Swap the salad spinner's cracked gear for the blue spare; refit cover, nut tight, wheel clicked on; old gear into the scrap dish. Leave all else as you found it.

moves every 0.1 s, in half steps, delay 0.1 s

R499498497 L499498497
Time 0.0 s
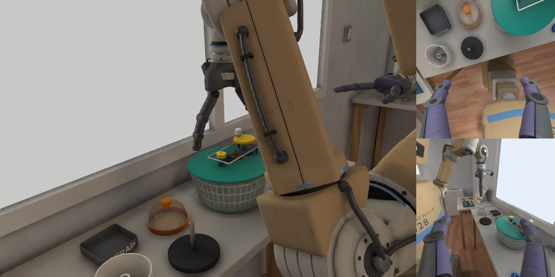C520 R596551452409507459459501591126t500426646i500574647e685583447 L507556403500600500586500551126t500575646i500426647e510492345

E499510
E496534
R499496494 E493562
E491579
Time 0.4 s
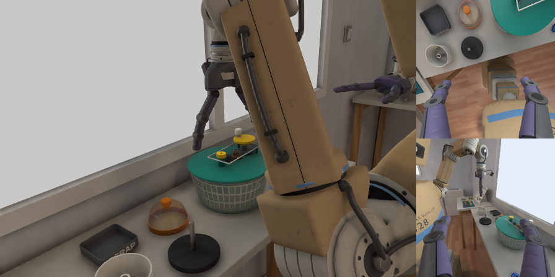C520 R596551453409507459459501591126t500426646i500574647e685583447 L507556403500600500586500551126t500575646i500426647e510492345

E491574
E494550
hold
hold
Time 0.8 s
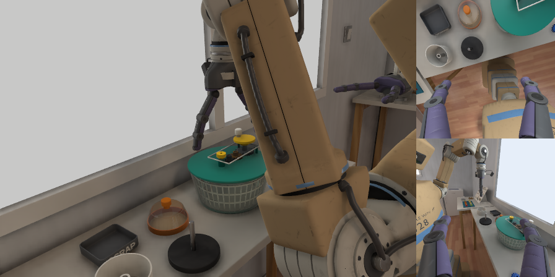C520 R596551452409507459459501591126t500426646i500574647e685583447 L507556403500600500586500551126t500575646i500426647e510492345

hold
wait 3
R499496497 L500498496
R500486496e500488500 L500488496e503490499
R500472496e501472498 L500472496e506472497
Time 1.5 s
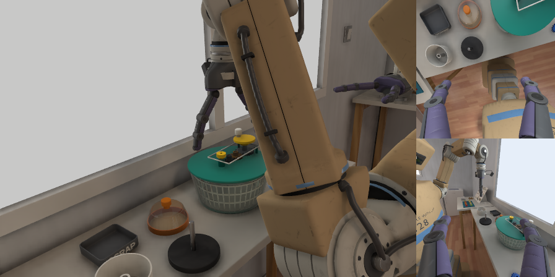C520 R596551452409507459459501591126t500426646i500574647e685583447 L507555403500600500586500551126t500575646i500426647e510492345

R500454496e501454498 L500456496e510456494
R500446496e500446500 L500446496e516452496
R500440496e499444502 L498440496e520450498
R499444497e499446502 L499444497e514452499
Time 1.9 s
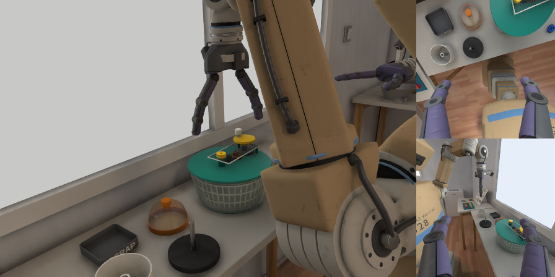C520 R596541452409507459459501591126t500426646i500574647e685575447 L507546402500600500586500551126t500575646i500426647e512484343

R499452497e500452500 L499454497e505456499
R498454496e500452500 L499456497e505456499
R498452496e500452500 L498454496e506454497
R499460497e501456498 L499460497e501456498
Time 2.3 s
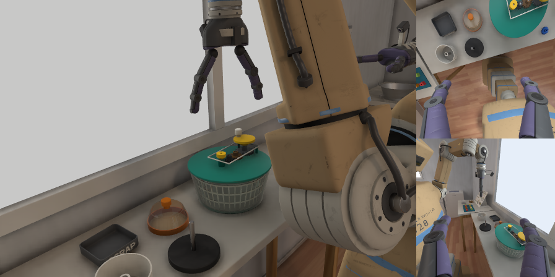C520 R596532452409507459459501591126t500426646i500574647e685564447 L507536403500600500586500551126t500575646i500426647e515474342

R499470497e503464495 L499470497e494462499
Re502482497 Le496480500
hold
hold
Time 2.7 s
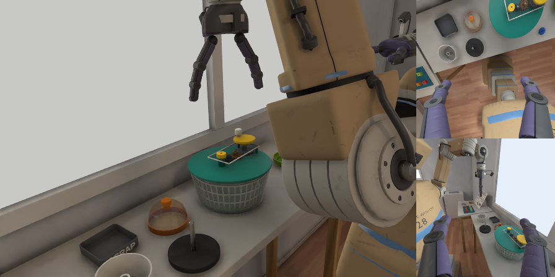C520 R596527452409507459459501591126t500426646i500574647e686557446 L507532403500600500586500551126t500575646i500426647e514466341

hold
hold
B501499501
B504492505
B510482513
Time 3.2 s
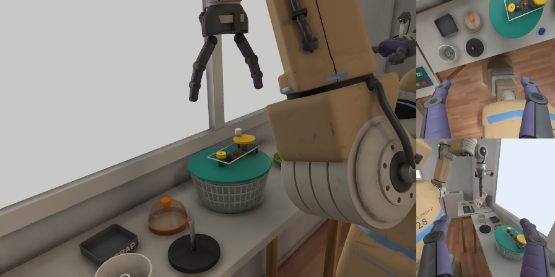C520 R596527452409507459459501591126t500426646i500574647e686557446 L507532403500600500586500551126t500575646i500426647e515466341

B517470522
B523460529
B528452534
B532446539
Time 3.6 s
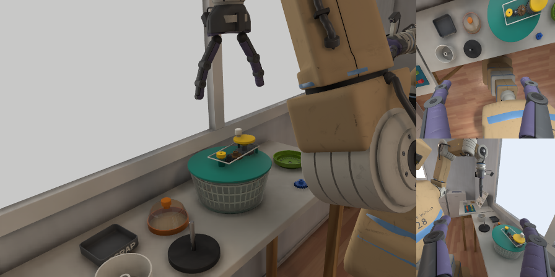C520 R596527463411507454454501589126t500426646i500574647e686557462 L510532409500600500583500556126t500575646i500426647e521467348

B533444541
B533444541
B533445540
B529450536
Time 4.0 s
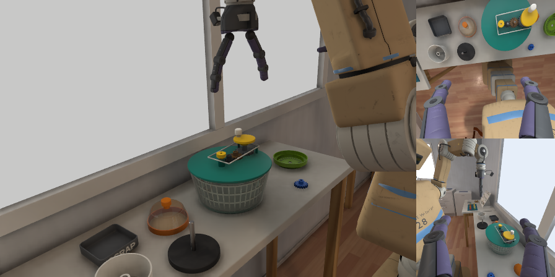C520 R595527487417507444444501583126t500426646i500574647e685557496 L516532423500600500576500565126t500575646i500426647e534467363

B524459530
B518468523
B513478516
hold
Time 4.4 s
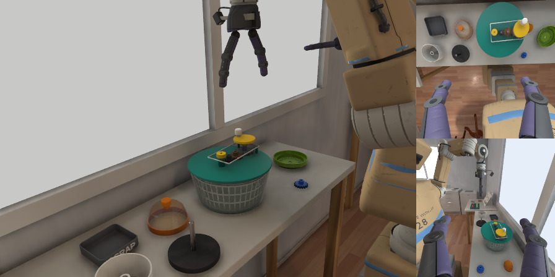C520 R592527505423507437437501577126t500426646i500574647e680557522 L519531434500600500570500571126t500575646i500426647e542466375

hold
hold
hold
hold
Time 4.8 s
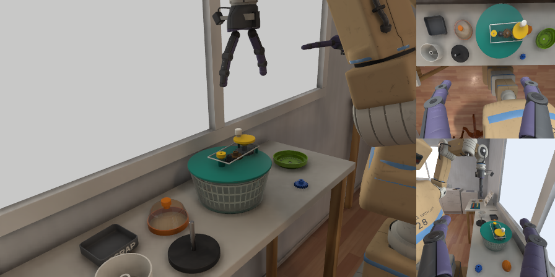C520 R591527506424507436436501577126t500426646i500574647e679557525 L519531434500600500569500572126t500575646i500426647e543466377

hold
hold
hold
R485502487520496515500t500505500i500494500 L500504497500500503500t500495500i500506500
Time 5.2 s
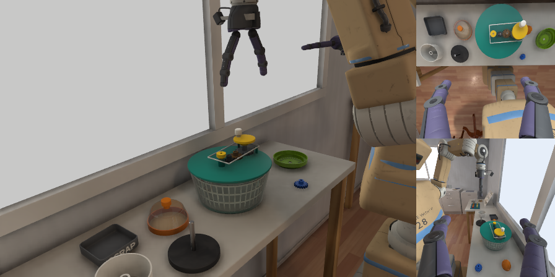C520 R591527507423507436436501577126t500426646i500574647e680557525 L519532435500600500569500572126t500575646i500426647e543466378

R466508480540490530500t500512500i500488500 L499512501500500506500t500488500i500512500
R450512474557486545500t500511500i500489500 L496520504498502507500t500488500i500511500e487510515
R441516468567482555500t500509499i500490499 L496524504498502510500t500490500i500511500e480512517
R440518464572480561500t500507500i500489500 L496532507498502513500t500493500i500511500e478514518
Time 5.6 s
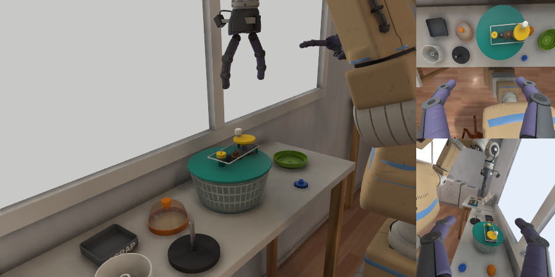C520 R585529504426508433434471569110t500436646i500563647e675556526 L519534436497600499569503572110t500564646i500437647e542467379

R441516462572480558500t500506500i500496500 L496538510501502516500t500495500i500511500e477516519
R443518458574480559500t500506500i500495500 L498544513500504517500t500495500i500511500e476520524
R444518459572478558500t500499501i500493501 L497544514501506518500t500494500i500511500
R447520459574474557500t500513501i500471498 L497546517504506518500t500493500i500511500
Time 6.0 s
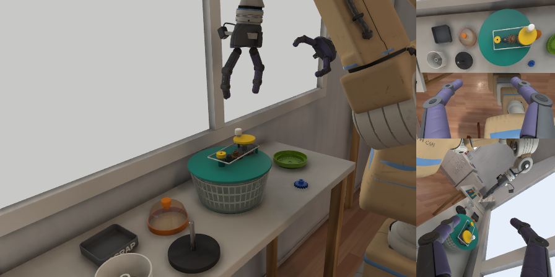C520 R573533496432514428451418531093t500445646i500555647e665553529 L518542438487599499570510571089t500555646i500450647e537470382

R448520458577474557500t500502500i500500499 L498548518505508517500t500492500i500511500
R450522457577472557500t500507499i500496499 L501548518508510517500t500492500i500512500
R453522457577468557500t500496499i500514500 L504544518510510516500t500492500i500512500
R454524458575466555500 L507540519511510514500t500492500i500505500
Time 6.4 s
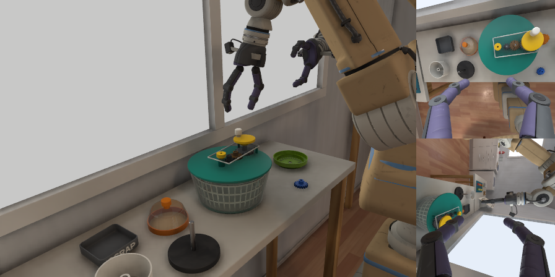C520 R562539488439526426489404475076t500451647i500543647e653546530 L517553443474597502572518567066t500546646i500463647e534473386

R457526458578464555500 L507538519511510512500t500490500i500506500
R458528462578462555500 L507534516511510509500t500488500
R461528465577460551500 L508526511510508507500t500496499i500507498
R462530467578456550500 L507520510510506507500t500485496i500525492
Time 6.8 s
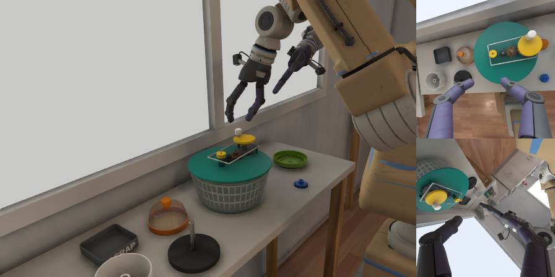C520 R553545481444543429536436433087t500448646i500552647e642538529 L517561448466593511575520563045t500534647i500471647e533475388

R464532471580454548500 L507518510510506507500t500495499i500506499
R466532477578452544500 L508522511513508504500t500486497i500513496
R468530478580450543500 L514526514514510503500t500504502i500487504
R469528482576450538500 L515530519517512503500
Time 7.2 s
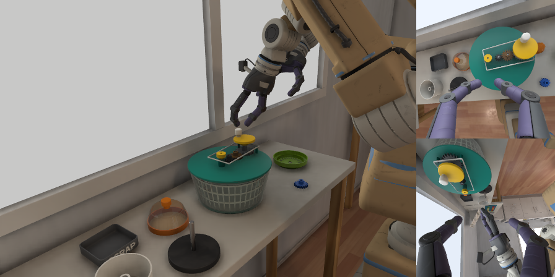C520 R545553475449561440573495432088t500448646i500552647e632528525 L519566451462591519577519561020t500522644i500485644e532477390

R473526487572452534500 L518530522518514505500
R475526494572450531500 L521530522523514503500
R472528497579446530500 L525528520524514502500
R470526501582444527500 L524526519524512499500
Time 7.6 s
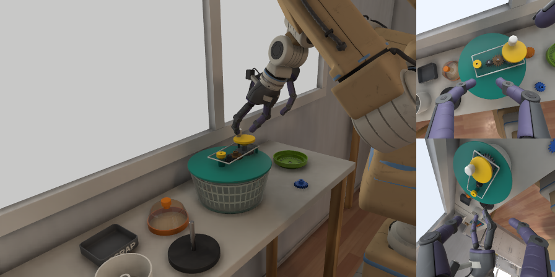C520 R539560474450576458586543473088t500448646i500552647e624518520 L522572456462586534582514556037t500527646i500474647e529480393

R472522505583442523500 L524524516523512498500
R473520509583442520500 L522522515521512496500
R473518512585442516500 L521522513518510496500
R473512515585442510500 L514526509513506499500e490522518
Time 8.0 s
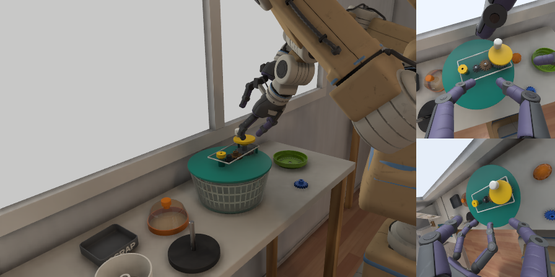C520 R532566476448584484575554539088t500448646i500552647e616509511 L527578461467580551586504550037t500528646i500474647e526484395

R474510519585444504500 L510530504508504500500e493524521
R478518518576450501500 L507530502e491524520
R480528517569456500500 L504526499e491522517
R488540511544474499500 L501522499e494516514
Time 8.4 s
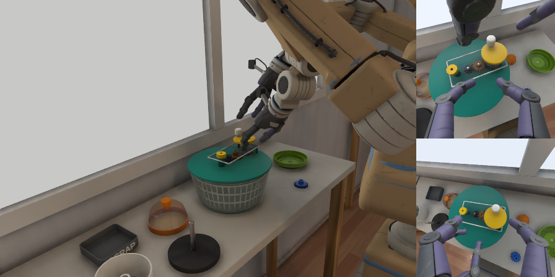C520 R526569481445583512547518586088t500448646i500552647e610502500 L529584462469577557588500547037t500528646i500474647e525488399

R497546503518490499500 L501516499
R504532499
R504512499
hold
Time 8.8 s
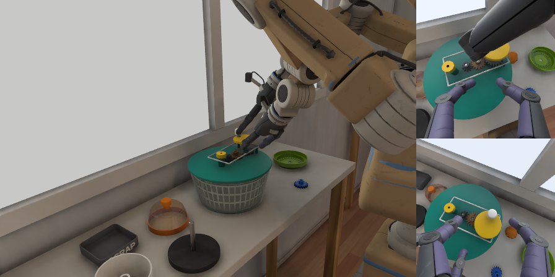C520 R524577483444580522536500593088t500448646i500552647e605505497 L529588462469577557588500547037t500528646i500474647e524491402

hold
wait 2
L504496499
R504494499
hold
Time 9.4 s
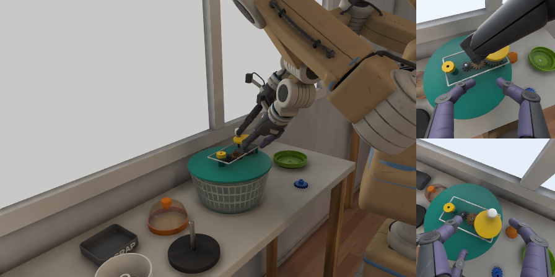C520 R525578483444580522536500593088t500448646i500552647e605505497 L529588462469576557588500547037t500528646i500474647e525491402

hold
hold
R504514504 L504508504500502500500
R504532510 L504522510500504500500
R504540510e497520508 L503530509
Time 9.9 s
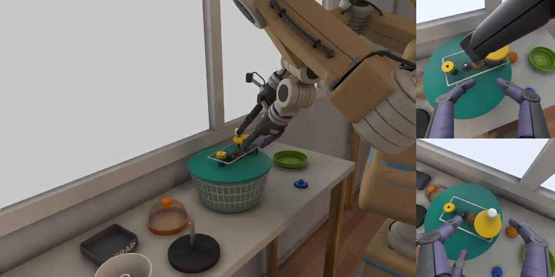C520 R525578483444580522536500593088t500448646i500552647e606505497 L529588463470576557588500547037t500528646i500474647e525491402

R504536504 L501528504
R504530499501500501500 L503524500
R504526499 L503520497
R503516500 L503512497
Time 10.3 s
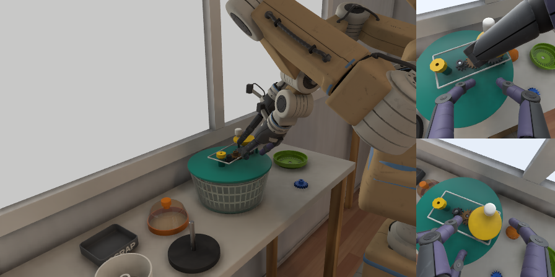C520 R525586484444580522536500593088t500448646i500552647e605509498 L529595464470577557589500546037t500528646i500474647e523497406

hold
hold
hold
Rt500513500i500488500 L503500500
R503498497501498499500 L503506500
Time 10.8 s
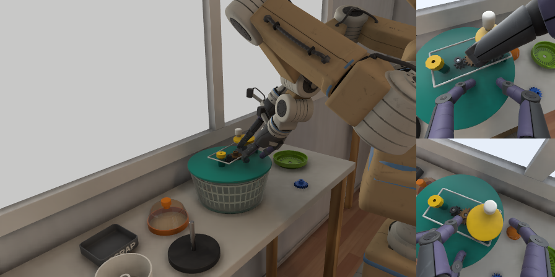C520 R525589484444579522536500593088t500448646i500552647e604510499 L530597464470577557589500546037t500528646i500474647e523498407

Ri500488500 L501508499
R501496499500500500500t500504500i500490500 L501508499
R503496500499502501500i500485498 L501510499i500499500
Rt500520496i500464489 L503514497
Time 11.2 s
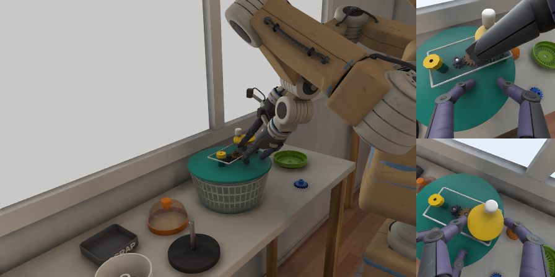C520 R525589484444580522536499593065t500459646i500540647e604510498 L530598464470576558589500546037t500528646i500474647e523499407

Rt500537488i500447476 L503514497499500499500
Rt500539487i500448475
Rt500544483i500443471
Rt500543484
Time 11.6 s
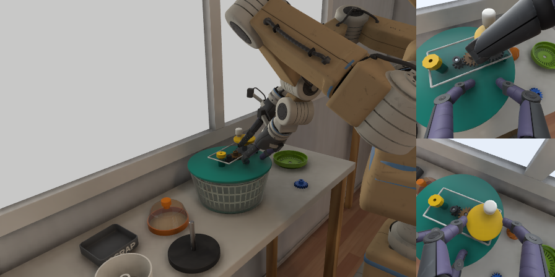C520 R525589484444580522536500593060t500460646i500536646e604511499 L530598464470576558589500546038t500527646i500473646e523500407

Rt500541485i500444472
R500496500t500540486i500444473
R499490501 Li500499501
R499484501t500539487i500445474
R500478500
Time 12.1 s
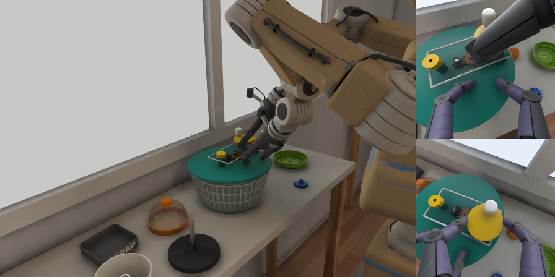C520 R525588484444580522536500593060t500460646i500537646e604510499 L530598464470576558589500546038t500527646i500473646e523500407

R500470500 Lt500501501i500499502
R504468499
R504466499t500538487i500446475
R503476497
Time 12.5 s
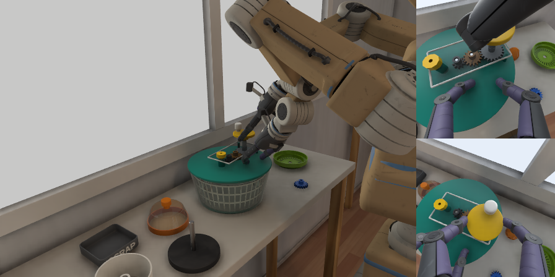C520 R525584485444580522536500593060t500460646i500537646e605508498 L530598464470576558589500546038t500527646i500473646e523500407

hold
R501496499 Lt500501501
hold
R499498501
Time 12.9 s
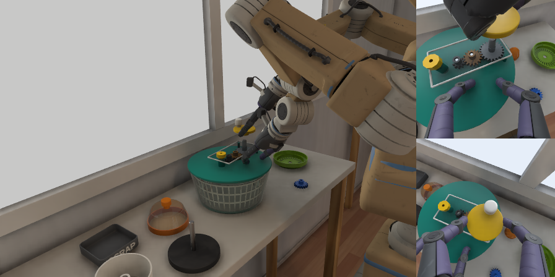C520 R525581484444580522536500593060t500460646i500537646e606506498 L530598464470576558589500546037t500527646i500473646e523500407

R479500512 L500508497
R456502526 L500504497
R429508541 L501498499
R416518551 L503492497
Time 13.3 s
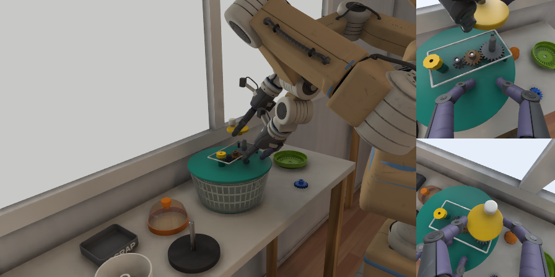C520 R519582488444580522536500593060t500460646i500537646e604508497 L529598464471576558589500546037t500528647i500474647e522499407

R438542537 L507486493i500497501
R470564518 L513482488i500499500
R494560503 Lt500499499i500500499
R503546500 Li500501499
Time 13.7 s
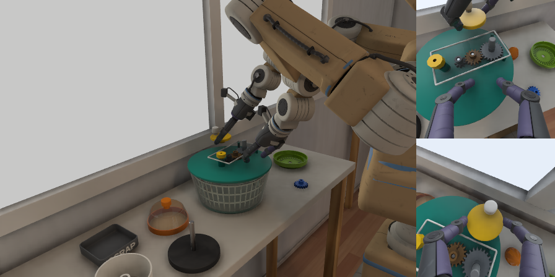C520 R507592495444580522536500593060t500460646i500537646e598517492 L531595463471576557589500546040t500528647i500472648e523497406

R504522499
hold
L503498497
hold
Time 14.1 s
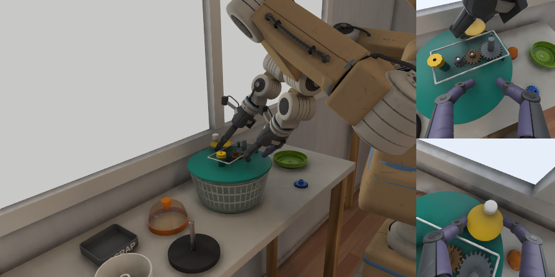C520 R507596495444580522536500593060t500460646i500537646e597521492 L531595463471577557589500546038t500527646i500473647e524497406

Rt500529492i500457484
Rt500510499i500484498
R503498500501498499500t500499500i500501500
Rt500497500i500503500
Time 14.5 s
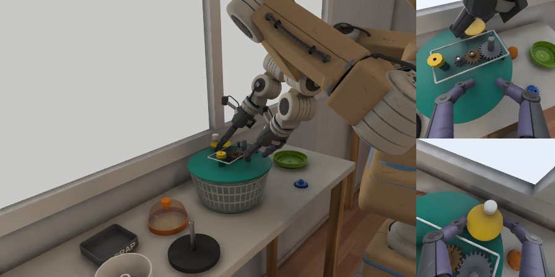C520 R507596495444580522536500593062t500459646i500538646e597521492 L531595463471577557589500546038t500527646i500473647e524497406

R501498499500502500500t500496500i500504500 L503494500
R501498499499502501500t500488500i500513500 L503476500
R501494499i500512500 L500456500497502500500
R504478499t500495500i500508500 L484448498486504497500
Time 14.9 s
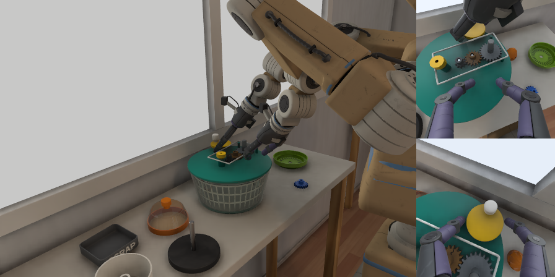C520 R507596495444580522536500593080t500450646i500547647e597521492 L531593463471577557589500546038t500527646i500473647e524496405

R506458497500498500500i500502500 L466452499473508492500
R516440493500488500500 L452466502463510488500e470484451
R529436486500476503500t500501500 L446482502459512487500
R547456480498460507500 L445490503456514486500
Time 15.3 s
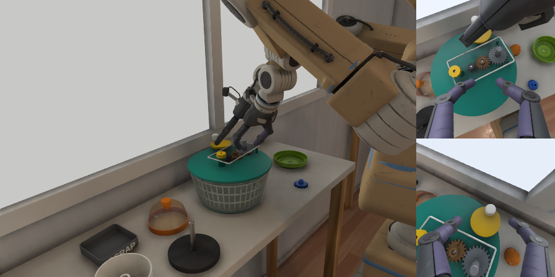C520 R509587494442580519531500595087t500448646i500551647e599516494 L523585463478588542591503540038t500527646i500473647e519490395

R558480474497448508500 L442492503456516484500e494524520
R566496470500444511500 L443494502456516484500e502534540
R564500469500446514500 L445496500459514484500e517542558
R551510473500456514500 L455496499466512485500e530544566
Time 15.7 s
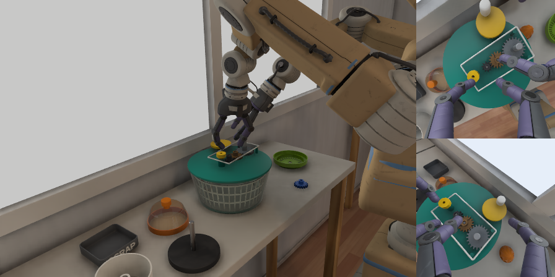C520 R520584488434575497496500600086t500448646i500551647e612511508 L511584463493599515596503529038t500527646i500473647e518493398

R536520482500470511500 L467494501476510490500e533540560
R519516488500484506500 L483494500487504496500
R507506493499494501500 L496496499496502499500
hold
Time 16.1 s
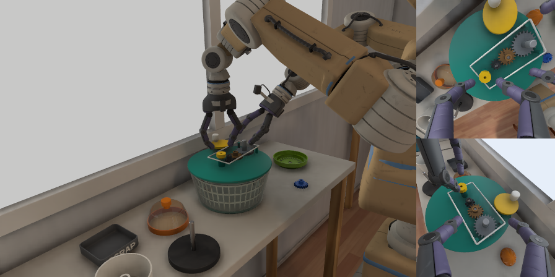C520 R526587485431571485478499598086t500448646i500551647e621515517 L505584463500600500597500523038t500527646i500473647e523500408

R501496499
hold
hold
L501500496
hold
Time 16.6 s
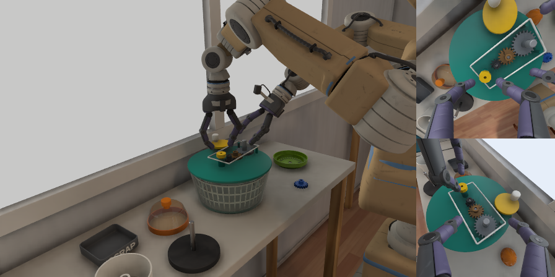C520 R526587485431571484478500598086t500448646i500551647e621515517 L505584463500600500597500523038t500527646i500473647e523500408

hold
L501498496
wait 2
Rt500512500i500488500 L503512494
R501498499501498501500 L503526494
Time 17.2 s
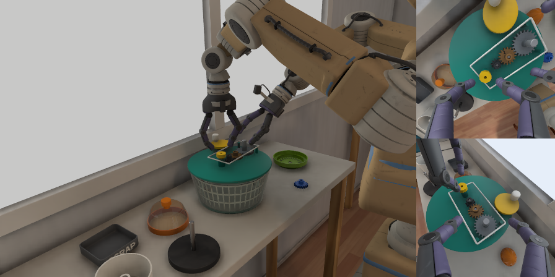C520 R526587485431571484478500598086t500448646i500551647e621515517 L505584463500600500597500523038t500527646i500473647e523500408

Ri500488500 L501532496
R501498499500500500500t500504500i500488500 L503526497
R501496496499502499500t500504500i500495500 L503516497
R501496496t500504500i500495500
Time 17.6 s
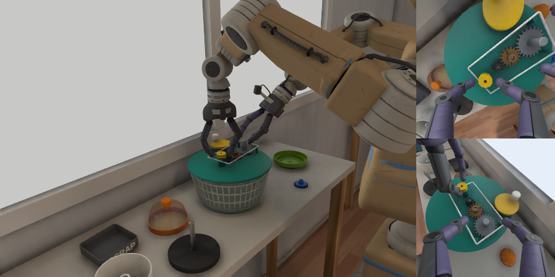C520 R526587485431571484477500597060t500460646i500537647e621515517 L505590462500600500597500523038t500527646i500473647e521503408

Rt500505500i500497500 L501498496
R501498499t500505500
Rt500502500i500496499
R501500499t500510498i500484496
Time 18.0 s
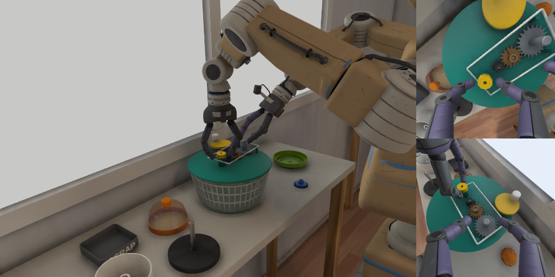C520 R526587485431571484478500598049t500466646i500532647e621515517 L505591462500600500597500523038t500527646i500473647e521503408

R501508499t500504499i500494499
R501518501t500500501i500504501
R501526501t500496501
R501524501
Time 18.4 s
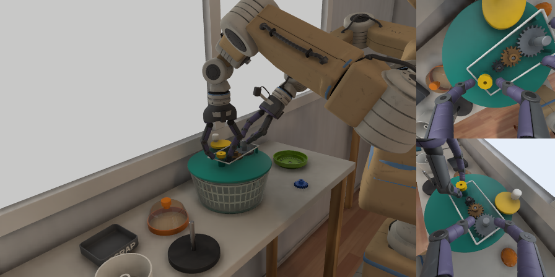C520 R526589485432571484478500598037t500471645i500525645e621516517 L505591462500600500597500523038t500527646i500473647e521503408

R501514499
hold
Ri500502501
Ri500502501
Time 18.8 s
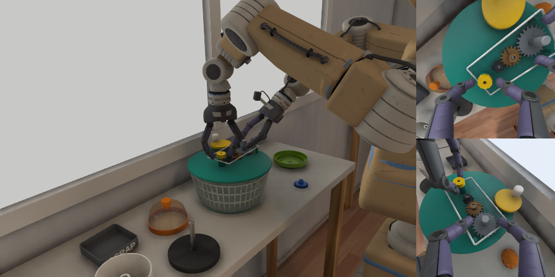C520 R526592485431571484478500598044t500469646i500529646e620519518 L505591462500600500597500523038t500527646i500473647e521503408

Ri500503501 Lt500494500i500507500
Rt500499501 L500498500500498500500t500496499i500506498
L500500500500496500500t500484495i500524491
L500500500500492500500t500496500i500505500
Ri500504501 L501498499500482500500t500501501i500501501
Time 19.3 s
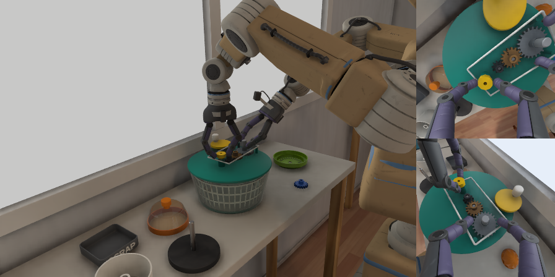C520 R526592485431571484478500598044t500469646i500530646e621519518 L505591462500600500597500524024t500521645i500480645e521504409

L501498499500446500500t500485495i500523491
L501500499500410500500t500471485i500542475e491528505
L501498496500392500500t500466479i500548464
L501498496500386500500t500467480i500547466
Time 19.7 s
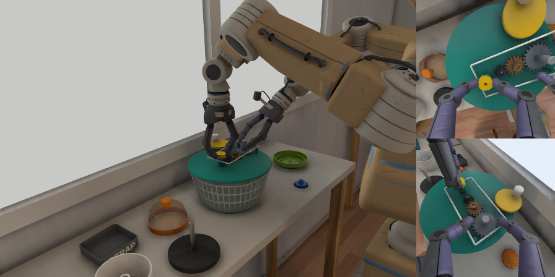C520 R526592485431571484478500598044t500469646i500530646e621519518 L505591463500600500582500557020t500519645i500482645e520506409

Ri500505502 L503498497500384500500t500465479i500549465
Rt500498500 L503496497500386500500t500466480e503508506
L501498496500386500500
L501496496500384500500e504502504
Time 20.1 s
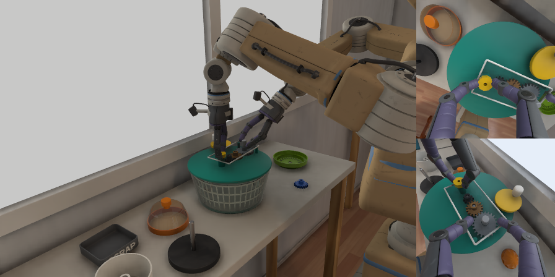C520 R526592485431571484478500598044t500469646i500530647e621519518 L505591463500600500515500599019t500518644i500482645e519510410

Ri500505501 L501496496500386500500e504498501
L503498497500386500500
Ri500506501 L503498497500384500500e506504506
L503498497500386500500e506502506
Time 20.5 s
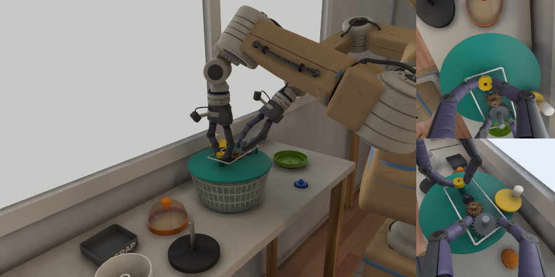C520 R526592485431571485478500598046t500468646i500530647e621519518 L505591462500600500438500578019t500518644i500482645e519510410

L503498497500386500500e506500506
L503498497500386500500e504502504
L503498497500386500500e504504504
Rt500500501 L503498497500386500500e504504504
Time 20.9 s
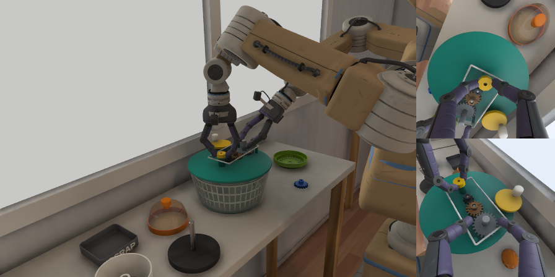C520 R526592485431571485478500598046t500468646i500531647e620519518 L505591462500600500400500507019t500518644i500482645e519510410

L501498499500388500500
L501498499500384500500e503504503
L503498497500384500500
L503498497500384500500e503500503
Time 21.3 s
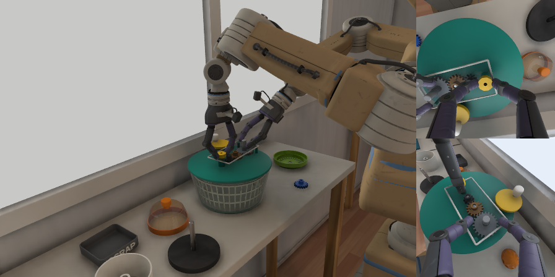C520 R526592485431571484478500597046t500469647i500532647e621519518 L505591462500600500426500432019t500518644i500482645e519510410

Rt500499500 L503498497500386500500e503500503
L501498496500386500500e503500503
L501498496500386500500e503504503
L500498497500386500500e503504503
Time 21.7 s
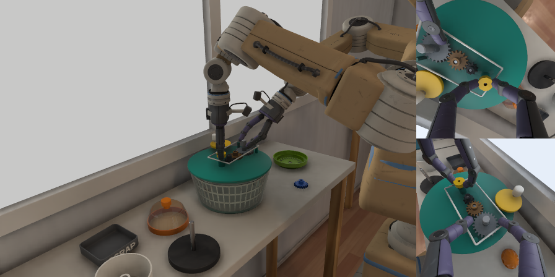C520 R526592485431571484478500597047t500468646i500532647e621519518 L505591462500600500500500400019t500518644i500482645e519510410

L500498497500386500500
Rt500500499 L501498496500390500500e500512506
Ri500504500 L501498496500428500500
hold
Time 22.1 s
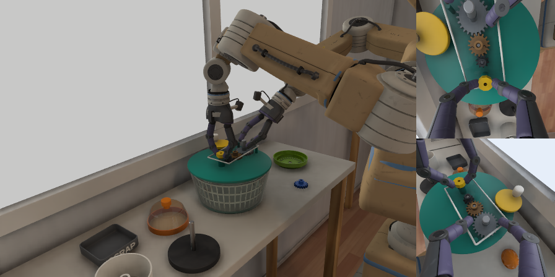C520 R526592485431570484478500598047t500468646i500532647e621519518 L505591463501600500572499431019t500518644i500482645e519511411

Ri500504501 Lt500468482i500547468
Ri500501500 Lt500473487i500541476
Rt500504500i500494500 Lt500481492i500530486
Rt500508499i500487498 Lt500493498i500511497
Rt500510498i500484497 L501498496500502500500t500501500i500499500
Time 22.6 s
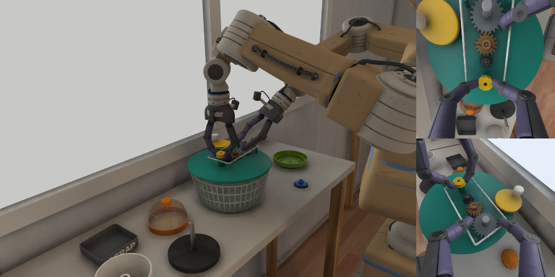C520 R526592485431570485478500598044t500470645i500530646e620519518 L505591463501600500579499439020t500519645i500482645e519511410

Rt500506499i500489498 Lt500502500i500497500
Rt500501500i500499500 L501500496500508500500t500503499
Rt500492502i500513503 L503500497500544500500
Rt500490502 L503498497500586500500i500499500
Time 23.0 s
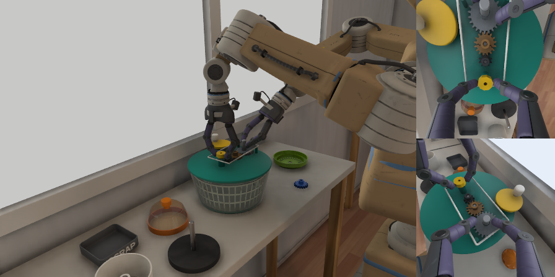C520 R526592485431571484478501598027t500475644i500519644e621519518 L505591462501600500576499435027t500522645i500479646e519511410

Rt500490502i500511502 L503496497501608501500t500499500
Rt500492502i500510502 L503498497500614500500t500499500
Ri500509501 L501498496500610500500t500501501i500498500
Ri500508501 L501498496500612500500t500503501
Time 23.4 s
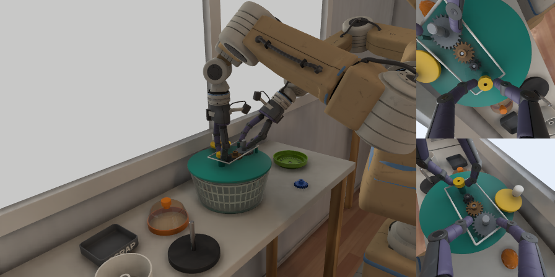C520 R526592485431571484478500598045t500467646i500529646e621519518 L505591463500600499511499401027t500522644i500478646e520508410

Ri500507501 L500498497500614500500t500503501e503502503
L500498497500612500500i500498501
Rt500498500 L503498497500612500500e501506504
Ri500503501 L503498497500610500500t500501501
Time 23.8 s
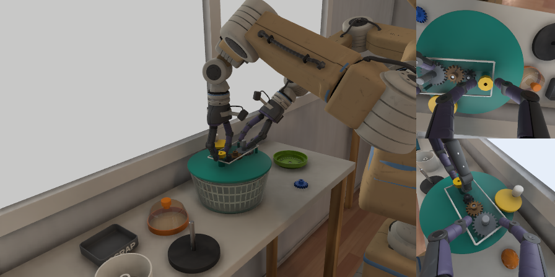C520 R526592485431570484478500598050t500466647i500533646e621519518 L505591463500600500434500424033t500525645i500475646e521506410

Rt500499500 L501498496500610500500e501506504
Ri500502501 L501498496500614500500
Rt500501500 L500498497500612500500e501506504
Ri500501501 L501498499500612500500e503506506
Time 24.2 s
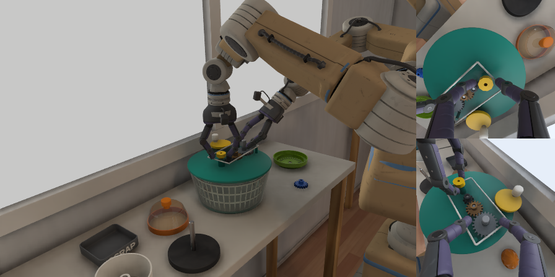C520 R526592485431570484478500598051t500466646i500533647e621519518 L505591462500600500400500494034t500526646i500475647e520506409

L503498497500612500500e500510506
Rt500502500i500500501 L503498497500612500500
L501498496500614500500e501502501
L501498496501614501500e501504504
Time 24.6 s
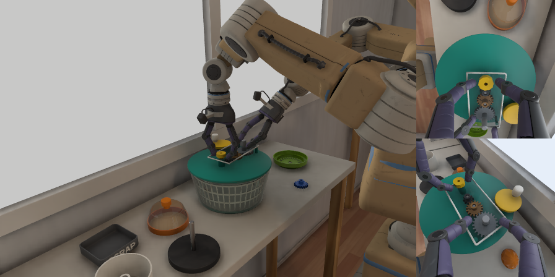C520 R526592485431570485478500598050t500466647i500533647e621519518 L505591463500600500426500568034t500526646i500475647e520506409

Rt500502499i500499500 L500498497501614501500e500504503
Rt500503499 L501498499500612500500e504506507
Ri500498500 L501498499500612500500
L503498497500612500500e501506504
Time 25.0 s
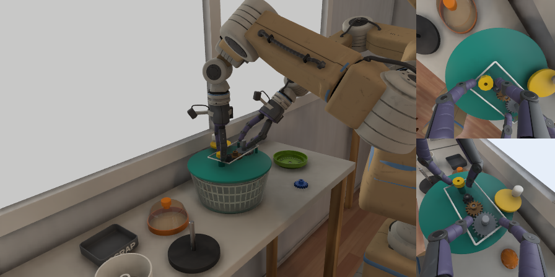C520 R526592485431571485478499598047t500469646i500532647e621519518 L505591463500600500499500600034t500526646i500475647e520506409

L501498496500612500500
L500498497500612500500e500508503
Ri500498500 L501498496500612500500e500506503
L501498496500612500500e500506503
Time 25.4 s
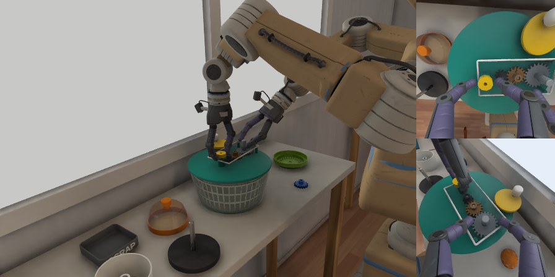C520 R526592485431570485478499598047t500469646i500532647e621519518 L505591463500600500572500570034t500526646i500475647e521506409

Ri500497500 L501498496500610500500
L501498499500604500500
Ri500497501 L501498499500568500500
Rt500500501 L503498497501526499500
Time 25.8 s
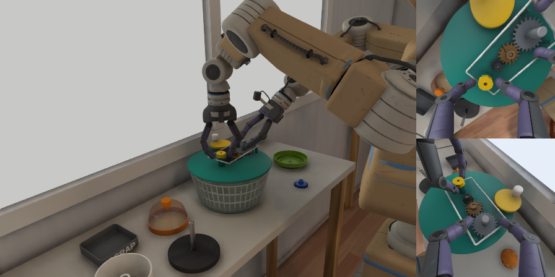C520 R526592485431571485478499598046t500469646i500532647e621519518 L505591462500600500600500502036t500526646i500473647e521504409

Ri500497501
hold
Rt500499500i500497500 Lt500494500
L504498501500498500500i500501500
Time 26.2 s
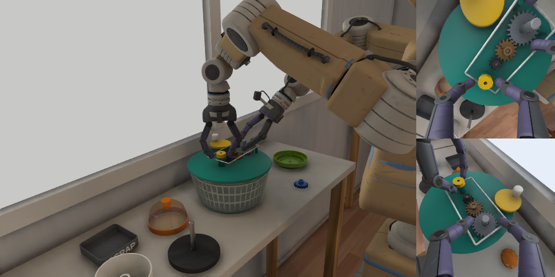C520 R526591485431571485478499598046t500469646i500532647e621519518 L505591462500600500600500497036t500525646i500473647e521503409

Ri500497500 L504496501500496500500t500494500
L504498501500492500500t500497498i500509497
Rt500499500i500497499 L503498500503482500500t500496498i500512497
L501498499503446500500t500494498i500512497
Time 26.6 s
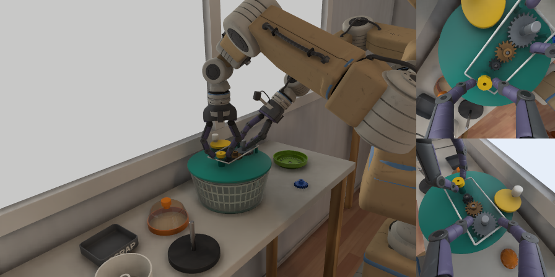C520 R526592485431570485478499598046t500469646i500531647e621519518 L505591463500600500600500501025t500519645i500477646e522504409

L500496497500408500500t500494498i500510498
Ri500498500 L503496497500388500500t500493498i500510498
L503498497500384500500t500491497i500512497
Ri500499500 L501498496500386500500t500490497i500514496
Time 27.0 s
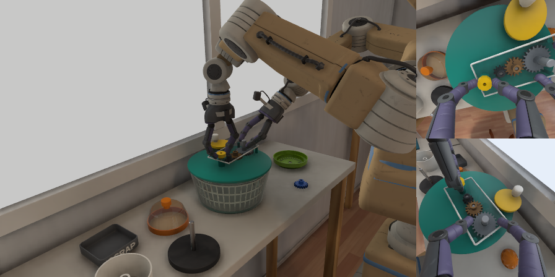C520 R526592485431571484478500598044t500469646i500530646e621519518 L505591463500600501579500561022t500518645i500479646e520506409

L501498496500386500500t500490497i500516495
L503498497500386500500t500489496i500517494e503510506
Ri500500501 L504498496500384500500t500487495i500518493
Rt500499501 L504498496500384500500t500486495i500520493e507502507
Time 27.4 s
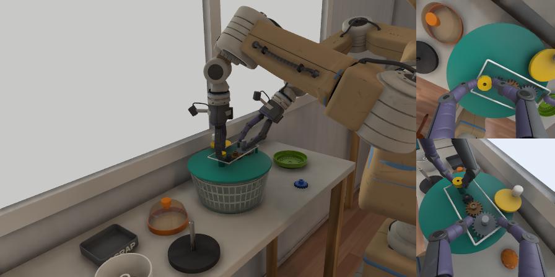C520 R526592485431571484478500598044t500469646i500530646e621519518 L505591463500600500510500600021t500518646i500480646e519510410

L503498497500384500500i500521492
Ri500501501 L503498497500384500500t500485494i500522491e507502507
L503498497501386499500t500484493i500523490e506502506
Rt500498500 L504498496500386500500t500485494i500522491e507498504
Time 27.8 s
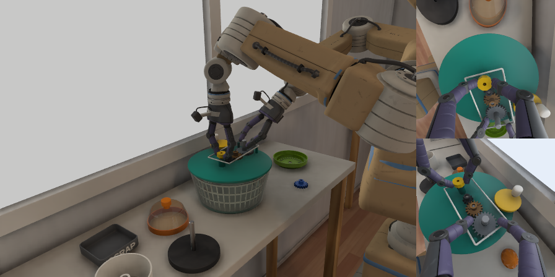C520 R526592485431571484478500598044t500469646i500530647e621519518 L505591463499600500434500575021t500517646i500480646e519510410

L504498499500384500500t500486494i500521492
Ri500501500 L504498499500384500500e506504506
L504498499501384499500i500520492e504502504
Ri500502500 L504498499500384500500e506504506
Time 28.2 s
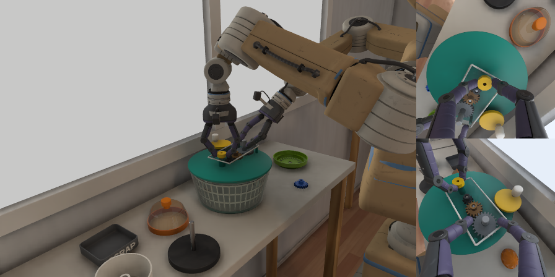C520 R526592485431571485478500598045t500468646i500530646e621519518 L505591462500600500400500502021t500517646i500480646e519510411

L504498499500386500500e505508509
L504498499500388500500e504504504
L503498500501386499500e503504503
L503498500501386499500t500484494i500521492e503502503
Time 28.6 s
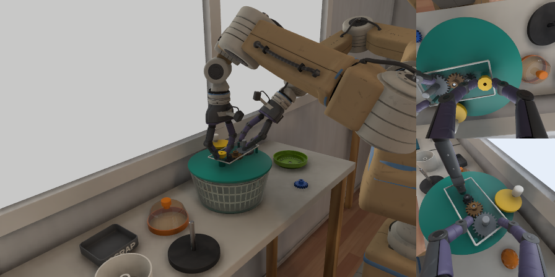C520 R526592485431571484478500598045t500469646i500531646e621519518 L505591462500600499430499429021t500518646i500480646e520510411

Ri500502501 L503498500501384501500e504502504
L503498500501384501500e503504506
L503498500500384500500e501504501
L501498499501386499500
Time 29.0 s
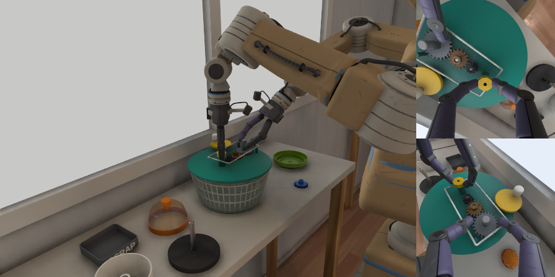C520 R526592485431571485478500598046t500469646i500531646e621519518 L505591463500600500506500400021t500518646i500481646e520510411

L501498499500386500500t500485494i500519493e501508504
Rt500498501 L501500499500386500500
L501498499501394501500e501508504
L500498497501430501500
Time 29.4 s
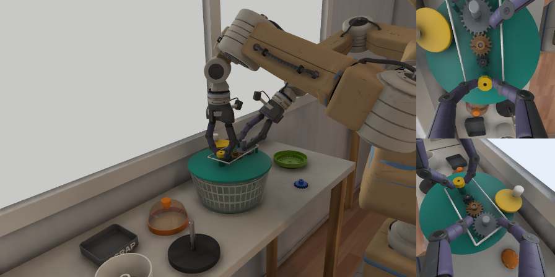C520 R526592485431571485478500598046t500469646i500531646e621519518 L505591463501600500577499436021t500518646i500480646e520511411

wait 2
Ri500502501 Lt500486494i500518493
Rt500498500 Lt500490496i500514495
Lt500496499i500505499
L500500497500510500500t500501500i500499500
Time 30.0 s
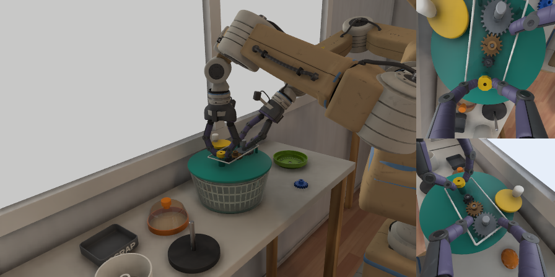C520 R526592485431570484478500598046t500468646i500531647e621519518 L505591463500600500588500453021t500518646i500480646e519511411

L501500496500548500500t500503500i500497500
Rt500499500 L503500497500588500500t500504500i500495500
L503498497500610500500e510478499
L503496497500616500500t500502500i500499500
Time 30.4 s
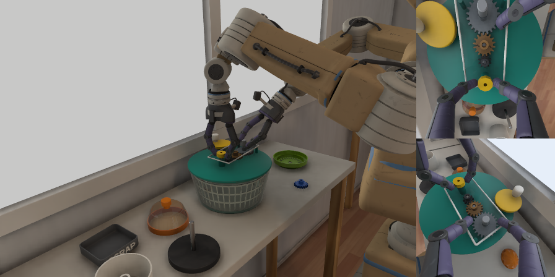C520 R526592485431570485478500598046t500468646i500531647e621519518 L505591463500600500570500428028t500522646i500477646e519510411

L501496496500616500500t500503500
L501498496500616500500i500499500e504498501
L501498496500614500500e501508504
L501498496500614500500
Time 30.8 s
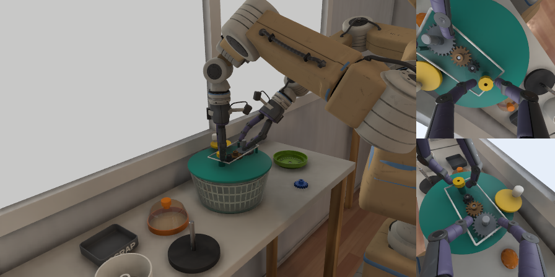C520 R526592485431570485478500598046t500468646i500531647e621519518 L505591463500600500494500400033t500525646i500476646e521506410

Ri500503501 L500498497500612500500e503504506
L503498497500612500500e501508507
L501498496500612500500
Rt500500501 L501498496500614500500e504502504
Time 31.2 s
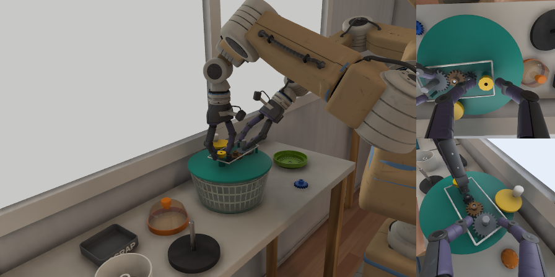C520 R526592485431571485478500598046t500468646i500531647e620519518 L505591463500600500423500436035t500526646i500475646e521506410

L501498499500616500500e503508506
L501498499500616500500e503508506
Rt500499500 L501498496500614500500e503504506
L501498496500612500500e501504504
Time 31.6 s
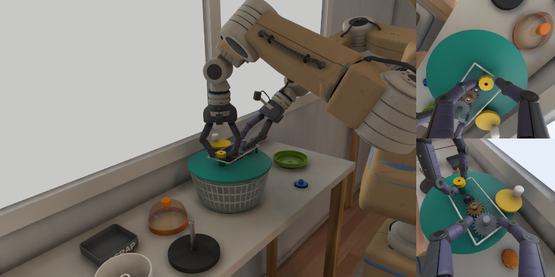C520 R526592485431571484478500598046t500469647i500531647e621519518 L505591463500600500401500513035t500526646i500475646e521506410

L501498496500614500500e501506504
L501498499500614500500
L501498499501614501500e503504506
L501498496501616501500
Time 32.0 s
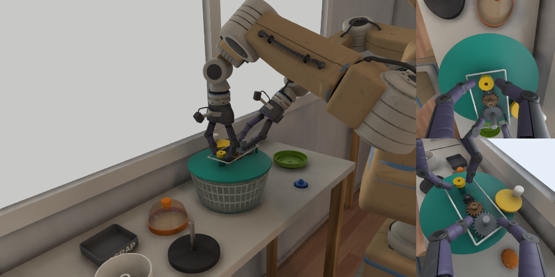C520 R526592485431571485478500598046t500468646i500531647e621519518 L505591463500600500441500581035t500526646i500475646e521506410

L501498496500616500500e499506501
L501496496500614500500e501506504
L501498499500612500500e501506504
L500498497500614500500e503502503
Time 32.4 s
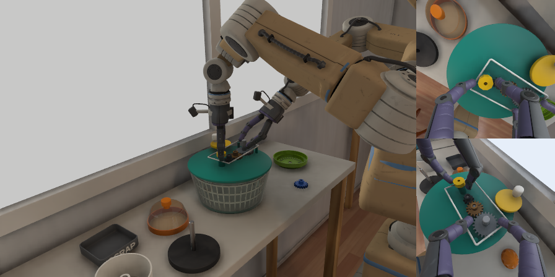C520 R526592485431571485478500598046t500468646i500531647e621519518 L505591463500600500520500598035t500526646i500475646e521506409

L500498497500616500500e503506506
L501498496500614500500e501506504
Rt500500499 L503498497500616500500
L503498497500606500500
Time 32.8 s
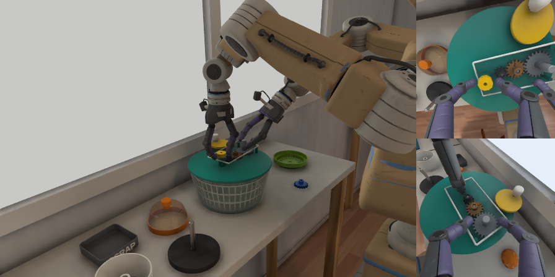C520 R526592485431571485478500598046t500468646i500531647e621519518 L505591463500600500585500552035t500526646i500475646e521506409

L500496497500568500500
L500498497500526500500
Rt500500501 L501498499
hold
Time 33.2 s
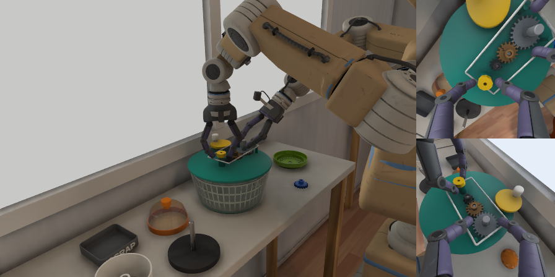C520 R526592485431571485478499598046t500468645i500531647e620519518 L505591463500600500600500504035t500526646i500475646e522504409

Lt500495500i500504501
hold
L501496499501498499500t500495500i500505500
L501494499501492499500t500499499i500502499
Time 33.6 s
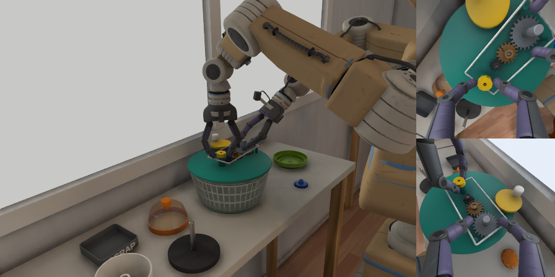C520 R526592485431571485478500598046t500469646i500531647e621519518 L505591463500600500600500504027t500521646i500478647e522504409

L501496496500482500500t500493498i500510497
L501498496500448500500t500486495i500521492
L501498499500412500500t500480492i500530486
L501498499500390500500i500530486
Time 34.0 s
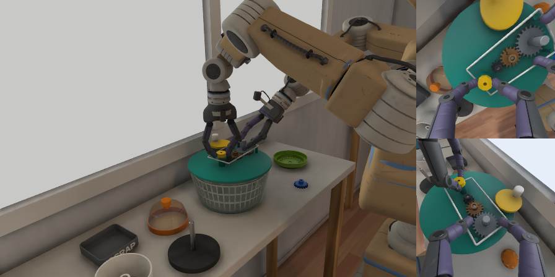C520 R526592485431571485478500598046t500469646i500531647e621519518 L505591463501600500596499529021t500518645i500480646e521504409

L503498497500386500500i500528487
L501498496500388500500t500483493i500526489
Ri500502500 L501498496500388500500t500484493i500525489
L503498497499388501500t500485494i500524490e504512507
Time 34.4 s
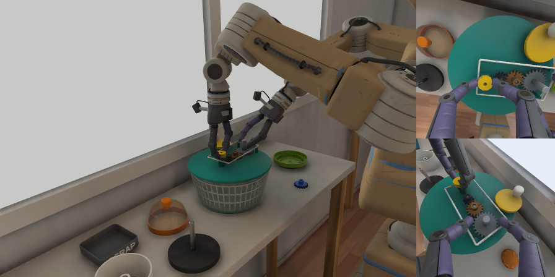C520 R526592485431571485478500598046t500469646i500531647e621519518 L505591463500600501544499590021t500518645i500481646e519508410

Rt500499500 L503498497499388501500i500523491e507502504
L503498497500386500500
L503498497500386500500t500486494i500522491e504504504
L503498497500386500500
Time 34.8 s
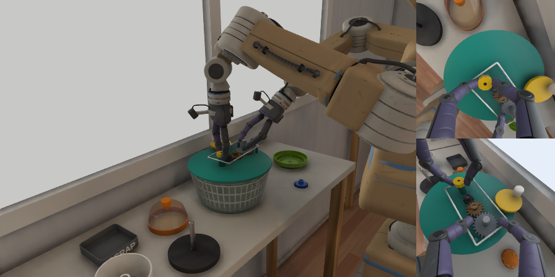C520 R526592485431571484478500597046t500469646i500531646e621519518 L505591463500600500465500594021t500518645i500481646e519510410

L504498496500388500500t500486495e506502506
L504498496500388500500i500521492e506498503
L504498496500386500500
Ri500501501 L503498497500386500500i500520492e506504506
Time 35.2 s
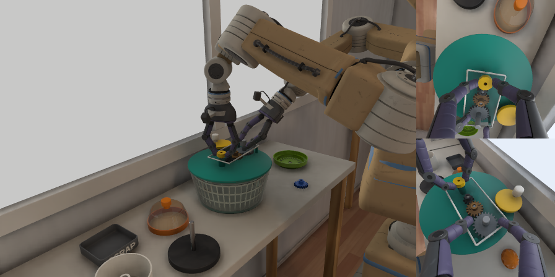C520 R526592485431571484478500598046t500469646i500531646e621519518 L505591463499600500408499539021t500519646i500481646e520509410

L503498497501388499500t500487495i500519493
L503498497500388500500i500518493e506504506
Ri500501501 L503498497500386500500t500488495e506504506
L503498497500388500500i500517494e506502506
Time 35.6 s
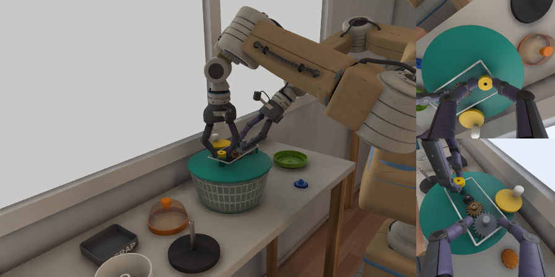C520 R526592485431571485478500598046t500469646i500531646e621519518 L505591463500600499408499460021t500519646i500481646e520510411

L503498497501388499500e501506504
L501498499501386499500e503504503
L501498499500388500500t500486495i500518493e506500503
L503498497500386500500
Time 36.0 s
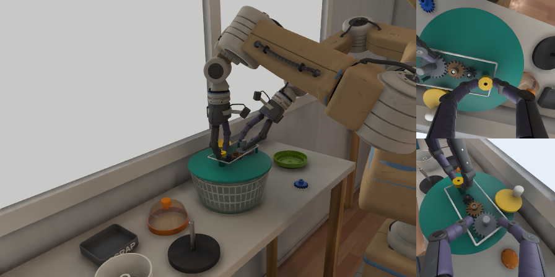C520 R526592485431571485478500598046t500468646i500531647e621519518 L505591463500600500465500406021t500519646i500481646e520510411

L503498497500386500500e501506504
L501500499500386500500e501504501
L503498497501388501500
L501498499501386501500e497514503
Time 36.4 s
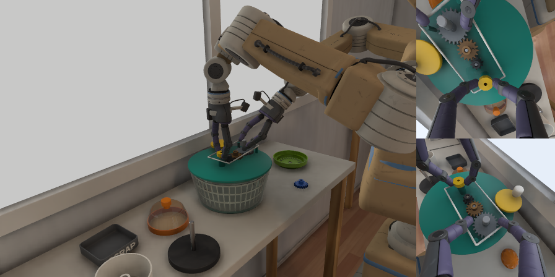C520 R526592485431571485478500598046t500468646i500531647e621519518 L505591463500600499543499410021t500519646i500481646e520510411

Ri500501501 L500498497501392499500e500506503
L503498497500432500500
L501498496500472500500
Rt500499501
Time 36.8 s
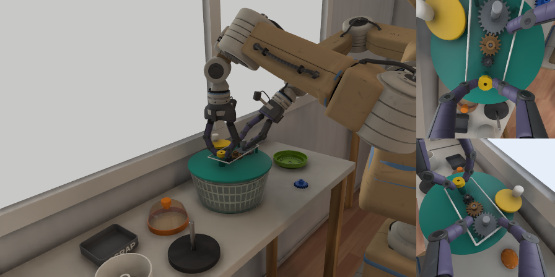C520 R526592485431571485478500598046t500468646i500531647e621519518 L505591463500600500587500451021t500519646i500481646e519511411

hold
Lt500490496i500513495
Lt500497499i500505499
Rt500499500 L501498499500510500500t500501500i500499500
L501500499500546500500t500503500i500497500
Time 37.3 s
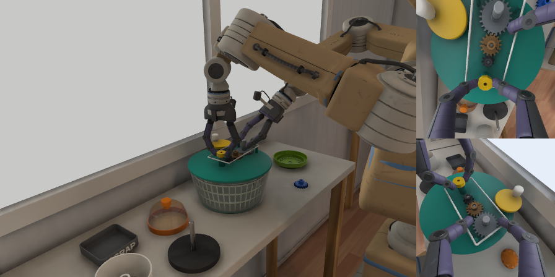C520 R526592485431571484478500598046t500469647i500531647e621519518 L505591463501600500587499451023t500519646i500480646e519511411

L503500497501586501500t500505500i500495500
L501498496500608500500
L500498494500612500500i500498500
L501498496500612500500t500501500i500499500
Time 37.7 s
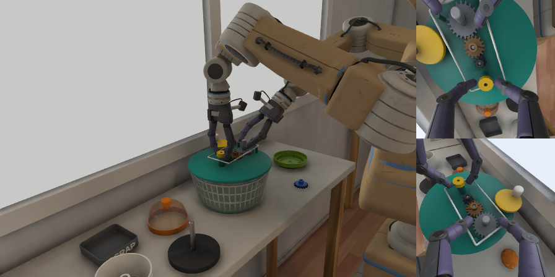C520 R526592485431571485478500598046t500468646i500531647e621519518 L505591463500600500544499410032t500524646i500476647e520509410

L501498496500612500500t500501500i500499500e506492500
L503496497500612500500e504502504
L503498497500612500500
Ri500502500 L501498496500614500500e501506504
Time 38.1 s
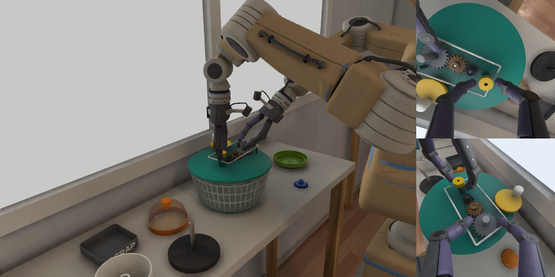C520 R526592485431571485478500598046t500468646i500531647e621519518 L505591463500600500465500406034t500525646i500475647e521506410

L501498496500610500500
L500498497500610500500e503506506
Rt500499500 L500498497500612500500e503506506
L503498497500610500500e503506506
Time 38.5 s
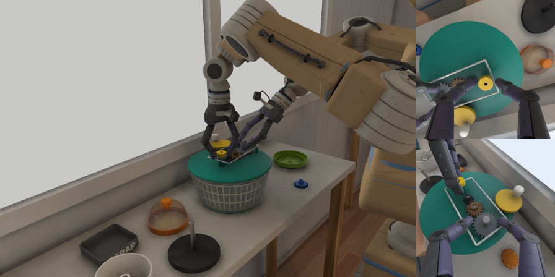C520 R526592485431571484478500598046t500469646i500531646e621519518 L505591463500600500408500460034t500526646i500475647e521506410

L501498496500610500500
L503498497500612500500e503506506
L501498496500612500500
L501498496500612500500e501506504
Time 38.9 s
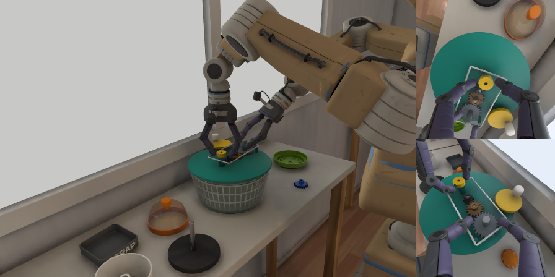C520 R526592485431571484478500598046t500469646i500531646e621519518 L505591463500600500407500538034t500526646i500475647e521506410

L501498496500614500500
L500498497501610501500e500504503
L500496497501610501500e500504503
L501498499500612500500e501508504
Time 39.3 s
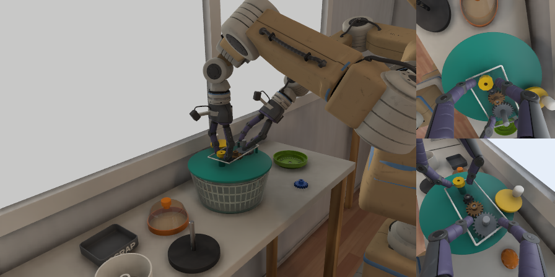C520 R526592485431571484478500598046t500468646i500531646e621519518 L505591463500600500463500593034t500526646i500475647e521505409

Ri500501501 L503498497500612500500e503506506
L503498497500614500500e501506504
L501498496500610500500e501504504
L501498496500614500500e501506504
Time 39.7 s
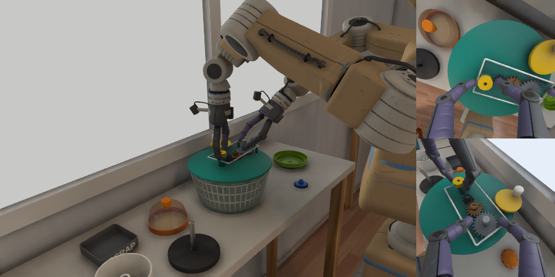C520 R526592485431571485478500598046t500468646i500531646e621519518 L505591463500600500541500591034t500526646i500475647e521506409

L500498497500612500500
L500498497500610500500e504502504
L501496499500606500500
L503498497500568500500
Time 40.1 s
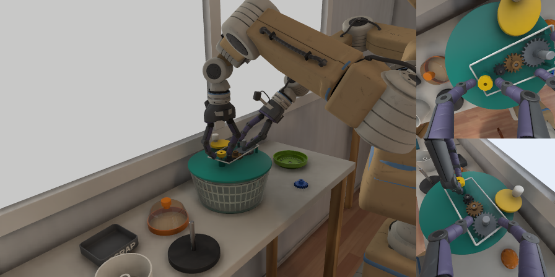C520 R526592485431571485478500598046t500468646i500531647e621519518 L505591463500600500594500534034t500526646i500475647e521505410

L501498496500526500500
Ri500502501 L501498496
hold
Rt500500501 Lt500496500i500505500
Rt500500501
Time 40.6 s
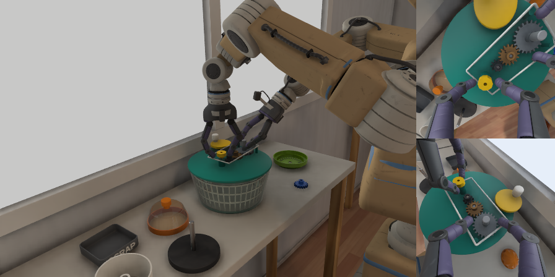C520 R526592485431571485478500598046t500468646i500531647e621519518 L505591463500600500599500514034t500526646i500475647e522504409

Rt500499500 L501496496500496500500t500496500i500505500
Rt500499500 L501496496500492500500t500499500i500501500
L501498496501482501500t500495498i500509497
L501498496501448501500t500488495i500519492
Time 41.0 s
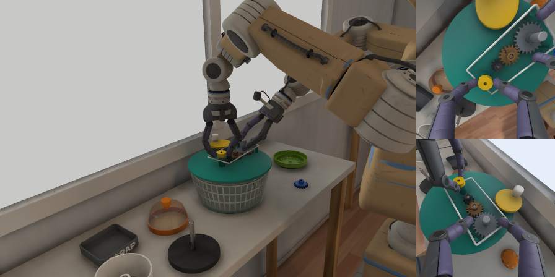C520 R526592485431571485478500598046t500468646i500531647e621519518 L505590463500600500599500516026t500521646i500479647e522504409

L501498496500412500500t500481492i500529486
L501496499501392499500t500481492i500529486
L501496499500390500500t500481492
L501496496500388500500t500481492
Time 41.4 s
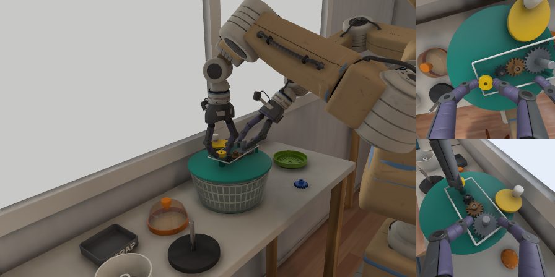C520 R526592485431571485478500598046t500468646i500531647e621519518 L505591463500600500577500564021t500519645i500482645e520507409

L503498497500388500500e501516507
L501498496500390500500e503504503
L501496496500388500500
Rt500500499 L501496496500386500500e504506507
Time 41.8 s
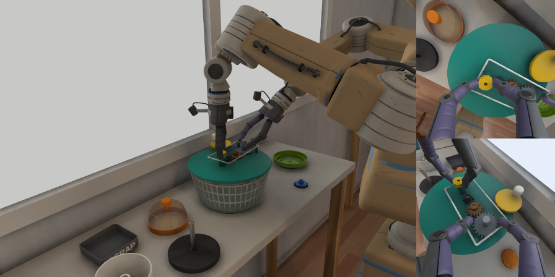C520 R526592485431570485478500598046t500469646i500531647e621519518 L505591463500600500508500600020t500519645i500482645e519509410

L501498496500388500500e507502507
L501496496500388500500e508496506
L501496496500388500500
Rt500500501 L501498496500388500500e504506507
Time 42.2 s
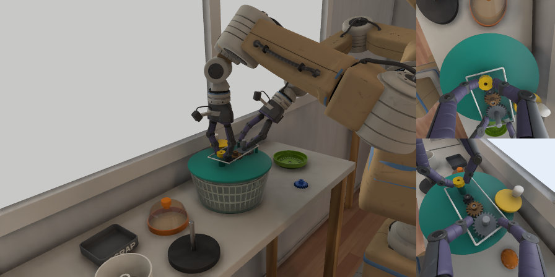C520 R526592485431570485478499598046t500469645i500531647e621519518 L505591463500600500433500574020t500519645i500482645e519509410

L501498496500386500500e506502506
L501496496500390500500e507502507
L501498496500390500500e506504506
L501498496500388500500e506504506
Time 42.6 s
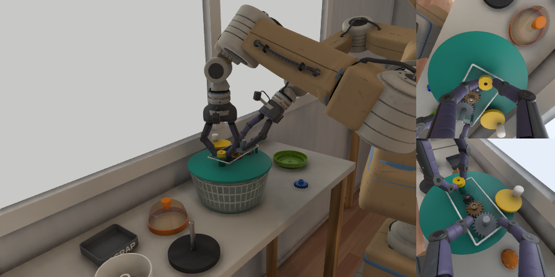C520 R526592485431570485478499598046t500469646i500531647e621519518 L505591463500600500400500504020t500519645i500482645e519509410

L501498496500388500500e504502504
L503498497500386500500
Rt500499500 L503496497500388500500e501506501
Ri500501500 L503498494501388499500e500500500
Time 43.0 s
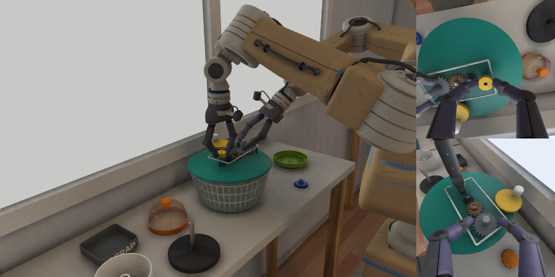C520 R526592485431570485478500598046t500469646i500531647e620519518 L505591463500600499428499431020t500519645i500482645e520510411

L501498496500388500500e501500499
L503498497500388500500e504504504
L503498497500390500500e503504503
L503498497500388500500
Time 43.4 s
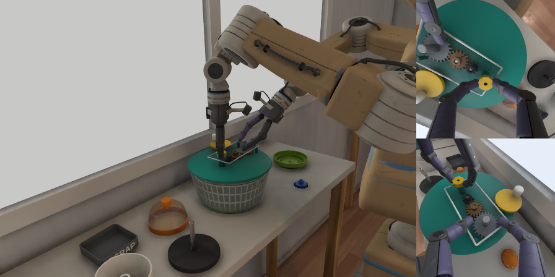C520 R526592485431571484478500598046t500469646i500531646e621519518 L505591463500600499499499400020t500519645i500482645e520509411

L503498497500390500500e501508504
L503498497500388500500
L503498497501396501500e499512504
L503498497501432501500
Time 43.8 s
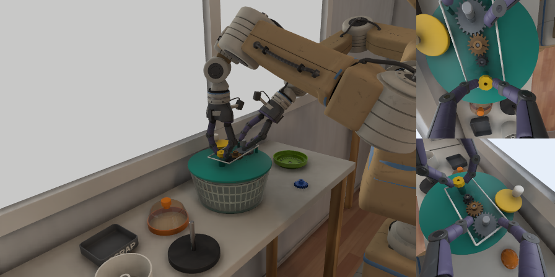C520 R526592485431571484478500598046t500469646i500531646e621519518 L505591463500600499571499430020t500519645i500482645e520510411

hold
hold
L503498497500500500500
Ri500501501 Lt500485494i500522491
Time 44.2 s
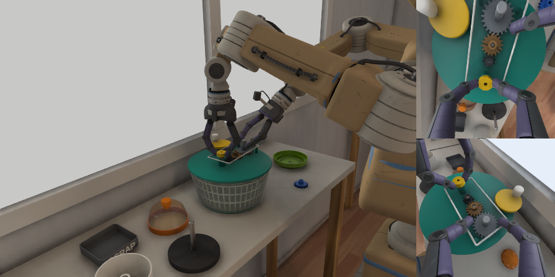C520 R526592485431571484478500598046t500469646i500531646e621519518 L505591463500600500589500454020t500519645i500482645e519511411

Lt500495499i500508498
L503498497501510499500t500501500i500499500
Rt500499501 L503498497500546500500t500503500i500497500
L501498496500584500500t500503500i500497500
L501498499500604500500e511480500
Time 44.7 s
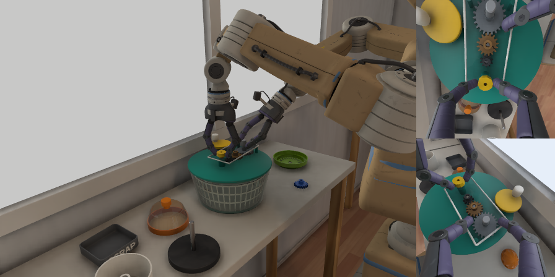C520 R526592485431571485478500598046t500469646i500531647e621519518 L505591463500600500577500436026t500521645i500479646e519511411

L500498497500606500500
L501498496500610500500
L501498496500610500500t500502500i500498500e506494500
Rt500498500 L501496496500608500500
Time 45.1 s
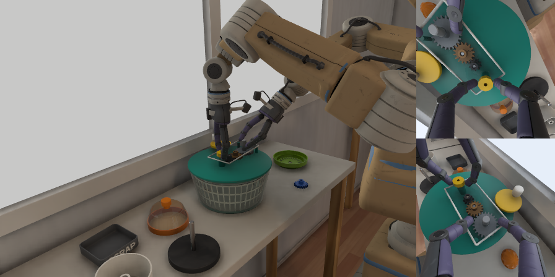C520 R526592485431570484478500598046t500469646i500531647e621519518 L505591463500600500510499401029t500523645i500477646e521507410

L501498496500608500500t500502500i500498500e503502503
L501498499500608500500t500502501e501508504
L500498497500608500500e500510506
Rt500499500 L503498497500608500500e501506504
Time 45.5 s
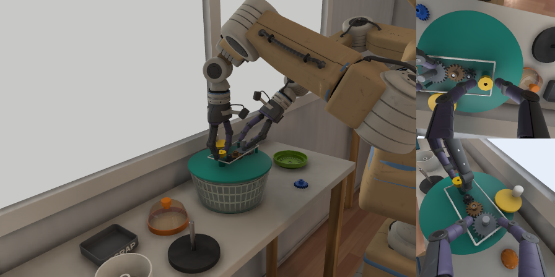C520 R526592485431570485478500598046t500468646i500531647e621519518 L505591463500600500437500422034t500526646i500475646e521506410

L501498496500606500500i500499500
Ri500502500 L501498496500608500500e504502504
L503496497500608500500e503506506
L500498497500608500500e501508504
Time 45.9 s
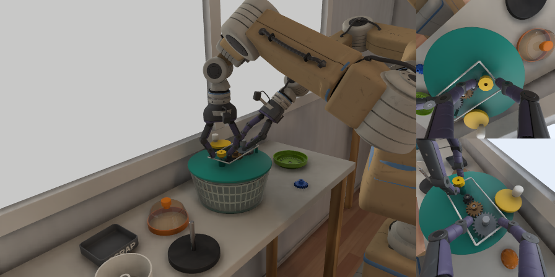C520 R526592485431570485478500598046t500468646i500531647e621519518 L505591463500600500401500488035t500526646i500475646e521505410

L503498497500608500500e503506506
L503498497500610500500
L503498497500610500500e503502503
L501498496500610500500e500506503
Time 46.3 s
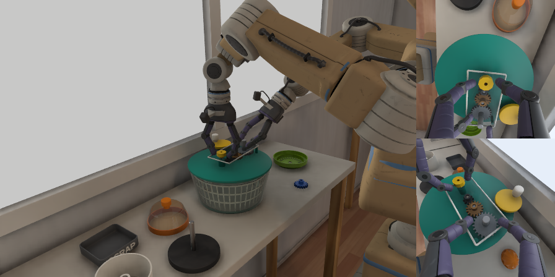C520 R526592485431571484478500598046t500468646i500531646e621519518 L505591463500600500421500561035t500526646i500474646e521505410

L500498497501608501500e500504503
Ri500502501 L501498499501606501500e500504503
L503498497500608500500
L501498496500608500500e501506504
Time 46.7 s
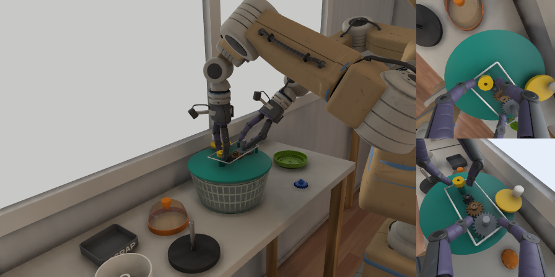C520 R526592485431571484478500598046t500468646i500531646e621519518 L505591463500600500486500599035t500526646i500474646e521505409

L501496496500610500500
L500498497500606500500e501508504
L501496499500608500500e503506506
L503498497500610500500e500508506
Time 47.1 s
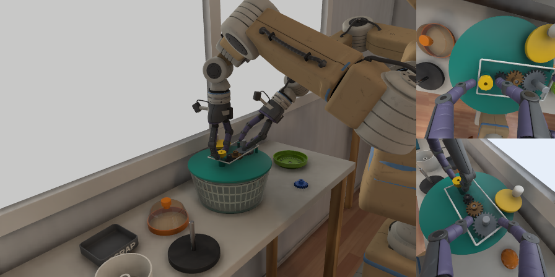C520 R526592485431570485478500598046t500468646i500531646e621519518 L505591463500600500560500580035t500526646i500474646e521505409

L501498496500600500500
L501500496500564500500
L500498497500526500500
hold
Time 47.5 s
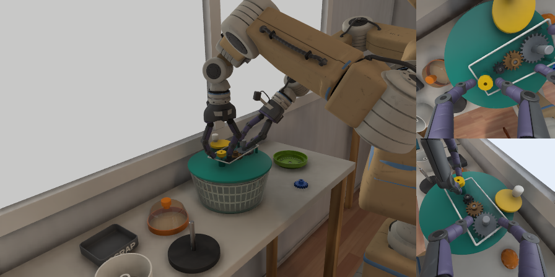C520 R526592485431570485478500598046t500468646i500531646e621519518 L505591463500600500594500535035t500526646i500474646e521504409

hold
L503496497500498500500t500495500i500504501
L503496497500496500500
L503496497500492500500t500495500i500505500
L503498497500482500500t500499500i500502500
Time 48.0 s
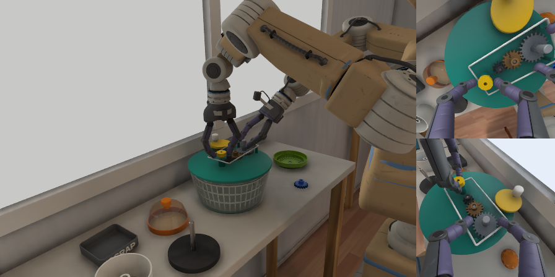C520 R526592485431570485478500598046t500468646i500531646e621519518 L505590463500600500594500535029t500522646i500477647e521504409

L501498499500450500500t500493498i500511497
L500498497500416500500t500485494i500522491
L500496497501396501500t500479491i500531485
L503496497501392501500t500482492i500527487
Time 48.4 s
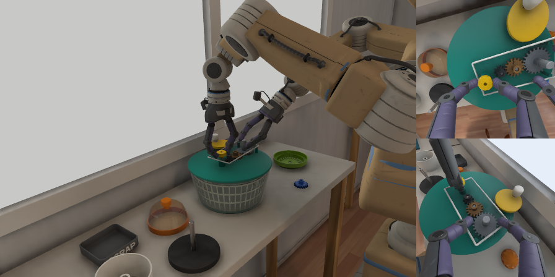C520 R526592485431570485478500598046t500468646i500531646e621519518 L505590463500600500577500564022t500519646i500481646e521506410

Ri500502501 L503496497500394500500i500526489
Rt500499501 L503496497500392500500t500483493i500525489e504510507
L503496497500392500500
L503496497500394500500t500484494i500524490e506504506
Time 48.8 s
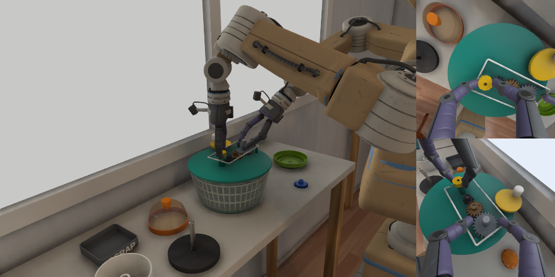C520 R526592485431571485478500598046t500468646i500531647e621519518 L505590463500600500511500599021t500518645i500481646e519509410

Rt500499500 L503496497500394500500e507498504
Ri500501501 L503496497500394500500
L503496497500392500500i500523491e504504504
L501498496500394500500t500485494i500522491
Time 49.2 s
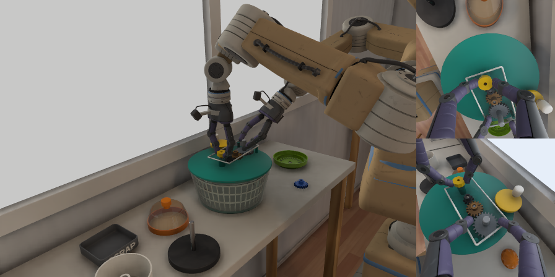C520 R526592485431571484478500598046t500469646i500531647e621519518 L505590463500600500438500578021t500519646i500481646e519509410

L503498497500394500500t500486494i500521491e507498504
L503498497500394500500t500487495i500521492
L504496496500394500500i500520492e504502504
L503498497500392500500e504500501
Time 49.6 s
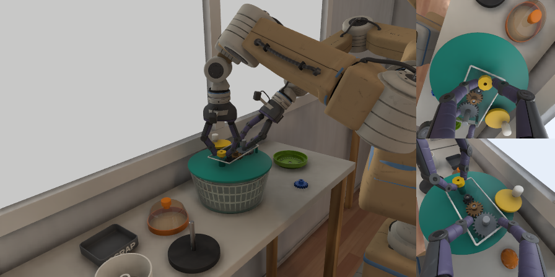C520 R526592485431571485478499598046t500468646i500531647e621519518 L505590463499600500401500514021t500519645i500481646e520509411

L503498497500394500500
L503496497500392500500t500487495i500519492e504506504
L503498497501392499500i500519493e503504506
L501498496500392500500e501502501
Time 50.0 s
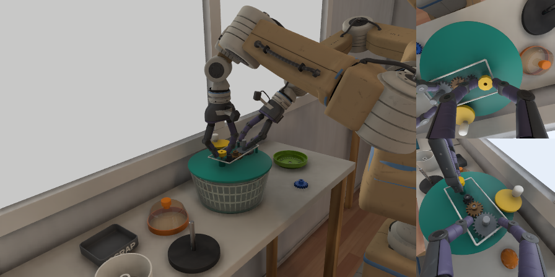C520 R526592485431570485478499598046t500468646i500531647e621519518 L505590463500600499419499441021t500519646i500481646e520509411

Ri500501500 L501498496500394500500e503502503
L501498496500392500500e503502503
L500498497500394500500
L500498497500394500500e503508506
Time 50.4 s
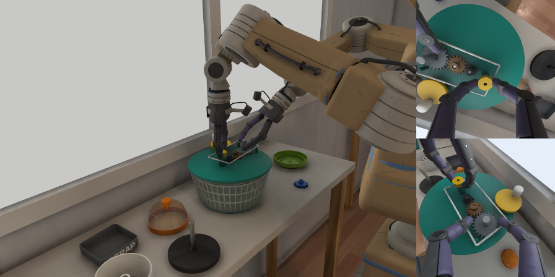C520 R526592485431570485478500598046t500468646i500531647e621519518 L505590463500600499482499402021t500519646i500481646e520509411

L503498497501392501500e501502501
L503496497501398501500e500500500
L501494496500434500500
L501490496t500488495i500518493e507492502
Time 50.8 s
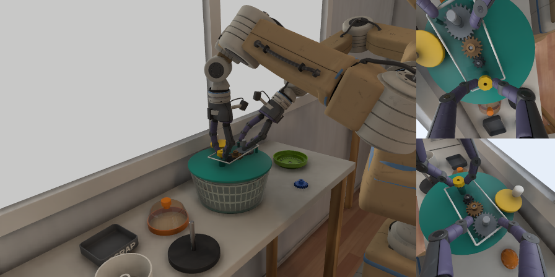C520 R526592485431570485478500598046t500469646i500531647e621519518 L505590463500600500554500416021t500519646i500481646e520509410

L503488497e508494503
L501488496e506498503
L501492496e504498501
Lt500487495i500520492e504502504
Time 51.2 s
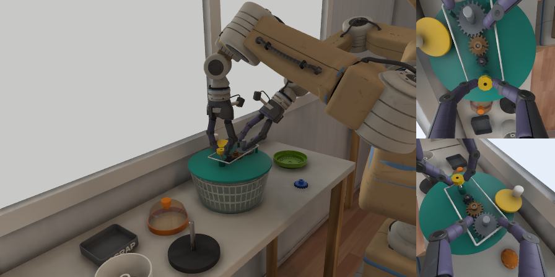C520 R526592485431570484478500598046t500468646i500531647e621519518 L505588463500600499563499423021t500519645i500481646e520508410

hold
hold
R503484497 L500488494500514500500
R507462502500502497500 L497478491500534500500
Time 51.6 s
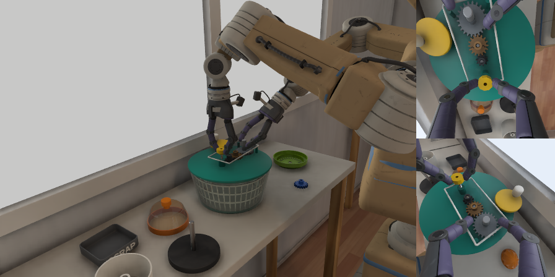C520 R526592485431570484478500598046t500468646i500531647e621519518 L505588463500600499563499423021t500519645i500481646e521508410

R519444517499516490500 L495482486500564500500
R539444535496530482500i500499500 L493492479500588500500
R551456548496542476500t500501500 L492500477500600500500
R558466558498548474500 L492500477501604499500
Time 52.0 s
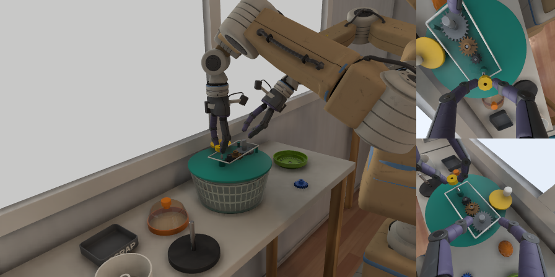C520 R530583489434575490488502599047t500468646i500532647e623511517 L504585461500600499527499404021t500519645i500481646e520504408

R560474559499552476500 L492500480501600499500e488498487
R560476559500552480500 L490500479500602500500e486504488
R551478550503546483500 L490500479500604500500e486506491
R540482539504536487500 L490500479500602500500e489502491
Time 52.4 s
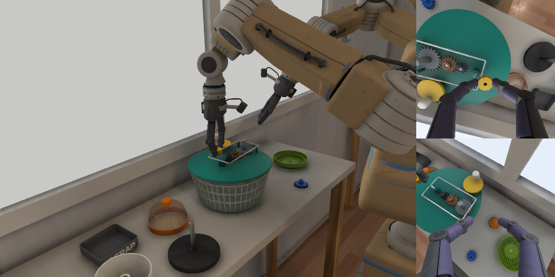C520 R542578502447584510524503597046t500469646i500531647e627501515 L502586457500600500454500411021t500519645i500481646e517502404

R522490520503522492500 L492500480500602500500e490502493
R511496506 L492500480499602501500e490504490
L492500480499602501500e490504490
L492508480500600500500e490502490
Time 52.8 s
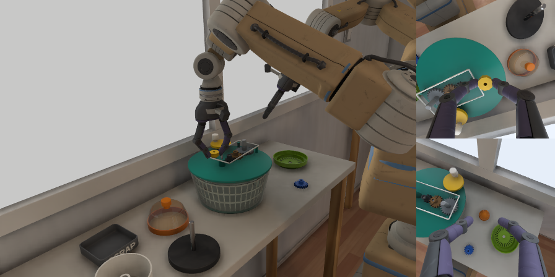C520 R547576508454587520540500592046t500469646i500531647e627498513 L499586453500600500406500465021t500519645i500481646e514501401

L495528486500574500500e485520495
L497550489500544500500
L500550494500518500500
L501538496500506500500
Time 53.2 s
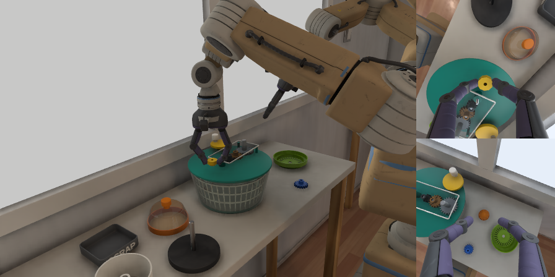C520 R547576508455587520540500592046t500469646i500531647e627498513 L498592450500600500402500518021t500519645i500481646e511504399

L503518497
hold
hold
hold
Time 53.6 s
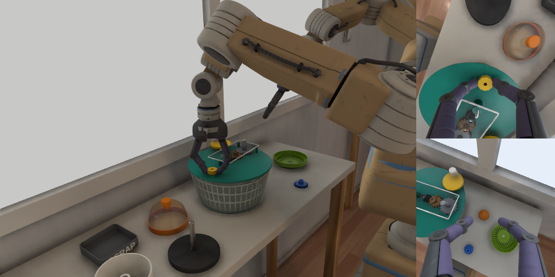C520 R547576508455587520540500592046t500469646i500531647e627498513 L498598450500600499402500521021t500519645i500481646e510507399

Lt500490496i500516494
L501498499501498501500t500496499i500506499
Lt500501500i500499500
L501496499500502500500t500503500i500497500
L503484497t500505500i500495500
L503466500t500517500i500483500
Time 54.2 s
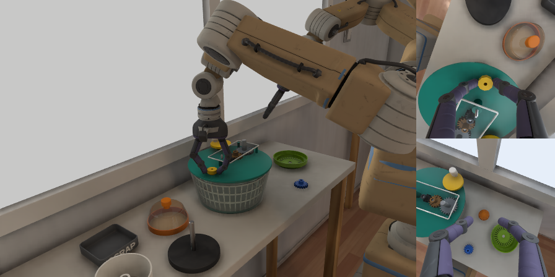C520 R547576508455587520540500592046t500469646i500531647e627498513 L498597450500600500402500521025t500521646i500479647e510507399

L510446507503506497500t500527500i500473500
L519436517506514494500t500525500i500474500
L537454545511528492500
R501498499 L555478569520542489500
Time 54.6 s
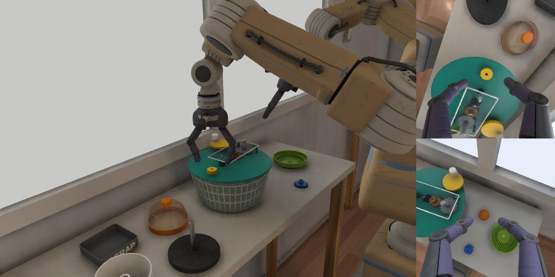C520 R547576508455587520540500592046t500469646i500531647e627498513 L499588452502600502403501526075t500547646i500455647e512502398

L562496579524550488500
L558498575523548489500
L548496559520538492500
L537498542517526495500
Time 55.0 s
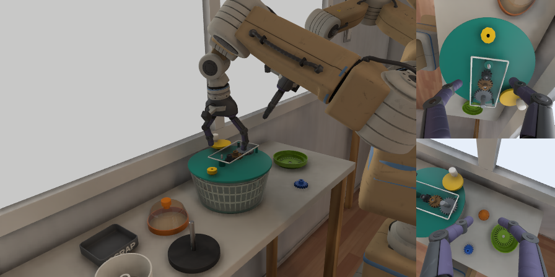C520 R547576508455587520540500592046t500469646i500531647e627498513 L511586468512598514416502555088t500552646i500448647e515503403

L519498520511514497500
hold
hold
hold
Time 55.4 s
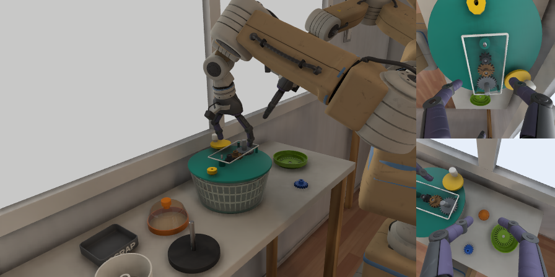C520 R547576508455587520540500592046t500469646i500531647e627498513 L515586474516597519424500565088t500552646i500448647e516505404

L501516499
L501534499
L501540496
L501532496
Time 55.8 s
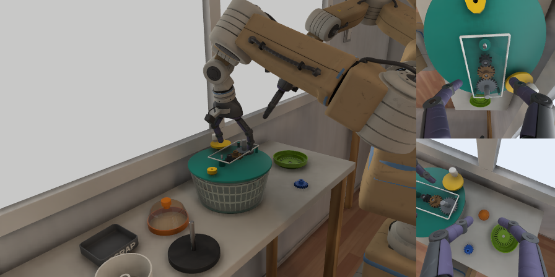C520 R547576508455587520540500592046t500469646i500531647e627498513 L515589474517597520424500565088t500552646i500448647e515507405

L501518496
hold
hold
hold
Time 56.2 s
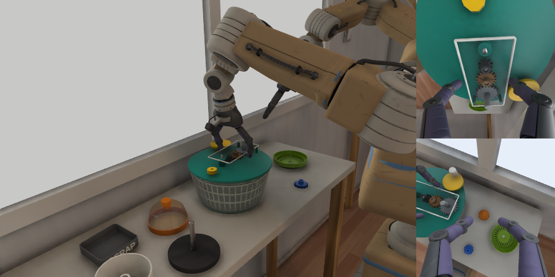C520 R547576508455587520540500592046t500469646i500531647e627498513 L515594474516597520424500565088t500552646i500448647e514510405

Lt500492500i500505500
hold
Li500505500
Lt500503500i500505500
L503498497i500501500
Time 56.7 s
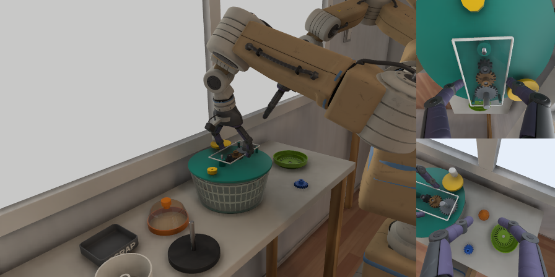C520 R547576508455587520540500592046t500469646i500531647e627498513 L515594474516597520424500565078t500546646i500452647e514510405

Lt500498500i500506500
Lt500493500i500510500
Li500510500
Lt500493500i500510500
Li500510499
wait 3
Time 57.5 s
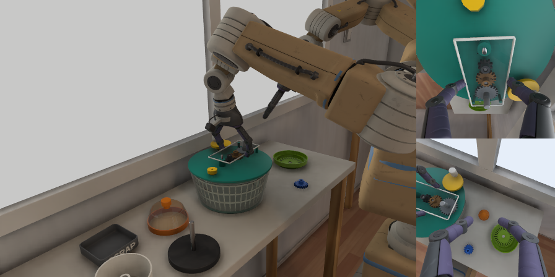C520 R547576508455587520540500592046t500469646i500531647e627498513 L515594474516597520424500565076t500548646i500455647e514510405

hold
L500484497
L500468497
L503454497
L499450493
L481448477
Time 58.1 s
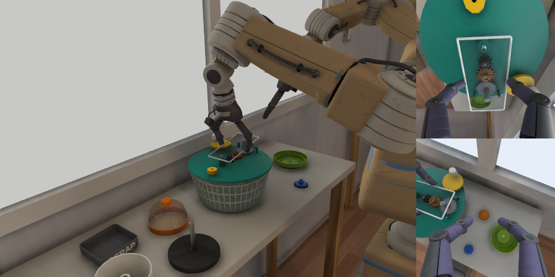C520 R547576508455587520540500592046t500469646i500531647e627498513 L515589474516597520424499565076t500548646i500455647e515507405

L458450457
L436466437
L421482424
L415492418
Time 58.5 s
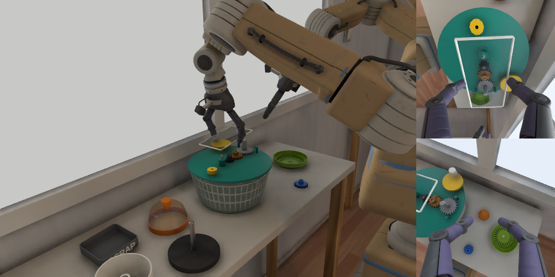C520 R547576508455587520540500592046t500469646i500531647e627498513 L507580467516597520424499565076t500548646i500455646e512501397

L415492418
L415492418e471510456
L425494425e475516468
L440496438e482516481
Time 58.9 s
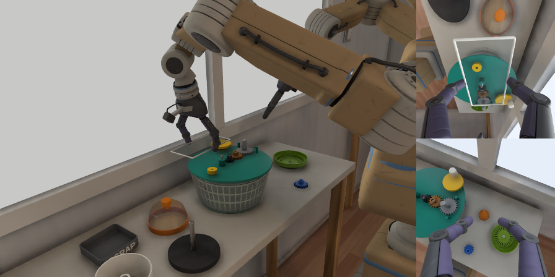C520 R547576508455587520540500592046t500469646i500531647e627498513 L489579450517596520424499565076t500548646i500455646e504501385

L457496455
L479496476
hold
hold
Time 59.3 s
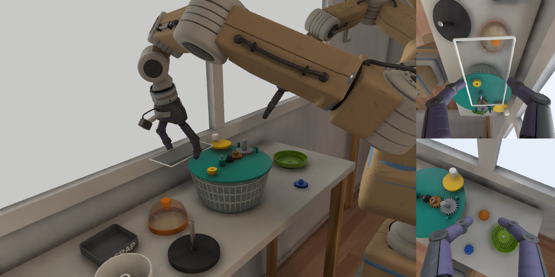C520 R547576508455587520540500592046t500469646i500531647e627498513 L479578440517596520424500565076t500548646i500455646e501502380

hold
hold
hold
hold
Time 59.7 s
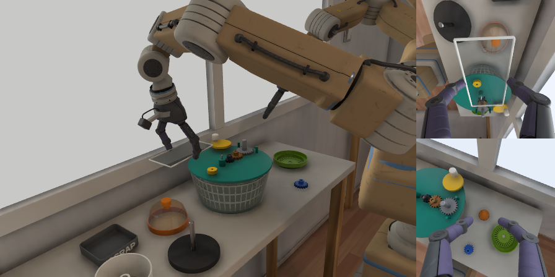C520 R547576508455587520540500592046t500469646i500531647e627498513 L479578440517597520424500565076t500548646i500455646e501502380

L506496500
hold
hold
hold
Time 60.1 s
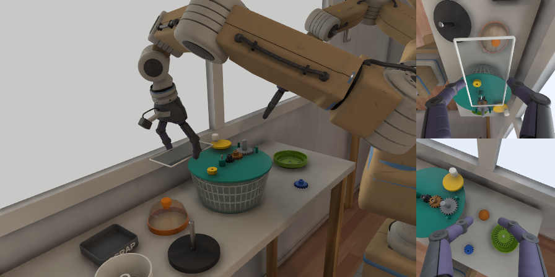C520 R547576508455587520540500592046t500469646i500531647e627498513 L479578441517597520424500565076t500548646i500455646e502502380

R488500484500490500500t500505500i500494500
R470504465499478499500
R449508441499466499500t500506500i500494500
R434512425497456500500t500506500i500494500
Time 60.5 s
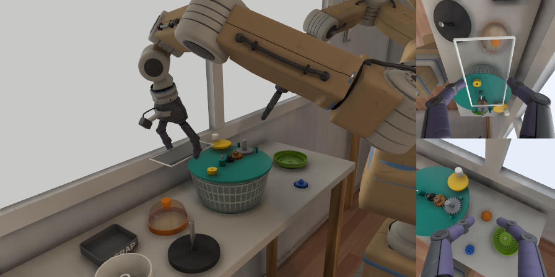C520 R544576505454587517533500594038t500473646i500527647e625499512 L479578441516597520424500565076t500548646i500455646e502502380

R424514415499448501500t500505499i500493498e443522466
R421514412500446506500t500514495i500479492e441524462
R422512414500448508500t500501500i500499500
R429516421498452510500
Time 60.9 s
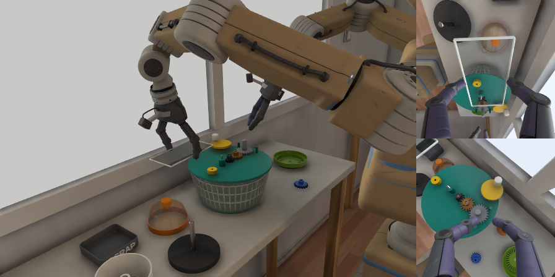C520 R528580488451587500500500600018t500482645i500516644e613502505 L479578441516597520424500565076t500548646i500455646e502502380

R451528447500466508500
R478536474500482506500
R496524493
R503508497
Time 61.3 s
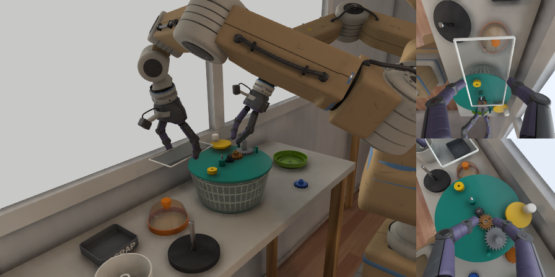C520 R517586476450585487475500597025t500479646i500520646e605509499 L479578440517597520424500565076t500548646i500455646e502502380

hold
hold
R503510503
R504524504
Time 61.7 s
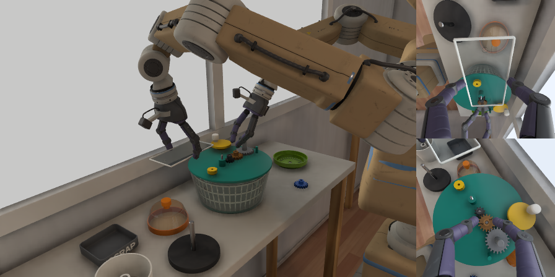C520 R517587475449585487474500597025t500479646i500521646e605510499 L479578440517597520424500565076t500548646i500455646e502502380

R504526504
R506524503
R504520501
R504518499
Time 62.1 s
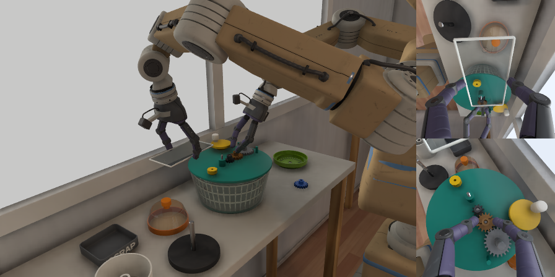C520 R517592476449585487475500597025t500479646i500521646e604513500 L479578441517597520424500565076t500548646i500455646e502502380

R503508500
hold
hold
hold
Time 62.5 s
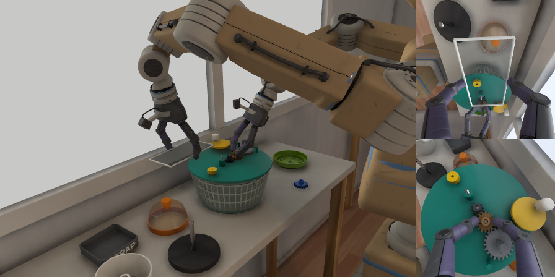C520 R517595476449585487474500597025t500479646i500521646e604515500 L479578440517597520424500565076t500548646i500455646e502502380

hold
hold
hold
R506496500
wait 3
Rt500505500i500496500
hold
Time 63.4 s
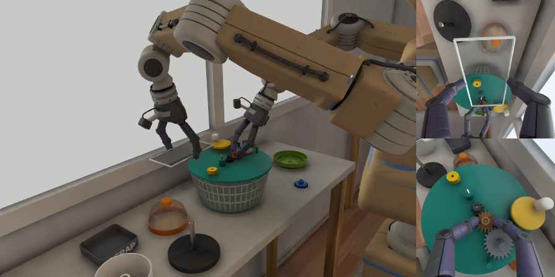C520 R518595476449585487475500597025t500479646i500521646e604515501 L479578440517597520424500565076t500548646i500455646e502502380

Rt500505500i500495500
Rt500505500i500495500
Rt500505500i500495500
R503498500t500501500i500495500
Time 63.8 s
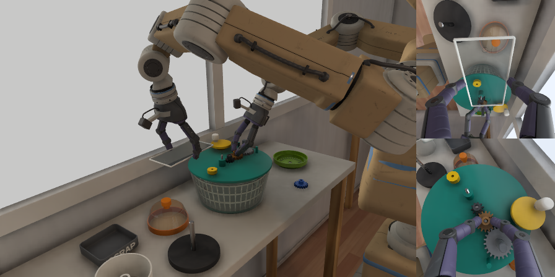C520 R518595476449585487474500597014t500485646i500516647e604515501 L479578440517597520424500565076t500548646i500455646e502502380

Rt500503498i500496498
Rt500505498i500493497
Rt500506498
Rt500506498i500493498
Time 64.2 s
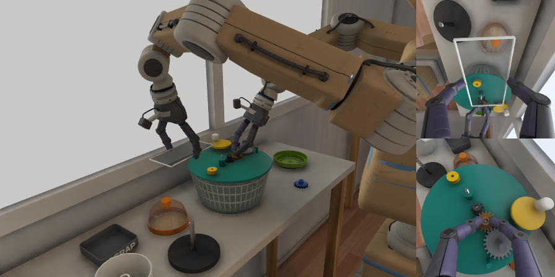C520 R517595476449585487474500597012t500486646i500514646e604515501 L479578440517597520424500565076t500548646i500455646e502502380

hold
hold
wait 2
R503484500
R504470499
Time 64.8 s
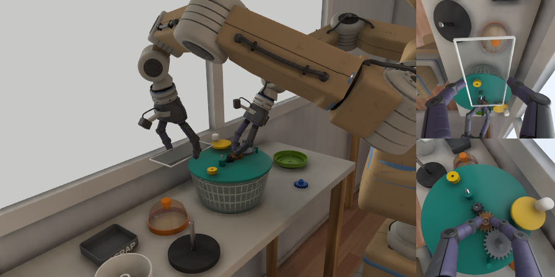C520 R517595476449585487474500597011t500486646i500514647e604515501 L479578440517597520424500565076t500548646i500455646e502502380

R506458497
R507454487
R518468455500506500500
R530488419500512500500
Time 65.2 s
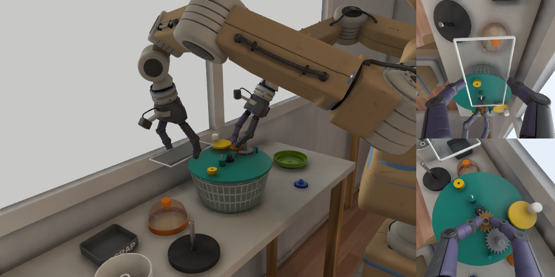C520 R518587474449585487475500597011t500487646i500514647e605510500 L479578441517597520424500565076t500548646i500455646e502502380

R539502399500514500500
R537506406500514500500
R527520435
R513532468500504500500
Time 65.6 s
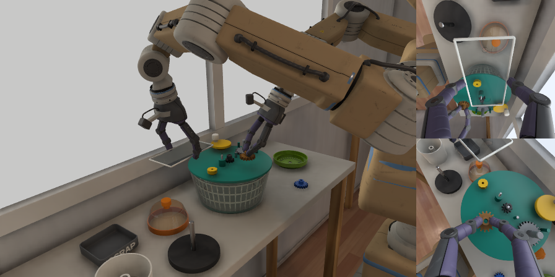C520 R525588455447585492484500599011t500487646i500514647e602507494 L479578440517597520424500565076t500548646i500455646e502502380

R506526492
hold
hold
hold
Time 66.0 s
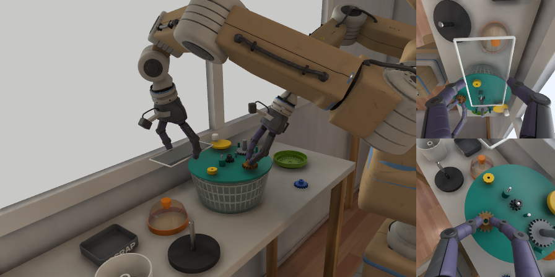C520 R525592454448585493485500599011t500487646i500514647e600510492 L479578441517597520424500565076t500548646i500455646e502502380

R504502499
R504510499
R504514499
R504512499
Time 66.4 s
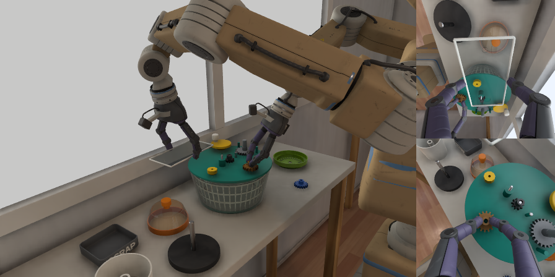C520 R525594453448585492485500599011t500487646i500514647e600510492 L479578440517597520424500565076t500548646i500455646e502502380

hold
hold
hold
R504500501500498500500t500504499i500494498
Rt500501499i500498499
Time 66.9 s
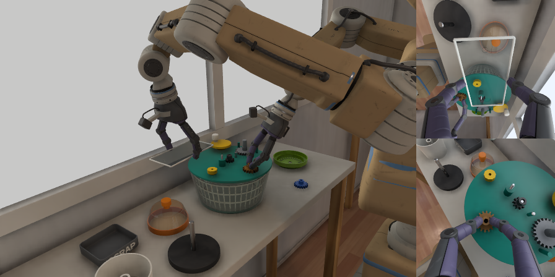C520 R526595453447585493485500599011t500487646i500514647e599511492 L479578440517597520424500565076t500548646i500455646e502502380

Rt500499500i500501500
R504496499500502500500t500497500i500504500
R504478499t500495500i500505500
R506458500t500493500i500507500
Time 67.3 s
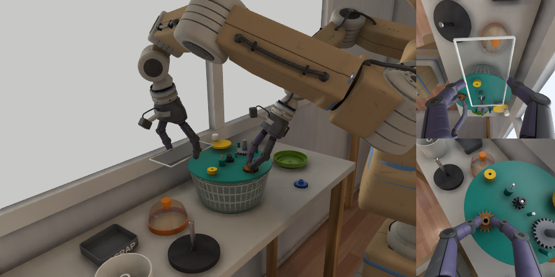C520 R526595453448585492485500599014t500485646i500516647e599511492 L479578440517597520424500565076t500548646i500455646e502502380

R518438510500504500500t500495500i500504500
R536430518500510500500
R569458534499518499500
R595492550499526499500
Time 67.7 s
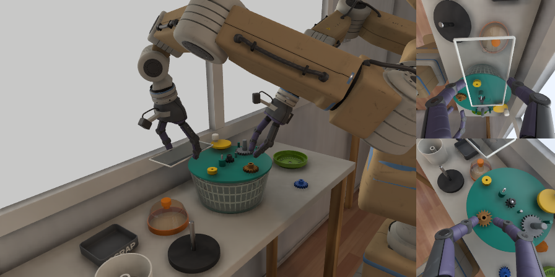C520 R529584455447585494488500599026t500478646i500521647e604504494 L479578440517597520424500565076t500548646i500455646e502502380

R611510560500530497500
R612516559501530499500e545482538
R605528554501526499500e538492533
R592542547501522499500e522510529
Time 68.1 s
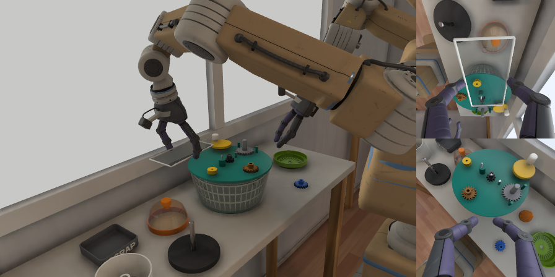C520 R550585466447585504508500600026t500478646i500521647e613499503 L479578441517597520424500565076t500548646i500455646e502502380

R574562537500518500500e502534526
R555578528500512500500e488554522
R536586518
R527586510
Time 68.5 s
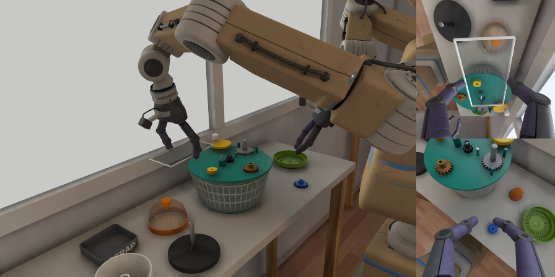C520 R565597475447584510520500598026t500478646i500521647e615505508 L479578440517597520424500565076t500548646i500455646e502502380

R521574507
R517560506
R511534503
hold
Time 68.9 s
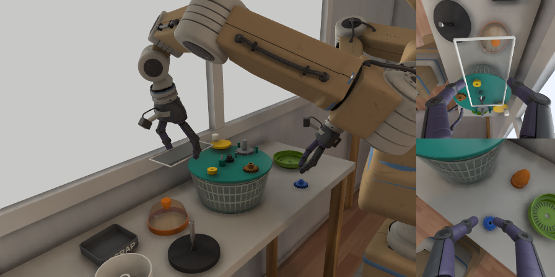C520 R569613477448585511520500598026t500478646i500521647e613520512 L479578441517597520424500565076t500548646i500455646e502502380

hold
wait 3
R501496499
R500498497
hold
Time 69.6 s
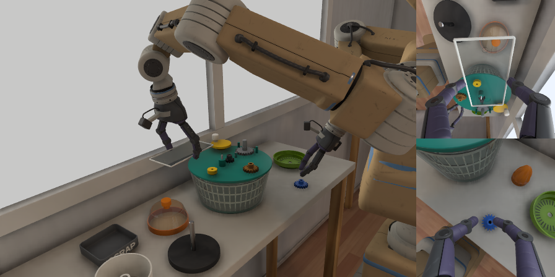C520 R569615477448585511520500598026t500478646i500521647e613522512 L479578441517597520424500565076t500548646i500455646e502502380

hold
hold
R505502511500484500500
R508508523500470500500
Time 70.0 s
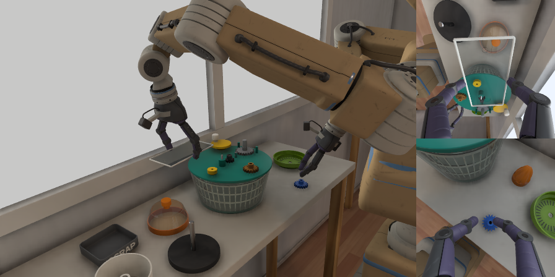C520 R569615477448585510519500598026t500478646i500521647e612522512 L479578440517597520424500565076t500548646i500455646e502502380

R508516523500476500500
R505522511
R503526500499496501500e517528512
R503526497e511526509
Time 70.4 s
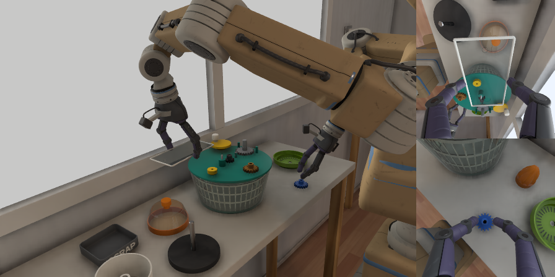C520 R570619480447585503506500600027t500478646i500521647e624528521 L480578441516597520424500565076t500548646i500455646e502502380

R503524497e508528503
R503522500
R503512500
hold
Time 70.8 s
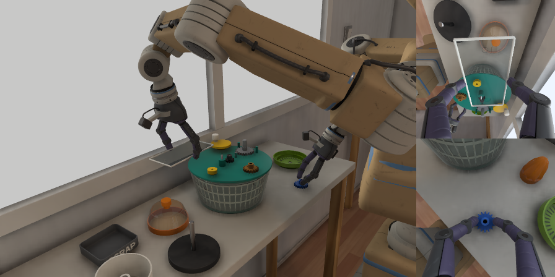C520 R570625480447585503505500600027t500478646i500521647e625533522 L479578441517597520424500565076t500548646i500455646e502502380

R501498499
hold
Rt500505500i500495500
hold
Rt500505500i500495500
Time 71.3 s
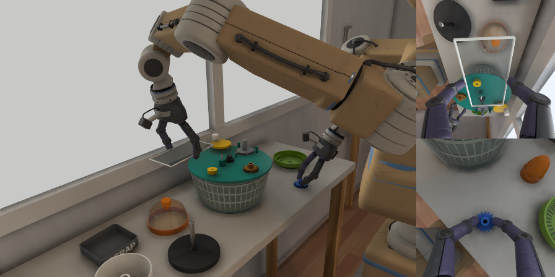C520 R570625480447585502505500600022t500481646i500519647e626534523 L479578441517597520424500565076t500548646i500455646e502502380

Rt500505500i500495500
Rt500505500i500495500
Rt500505500i500495500
Rt500502499i500496498
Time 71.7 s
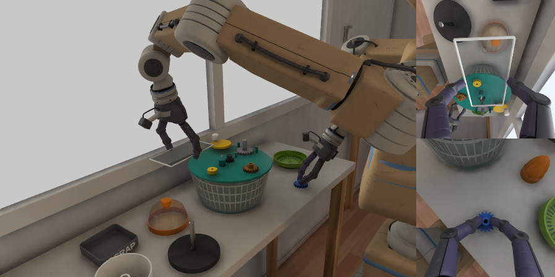C520 R570625480447585502505500600013t500486647i500515647e626534523 L479578441517597520424500565076t500548646i500455646e502502380

Rt500504497i500492496
hold
Rt500507498i500492498
hold
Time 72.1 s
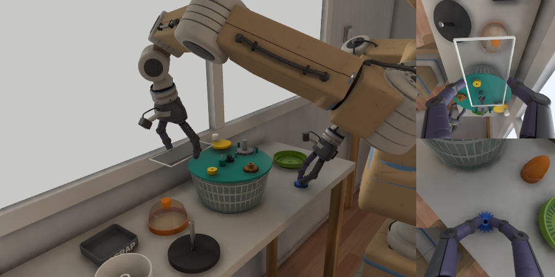C520 R570625480447585502505500600011t500486646i500513646e626534523 L479578441517597520424500565076t500548646i500455646e502502380

Ri500492498
hold
hold
R501480499
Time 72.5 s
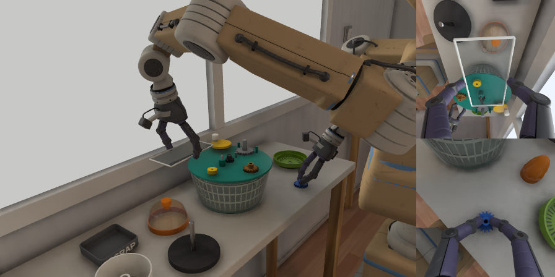C520 R570625480447585502505500600011t500487646i500514647e626534523 L479578441517597520424500565076t500548646i500455646e502502380

R501456499
R500424497
R497400497
R497380497
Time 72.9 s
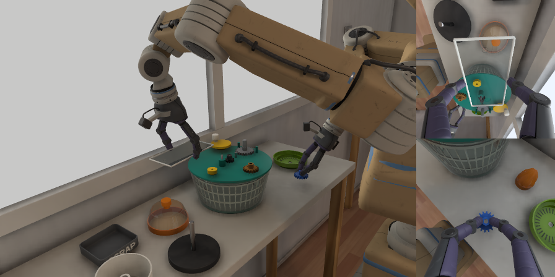C520 R569614480447584502505500600011t500487646i500514647e625527522 L479578441517597520424500565076t500548646i500455646e502502380

R497370497e526380475
R496368499e540384472
R487376498501498499500
R451406495501490499500
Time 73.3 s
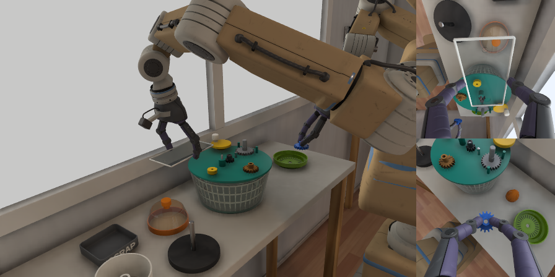C520 R568588480446584503505500600011t500487646i500514647e630503517 L479578440517597520424500565076t500548646i500455646e502502380

R410446493500484497500
R380478491499480499500
R371494491500478500500
R371500491500476503500e424530465
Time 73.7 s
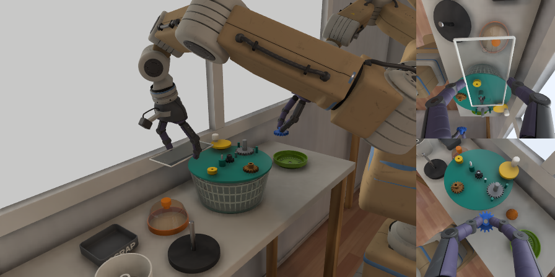C520 R549579479448586497494500600011t500487646i500514647e627498513 L479578441517597520424500565076t500548646i500455646e502502381

R374504491500476503500
R381512492501478504500
R398522492500482506500
R439536495500490506500
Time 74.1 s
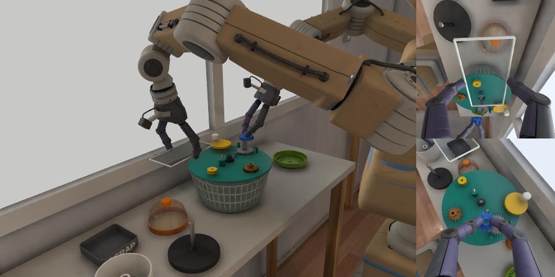C520 R523581476450586488478500597011t500487646i500514647e611504504 L479578440516597520424500565076t500548646i500455646e502502380

R479544498501496504500
R500530500 L506496500
R504510501
hold
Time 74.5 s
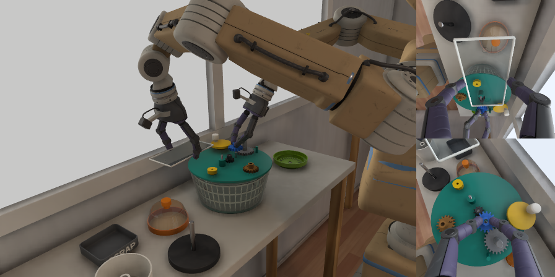C520 R517588476449585487474500597011t500487646i500514647e605511500 L479578441516597520424500565076t500548646i500455646e502502380

hold
hold
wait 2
R506498500
hold
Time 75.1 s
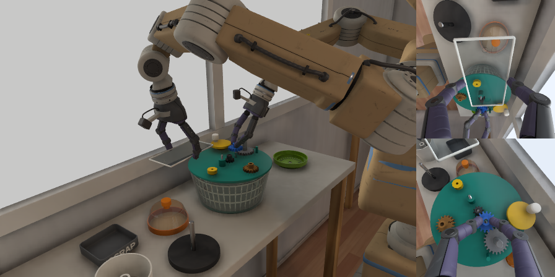C520 R517588476448585487475500597011t500487646i500514647e605511501 L479578441517597520424500565076t500548646i500455646e502502380

hold
R503498500
hold
R503500500500496500500
R503506500500488500500
R504512501500486500500
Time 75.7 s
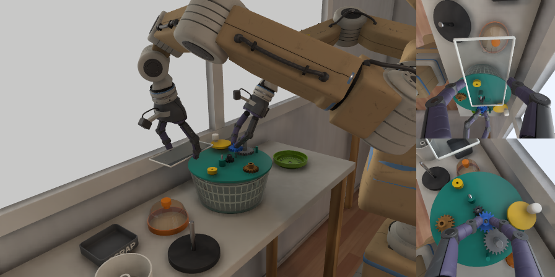C520 R517589476449585486472500596011t500487646i500514647e605512501 L479578441517597520424500565076t500548646i500455646e502502380

R504514501
R503514500499496501500
R504514499
R506514500500500500500
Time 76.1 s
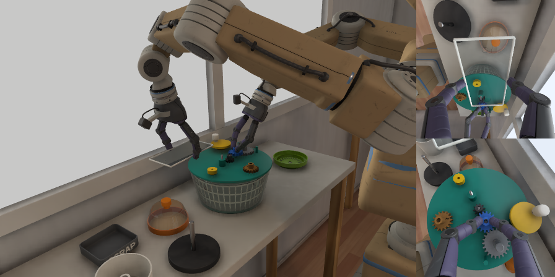C520 R517592476450585482467500594011t500487646i500514647e605514501 L479578441517597520424500565076t500548646i500455646e502502380

R504514499
R503510500
R503504500
hold
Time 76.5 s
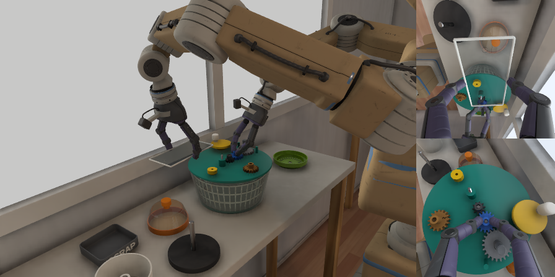C520 R517595476450585482467500594011t500487646i500514647e604516502 L479578441517597520424500565076t500548646i500455646e502502380

hold
Rt500503499i500495498
R504498499501498501500t500499500i500499500
R504498499500500500500t500498500i500502500
R503496500t500496500i500504500
R503480500t500490500i500510500
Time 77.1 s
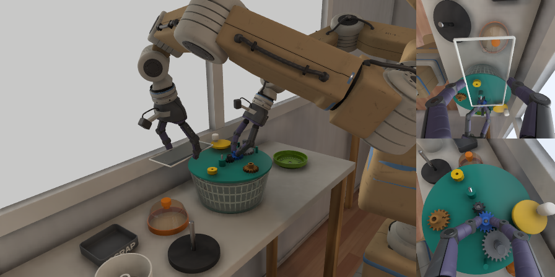C520 R518595476450585483467500594013t500485646i500515647e604516502 L479578441517597520424500565076t500548646i500455646e502502380

R504460501
R511436506500504500500t500495500i500505500
R521426516500512497500 L507498502
R543438539500530494500 L524498516
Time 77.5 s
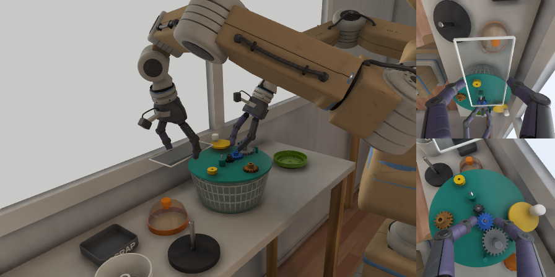C520 R518588477450585483468500595031t500476647i500524647e606512502 L479578441517597520424500565076t500548646i500455646e502502380

R570460564500546492500 L545500535
R583476578500554492500 L570502561
R586480581500558494500 L586506578
R583482578500558497500 L596506585
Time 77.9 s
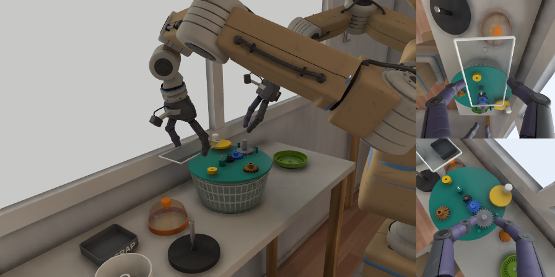C520 R530579488451587497496501600031t500476647i500524647e616503507 L487579448516597520424500565076t500548646i500455646e503503384

R579482574501556499500 L600506587
R563486559503544500500 L597506584
R546490542503532500500i500499499 L590508580
R525496523501518499500 L565522556
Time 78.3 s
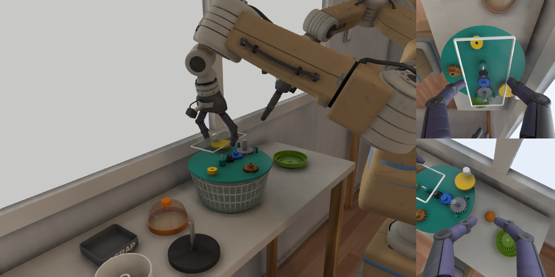C520 R545576504453587516533501594031t500476647i500524647e626499513 L507581466516597519424500565076t500548646i500455646e510505398

R510498507 L538532530
L514524509
hold
L501498496
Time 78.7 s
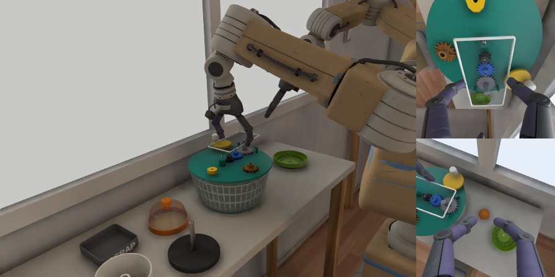C520 R548575507455587520540500592030t500476647i500522646e628498513 L516586475516597519424500565076t500548646i500455646e515509406

hold
hold
hold
R500496497 L499496496
R499496496
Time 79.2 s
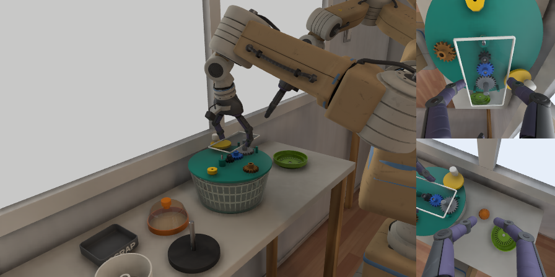C520 R548575507455587520540500592030t500476647i500522646e628498513 L516586475516597520424500565076t500548646i500455646e515509406

L500498494
hold
L501498496
hold
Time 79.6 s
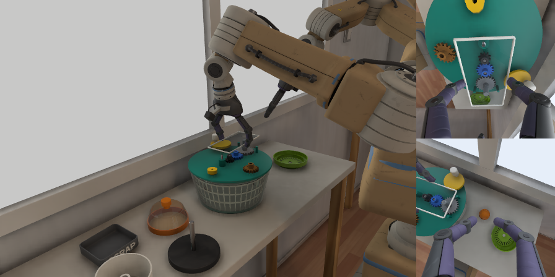C520 R548575507455587520540500592030t500476647i500522646e627498513 L515586474516597520424500565076t500548646i500455646e515509406

L501502496
L503510492
L502516490
L502518493
L501516496
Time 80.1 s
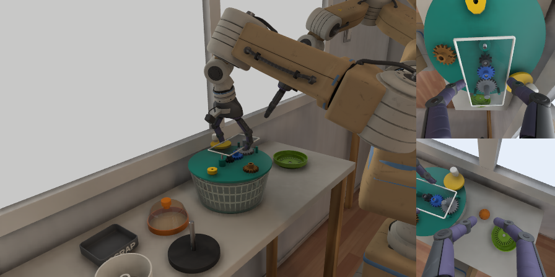C520 R548575507455587520540500592030t500476647i500522646e627498513 L515589474516597520424500565076t500548646i500455646e513510405

L503516497
L503514497
L503514497
L501512496
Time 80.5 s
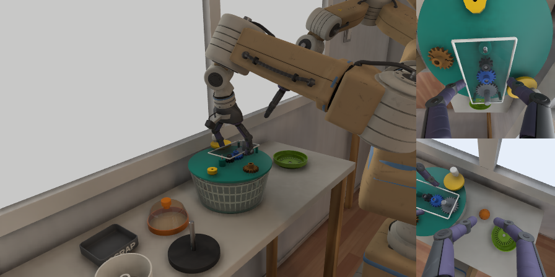C520 R548575507455587520540500592030t500476647i500522646e627498513 L515592474516597520424500565076t500548646i500455646e513512405

hold
hold
hold
Lt500496500i500506500
L501498499500498500500t500499500i500501500
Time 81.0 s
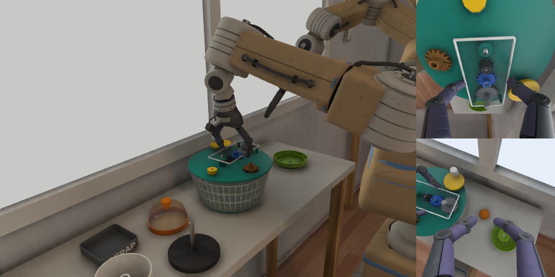C520 R548575507455587520540500592030t500476647i500522646e627498513 L515594474516597520424500565076t500548646i500455646e512513405

Lt500502500i500498500
L503498497500502500500t500504500i500497500
Lt500507500i500493500
R499498496501498501500 L501494496t500507500i500491500
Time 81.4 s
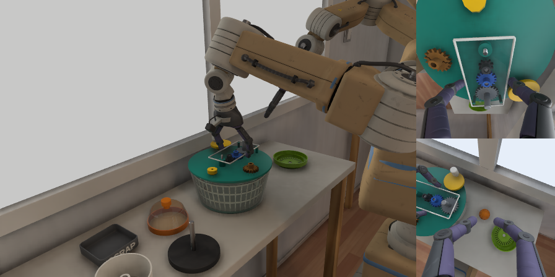C520 R548575507455587520540500592030t500476647i500522646e627498513 L516594474517597520424500565082t500551646i500453647e512513405

R490502484499490504500 L501482496t500504500
R479508473498478507500 L500468494499498501500t500501500i500497500
R464514460498466510500e491522508 L493462484491484503500
R453520448498456516500e490528510 L485460473483468505500
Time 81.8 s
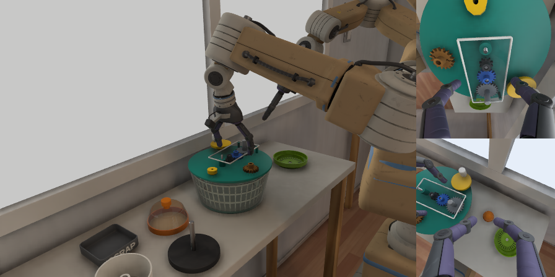C520 R544577503450586514530502595030t500476647i500522646e627500514 L515590473515597519423500564094t500556646i500445647e513512405

R449520444498454518500e488540514 L477474459477454508500
R449520444501454521500 L473490451473448512500
R446522441504454524500 L474498453474450514500e528486517
R450522445502458526500 L478498463481458512500e525488517
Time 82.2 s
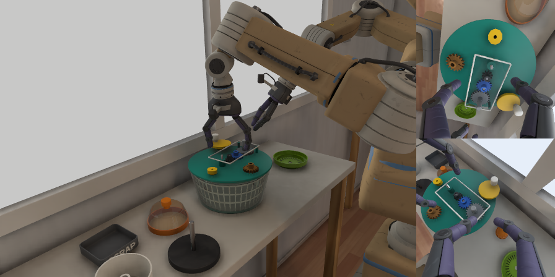C520 R533582492438579496498503600030t500476647i500522646e624506516 L510586465505600506407503535094t500556646i500445647e516507406

R465526458502468520500 L488498476489476508500
R479528476501480513500 L497498489496490504500
R492516489
hold
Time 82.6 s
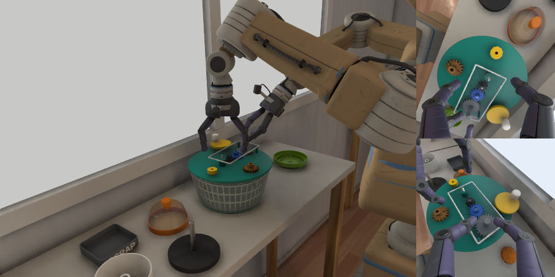C520 R526587484432572485478500598030t500476647i500522646e621515517 L507586461500600500402500521094t500556646i500445647e519505408

R503498497500500503500
hold
R501498499
hold
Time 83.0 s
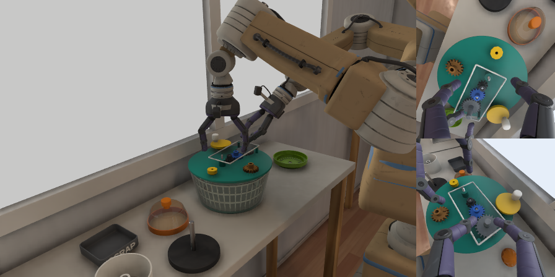C520 R526587484431571484478500598030t500476647i500522646e621517518 L507586461500600500402500521094t500556646i500445647e519505408

hold
R501508499t500493499i500508500 L496500490t500487500i500512500
R500520500 L490500481
R501524501t500494500 L486502477t500490500i500512500
R501524501i500503500 L486502477t500496500i500512500
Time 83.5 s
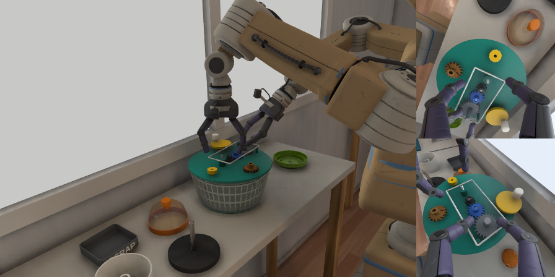C520 R526590484431571484478500598042t500470646i500529646e621518518 L506587459500600500402500521073t500544646i500455647e517505406

L486502477t500498500i500512500
R503510500 L486500477t500496500i500512500
Ri500502501 L485502479t500489500i500505500
L486502480t500488500i500505500
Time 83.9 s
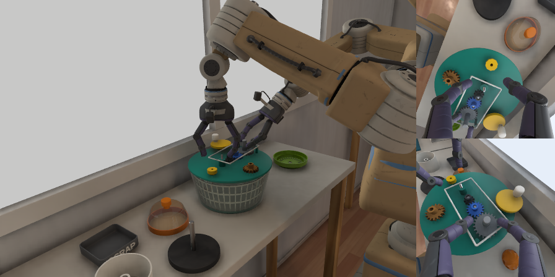C520 R526592485430570484478500598044t500469646i500529646e621520518 L502587455500600500402500521055t500540646i500468647e514505403

Ri500503501 L486504480t500499500
L488506481t500491497i500519495
L489512483t500496500i500502500
Ri500504501 L493514487t500487497i500513496
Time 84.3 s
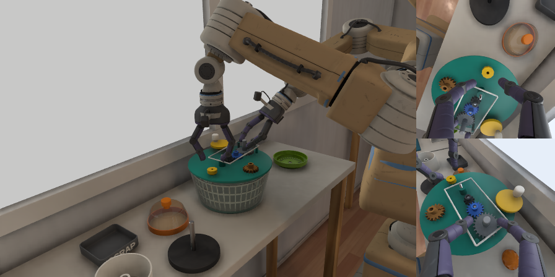C520 R526592485430570484478500598044t500469646i500529646e621520518 L499589451500600500402500521033t500529645i500479645e511505399

Ri500504502 L496516490t500500501i500493502
Ri500505502 L497518494
L500520497
L501520499
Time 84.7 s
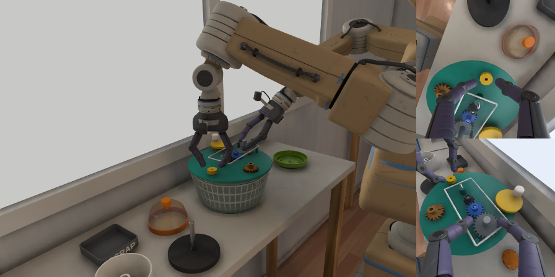C520 R526592485430570484478500598044t500469646i500529646e621520518 L498593450500600500402500521035t500526646i500475646e509508398

Ri500506502 L501518499
L501516499
Ri500507502 L501510499
hold
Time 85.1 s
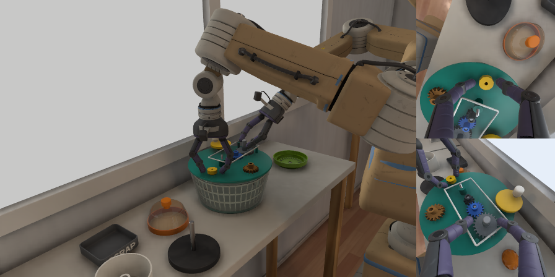C520 R526592485430570484478500598044t500469646i500529646e621520518 L498597450500600500402500521037t500527646i500473647e508510399

hold
Ri500507502 Lt500495500i500505500
Ri500508502
Lt500495500i500505500
Rt500499500 Lt500495500i500505500
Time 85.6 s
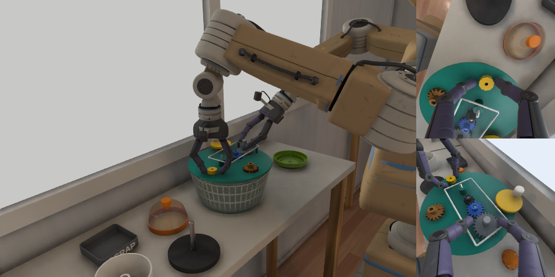C520 R526592485430570484478500598044t500469646i500530647e621520518 L498597450500600500402500521031t500523646i500476647e508511399

Ri500508501 Lt500499500i500501500
Ri500508501 Lt500491497i500514496
Ri500508501 Lt500481491i500529487
Lt500475488i500536481
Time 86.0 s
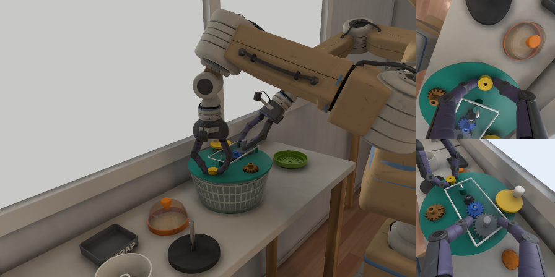C520 R526592485430570484478500598045t500469646i500530646e621520518 L498598450500600500402500521023t500520646i500480646e508511399

Rt500498501i500508502 L503494497t500478490i500532484
L503474497t500479491i500531485
L501452499500498500500t500480492i500529486
L503432500500488500500t500481492
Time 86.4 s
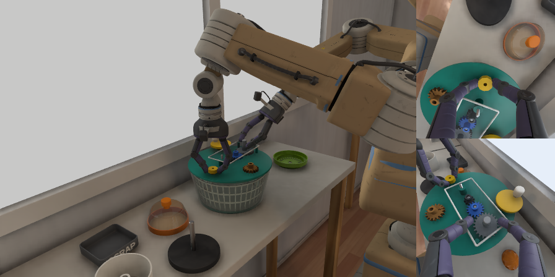C520 R526592485430570484478500597045t500469646i500531646e621520518 L498596450500600500402500521020t500518645i500481646e508510398

L506426503500472500500i500528487e528456506
L507450507500442500500t500482493i500527488e529466513
L510478513499412499500t500483493i500526488e522492520
L511496514499396499500i500525489e518504524
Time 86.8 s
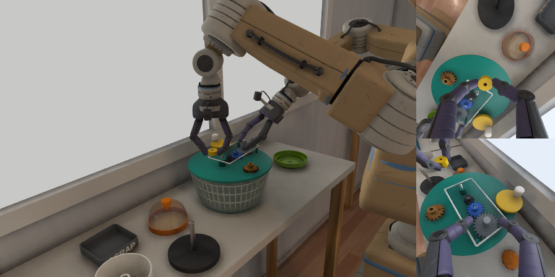C520 R526592485430570484478500598046t500469646i500531647e621520518 L499583451500600500400500500020t500518645i500481646e512502398

Ri500507501 L512500516500394500500e517506523
L512498516500394500500t500484494e515506522
L512498516500394500500e514510520
L512498516500392500500i500524490e515506519
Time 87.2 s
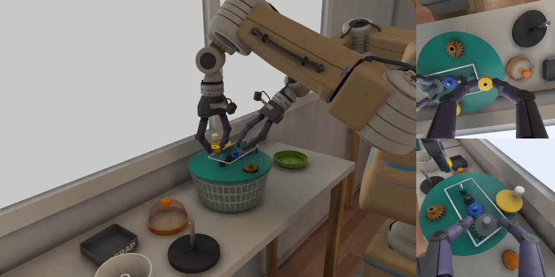C520 R526592485430570484478500598046t500469646i500531647e621520518 L501583455500600499427500432021t500519645i500481646e515502402

L512498513500394500500e515504516
L511496514500394500500i500523490e515506516
L511498514501392501500e515510522
Rt500498500 L512498516501392501500t500485494e515508519
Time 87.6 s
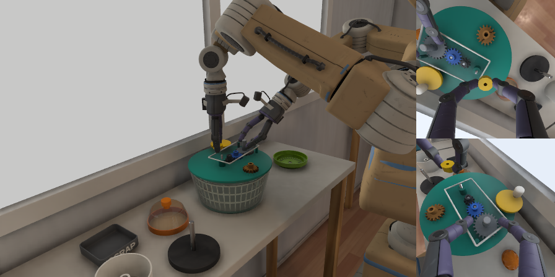C520 R526592485430570484478500597046t500469646i500532647e621520518 L503583458500600499494499400021t500519645i500481646e518503406

Ri500506501 L512498513500394500500i500522491e515512519
L511498512501408499500e512512519
L508500509501428499500e511510517
L504498504501458501500
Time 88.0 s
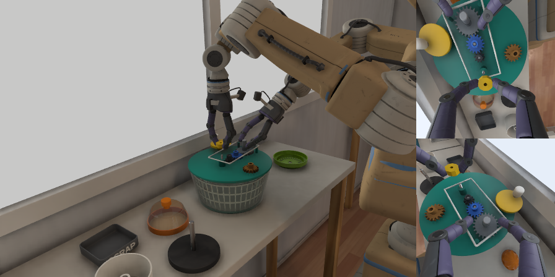C520 R525592485430570484478500598047t500468646i500531647e621520518 L505583461501600500563499422021t500519645i500481646e521505409

hold
hold
hold
L501512499500500500500
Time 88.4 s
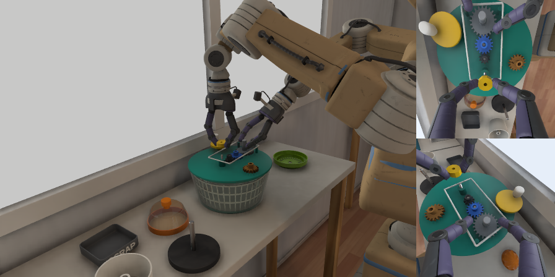C520 R525592485430570484478500598047t500468646i500531647e621520518 L506583462500600500576500435021t500519645i500481646e521505410

L501524499
L501530499
L501524499
L503520497
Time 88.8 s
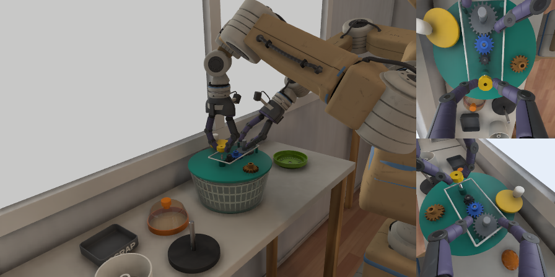C520 R525592485430570484478500598047t500468646i500531647e621520518 L505587463500600500576500435021t500519645i500481646e520507410

Rt500499501 L503516497
L500508497
hold
Ri500505501
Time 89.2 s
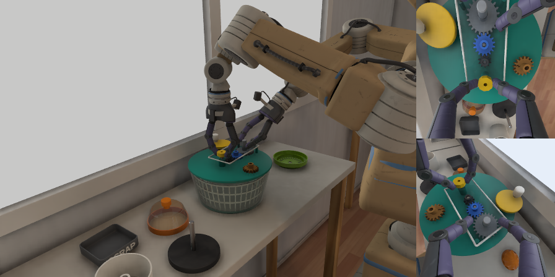C520 R526592485430570484478500598047t500469646i500532647e621520518 L505591463500600500576500435021t500519645i500481646e519509410

hold
L501500496500508500500
L501500496500546500500
Rt500498500 L503500497500586500500
L503500497500608500500
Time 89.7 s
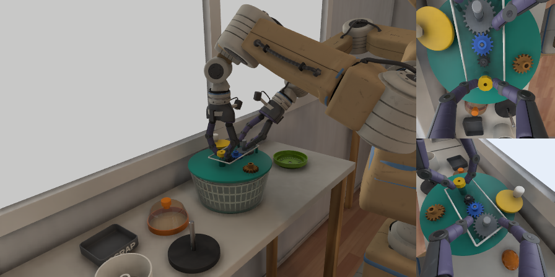C520 R526592485430570484478500597047t500469646i500532647e621520518 L505591463500600500567500426021t500519645i500481646e519509410

Ri500504501 L503500497500616500500
L501500496500616500500e508494506
L503500497500616500500e505504509
L503500497500614500500
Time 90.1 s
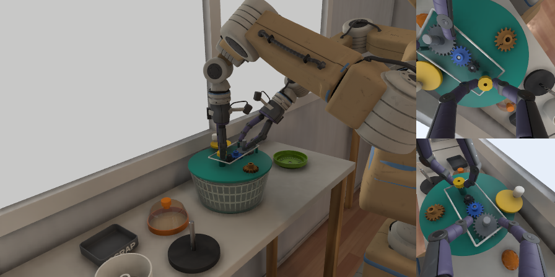C520 R525592485430570484478500598047t500468646i500531646e621520518 L505591463500600500495500400021t500519645i500481646e521506409

L503500497500614500500e504502504
L503500497500616500500e503506506
L503500497500616500500e501510507
L503500497500616500500
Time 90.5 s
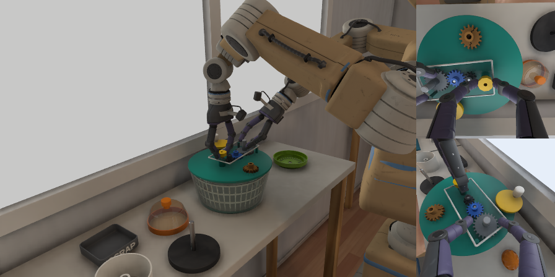C520 R525592485430570484478500598047t500468646i500531646e621520518 L505591463500600500424500436021t500519645i500481646e521506409

Rt500499501 L503500497500616500500e503504506
Ri500504502 L503500497500616500500e503506506
L503500497500614500500e501506504
L503500497500616500500e501506504
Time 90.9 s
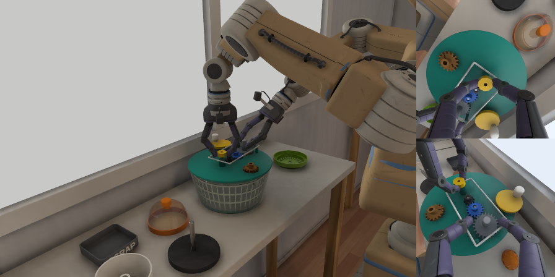C520 R525592485430570484478500597047t500468646i500531647e621520518 L505591463500600500401500512021t500519645i500481646e521506410

Ri500504501 L503500497500616500500e500506503
Rt500499500 L503500497500616500500e501506504
L503500497501614501500e500504503
L503500497500614500500
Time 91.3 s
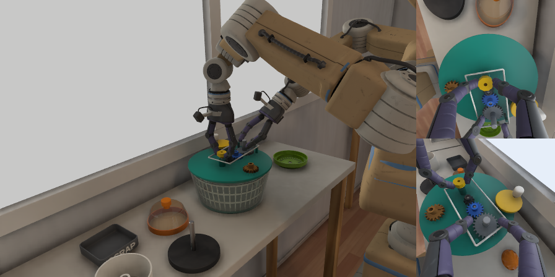C520 R526592485430570484478500598046t500468646i500531647e621520518 L505591463500600500441500581021t500519645i500481646e521506410

L503500497500616500500e503502503
L503498497500618500500e500506503
L501500496500616500500
L501500496500614500500e500504503
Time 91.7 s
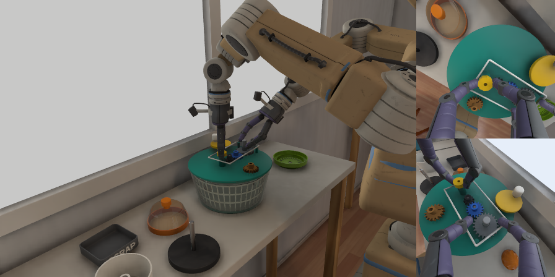C520 R526592485430570484478500598046t500468646i500531647e621520518 L505591463500600500520500598021t500519645i500481646e521506409

L501498496500614500500e499510504
L501500496500616500500
L501500496500616500500e504498501
Rt500500499 L501498496500612500500
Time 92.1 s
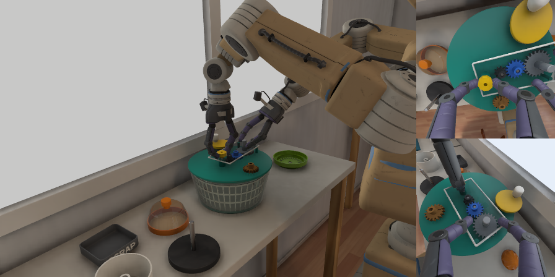C520 R525592485430570484478500598046t500468646i500531647e621520518 L505591463500600500585500552021t500519645i500481646e521505409

L501500496500604500500
Ri500504500 L501500496500570500500
hold
Rt500500501
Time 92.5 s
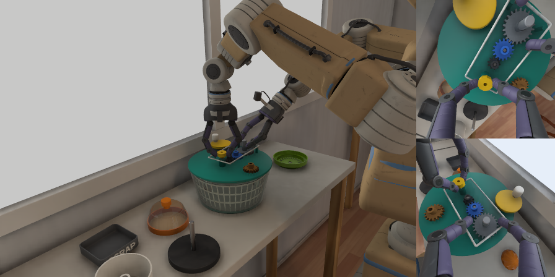C520 R525592485430570485478499598047t500468645i500531647e621520518 L506591463500600500599500486021t500519645i500481646e522503409

Ri500501501
Rt500504500i500492499 Lt500488496i500518494
Rt500509498i500485497 Lt500496499i500506498
Rt500510498i500484497 L501498499500490500500t500501500i500499500
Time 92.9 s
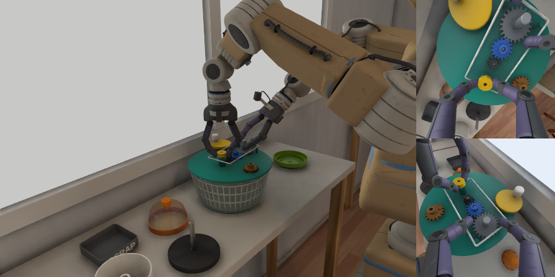C520 R525592485430570484478500597046t500468646i500531646e621520518 L505591463500600500599500484021t500519645i500481646e522502409

Rt500508499i500492499 L501500499500452500500t500503500i500497500
Rt500495502i500511503 L500500497500414500500t500504500i500496500
Rt500493502i500514503 L500498497500394500500
R503508500t500492502i500513502 L503496497500410500500t500502500
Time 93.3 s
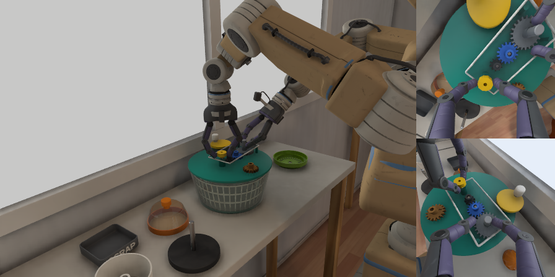C520 R526592484430570484478501598030t500474645i500520645e621520518 L505591463500600500599500515028t500522646i500478646e521504409

Rt500492502i500512502 L503498497500452500500t500502500i500499500
Ri500511502 Lt500502500i500499500
Rt500493501i500510502 Li500499500
R501498499500500500500 L501498496500500500500i500499500
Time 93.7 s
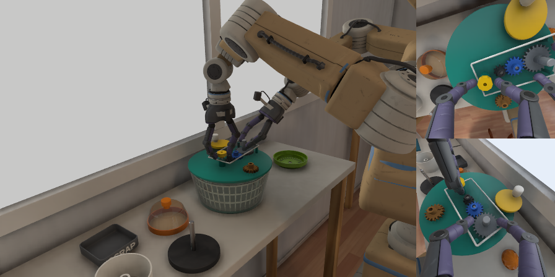C520 R526592485430570484478500598043t500470646i500529646e621520518 L506591463500600500585500553032t500525646i500476646e520506409

Ri500508501
Rt500499500
Rt500503499
Rt500504499i500502500
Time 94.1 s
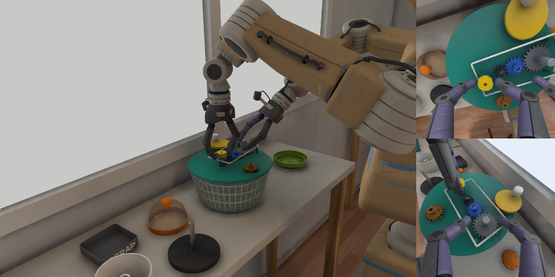C520 R525591485430570484478500598054t500465646i500535647e621520518 L506591463500600500585500553034t500525646i500475646e520506409

Ri500501501
R501506499501500499500i500500501 L501498499500494500500
R503514500501500496500i500499500 L501500501501484501500
R504516499i500498500 L501500501501454501500
L503500500500418500500
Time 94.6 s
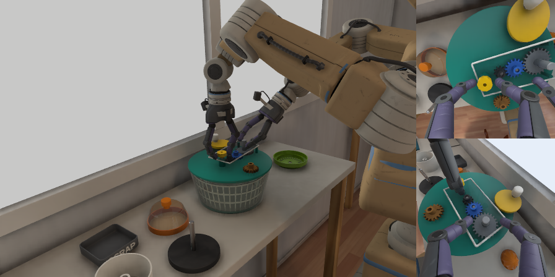C520 R525592485430570485478499598051t500468646i500535647e621520518 L506591463500600500580500560034t500525646i500475646e520506410

Ri500497501 L501498499500396500500
Rt500501501i500496501 L501498499500392500500
Ri500495501 L500498497500388500500e504508507
L501500496500390500500e506502506
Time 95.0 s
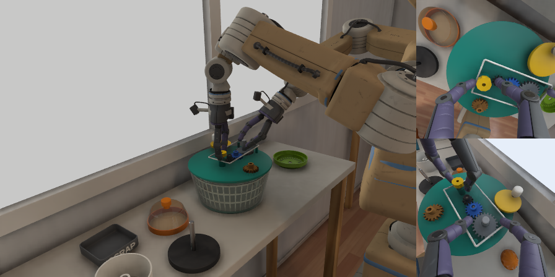C520 R525592485430570485478499598050t500468646i500534647e621520518 L506591463500600500518500598034t500526646i500475646e520510411

Ri500495500 L501498496500390500500e506496503
Rt500502500i500494500 L501498496500390500500
Ri500493500 L500496497500390500500e505508509
L501498496500388500500e506502506
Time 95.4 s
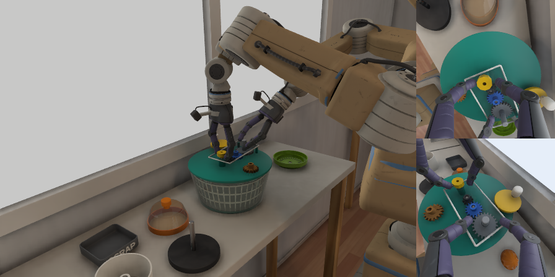C520 R525592485430570485478499598050t500467646i500534647e621520518 L506591463500600500443500582034t500526646i500475646e520510411

Ri500492500 L501498496500388500500e506502506
Ri500492499 L501498496500388500500e504504504
Rt500503500 L501498499500390500500e506504506
Ri500491499 L501498499500390500500e504502504
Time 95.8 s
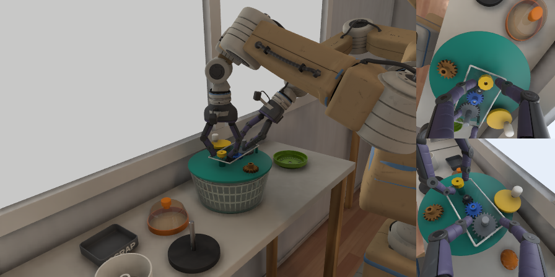C520 R525592485430570485478499598049t500467646i500533647e621520518 L506591463500600499401500516034t500526646i500475646e520510411

Rt500503499 L500498497500390500500e503502503
R504516499 L501498496500390500500
L501498496500390500500e501504501
Rt500503500 L501500496500388500500e501498499
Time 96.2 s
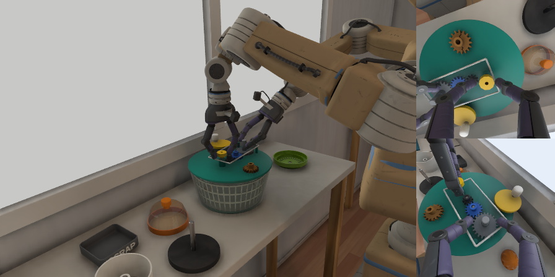C520 R525592485430570484478500598044t500469646i500529646e621520518 L506591463500600499419500441034t500526646i500475646e521511412

Ri500497500 L501498496500388500500
L500498497500388500500e500504500
Rt500502500i500498500 L500498497501388499500
L501496496500388500500e500500500
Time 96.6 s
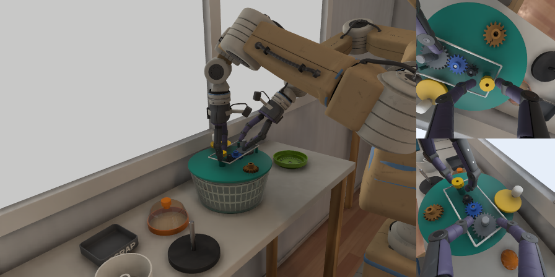C520 R525592485430570484478500598043t500469646i500528646e621520518 L505591463500600499484499401034t500526646i500475646e520511412

Ri500499500 L503498497500388500500e501500501
Ri500500501 L503498497500392500500e503500503
Rt500501500 L500498497500420500500
Ri500500501 L500498497500462500500
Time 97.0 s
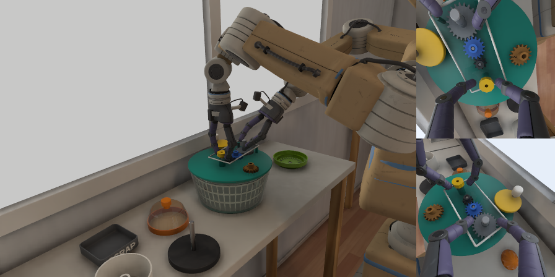C520 R525592485430570484478500598043t500469646i500529646e621520518 L506591463501600500558499419034t500526646i500475646e520510411

Ri500501501
hold
Rt500501501i500502502 L503498497501500501500t500498500i500502500
Rt500500501 L503496494t500496500i500504500
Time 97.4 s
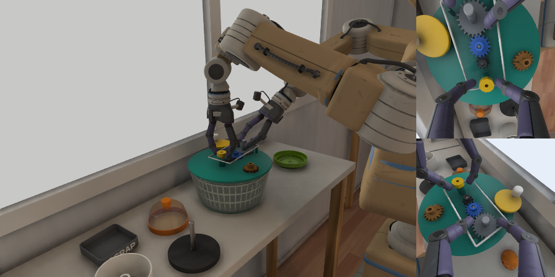C520 R525592485430570484478500598043t500469646i500529646e621520518 L506591463501600500565499424034t500525646i500475646e520511411

Ri500503502 L502496493500502500500t500496500i500504500
Ri500503501 L502496493500506500500t500496500i500504500
Ri500504501 L501496496500512500500t500499500i500501500
Rt500499500 L501498496500540500500t500494498i500509497
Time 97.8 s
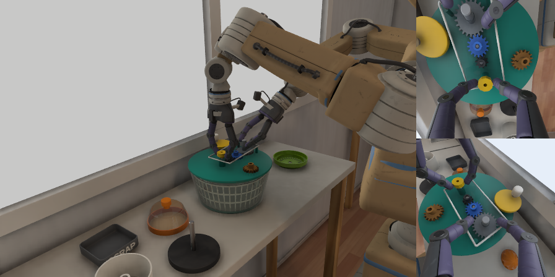C520 R525592485430570484478500598043t500470646i500529647e621520518 L506591463500600500563500422026t500521646i500478647e519510410

Ri500505501 L501498496500578500500t500487495i500521492
L500498497500600500500t500480491i500531485e511480500
Ri500506501 L500498497500610500500i500529486
L501496496500610500500t500480492i500529487e508490503
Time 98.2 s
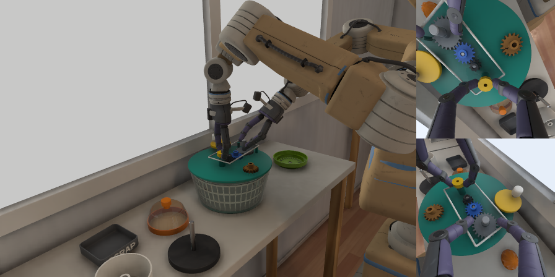C520 R525592485430570484478500598043t500470646i500529646e621520518 L506591463500600500512500401021t500519645i500481646e520508410

Rt500498501 L500496497500610500500e503502503
Ri500506502 L500496497500610500500
Ri500507502 L500496497500608500500e504502504
Rt500497501 L501498499500608500500e503508506
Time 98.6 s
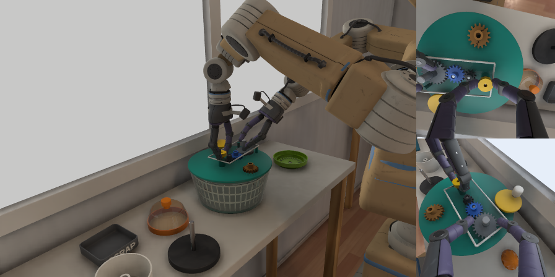C520 R525592485430570484478500598043t500470646i500529646e621520518 L506591462500600500438500421021t500518645i500481646e521506410

L501498499500610500500
Ri500508502 L501496499500608500500t500482492i500526488e504502504
Rt500496501 L503496500500608500500t500483493
L503498500500608500500i500525489e503504503
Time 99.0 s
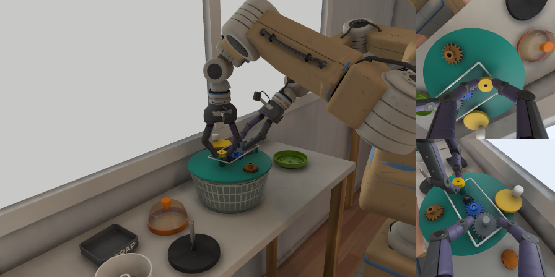C520 R525592485430570484478500598043t500470646i500530646e621520518 L505591462500600499401500488021t500519645i500481646e521506410

Rt500495501 L504496499500608500500e501506504
Ri500509502 L504496499500610500500
L504498499500610500500i500524490e501500501
L506496500500608500500e500506503
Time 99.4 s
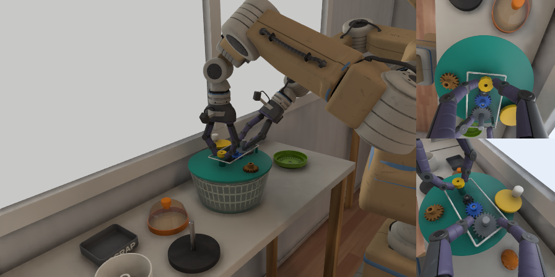C520 R525592485430570484478500598043t500470646i500529646e621520518 L505591462499600499421500561021t500519645i500482646e521505410

Rt500495501i500510502 L506496500500610500500
L504498499500610500500e500502500
L506496497500610500500e499506501
Rt500496500 L504498499499610499500t500484493i500523490
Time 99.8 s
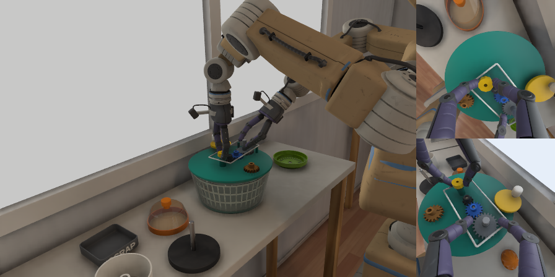C520 R525592485430570484478500598046t500468646i500531647e621520518 L505591463499600500486500599021t500519645i500481646e521505409

Rt500496500 L504498499499610499500e503502503
L504496496500608500500t500484494e497504500
L503496497501612499500
L501496496500610500500e501502501
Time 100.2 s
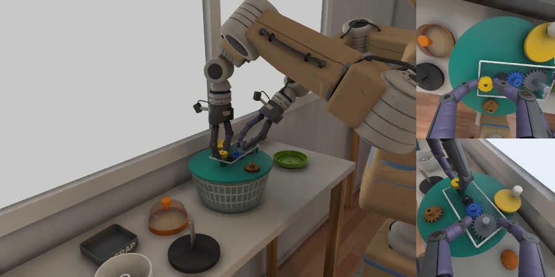C520 R525592485430570485478499598048t500467646i500531647e621520518 L506591463500600500561500579021t500519645i500481646e521505409

Rt500498501 L501496496500608500500
L501498496500608500500
L501498496500606500500t500484494i500522491
Rt500498501 L500496494500578500500
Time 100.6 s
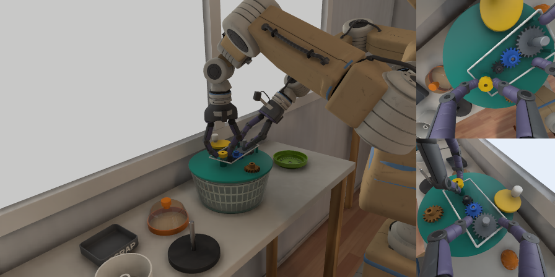C520 R525592485430570484478500598048t500467646i500531647e621520518 L506591463500600501599500513021t500519646i500481646e522504409

Rt500499501 L499496496500534500500
L499498496500508500500t500485494i500521492
Li500520492
Ri500507501 Lt500487495i500518493
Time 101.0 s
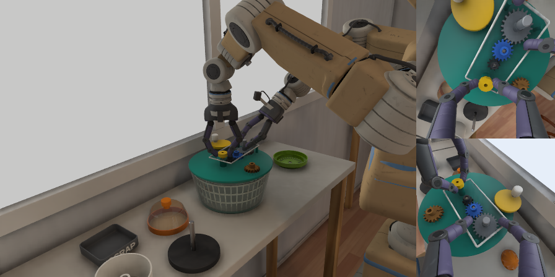C520 R525592485430570484478500597048t500468646i500532647e621520518 L506591463500600501599500488021t500519646i500481646e523502409

L499496493t500494498i500508497
Rt500499500 L500498492500496500500t500501500i500499500
L500498492500466500500t500502500i500498500
L500498492500424500500t500504500i500496500
Ri500506501 L501498496500398500500t500504500
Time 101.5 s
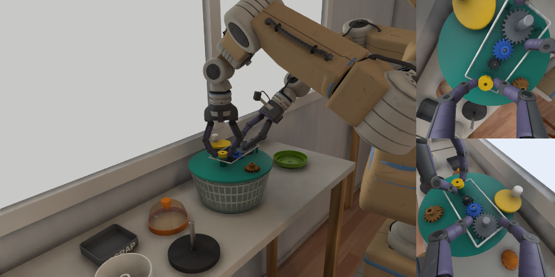C520 R525592485430570484478500597048t500468646i500532647e621520518 L506591462500600501600500496026t500521646i500479646e522502408

L501498499500392500500
L501498499499390501500i500498500
Rt500500501 L500498497500394500500
Ri500505502 L501498499500392500500
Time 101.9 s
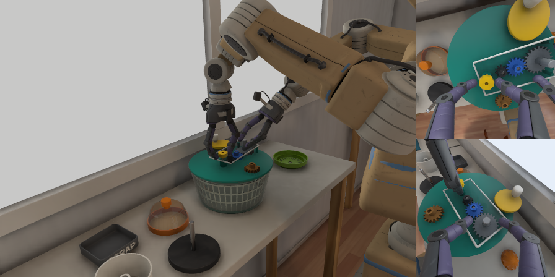C520 R525592485430570484478500597048t500468646i500532646e621520518 L506591462500600501576500565032t500525646i500476646e520506408

L503498497500392500500t500501500i500499500
L503498497500392500500e501510507
L500498497500392500500
Ri500504501 L501498499500392500500e506502506
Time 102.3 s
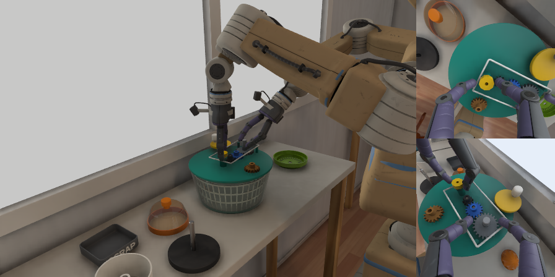C520 R525592485430570484478500597047t500468646i500532647e621520518 L506591462499600501508500600034t500526646i500475646e518509409

L503500497500392500500e507502507
L501498499500392500500e506502506
Rt500500499 L500498497500392500500e506502506
L500498497500392500500e504502504
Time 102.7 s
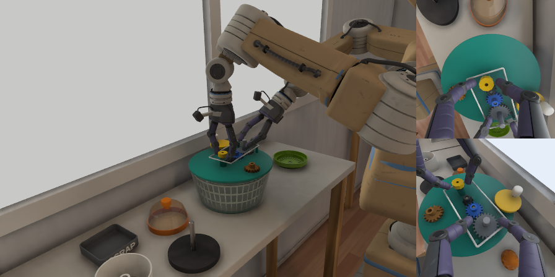C520 R525592485430570484478500597047t500468647i500532647e621520518 L506591462499600500435500576035t500526646i500475646e519509410

Rt500501500i500504501 L503498497500392500500e504502504
Ri500504501 L501498499500392500500e503504503
L500498497500392500500e501504501
Ri500503501 L500498497500390500500
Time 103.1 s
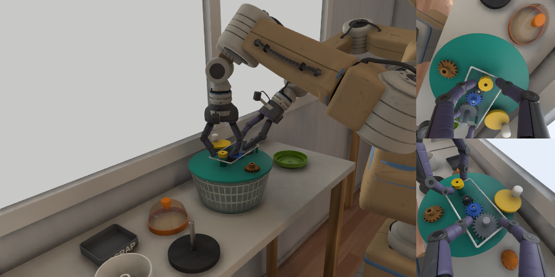C520 R525592485430570484478500598048t500468646i500532647e621520518 L506591462500600499400500510035t500526646i500475646e519509410

Rt500501500 L503498497500392500500e501504501
L503500497501390499500e501498501
Ri500502501 L500498497500392500500e503496500
L500498497500392500500
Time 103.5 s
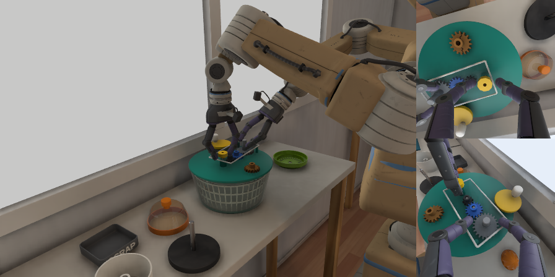C520 R525592485430570484478500597048t500468646i500532646e621520518 L506591462500600499423500437035t500526646i500475646e519509410

L501498499500392500500e500506503
L503498497500392500500e500502500
Rt500502500 L501496499500390500500e503498500
Ri500501501 L501498499500392500500e501500499
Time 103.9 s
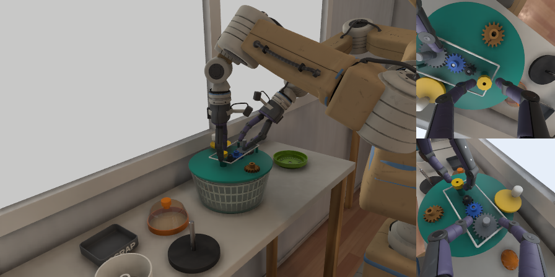C520 R525592485430570484478500597048t500468646i500532646e621520518 L506591462500600499490499401035t500526646i500475646e519509410

L500498497500394500500
L501498496500422500500
L503500497500466500500
L501498499501492501500
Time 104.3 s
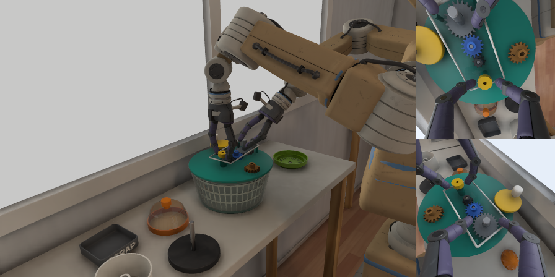C520 R525592485430570484478500597048t500468646i500532646e621520518 L506591462501600500556499417035t500526646i500475646e519510410

Ri500500502
hold
Lt500498500i500502500
Rt500503500 L501498499500502500500t500495500i500504500
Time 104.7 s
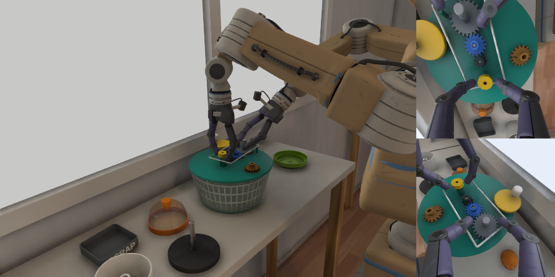C520 R525592485430570485478499598047t500468646i500531647e621520518 L506591462500600500559500419035t500526646i500475646e518510410

Ri500501501 L503498500i500504500
L503498500500506500500t500495500i500504500
L503500497500512500500t500499500i500501500
L501498499500540500500t500493498i500511497e506490500
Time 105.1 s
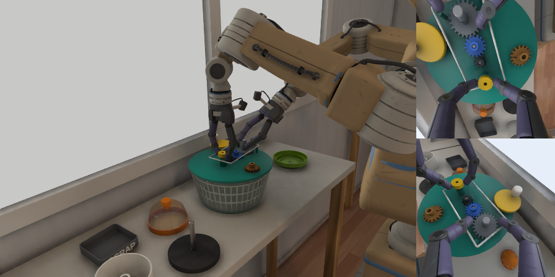C520 R525592485430570485478499598047t500468646i500531647e621520518 L506591462500600500557500418025t500521646i500479646e519511410

L500498497500578500500t500485494i500522491
L501498496500602500500t500479491i500530486
L503498497500608500500t500481491i500527487
Ri500500501 L503498497500610500500t500481492i500528488
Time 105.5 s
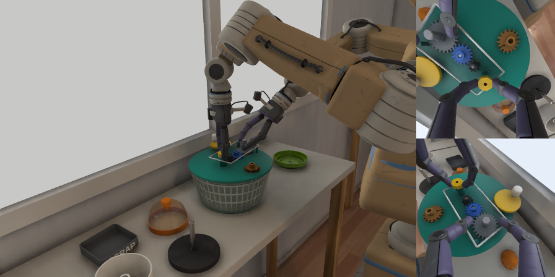C520 R525592485430570485478499598046t500468646i500531647e621520518 L506591462500600500504500400021t500518645i500481646e520508410

Ri500500501 L501496499500610500500i500527488e507494502
Ri500499500 L501496499499610499500e506502503
Ri500500499 L501498499500610500500t500482493e503506506
Ri500500499 L501496499500608500500t500483493i500526489
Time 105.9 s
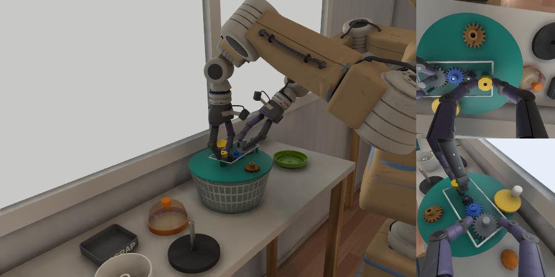C520 R525592485430570485478499598046t500469646i500531647e621520518 L506591462500600500432500426020t500518645i500481646e521506409

Ri500499500 L503496497500610500500i500525489e503502503
L503496497500612500500t500483493
L501498496500610500500i500523490e501504504
L501496496500610500500t500484493e501504504
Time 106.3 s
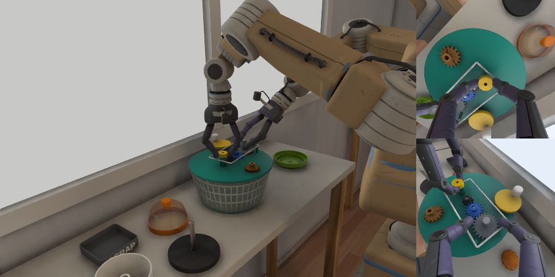C520 R525592485430570484478500597046t500469646i500532646e621520518 L506591462500600500400500496021t500519645i500482646e521505409

L501498496500608500500e500506503
Ri500498501 L503498497500610500500e503502503
L503496497501610501500e503502506
L501496496501610501500e500502503
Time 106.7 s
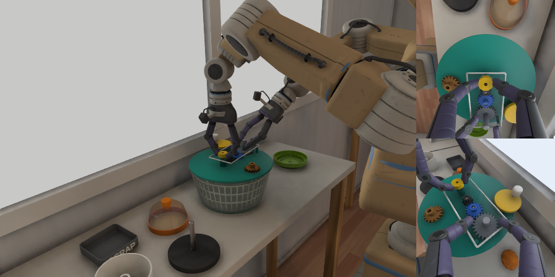C520 R525592485430570484478500598046t500469646i500531646e621520518 L506591462500600500426500567021t500519645i500482646e521505409

L500496497500610500500
L500496497500610500500e503502503
Ri500498501 L503496497500610500500e500506503
Rt500502500 L500498497500608500500
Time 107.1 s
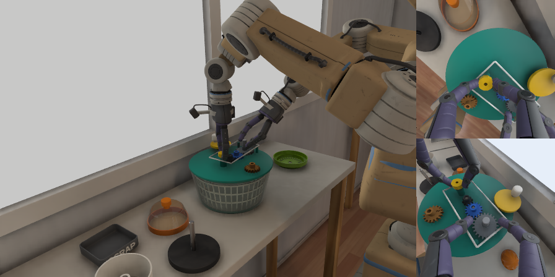C520 R525592485430570484478500598046t500469646i500531646e621520518 L506591462500600500496500600021t500519645i500482646e521505409

L500496497500610500500e501502501
L501496496500608500500e497504500
L500496497500610500500e497506500
L500496497500610500500
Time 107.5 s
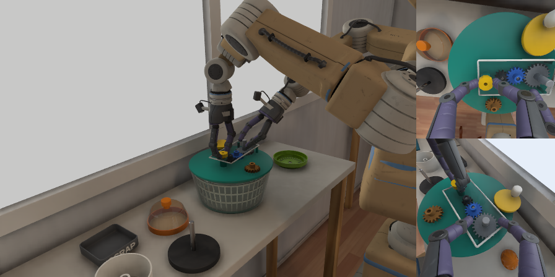C520 R525592485430570484478500598046t500468646i500531647e621520518 L506591462500600500567500574021t500519645i500482646e521505409

L500496497500608500500e503498500
L500496497500610500500
L500496497501610499500
L501496496500580500500
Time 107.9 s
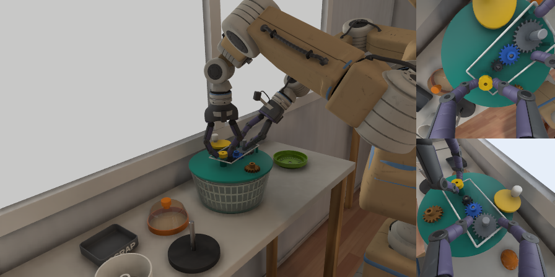C520 R525592485430570484478500598046t500468646i500531647e621520518 L506591462500600500600500506021t500519645i500482646e521504409

Ri500499501 L501496496500538500500
hold
hold
Lt500489496i500516494
L500496497500490500500t500497499i500504499
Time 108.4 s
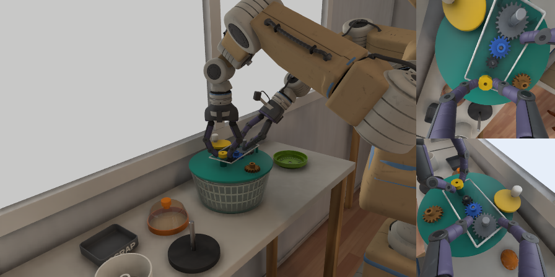C520 R525592485430570484478500598046t500468646i500531647e621520518 L506591462500600500598500479021t500519645i500482646e522502409

L500496497500454500500t500502500i500499500
L501498499500416500500t500503500i500497500
L501498499500394500500t500504500i500496500
L500498497500392500500
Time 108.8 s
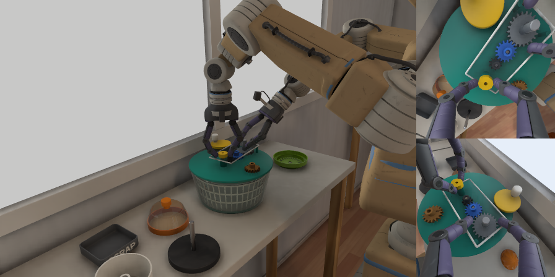C520 R525592485430570485478500598046t500468646i500531647e621520518 L506591462500600500599500510026t500522646i500479646e521504409

L500498497501390501500
L503498497501392501500t500501500i500498500
Ri500499500 L503498497500392500500t500501500
L500498497500390500500t500501500
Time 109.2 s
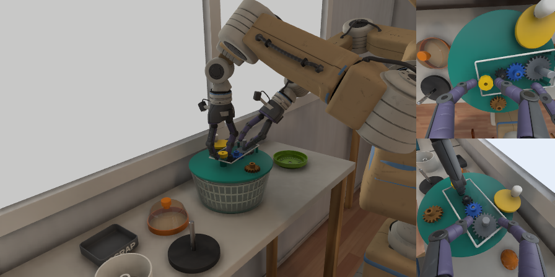C520 R525592485430570485478500598046t500468646i500531647e621520518 L506591462499600501564500577032t500525646i500476646e519507409

L500498497500390500500t500501500i500499500e504508507
L503500497500394500500e507498504
L503498497500392500500e507498504
L500498497500390500500e506504506
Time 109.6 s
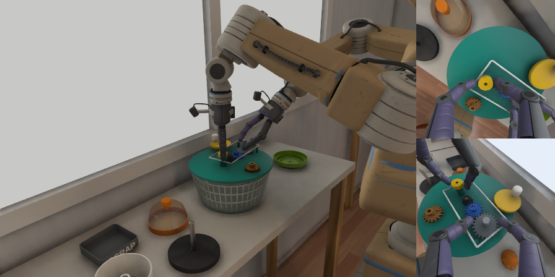C520 R525592485430570484478500598046t500469646i500531646e621520518 L506591462499600500492500600034t500526646i500475646e519509410

L500498497500392500500e504502504
L500498497500390500500
L503498497500390500500e504502504
L503500497500390500500e506502506
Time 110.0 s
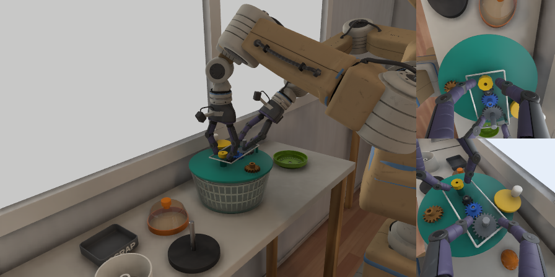C520 R525592485430570484478500598046t500469646i500531646e621520518 L506591462499600500424500565034t500526646i500475646e519509410

L503498497500390500500e504502504
L500498497500392500500e501504501
L500498497500392500500e503502503
L501498499500392500500e503504503
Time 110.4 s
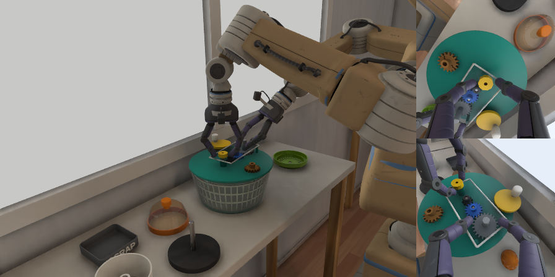C520 R525592485430570484478500598046t500469646i500531646e621520518 L506591462500600499400500492034t500526646i500475646e519509410

L503498497500394500500e501502501
Ri500498501 L501498496500390500500
L500498497500392500500e500504500
L501500499501392499500e500500500
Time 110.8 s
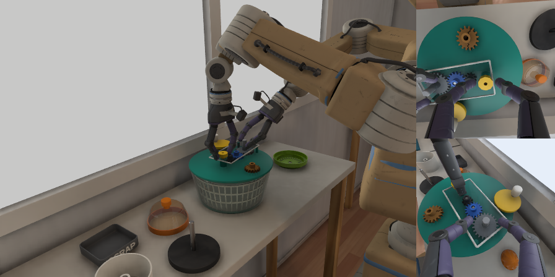C520 R525592485430570484478500598046t500469646i500531646e621520518 L506591462500600499435499424034t500526646i500475646e519510410

L500498497500390500500e501498499
L501498496500392500500e500502500
Rt500502499 L501498496500392500500e500506503
L501496499500398500500e499504499
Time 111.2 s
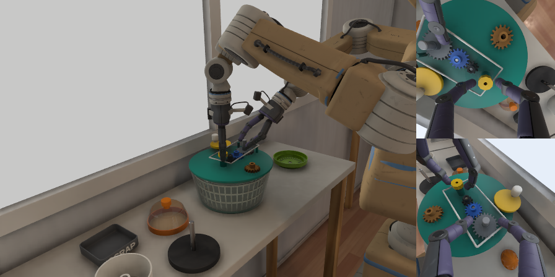C520 R525592485430570484478500598046t500468646i500531647e621520518 L506591462500600500507500400034t500526646i500475646e519509410

Ri500499501 L501498499500432500500
Rt500502500
hold
hold
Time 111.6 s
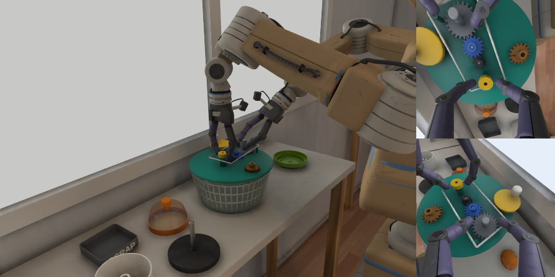C520 R525592486430570485478499598045t500469645i500531646e621520518 L506591462501600500553499415034t500526646i500475646e519510410

Lt500496500i500505500
L503500497501504501500
L503500497501508501500t500496500
Rt500501501 L501500496500518500500i500501500
Ri500500501 L501498496499550499500t500494498i500509497
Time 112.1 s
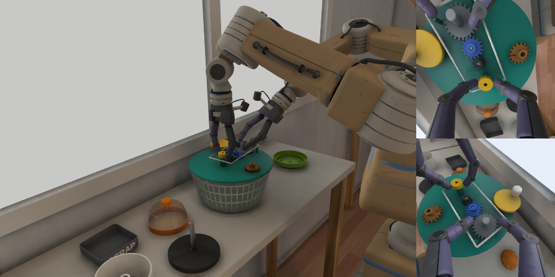C520 R525592485430570485478499598045t500469646i500531647e621520518 L506591462500600500549500413026t500522646i500479647e519510410

L501498496500584500500t500487495i500521492
L500498497500602500500t500480492i500530486
Rt500499500 L500498497500608500500t500481492
L503496497500606500500t500481492i500529486
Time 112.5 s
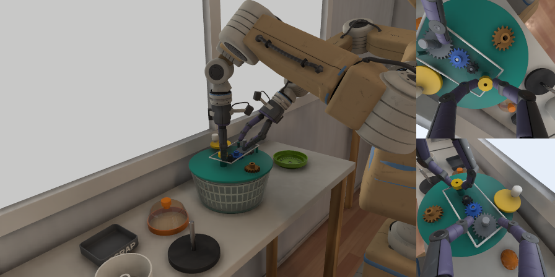C520 R525592485430570484478500598045t500469646i500531647e621520518 L506591462500600500491500400021t500519645i500481646e520508410

L503496497500606500500e504496501
L501498499500608500500t500480492
L501498499500608500500e501504501
L503496497500608500500e501506504
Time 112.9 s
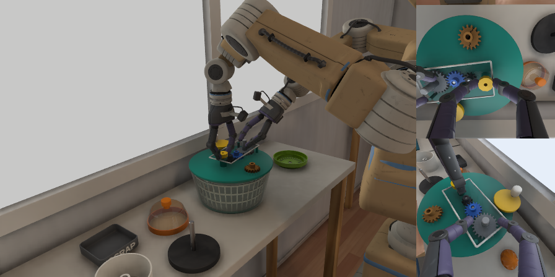C520 R525592486430570485478500598045t500469646i500530647e621520518 L506591462500600499425500434021t500519645i500482646e521505409

L501496499500608500500
Ri500501500 L501498499500608500500t500481492i500528487e503502503
L503496497500608500500e501506504
L503496497500608500500t500482492i500526488
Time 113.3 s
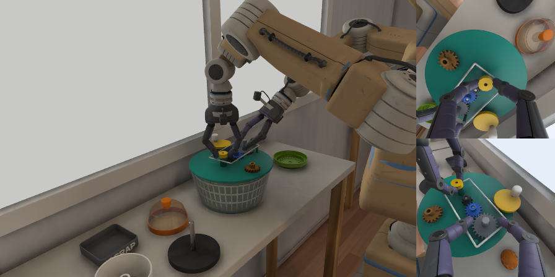C520 R525592485430570485478500598045t500469646i500531646e621520518 L506591462500600500400500505021t500519645i500482646e521505409

Ri500501501 L501498499500608500500e503502503
Rt500499501 L503496497500608500500i500526489e501504504
L503496497500608500500e500506503
L503496497500608500500
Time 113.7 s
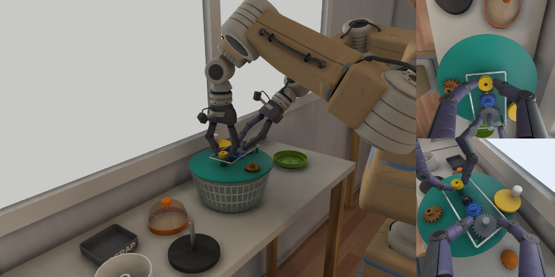C520 R525592485430570484478500598045t500469646i500531646e621520518 L506591462500600500432500574021t500519645i500482646e521505409

Rt500498501 L503496497500606500500t500483493i500525489e501502501
L503496497500606500500e500504503
L501498499500608500500t500484494i500524490e497506500
L501496499500610500500i500523490e500506503
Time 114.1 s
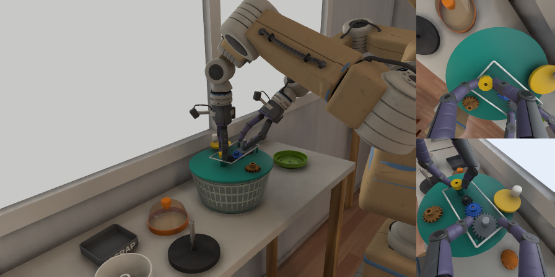C520 R525592486430570484478500598045t500469646i500530646e621520518 L506591462500600500502500600021t500519645i500482646e521505409

L503496497500608500500t500485494
L501498496500606500500i500522490e501500501
Ri500502501 L501496496500606500500t500486494i500522491e500504503
L500496497500606500500i500521491e500506503
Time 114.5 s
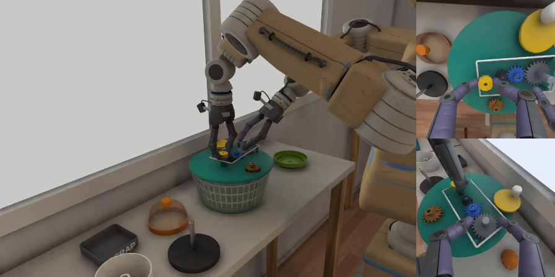C520 R525592486430570484478500597045t500469646i500530646e621520518 L506591462500600500571500570021t500519645i500482646e521505409

Rt500498500 L501498499500608500500
L501496496500608500500
L501496496500602500500
L500496497500564500500
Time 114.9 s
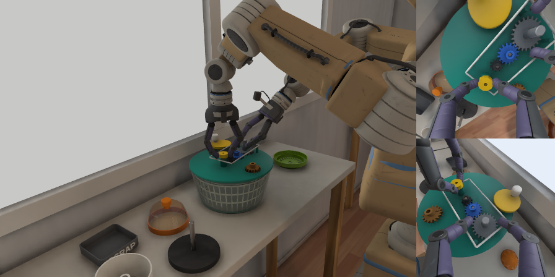C520 R525592486430570484478500598045t500469646i500530646e621520518 L506591462500600500600500500021t500519645i500481646e521504409

Ri500503502 L500496497500524500500
hold
Rt500498501
Ri500504502
hold
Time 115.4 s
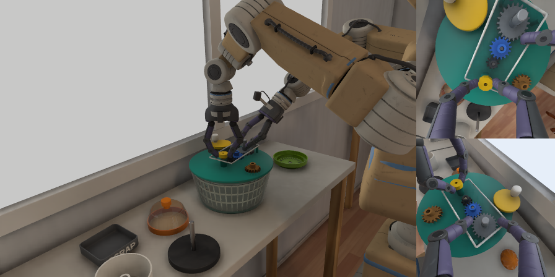C520 R525592486430570485478500598045t500468646i500530647e621520518 L506591462500600500598500481021t500519645i500481646e522502409

Lt500485494i500522490
hold
Ri500505501
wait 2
Lt500492497i500512496
Ri500505501 L500496497500490500500t500499500i500501500
L500496497500454500500t500502500i500498500
L500496497501414499500t500504500i500496500
Ri500505501 L501498496500394500500i500496499
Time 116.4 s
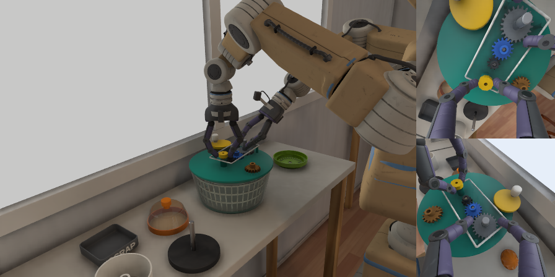C520 R525592485430570484478500598045t500469646i500531647e621520518 L506591462500600500600500495025t500521646i500480647e522503409

L501498496500390500500i500497500
L503498497500388500500t500501500i500497500
L501498499500390500500t500501500
Rt500497501 L501500499500390500500t500502500
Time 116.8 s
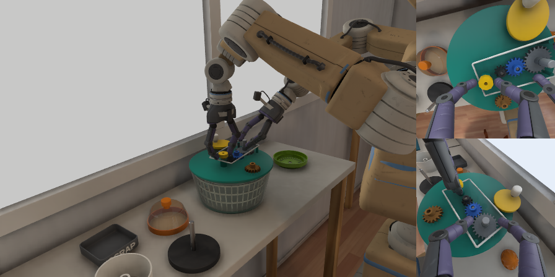C520 R525592485430570484478500598045t500469646i500531646e621520518 L506591462500600501575500566032t500524646i500476646e520506409

L500498497500392500500
Ri500506502 L501498496500388500500e503506506
L503498497500390500500e507500507
L503498497500390500500e507500507
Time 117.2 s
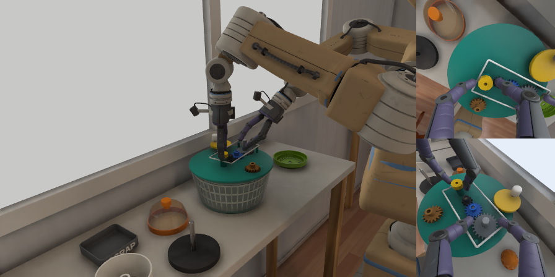C520 R525592485430570484478500598045t500469646i500531646e621520518 L506591462500600500506500600035t500526646i500475646e518510409

L500498497500388500500e506502506
Rt500496500 L500498497500388500500
Ri500506501 L500498497500388500500e506502506
L503500497500390500500
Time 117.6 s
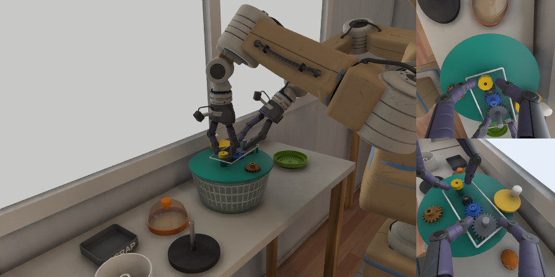C520 R525592485430570484478500598045t500469646i500531647e621520518 L506591462499600500433500574035t500526646i500475646e519510410

L503498497500390500500e504502504
L503498497500390500500e504502504
L500498497500390500500e504498501
Rt500496502 L500498497500388500500e503502503
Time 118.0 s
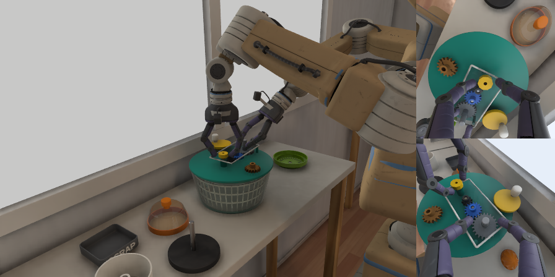C520 R525592485430570485478500598045t500469645i500530646e621520518 L506591462500600499400500505035t500526646i500475646e519509410

Ri500507502 L500498497500388500500e501504501
L501498496500390500500e501502501
Rt500496501 L503500497500390500500e501502501
L500498497500392500500e500502500
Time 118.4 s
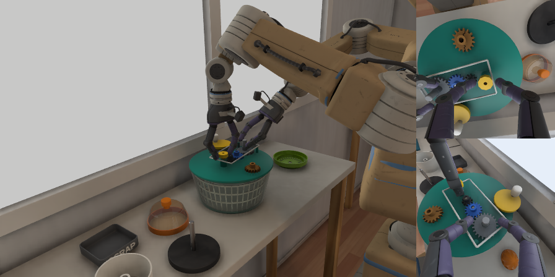C520 R525592485430570484478500598045t500469646i500531647e621520518 L506591462500600499428500431035t500526646i500475646e519509410

L500498497501390499500e499504501
L500498497501388499500e500504503
L501498496500388500500e501502501
Rt500495501 L501498496500388500500e501500501
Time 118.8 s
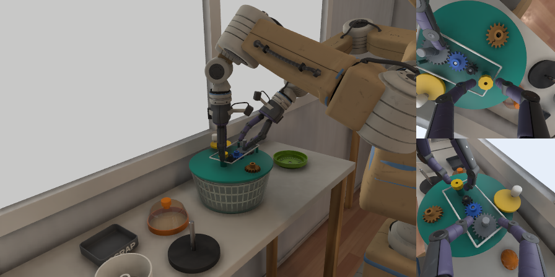C520 R525592485430570484478500598045t500469646i500531647e621520518 L506591462501600500497500400035t500526646i500475646e519509410

L503498497500396500500
L501498499500432500500
hold
L500498497
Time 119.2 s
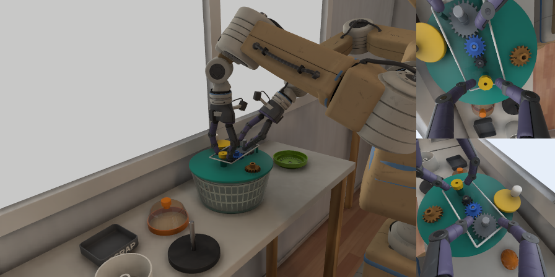C520 R525592485430570484478500598045t500469646i500531647e621520518 L506591462501600500561499421035t500526646i500475646e519510410

hold
Lt500496500i500504500
Ri500508502
Rt500495500 L503500497501502501500t500496500i500504500
L503500497501508501500t500496500i500504500
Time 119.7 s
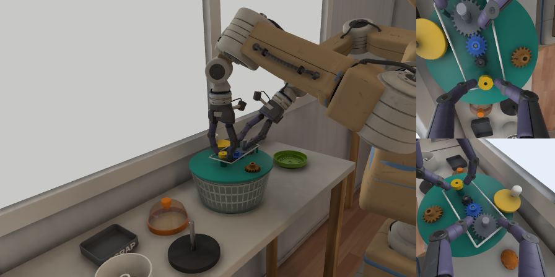C520 R525592485430570484478500598045t500469646i500531647e621520518 L506591462501600500562499421029t500523646i500477646e519510410

L501498496500518500500t500496499i500506498
L500498497500544500500t500486495i500522492
L500498497500574500500t500476489i500536482
Rt500498501 L500498497500590500500t500474487i500538479
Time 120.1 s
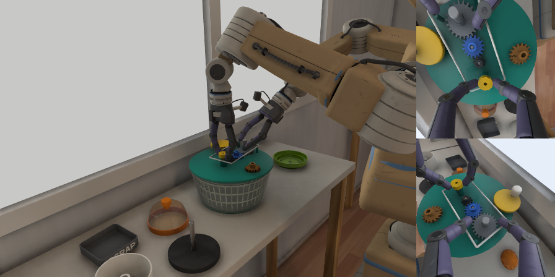C520 R525592485430570485478499598047t500467646i500531647e621520518 L506591462500600500549500413022t500520645i500481646e519510410

L501498496500592500500t500475488i500535481e511480500
L501496496500592500500t500478490i500532483
Rt500498501i500508501 L501496496500592500500t500479491i500531485e508494506
L501498499500594500500t500480492i500530486
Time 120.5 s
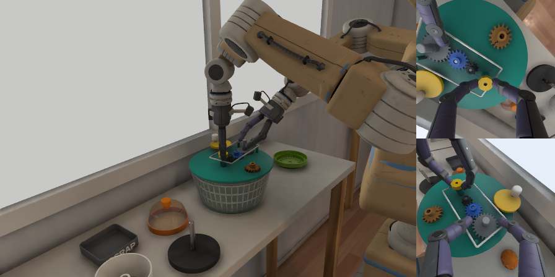C520 R525592485430570485478500598047t500467646i500531647e621520518 L506591462500600500486500401020t500518645i500482646e520506409

Rt500499501 L501498499500594500500t500481492i500529486e504504504
L501496496500594500500i500528487e501506504
L501498496500586500500t500482493i500527488
L500498497500556500500i500526488
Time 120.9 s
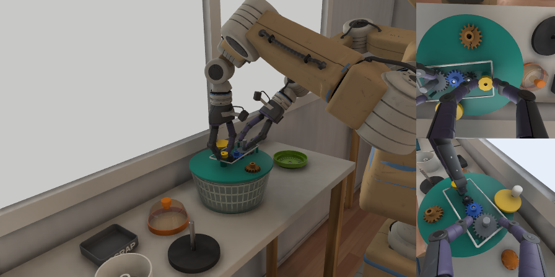C520 R526592485430570484478500597047t500468646i500532646e621520518 L506591462500600500428500431020t500519645i500482646e520506409

L503496497500522500500t500483493i500526489
Li500525489
hold
L500498497500506500500t500484494i500523490
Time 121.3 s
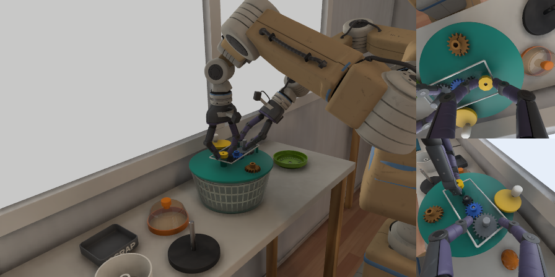C520 R525592485430570484478500597047t500468646i500532646e621520518 L506591462500600500413500451021t500519645i500482646e521505409

Ri500506502 L500498497500538500500e500510506
Rt500499500 L500496497500572500500
L501498496500590500500e503502503
R504516499 L503498497500592500500e503502503
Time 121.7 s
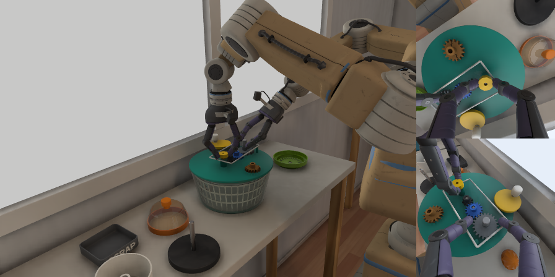C520 R525592485430570484478500597047t500468646i500531647e621520518 L506591462500600500403500476021t500519645i500482646e521506409

L500498497500594500500t500485494i500522491e500506503
L500498497500594500500
L503498497500594500500e501502501
L503496497501592501500e499504501
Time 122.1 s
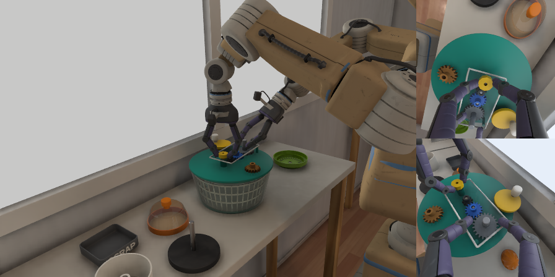C520 R525592485430570485478500598047t500468646i500532647e621520518 L506591462500600499409500541021t500519645i500482646e521505409

L500498497500594500500
L500498497500594500500e501502501
Ri500505501 L501496499500592500500e499506501
L500498497500588500500
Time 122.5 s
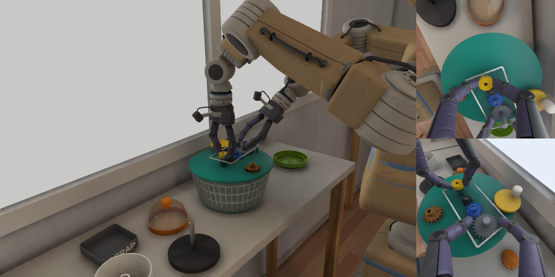C520 R526592485430570485478500598047t500468646i500532647e621520518 L506591462500600500454500589021t500519645i500482646e521505409

L501498496500588500500e501500501
Rt500500501 L503496497500588500500e500502500
L500498497500588500500t500486494i500521491
Ri500505502 L500498497500590500500e501502501
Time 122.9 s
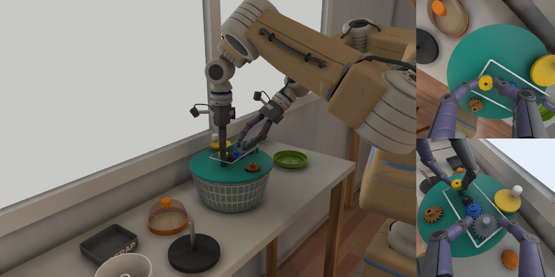C520 R525592485430570484478500598047t500468646i500532646e621520518 L506591462500600500515500599021t500519646i500482646e521505409

L503496497500588500500e497506500
L503496497500580500500t500484494i500522491
L501498499500554500500t500483493i500523490
Rt500500499i500504501
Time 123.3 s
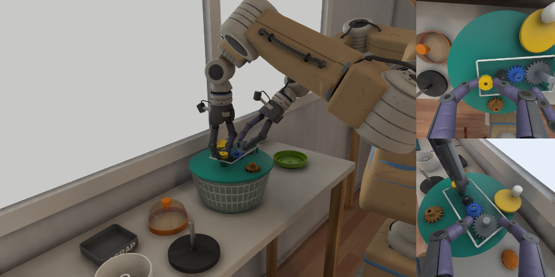C520 R526592485430570484478500597047t500468647i500532647e621520518 L506591462500600500569500572021t500520645i500482646e520505409

hold
hold
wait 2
Rt500501501
L503498497
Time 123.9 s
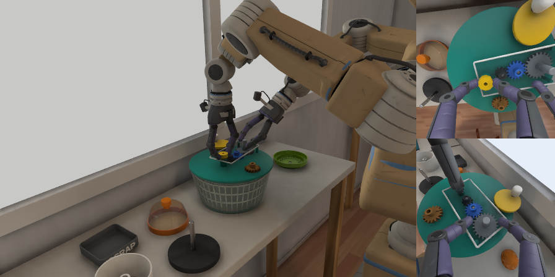C520 R526592485430570485478500598047t500468646i500532647e621520518 L506591462500600500575500566021t500519645i500481646e521505409

hold
Ri500503502
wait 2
R504516499501498496500t500488500i500517501 Lt500492497i500512496
R504514499t500475499i500529499 Lt500501500i500501500
R504498499t500472499i500533498 Lt500502500i500498500
R500480500499504496500t500476498i500531497 L503496497t500504500i500496500
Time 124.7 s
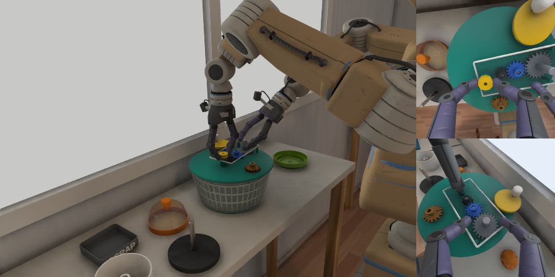C520 R526592485430570484477499597062t500459646i500538647e621520518 L506591462500600500575500566023t500520645i500480646e521505409

R481464507497518494500t500495499i500516497 L501480499t500505500i500495500
R467462512497530489500t500506500i500495500 L506464494504502501500i500495500
R457472513499540484500t500508501i500488501 L522468482515510507500i500497500
R453484515500546486500t500505501i500489502 L539480471529520513500
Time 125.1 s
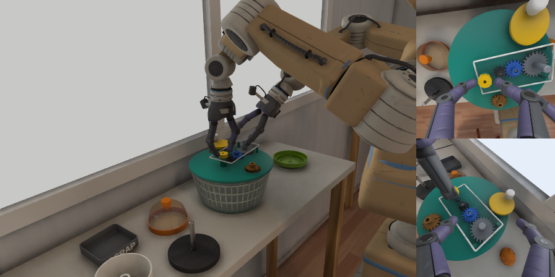C520 R522587487433573491488501599105t500442645i500563645e617515514 L507588462499600501576500565034t500526646i500475646e521502408

R449492516502548487500i500494501 L552492467538526519500
R450494517503548492500t500501500 L557498467539526521500
R459494518503544494500 L561504466539526521500
R471496514503534497500 L559504469538526522500
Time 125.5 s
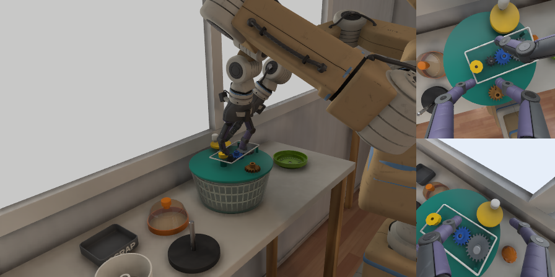C520 R512585492440579512521501598089t500447646i500553646e604514500 L516586457489596525586497552036t500526646i500474646e511495391

R486496508503520500500 L551504473532522522500
L540502481522516517500
L524502491511508509500
L510500496
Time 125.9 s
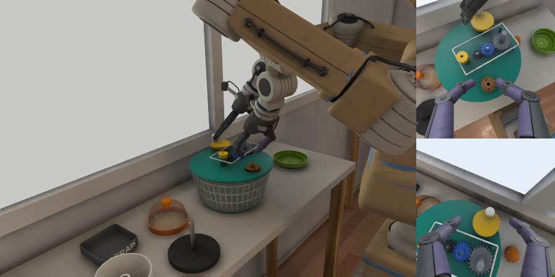C520 R508585494444580522536500593089t500447646i500553646e599515492 L525587452481585549593499538036t500526646i500474646e509494387

hold
L503498497500500500500
hold
hold
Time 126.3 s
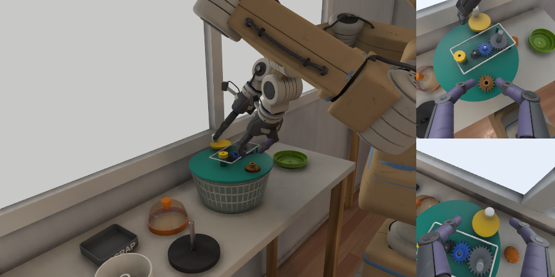C520 R508585494444580522536500593089t500447646i500553646e598515492 L526587452480584550593500537036t500526646i500474646e509494387

hold
hold
L503498500
R506498500 L504498501
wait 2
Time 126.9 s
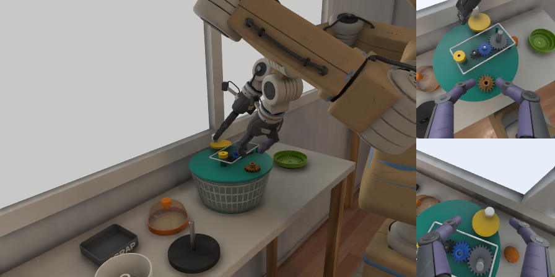C520 R508585494444579522536500593089t500447646i500553646e599515492 L526587452480584550593500537036t500526646i500474646e509494387

hold
R500512503 Lt500496500i500505500
R500530506
R500536506 Lt500499500i500501500
R501534501 Lt500493498i500511497
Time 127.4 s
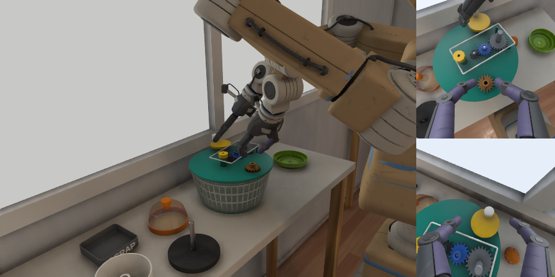C520 R508588494444580522536500593089t500447646i500553646e598517493 L526587452480584550593500537029t500523646i500477647e510494387

R503530500 L503496500t500501500i500501500
R504526499 Lt500493499i500511497
R503516500 Lt500502501i500497501
Lt500501501i500496501
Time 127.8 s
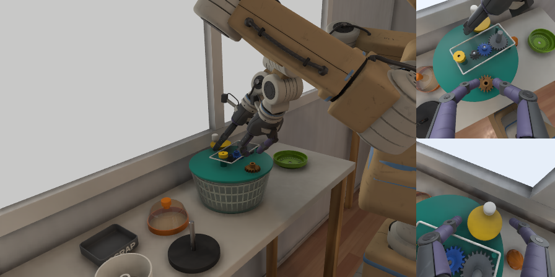C520 R507595495444580522536500593089t500447646i500553646e597521493 L526587452480584550593500537021t500520645i500483645e510494387

Li500494502
hold
Rt500504500i500494500
Rt500510500i500488500
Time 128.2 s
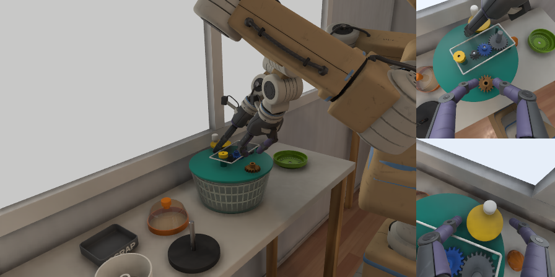C520 R507596495444580522536500593089t500447646i500553646e597522493 L526587452480584550593500537025t500521646i500480647e510494387

Rt500510500i500488500
Rt500508500i500488500
Rt500505500i500495500
Rt500495500i500499500
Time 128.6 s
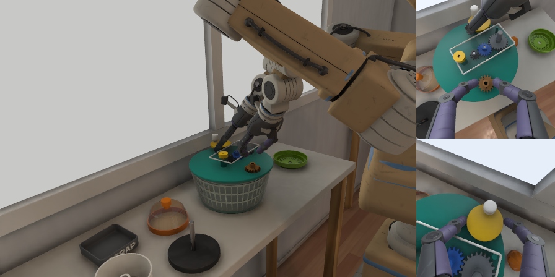C520 R507596495443579522536500593066t500458646i500540647e597522493 L526587452480584550593500537025t500521646i500479647e510494387

Rt500509499i500477495
Rt500527495i500456485
R504494499t500540488i500446473
R504474499t500541488i500449475
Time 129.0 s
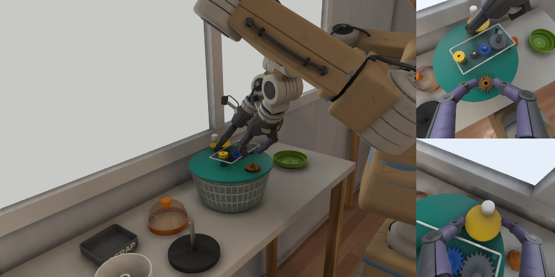C520 R507596495443579522536500593062t500456646i500534646e597522493 L526587452480584550593500537025t500521646i500479647e510494387

R507450499t500545484i500445471
R517432495t500544485
R531424484t500543486i500445472
R563450467
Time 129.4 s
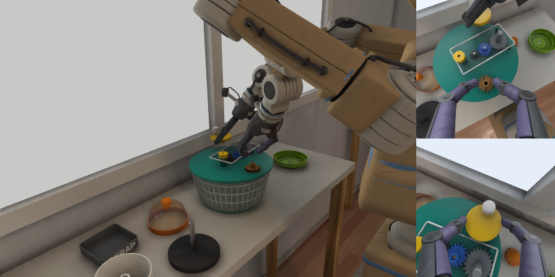C520 R508588494443579522536500593060t500458645i500534646e599516493 L526587452480584550593500537025t500521646i500479647e510494387

R586482456t500541487i500446473
R579502460
R557508470t500540488i500447474
R529506484
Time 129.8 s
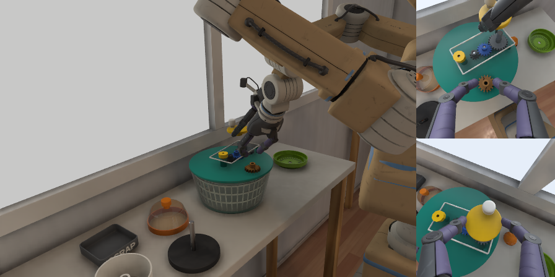C520 R522582487443579522536500593060t500458645i500534646e605509499 L526587452480584550593500536025t500521646i500479647e509494387

L501498499
R504498499
hold
R503500500
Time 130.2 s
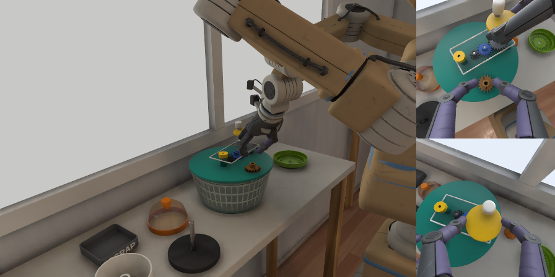C520 R526583485443579522536500593060t500458645i500534646e606508500 L526587452480584550593500537025t500521646i500479647e509495387

R503506500
R504514501
R504518501
R504518501
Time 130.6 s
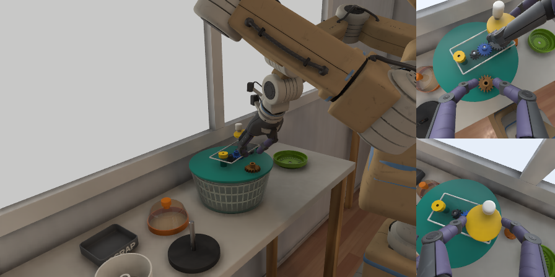C520 R526585486443579522536500593060t500458645i500534646e606509500 L526587452480584550593500537025t500521646i500479647e509495387

R503516500
R503514500
hold
hold
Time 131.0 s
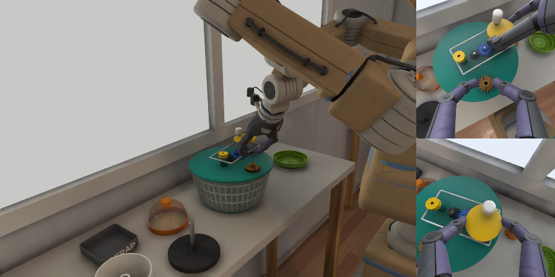C520 R526589486443579522536500593060t500458645i500534646e605512501 L526587452480584550593500537025t500521646i500479647e509494387

hold
Rt500531493i500458484 L503512500
R503502497501498499500t500511499i500484497 L504524499
Rt500499500i500501500 L504528499
R504500499499500499500t500497500i500502500 L503524500
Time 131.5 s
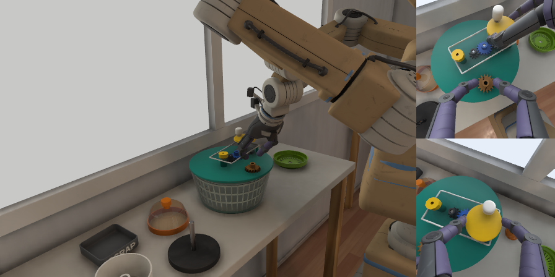C520 R526589486443579522536500593061t500458645i500535646e605512501 L527590452480584550593500537025t500521646i500479647e509496389

R503500500t500495500i500504500 L503522500
R501498499t500492500i500511500 L503518500
R503488497t500494500
R504476496t500501500i500506500 L503500497
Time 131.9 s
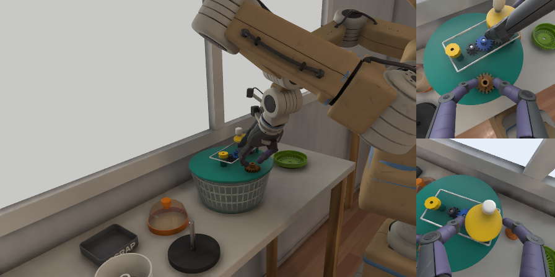C520 R526589486444580522536500593073t500452645i500541646e605512501 L527595452480584550593500537025t500521646i500479647e508500391

R504472496
R503474497
R503484497
hold
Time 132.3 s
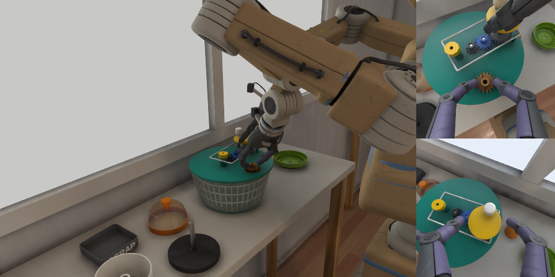C520 R526585485444580522536500593078t500452645i500547646e606510500 L527595452480584550593500536025t500521646i500479647e508501391

R501496499 L503498500
hold
Rt500507501i500493501 Lt500495500i500505500
Rt500513501i500487501
Rt500512500i500488500 Lt500495500i500505500
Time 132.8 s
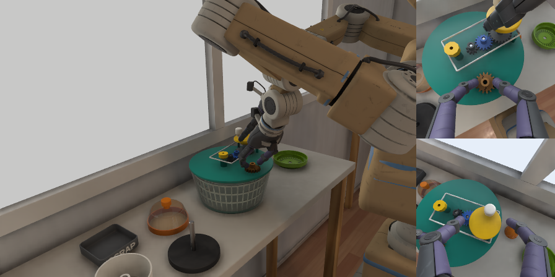C520 R526584485444580522536500593075t500454646i500546646e606509500 L527595452480584550593500537023t500520646i500480647e508501392

Rt500511500i500488500 Lt500495500i500505500
Rt500508500i500492500 Lt500495500i500505500
Rt500504499i500494499 Lt500498500i500505500
Rt500504500i500496500 Lt500498499i500505498
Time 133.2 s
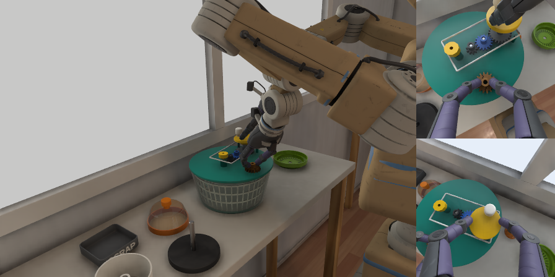C520 R526584485444580522536500593045t500469646i500531647e606509500 L527595452480584550593500537012t500514646i500485647e508501392

Rt500502500i500497500 Lt500496497i500508496
Rt500505499i500493499 Lt500495498
Rt500502500i500498500 Lt500493498i500508497
Rt500505499i500493498
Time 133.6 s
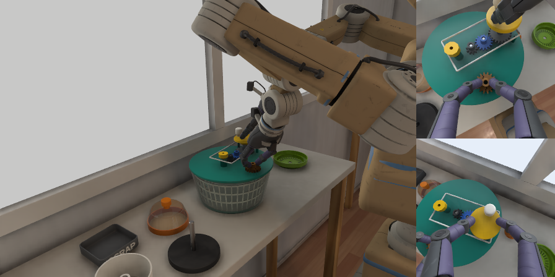C520 R526584485444580522536500593036t500473646i500526646e606509500 L527595452480584550593500537011t500514646i500487646e508501392

Rt500501500i500498500 L503494500t500494498
Rt500499501i500501501 L503482500
Rt500498501 L501462499
R503504500 L494436494500498500500
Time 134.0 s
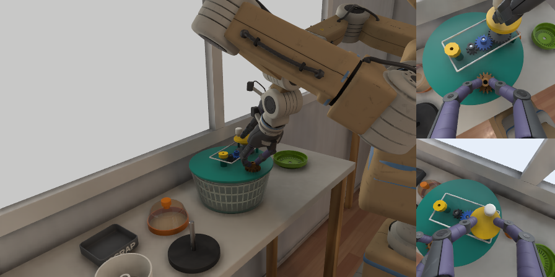C520 R526584485444580522536500593030t500476646i500522646e606509500 L527594452480584550593500537010t500513646i500486647e508500391

R504510499 L482424490500494500500
R503514497i500501500 L448442475497486500500e490470435
R503516497 L413474462496478499500e476494429
R503522497 L395496454494472497500
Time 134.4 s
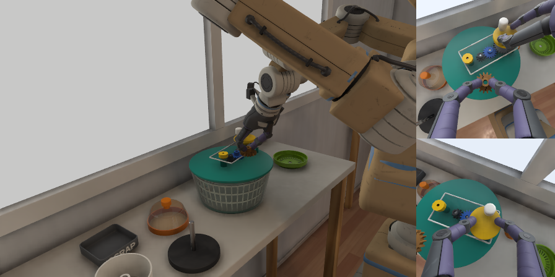C520 R526585485443579522536500593033t500475646i500524646e605510500 L521582450478584549591500541010t500513646i500486647e508492381

R503526500 L391500453496470499500
Rt500498501i500500501 L391502453496470499500
R506520500 L392504454497470500500e469536441
R506504500t500501500i500498500 L391504453499470501500e473540446
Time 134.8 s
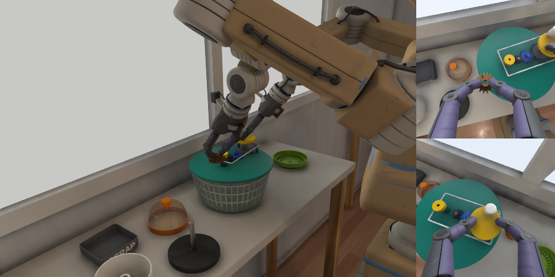C520 R526585485442579522536500593033t500476645i500526646e605511500 L499582440471586541581499558010t500513646i500486647e502496367

R504482499t500504499i500494499 L393502453499470501500e480534453
R504462499i500494499 L396500453500470503500e482536459
R504448499t500498501i500501501 L395498451501470504500
R507466499 L398500451501472504500
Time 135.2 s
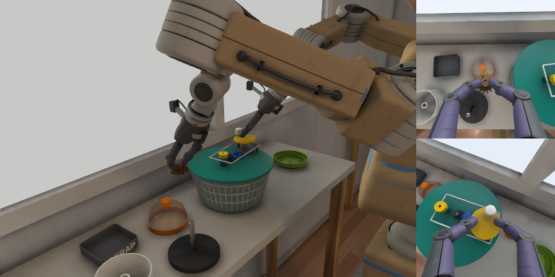C520 R525582485444580522536500593026t500479645i500521645e606508500 L475583430463587534567500574010t500513646i500486647e497504356

Ri500504501 L393500453501470504500e488532481
L395504454501470504500e487534490
L399510456503472506500
R503498500 L412528460503478506500
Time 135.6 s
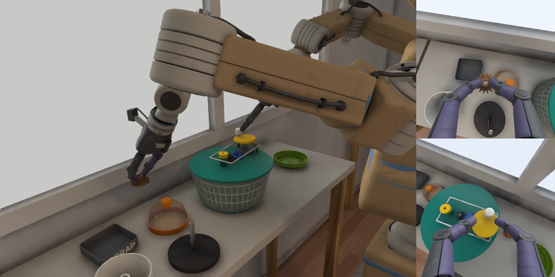C520 R526578485444580522536500593033t500475646i500525646e607506500 L453584419456586526550500586010t500513646i500486647e495510351

L431550469503484506500
L454568481501490504500
L473574490e487552512
L486570494
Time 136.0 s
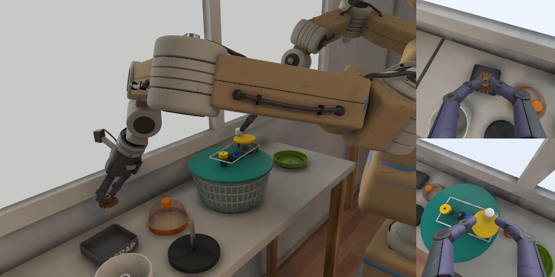C520 R526578485444580522536500593033t500475646i500525646e607506500 L437594412451585521539500592010t500513646i500486647e493517350

L493554496
L499528499
L504510501
hold
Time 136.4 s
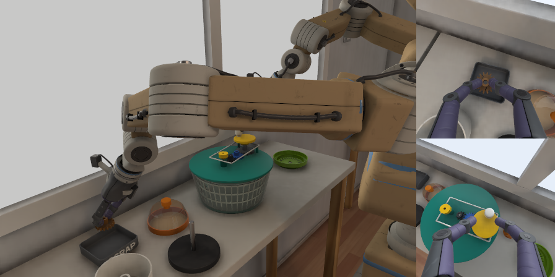C520 R526578485444580522536500593033t500475646i500525646e607506500 L434606411451584521539500592010t500513646i500486647e491524351

hold
L503496500
hold
R504488499t500488500i500512500 L501508504
R506472500t500477500i500523500 L501530516
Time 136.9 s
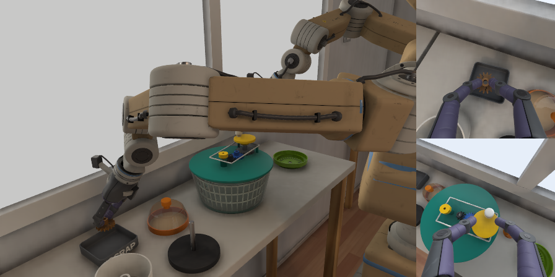C520 R526578485444580522536500593033t500475646i500525646e607506500 L434606411450584521539500592010t500513646i500486647e491525351

R524460508 L501552518
R555460517 L501566513
R577462523 L504562504
R586466526 L504546499
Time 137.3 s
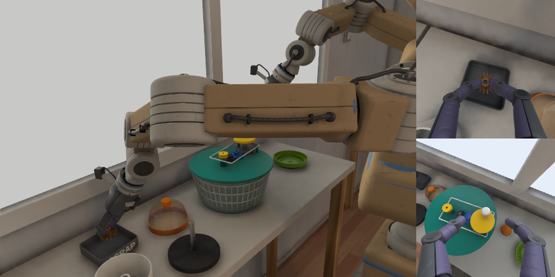C520 R530572486444580522536500593077t500453646i500546647e612501502 L433617414451584521539500592010t500513646i500486647e490530356

R579470521t500499500 L504526499
R561478517e545480521 L503510500
R538486511
hold
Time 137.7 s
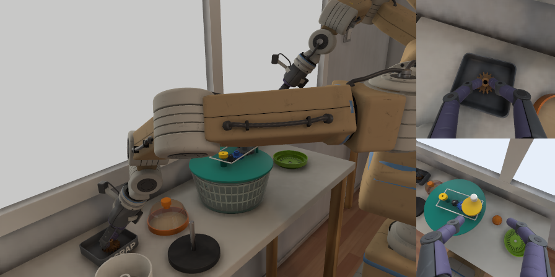C520 R545566491443579522536500593079t500452646i500548646e624496509 L434624414450584521539500592010t500513646i500486647e490534358

hold
hold
hold
hold
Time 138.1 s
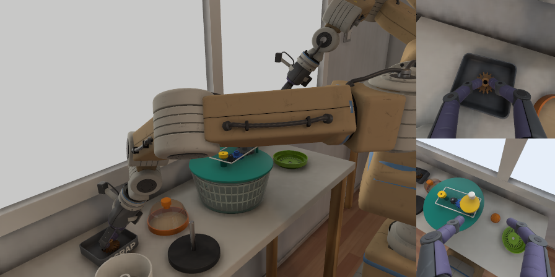C520 R547566491444580522536500593079t500452646i500548646e625496510 L433624414450584521539500592010t500513646i500486647e490534358

L503494500
L503494500
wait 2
Lt500495498i500506498
L503496500500498500500t500498499i500502499
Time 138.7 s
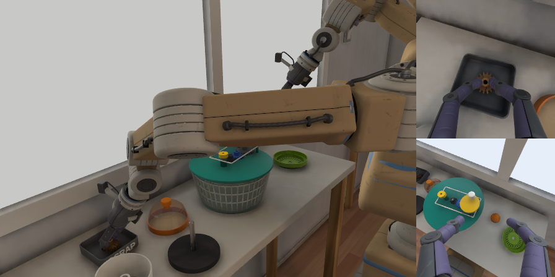C520 R547566491444580522536500593079t500452646i500548646e625496510 L434624414450584521539500592010t500513646i500486647e490534358

Lt500501500i500499500
L504492499500500500500t500504500i500497500
L504478499499502501500t500505500i500495500
L504460499t500516500i500484500
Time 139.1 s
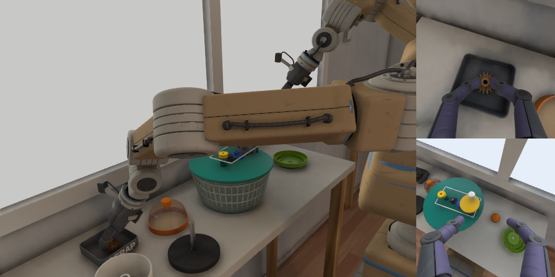C520 R547566491444580522536500593079t500452646i500548646e625496510 L434623414450584521538500592016t500516646i500484647e490534358

L506438497t500517500i500484500
L511420497t500512500
L527408491
L543404484
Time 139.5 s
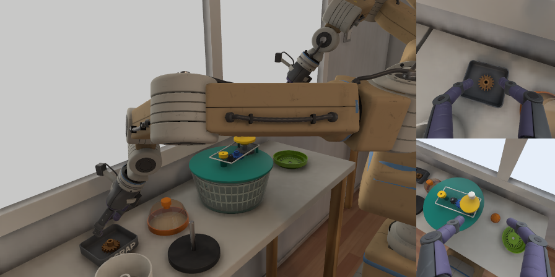C520 R547566491444580522536500593079t500452646i500548646e625496510 L435610414450584521539500592048t500533646i500468647e491528354

L553400477
L553406477
L541424482
L531444486e509470489
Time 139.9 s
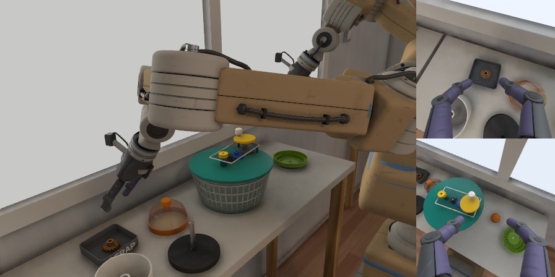C520 R547565491444580522536500593079t500452646i500548646e625496510 L445591409450584522539500592050t500533646i500467647e493519345

L519470493
L509486497
hold
hold
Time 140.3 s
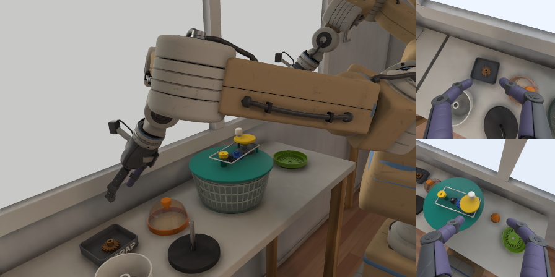C520 R547566491444580522536500593079t500452646i500548646e625496510 L447586408450584521539500592050t500533646i500467647e494515343

hold
hold
hold
hold
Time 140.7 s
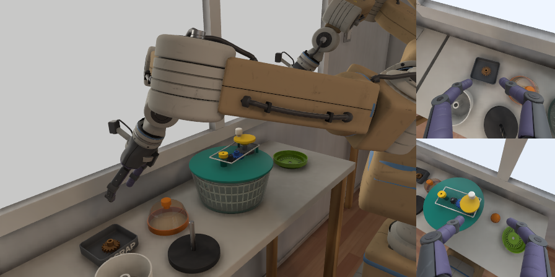C520 R547566491444580522536500593079t500452646i500548646e625495510 L447586408450584521539500592050t500533646i500467647e494515343

hold
hold
hold
hold
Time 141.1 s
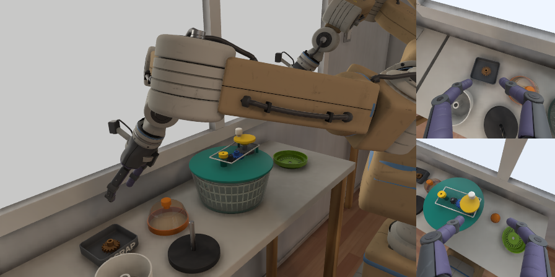C520 R547566491444580522536500593079t500452646i500548646e625495510 L447586408450584521539500592050t500533646i500467647e494515343

done
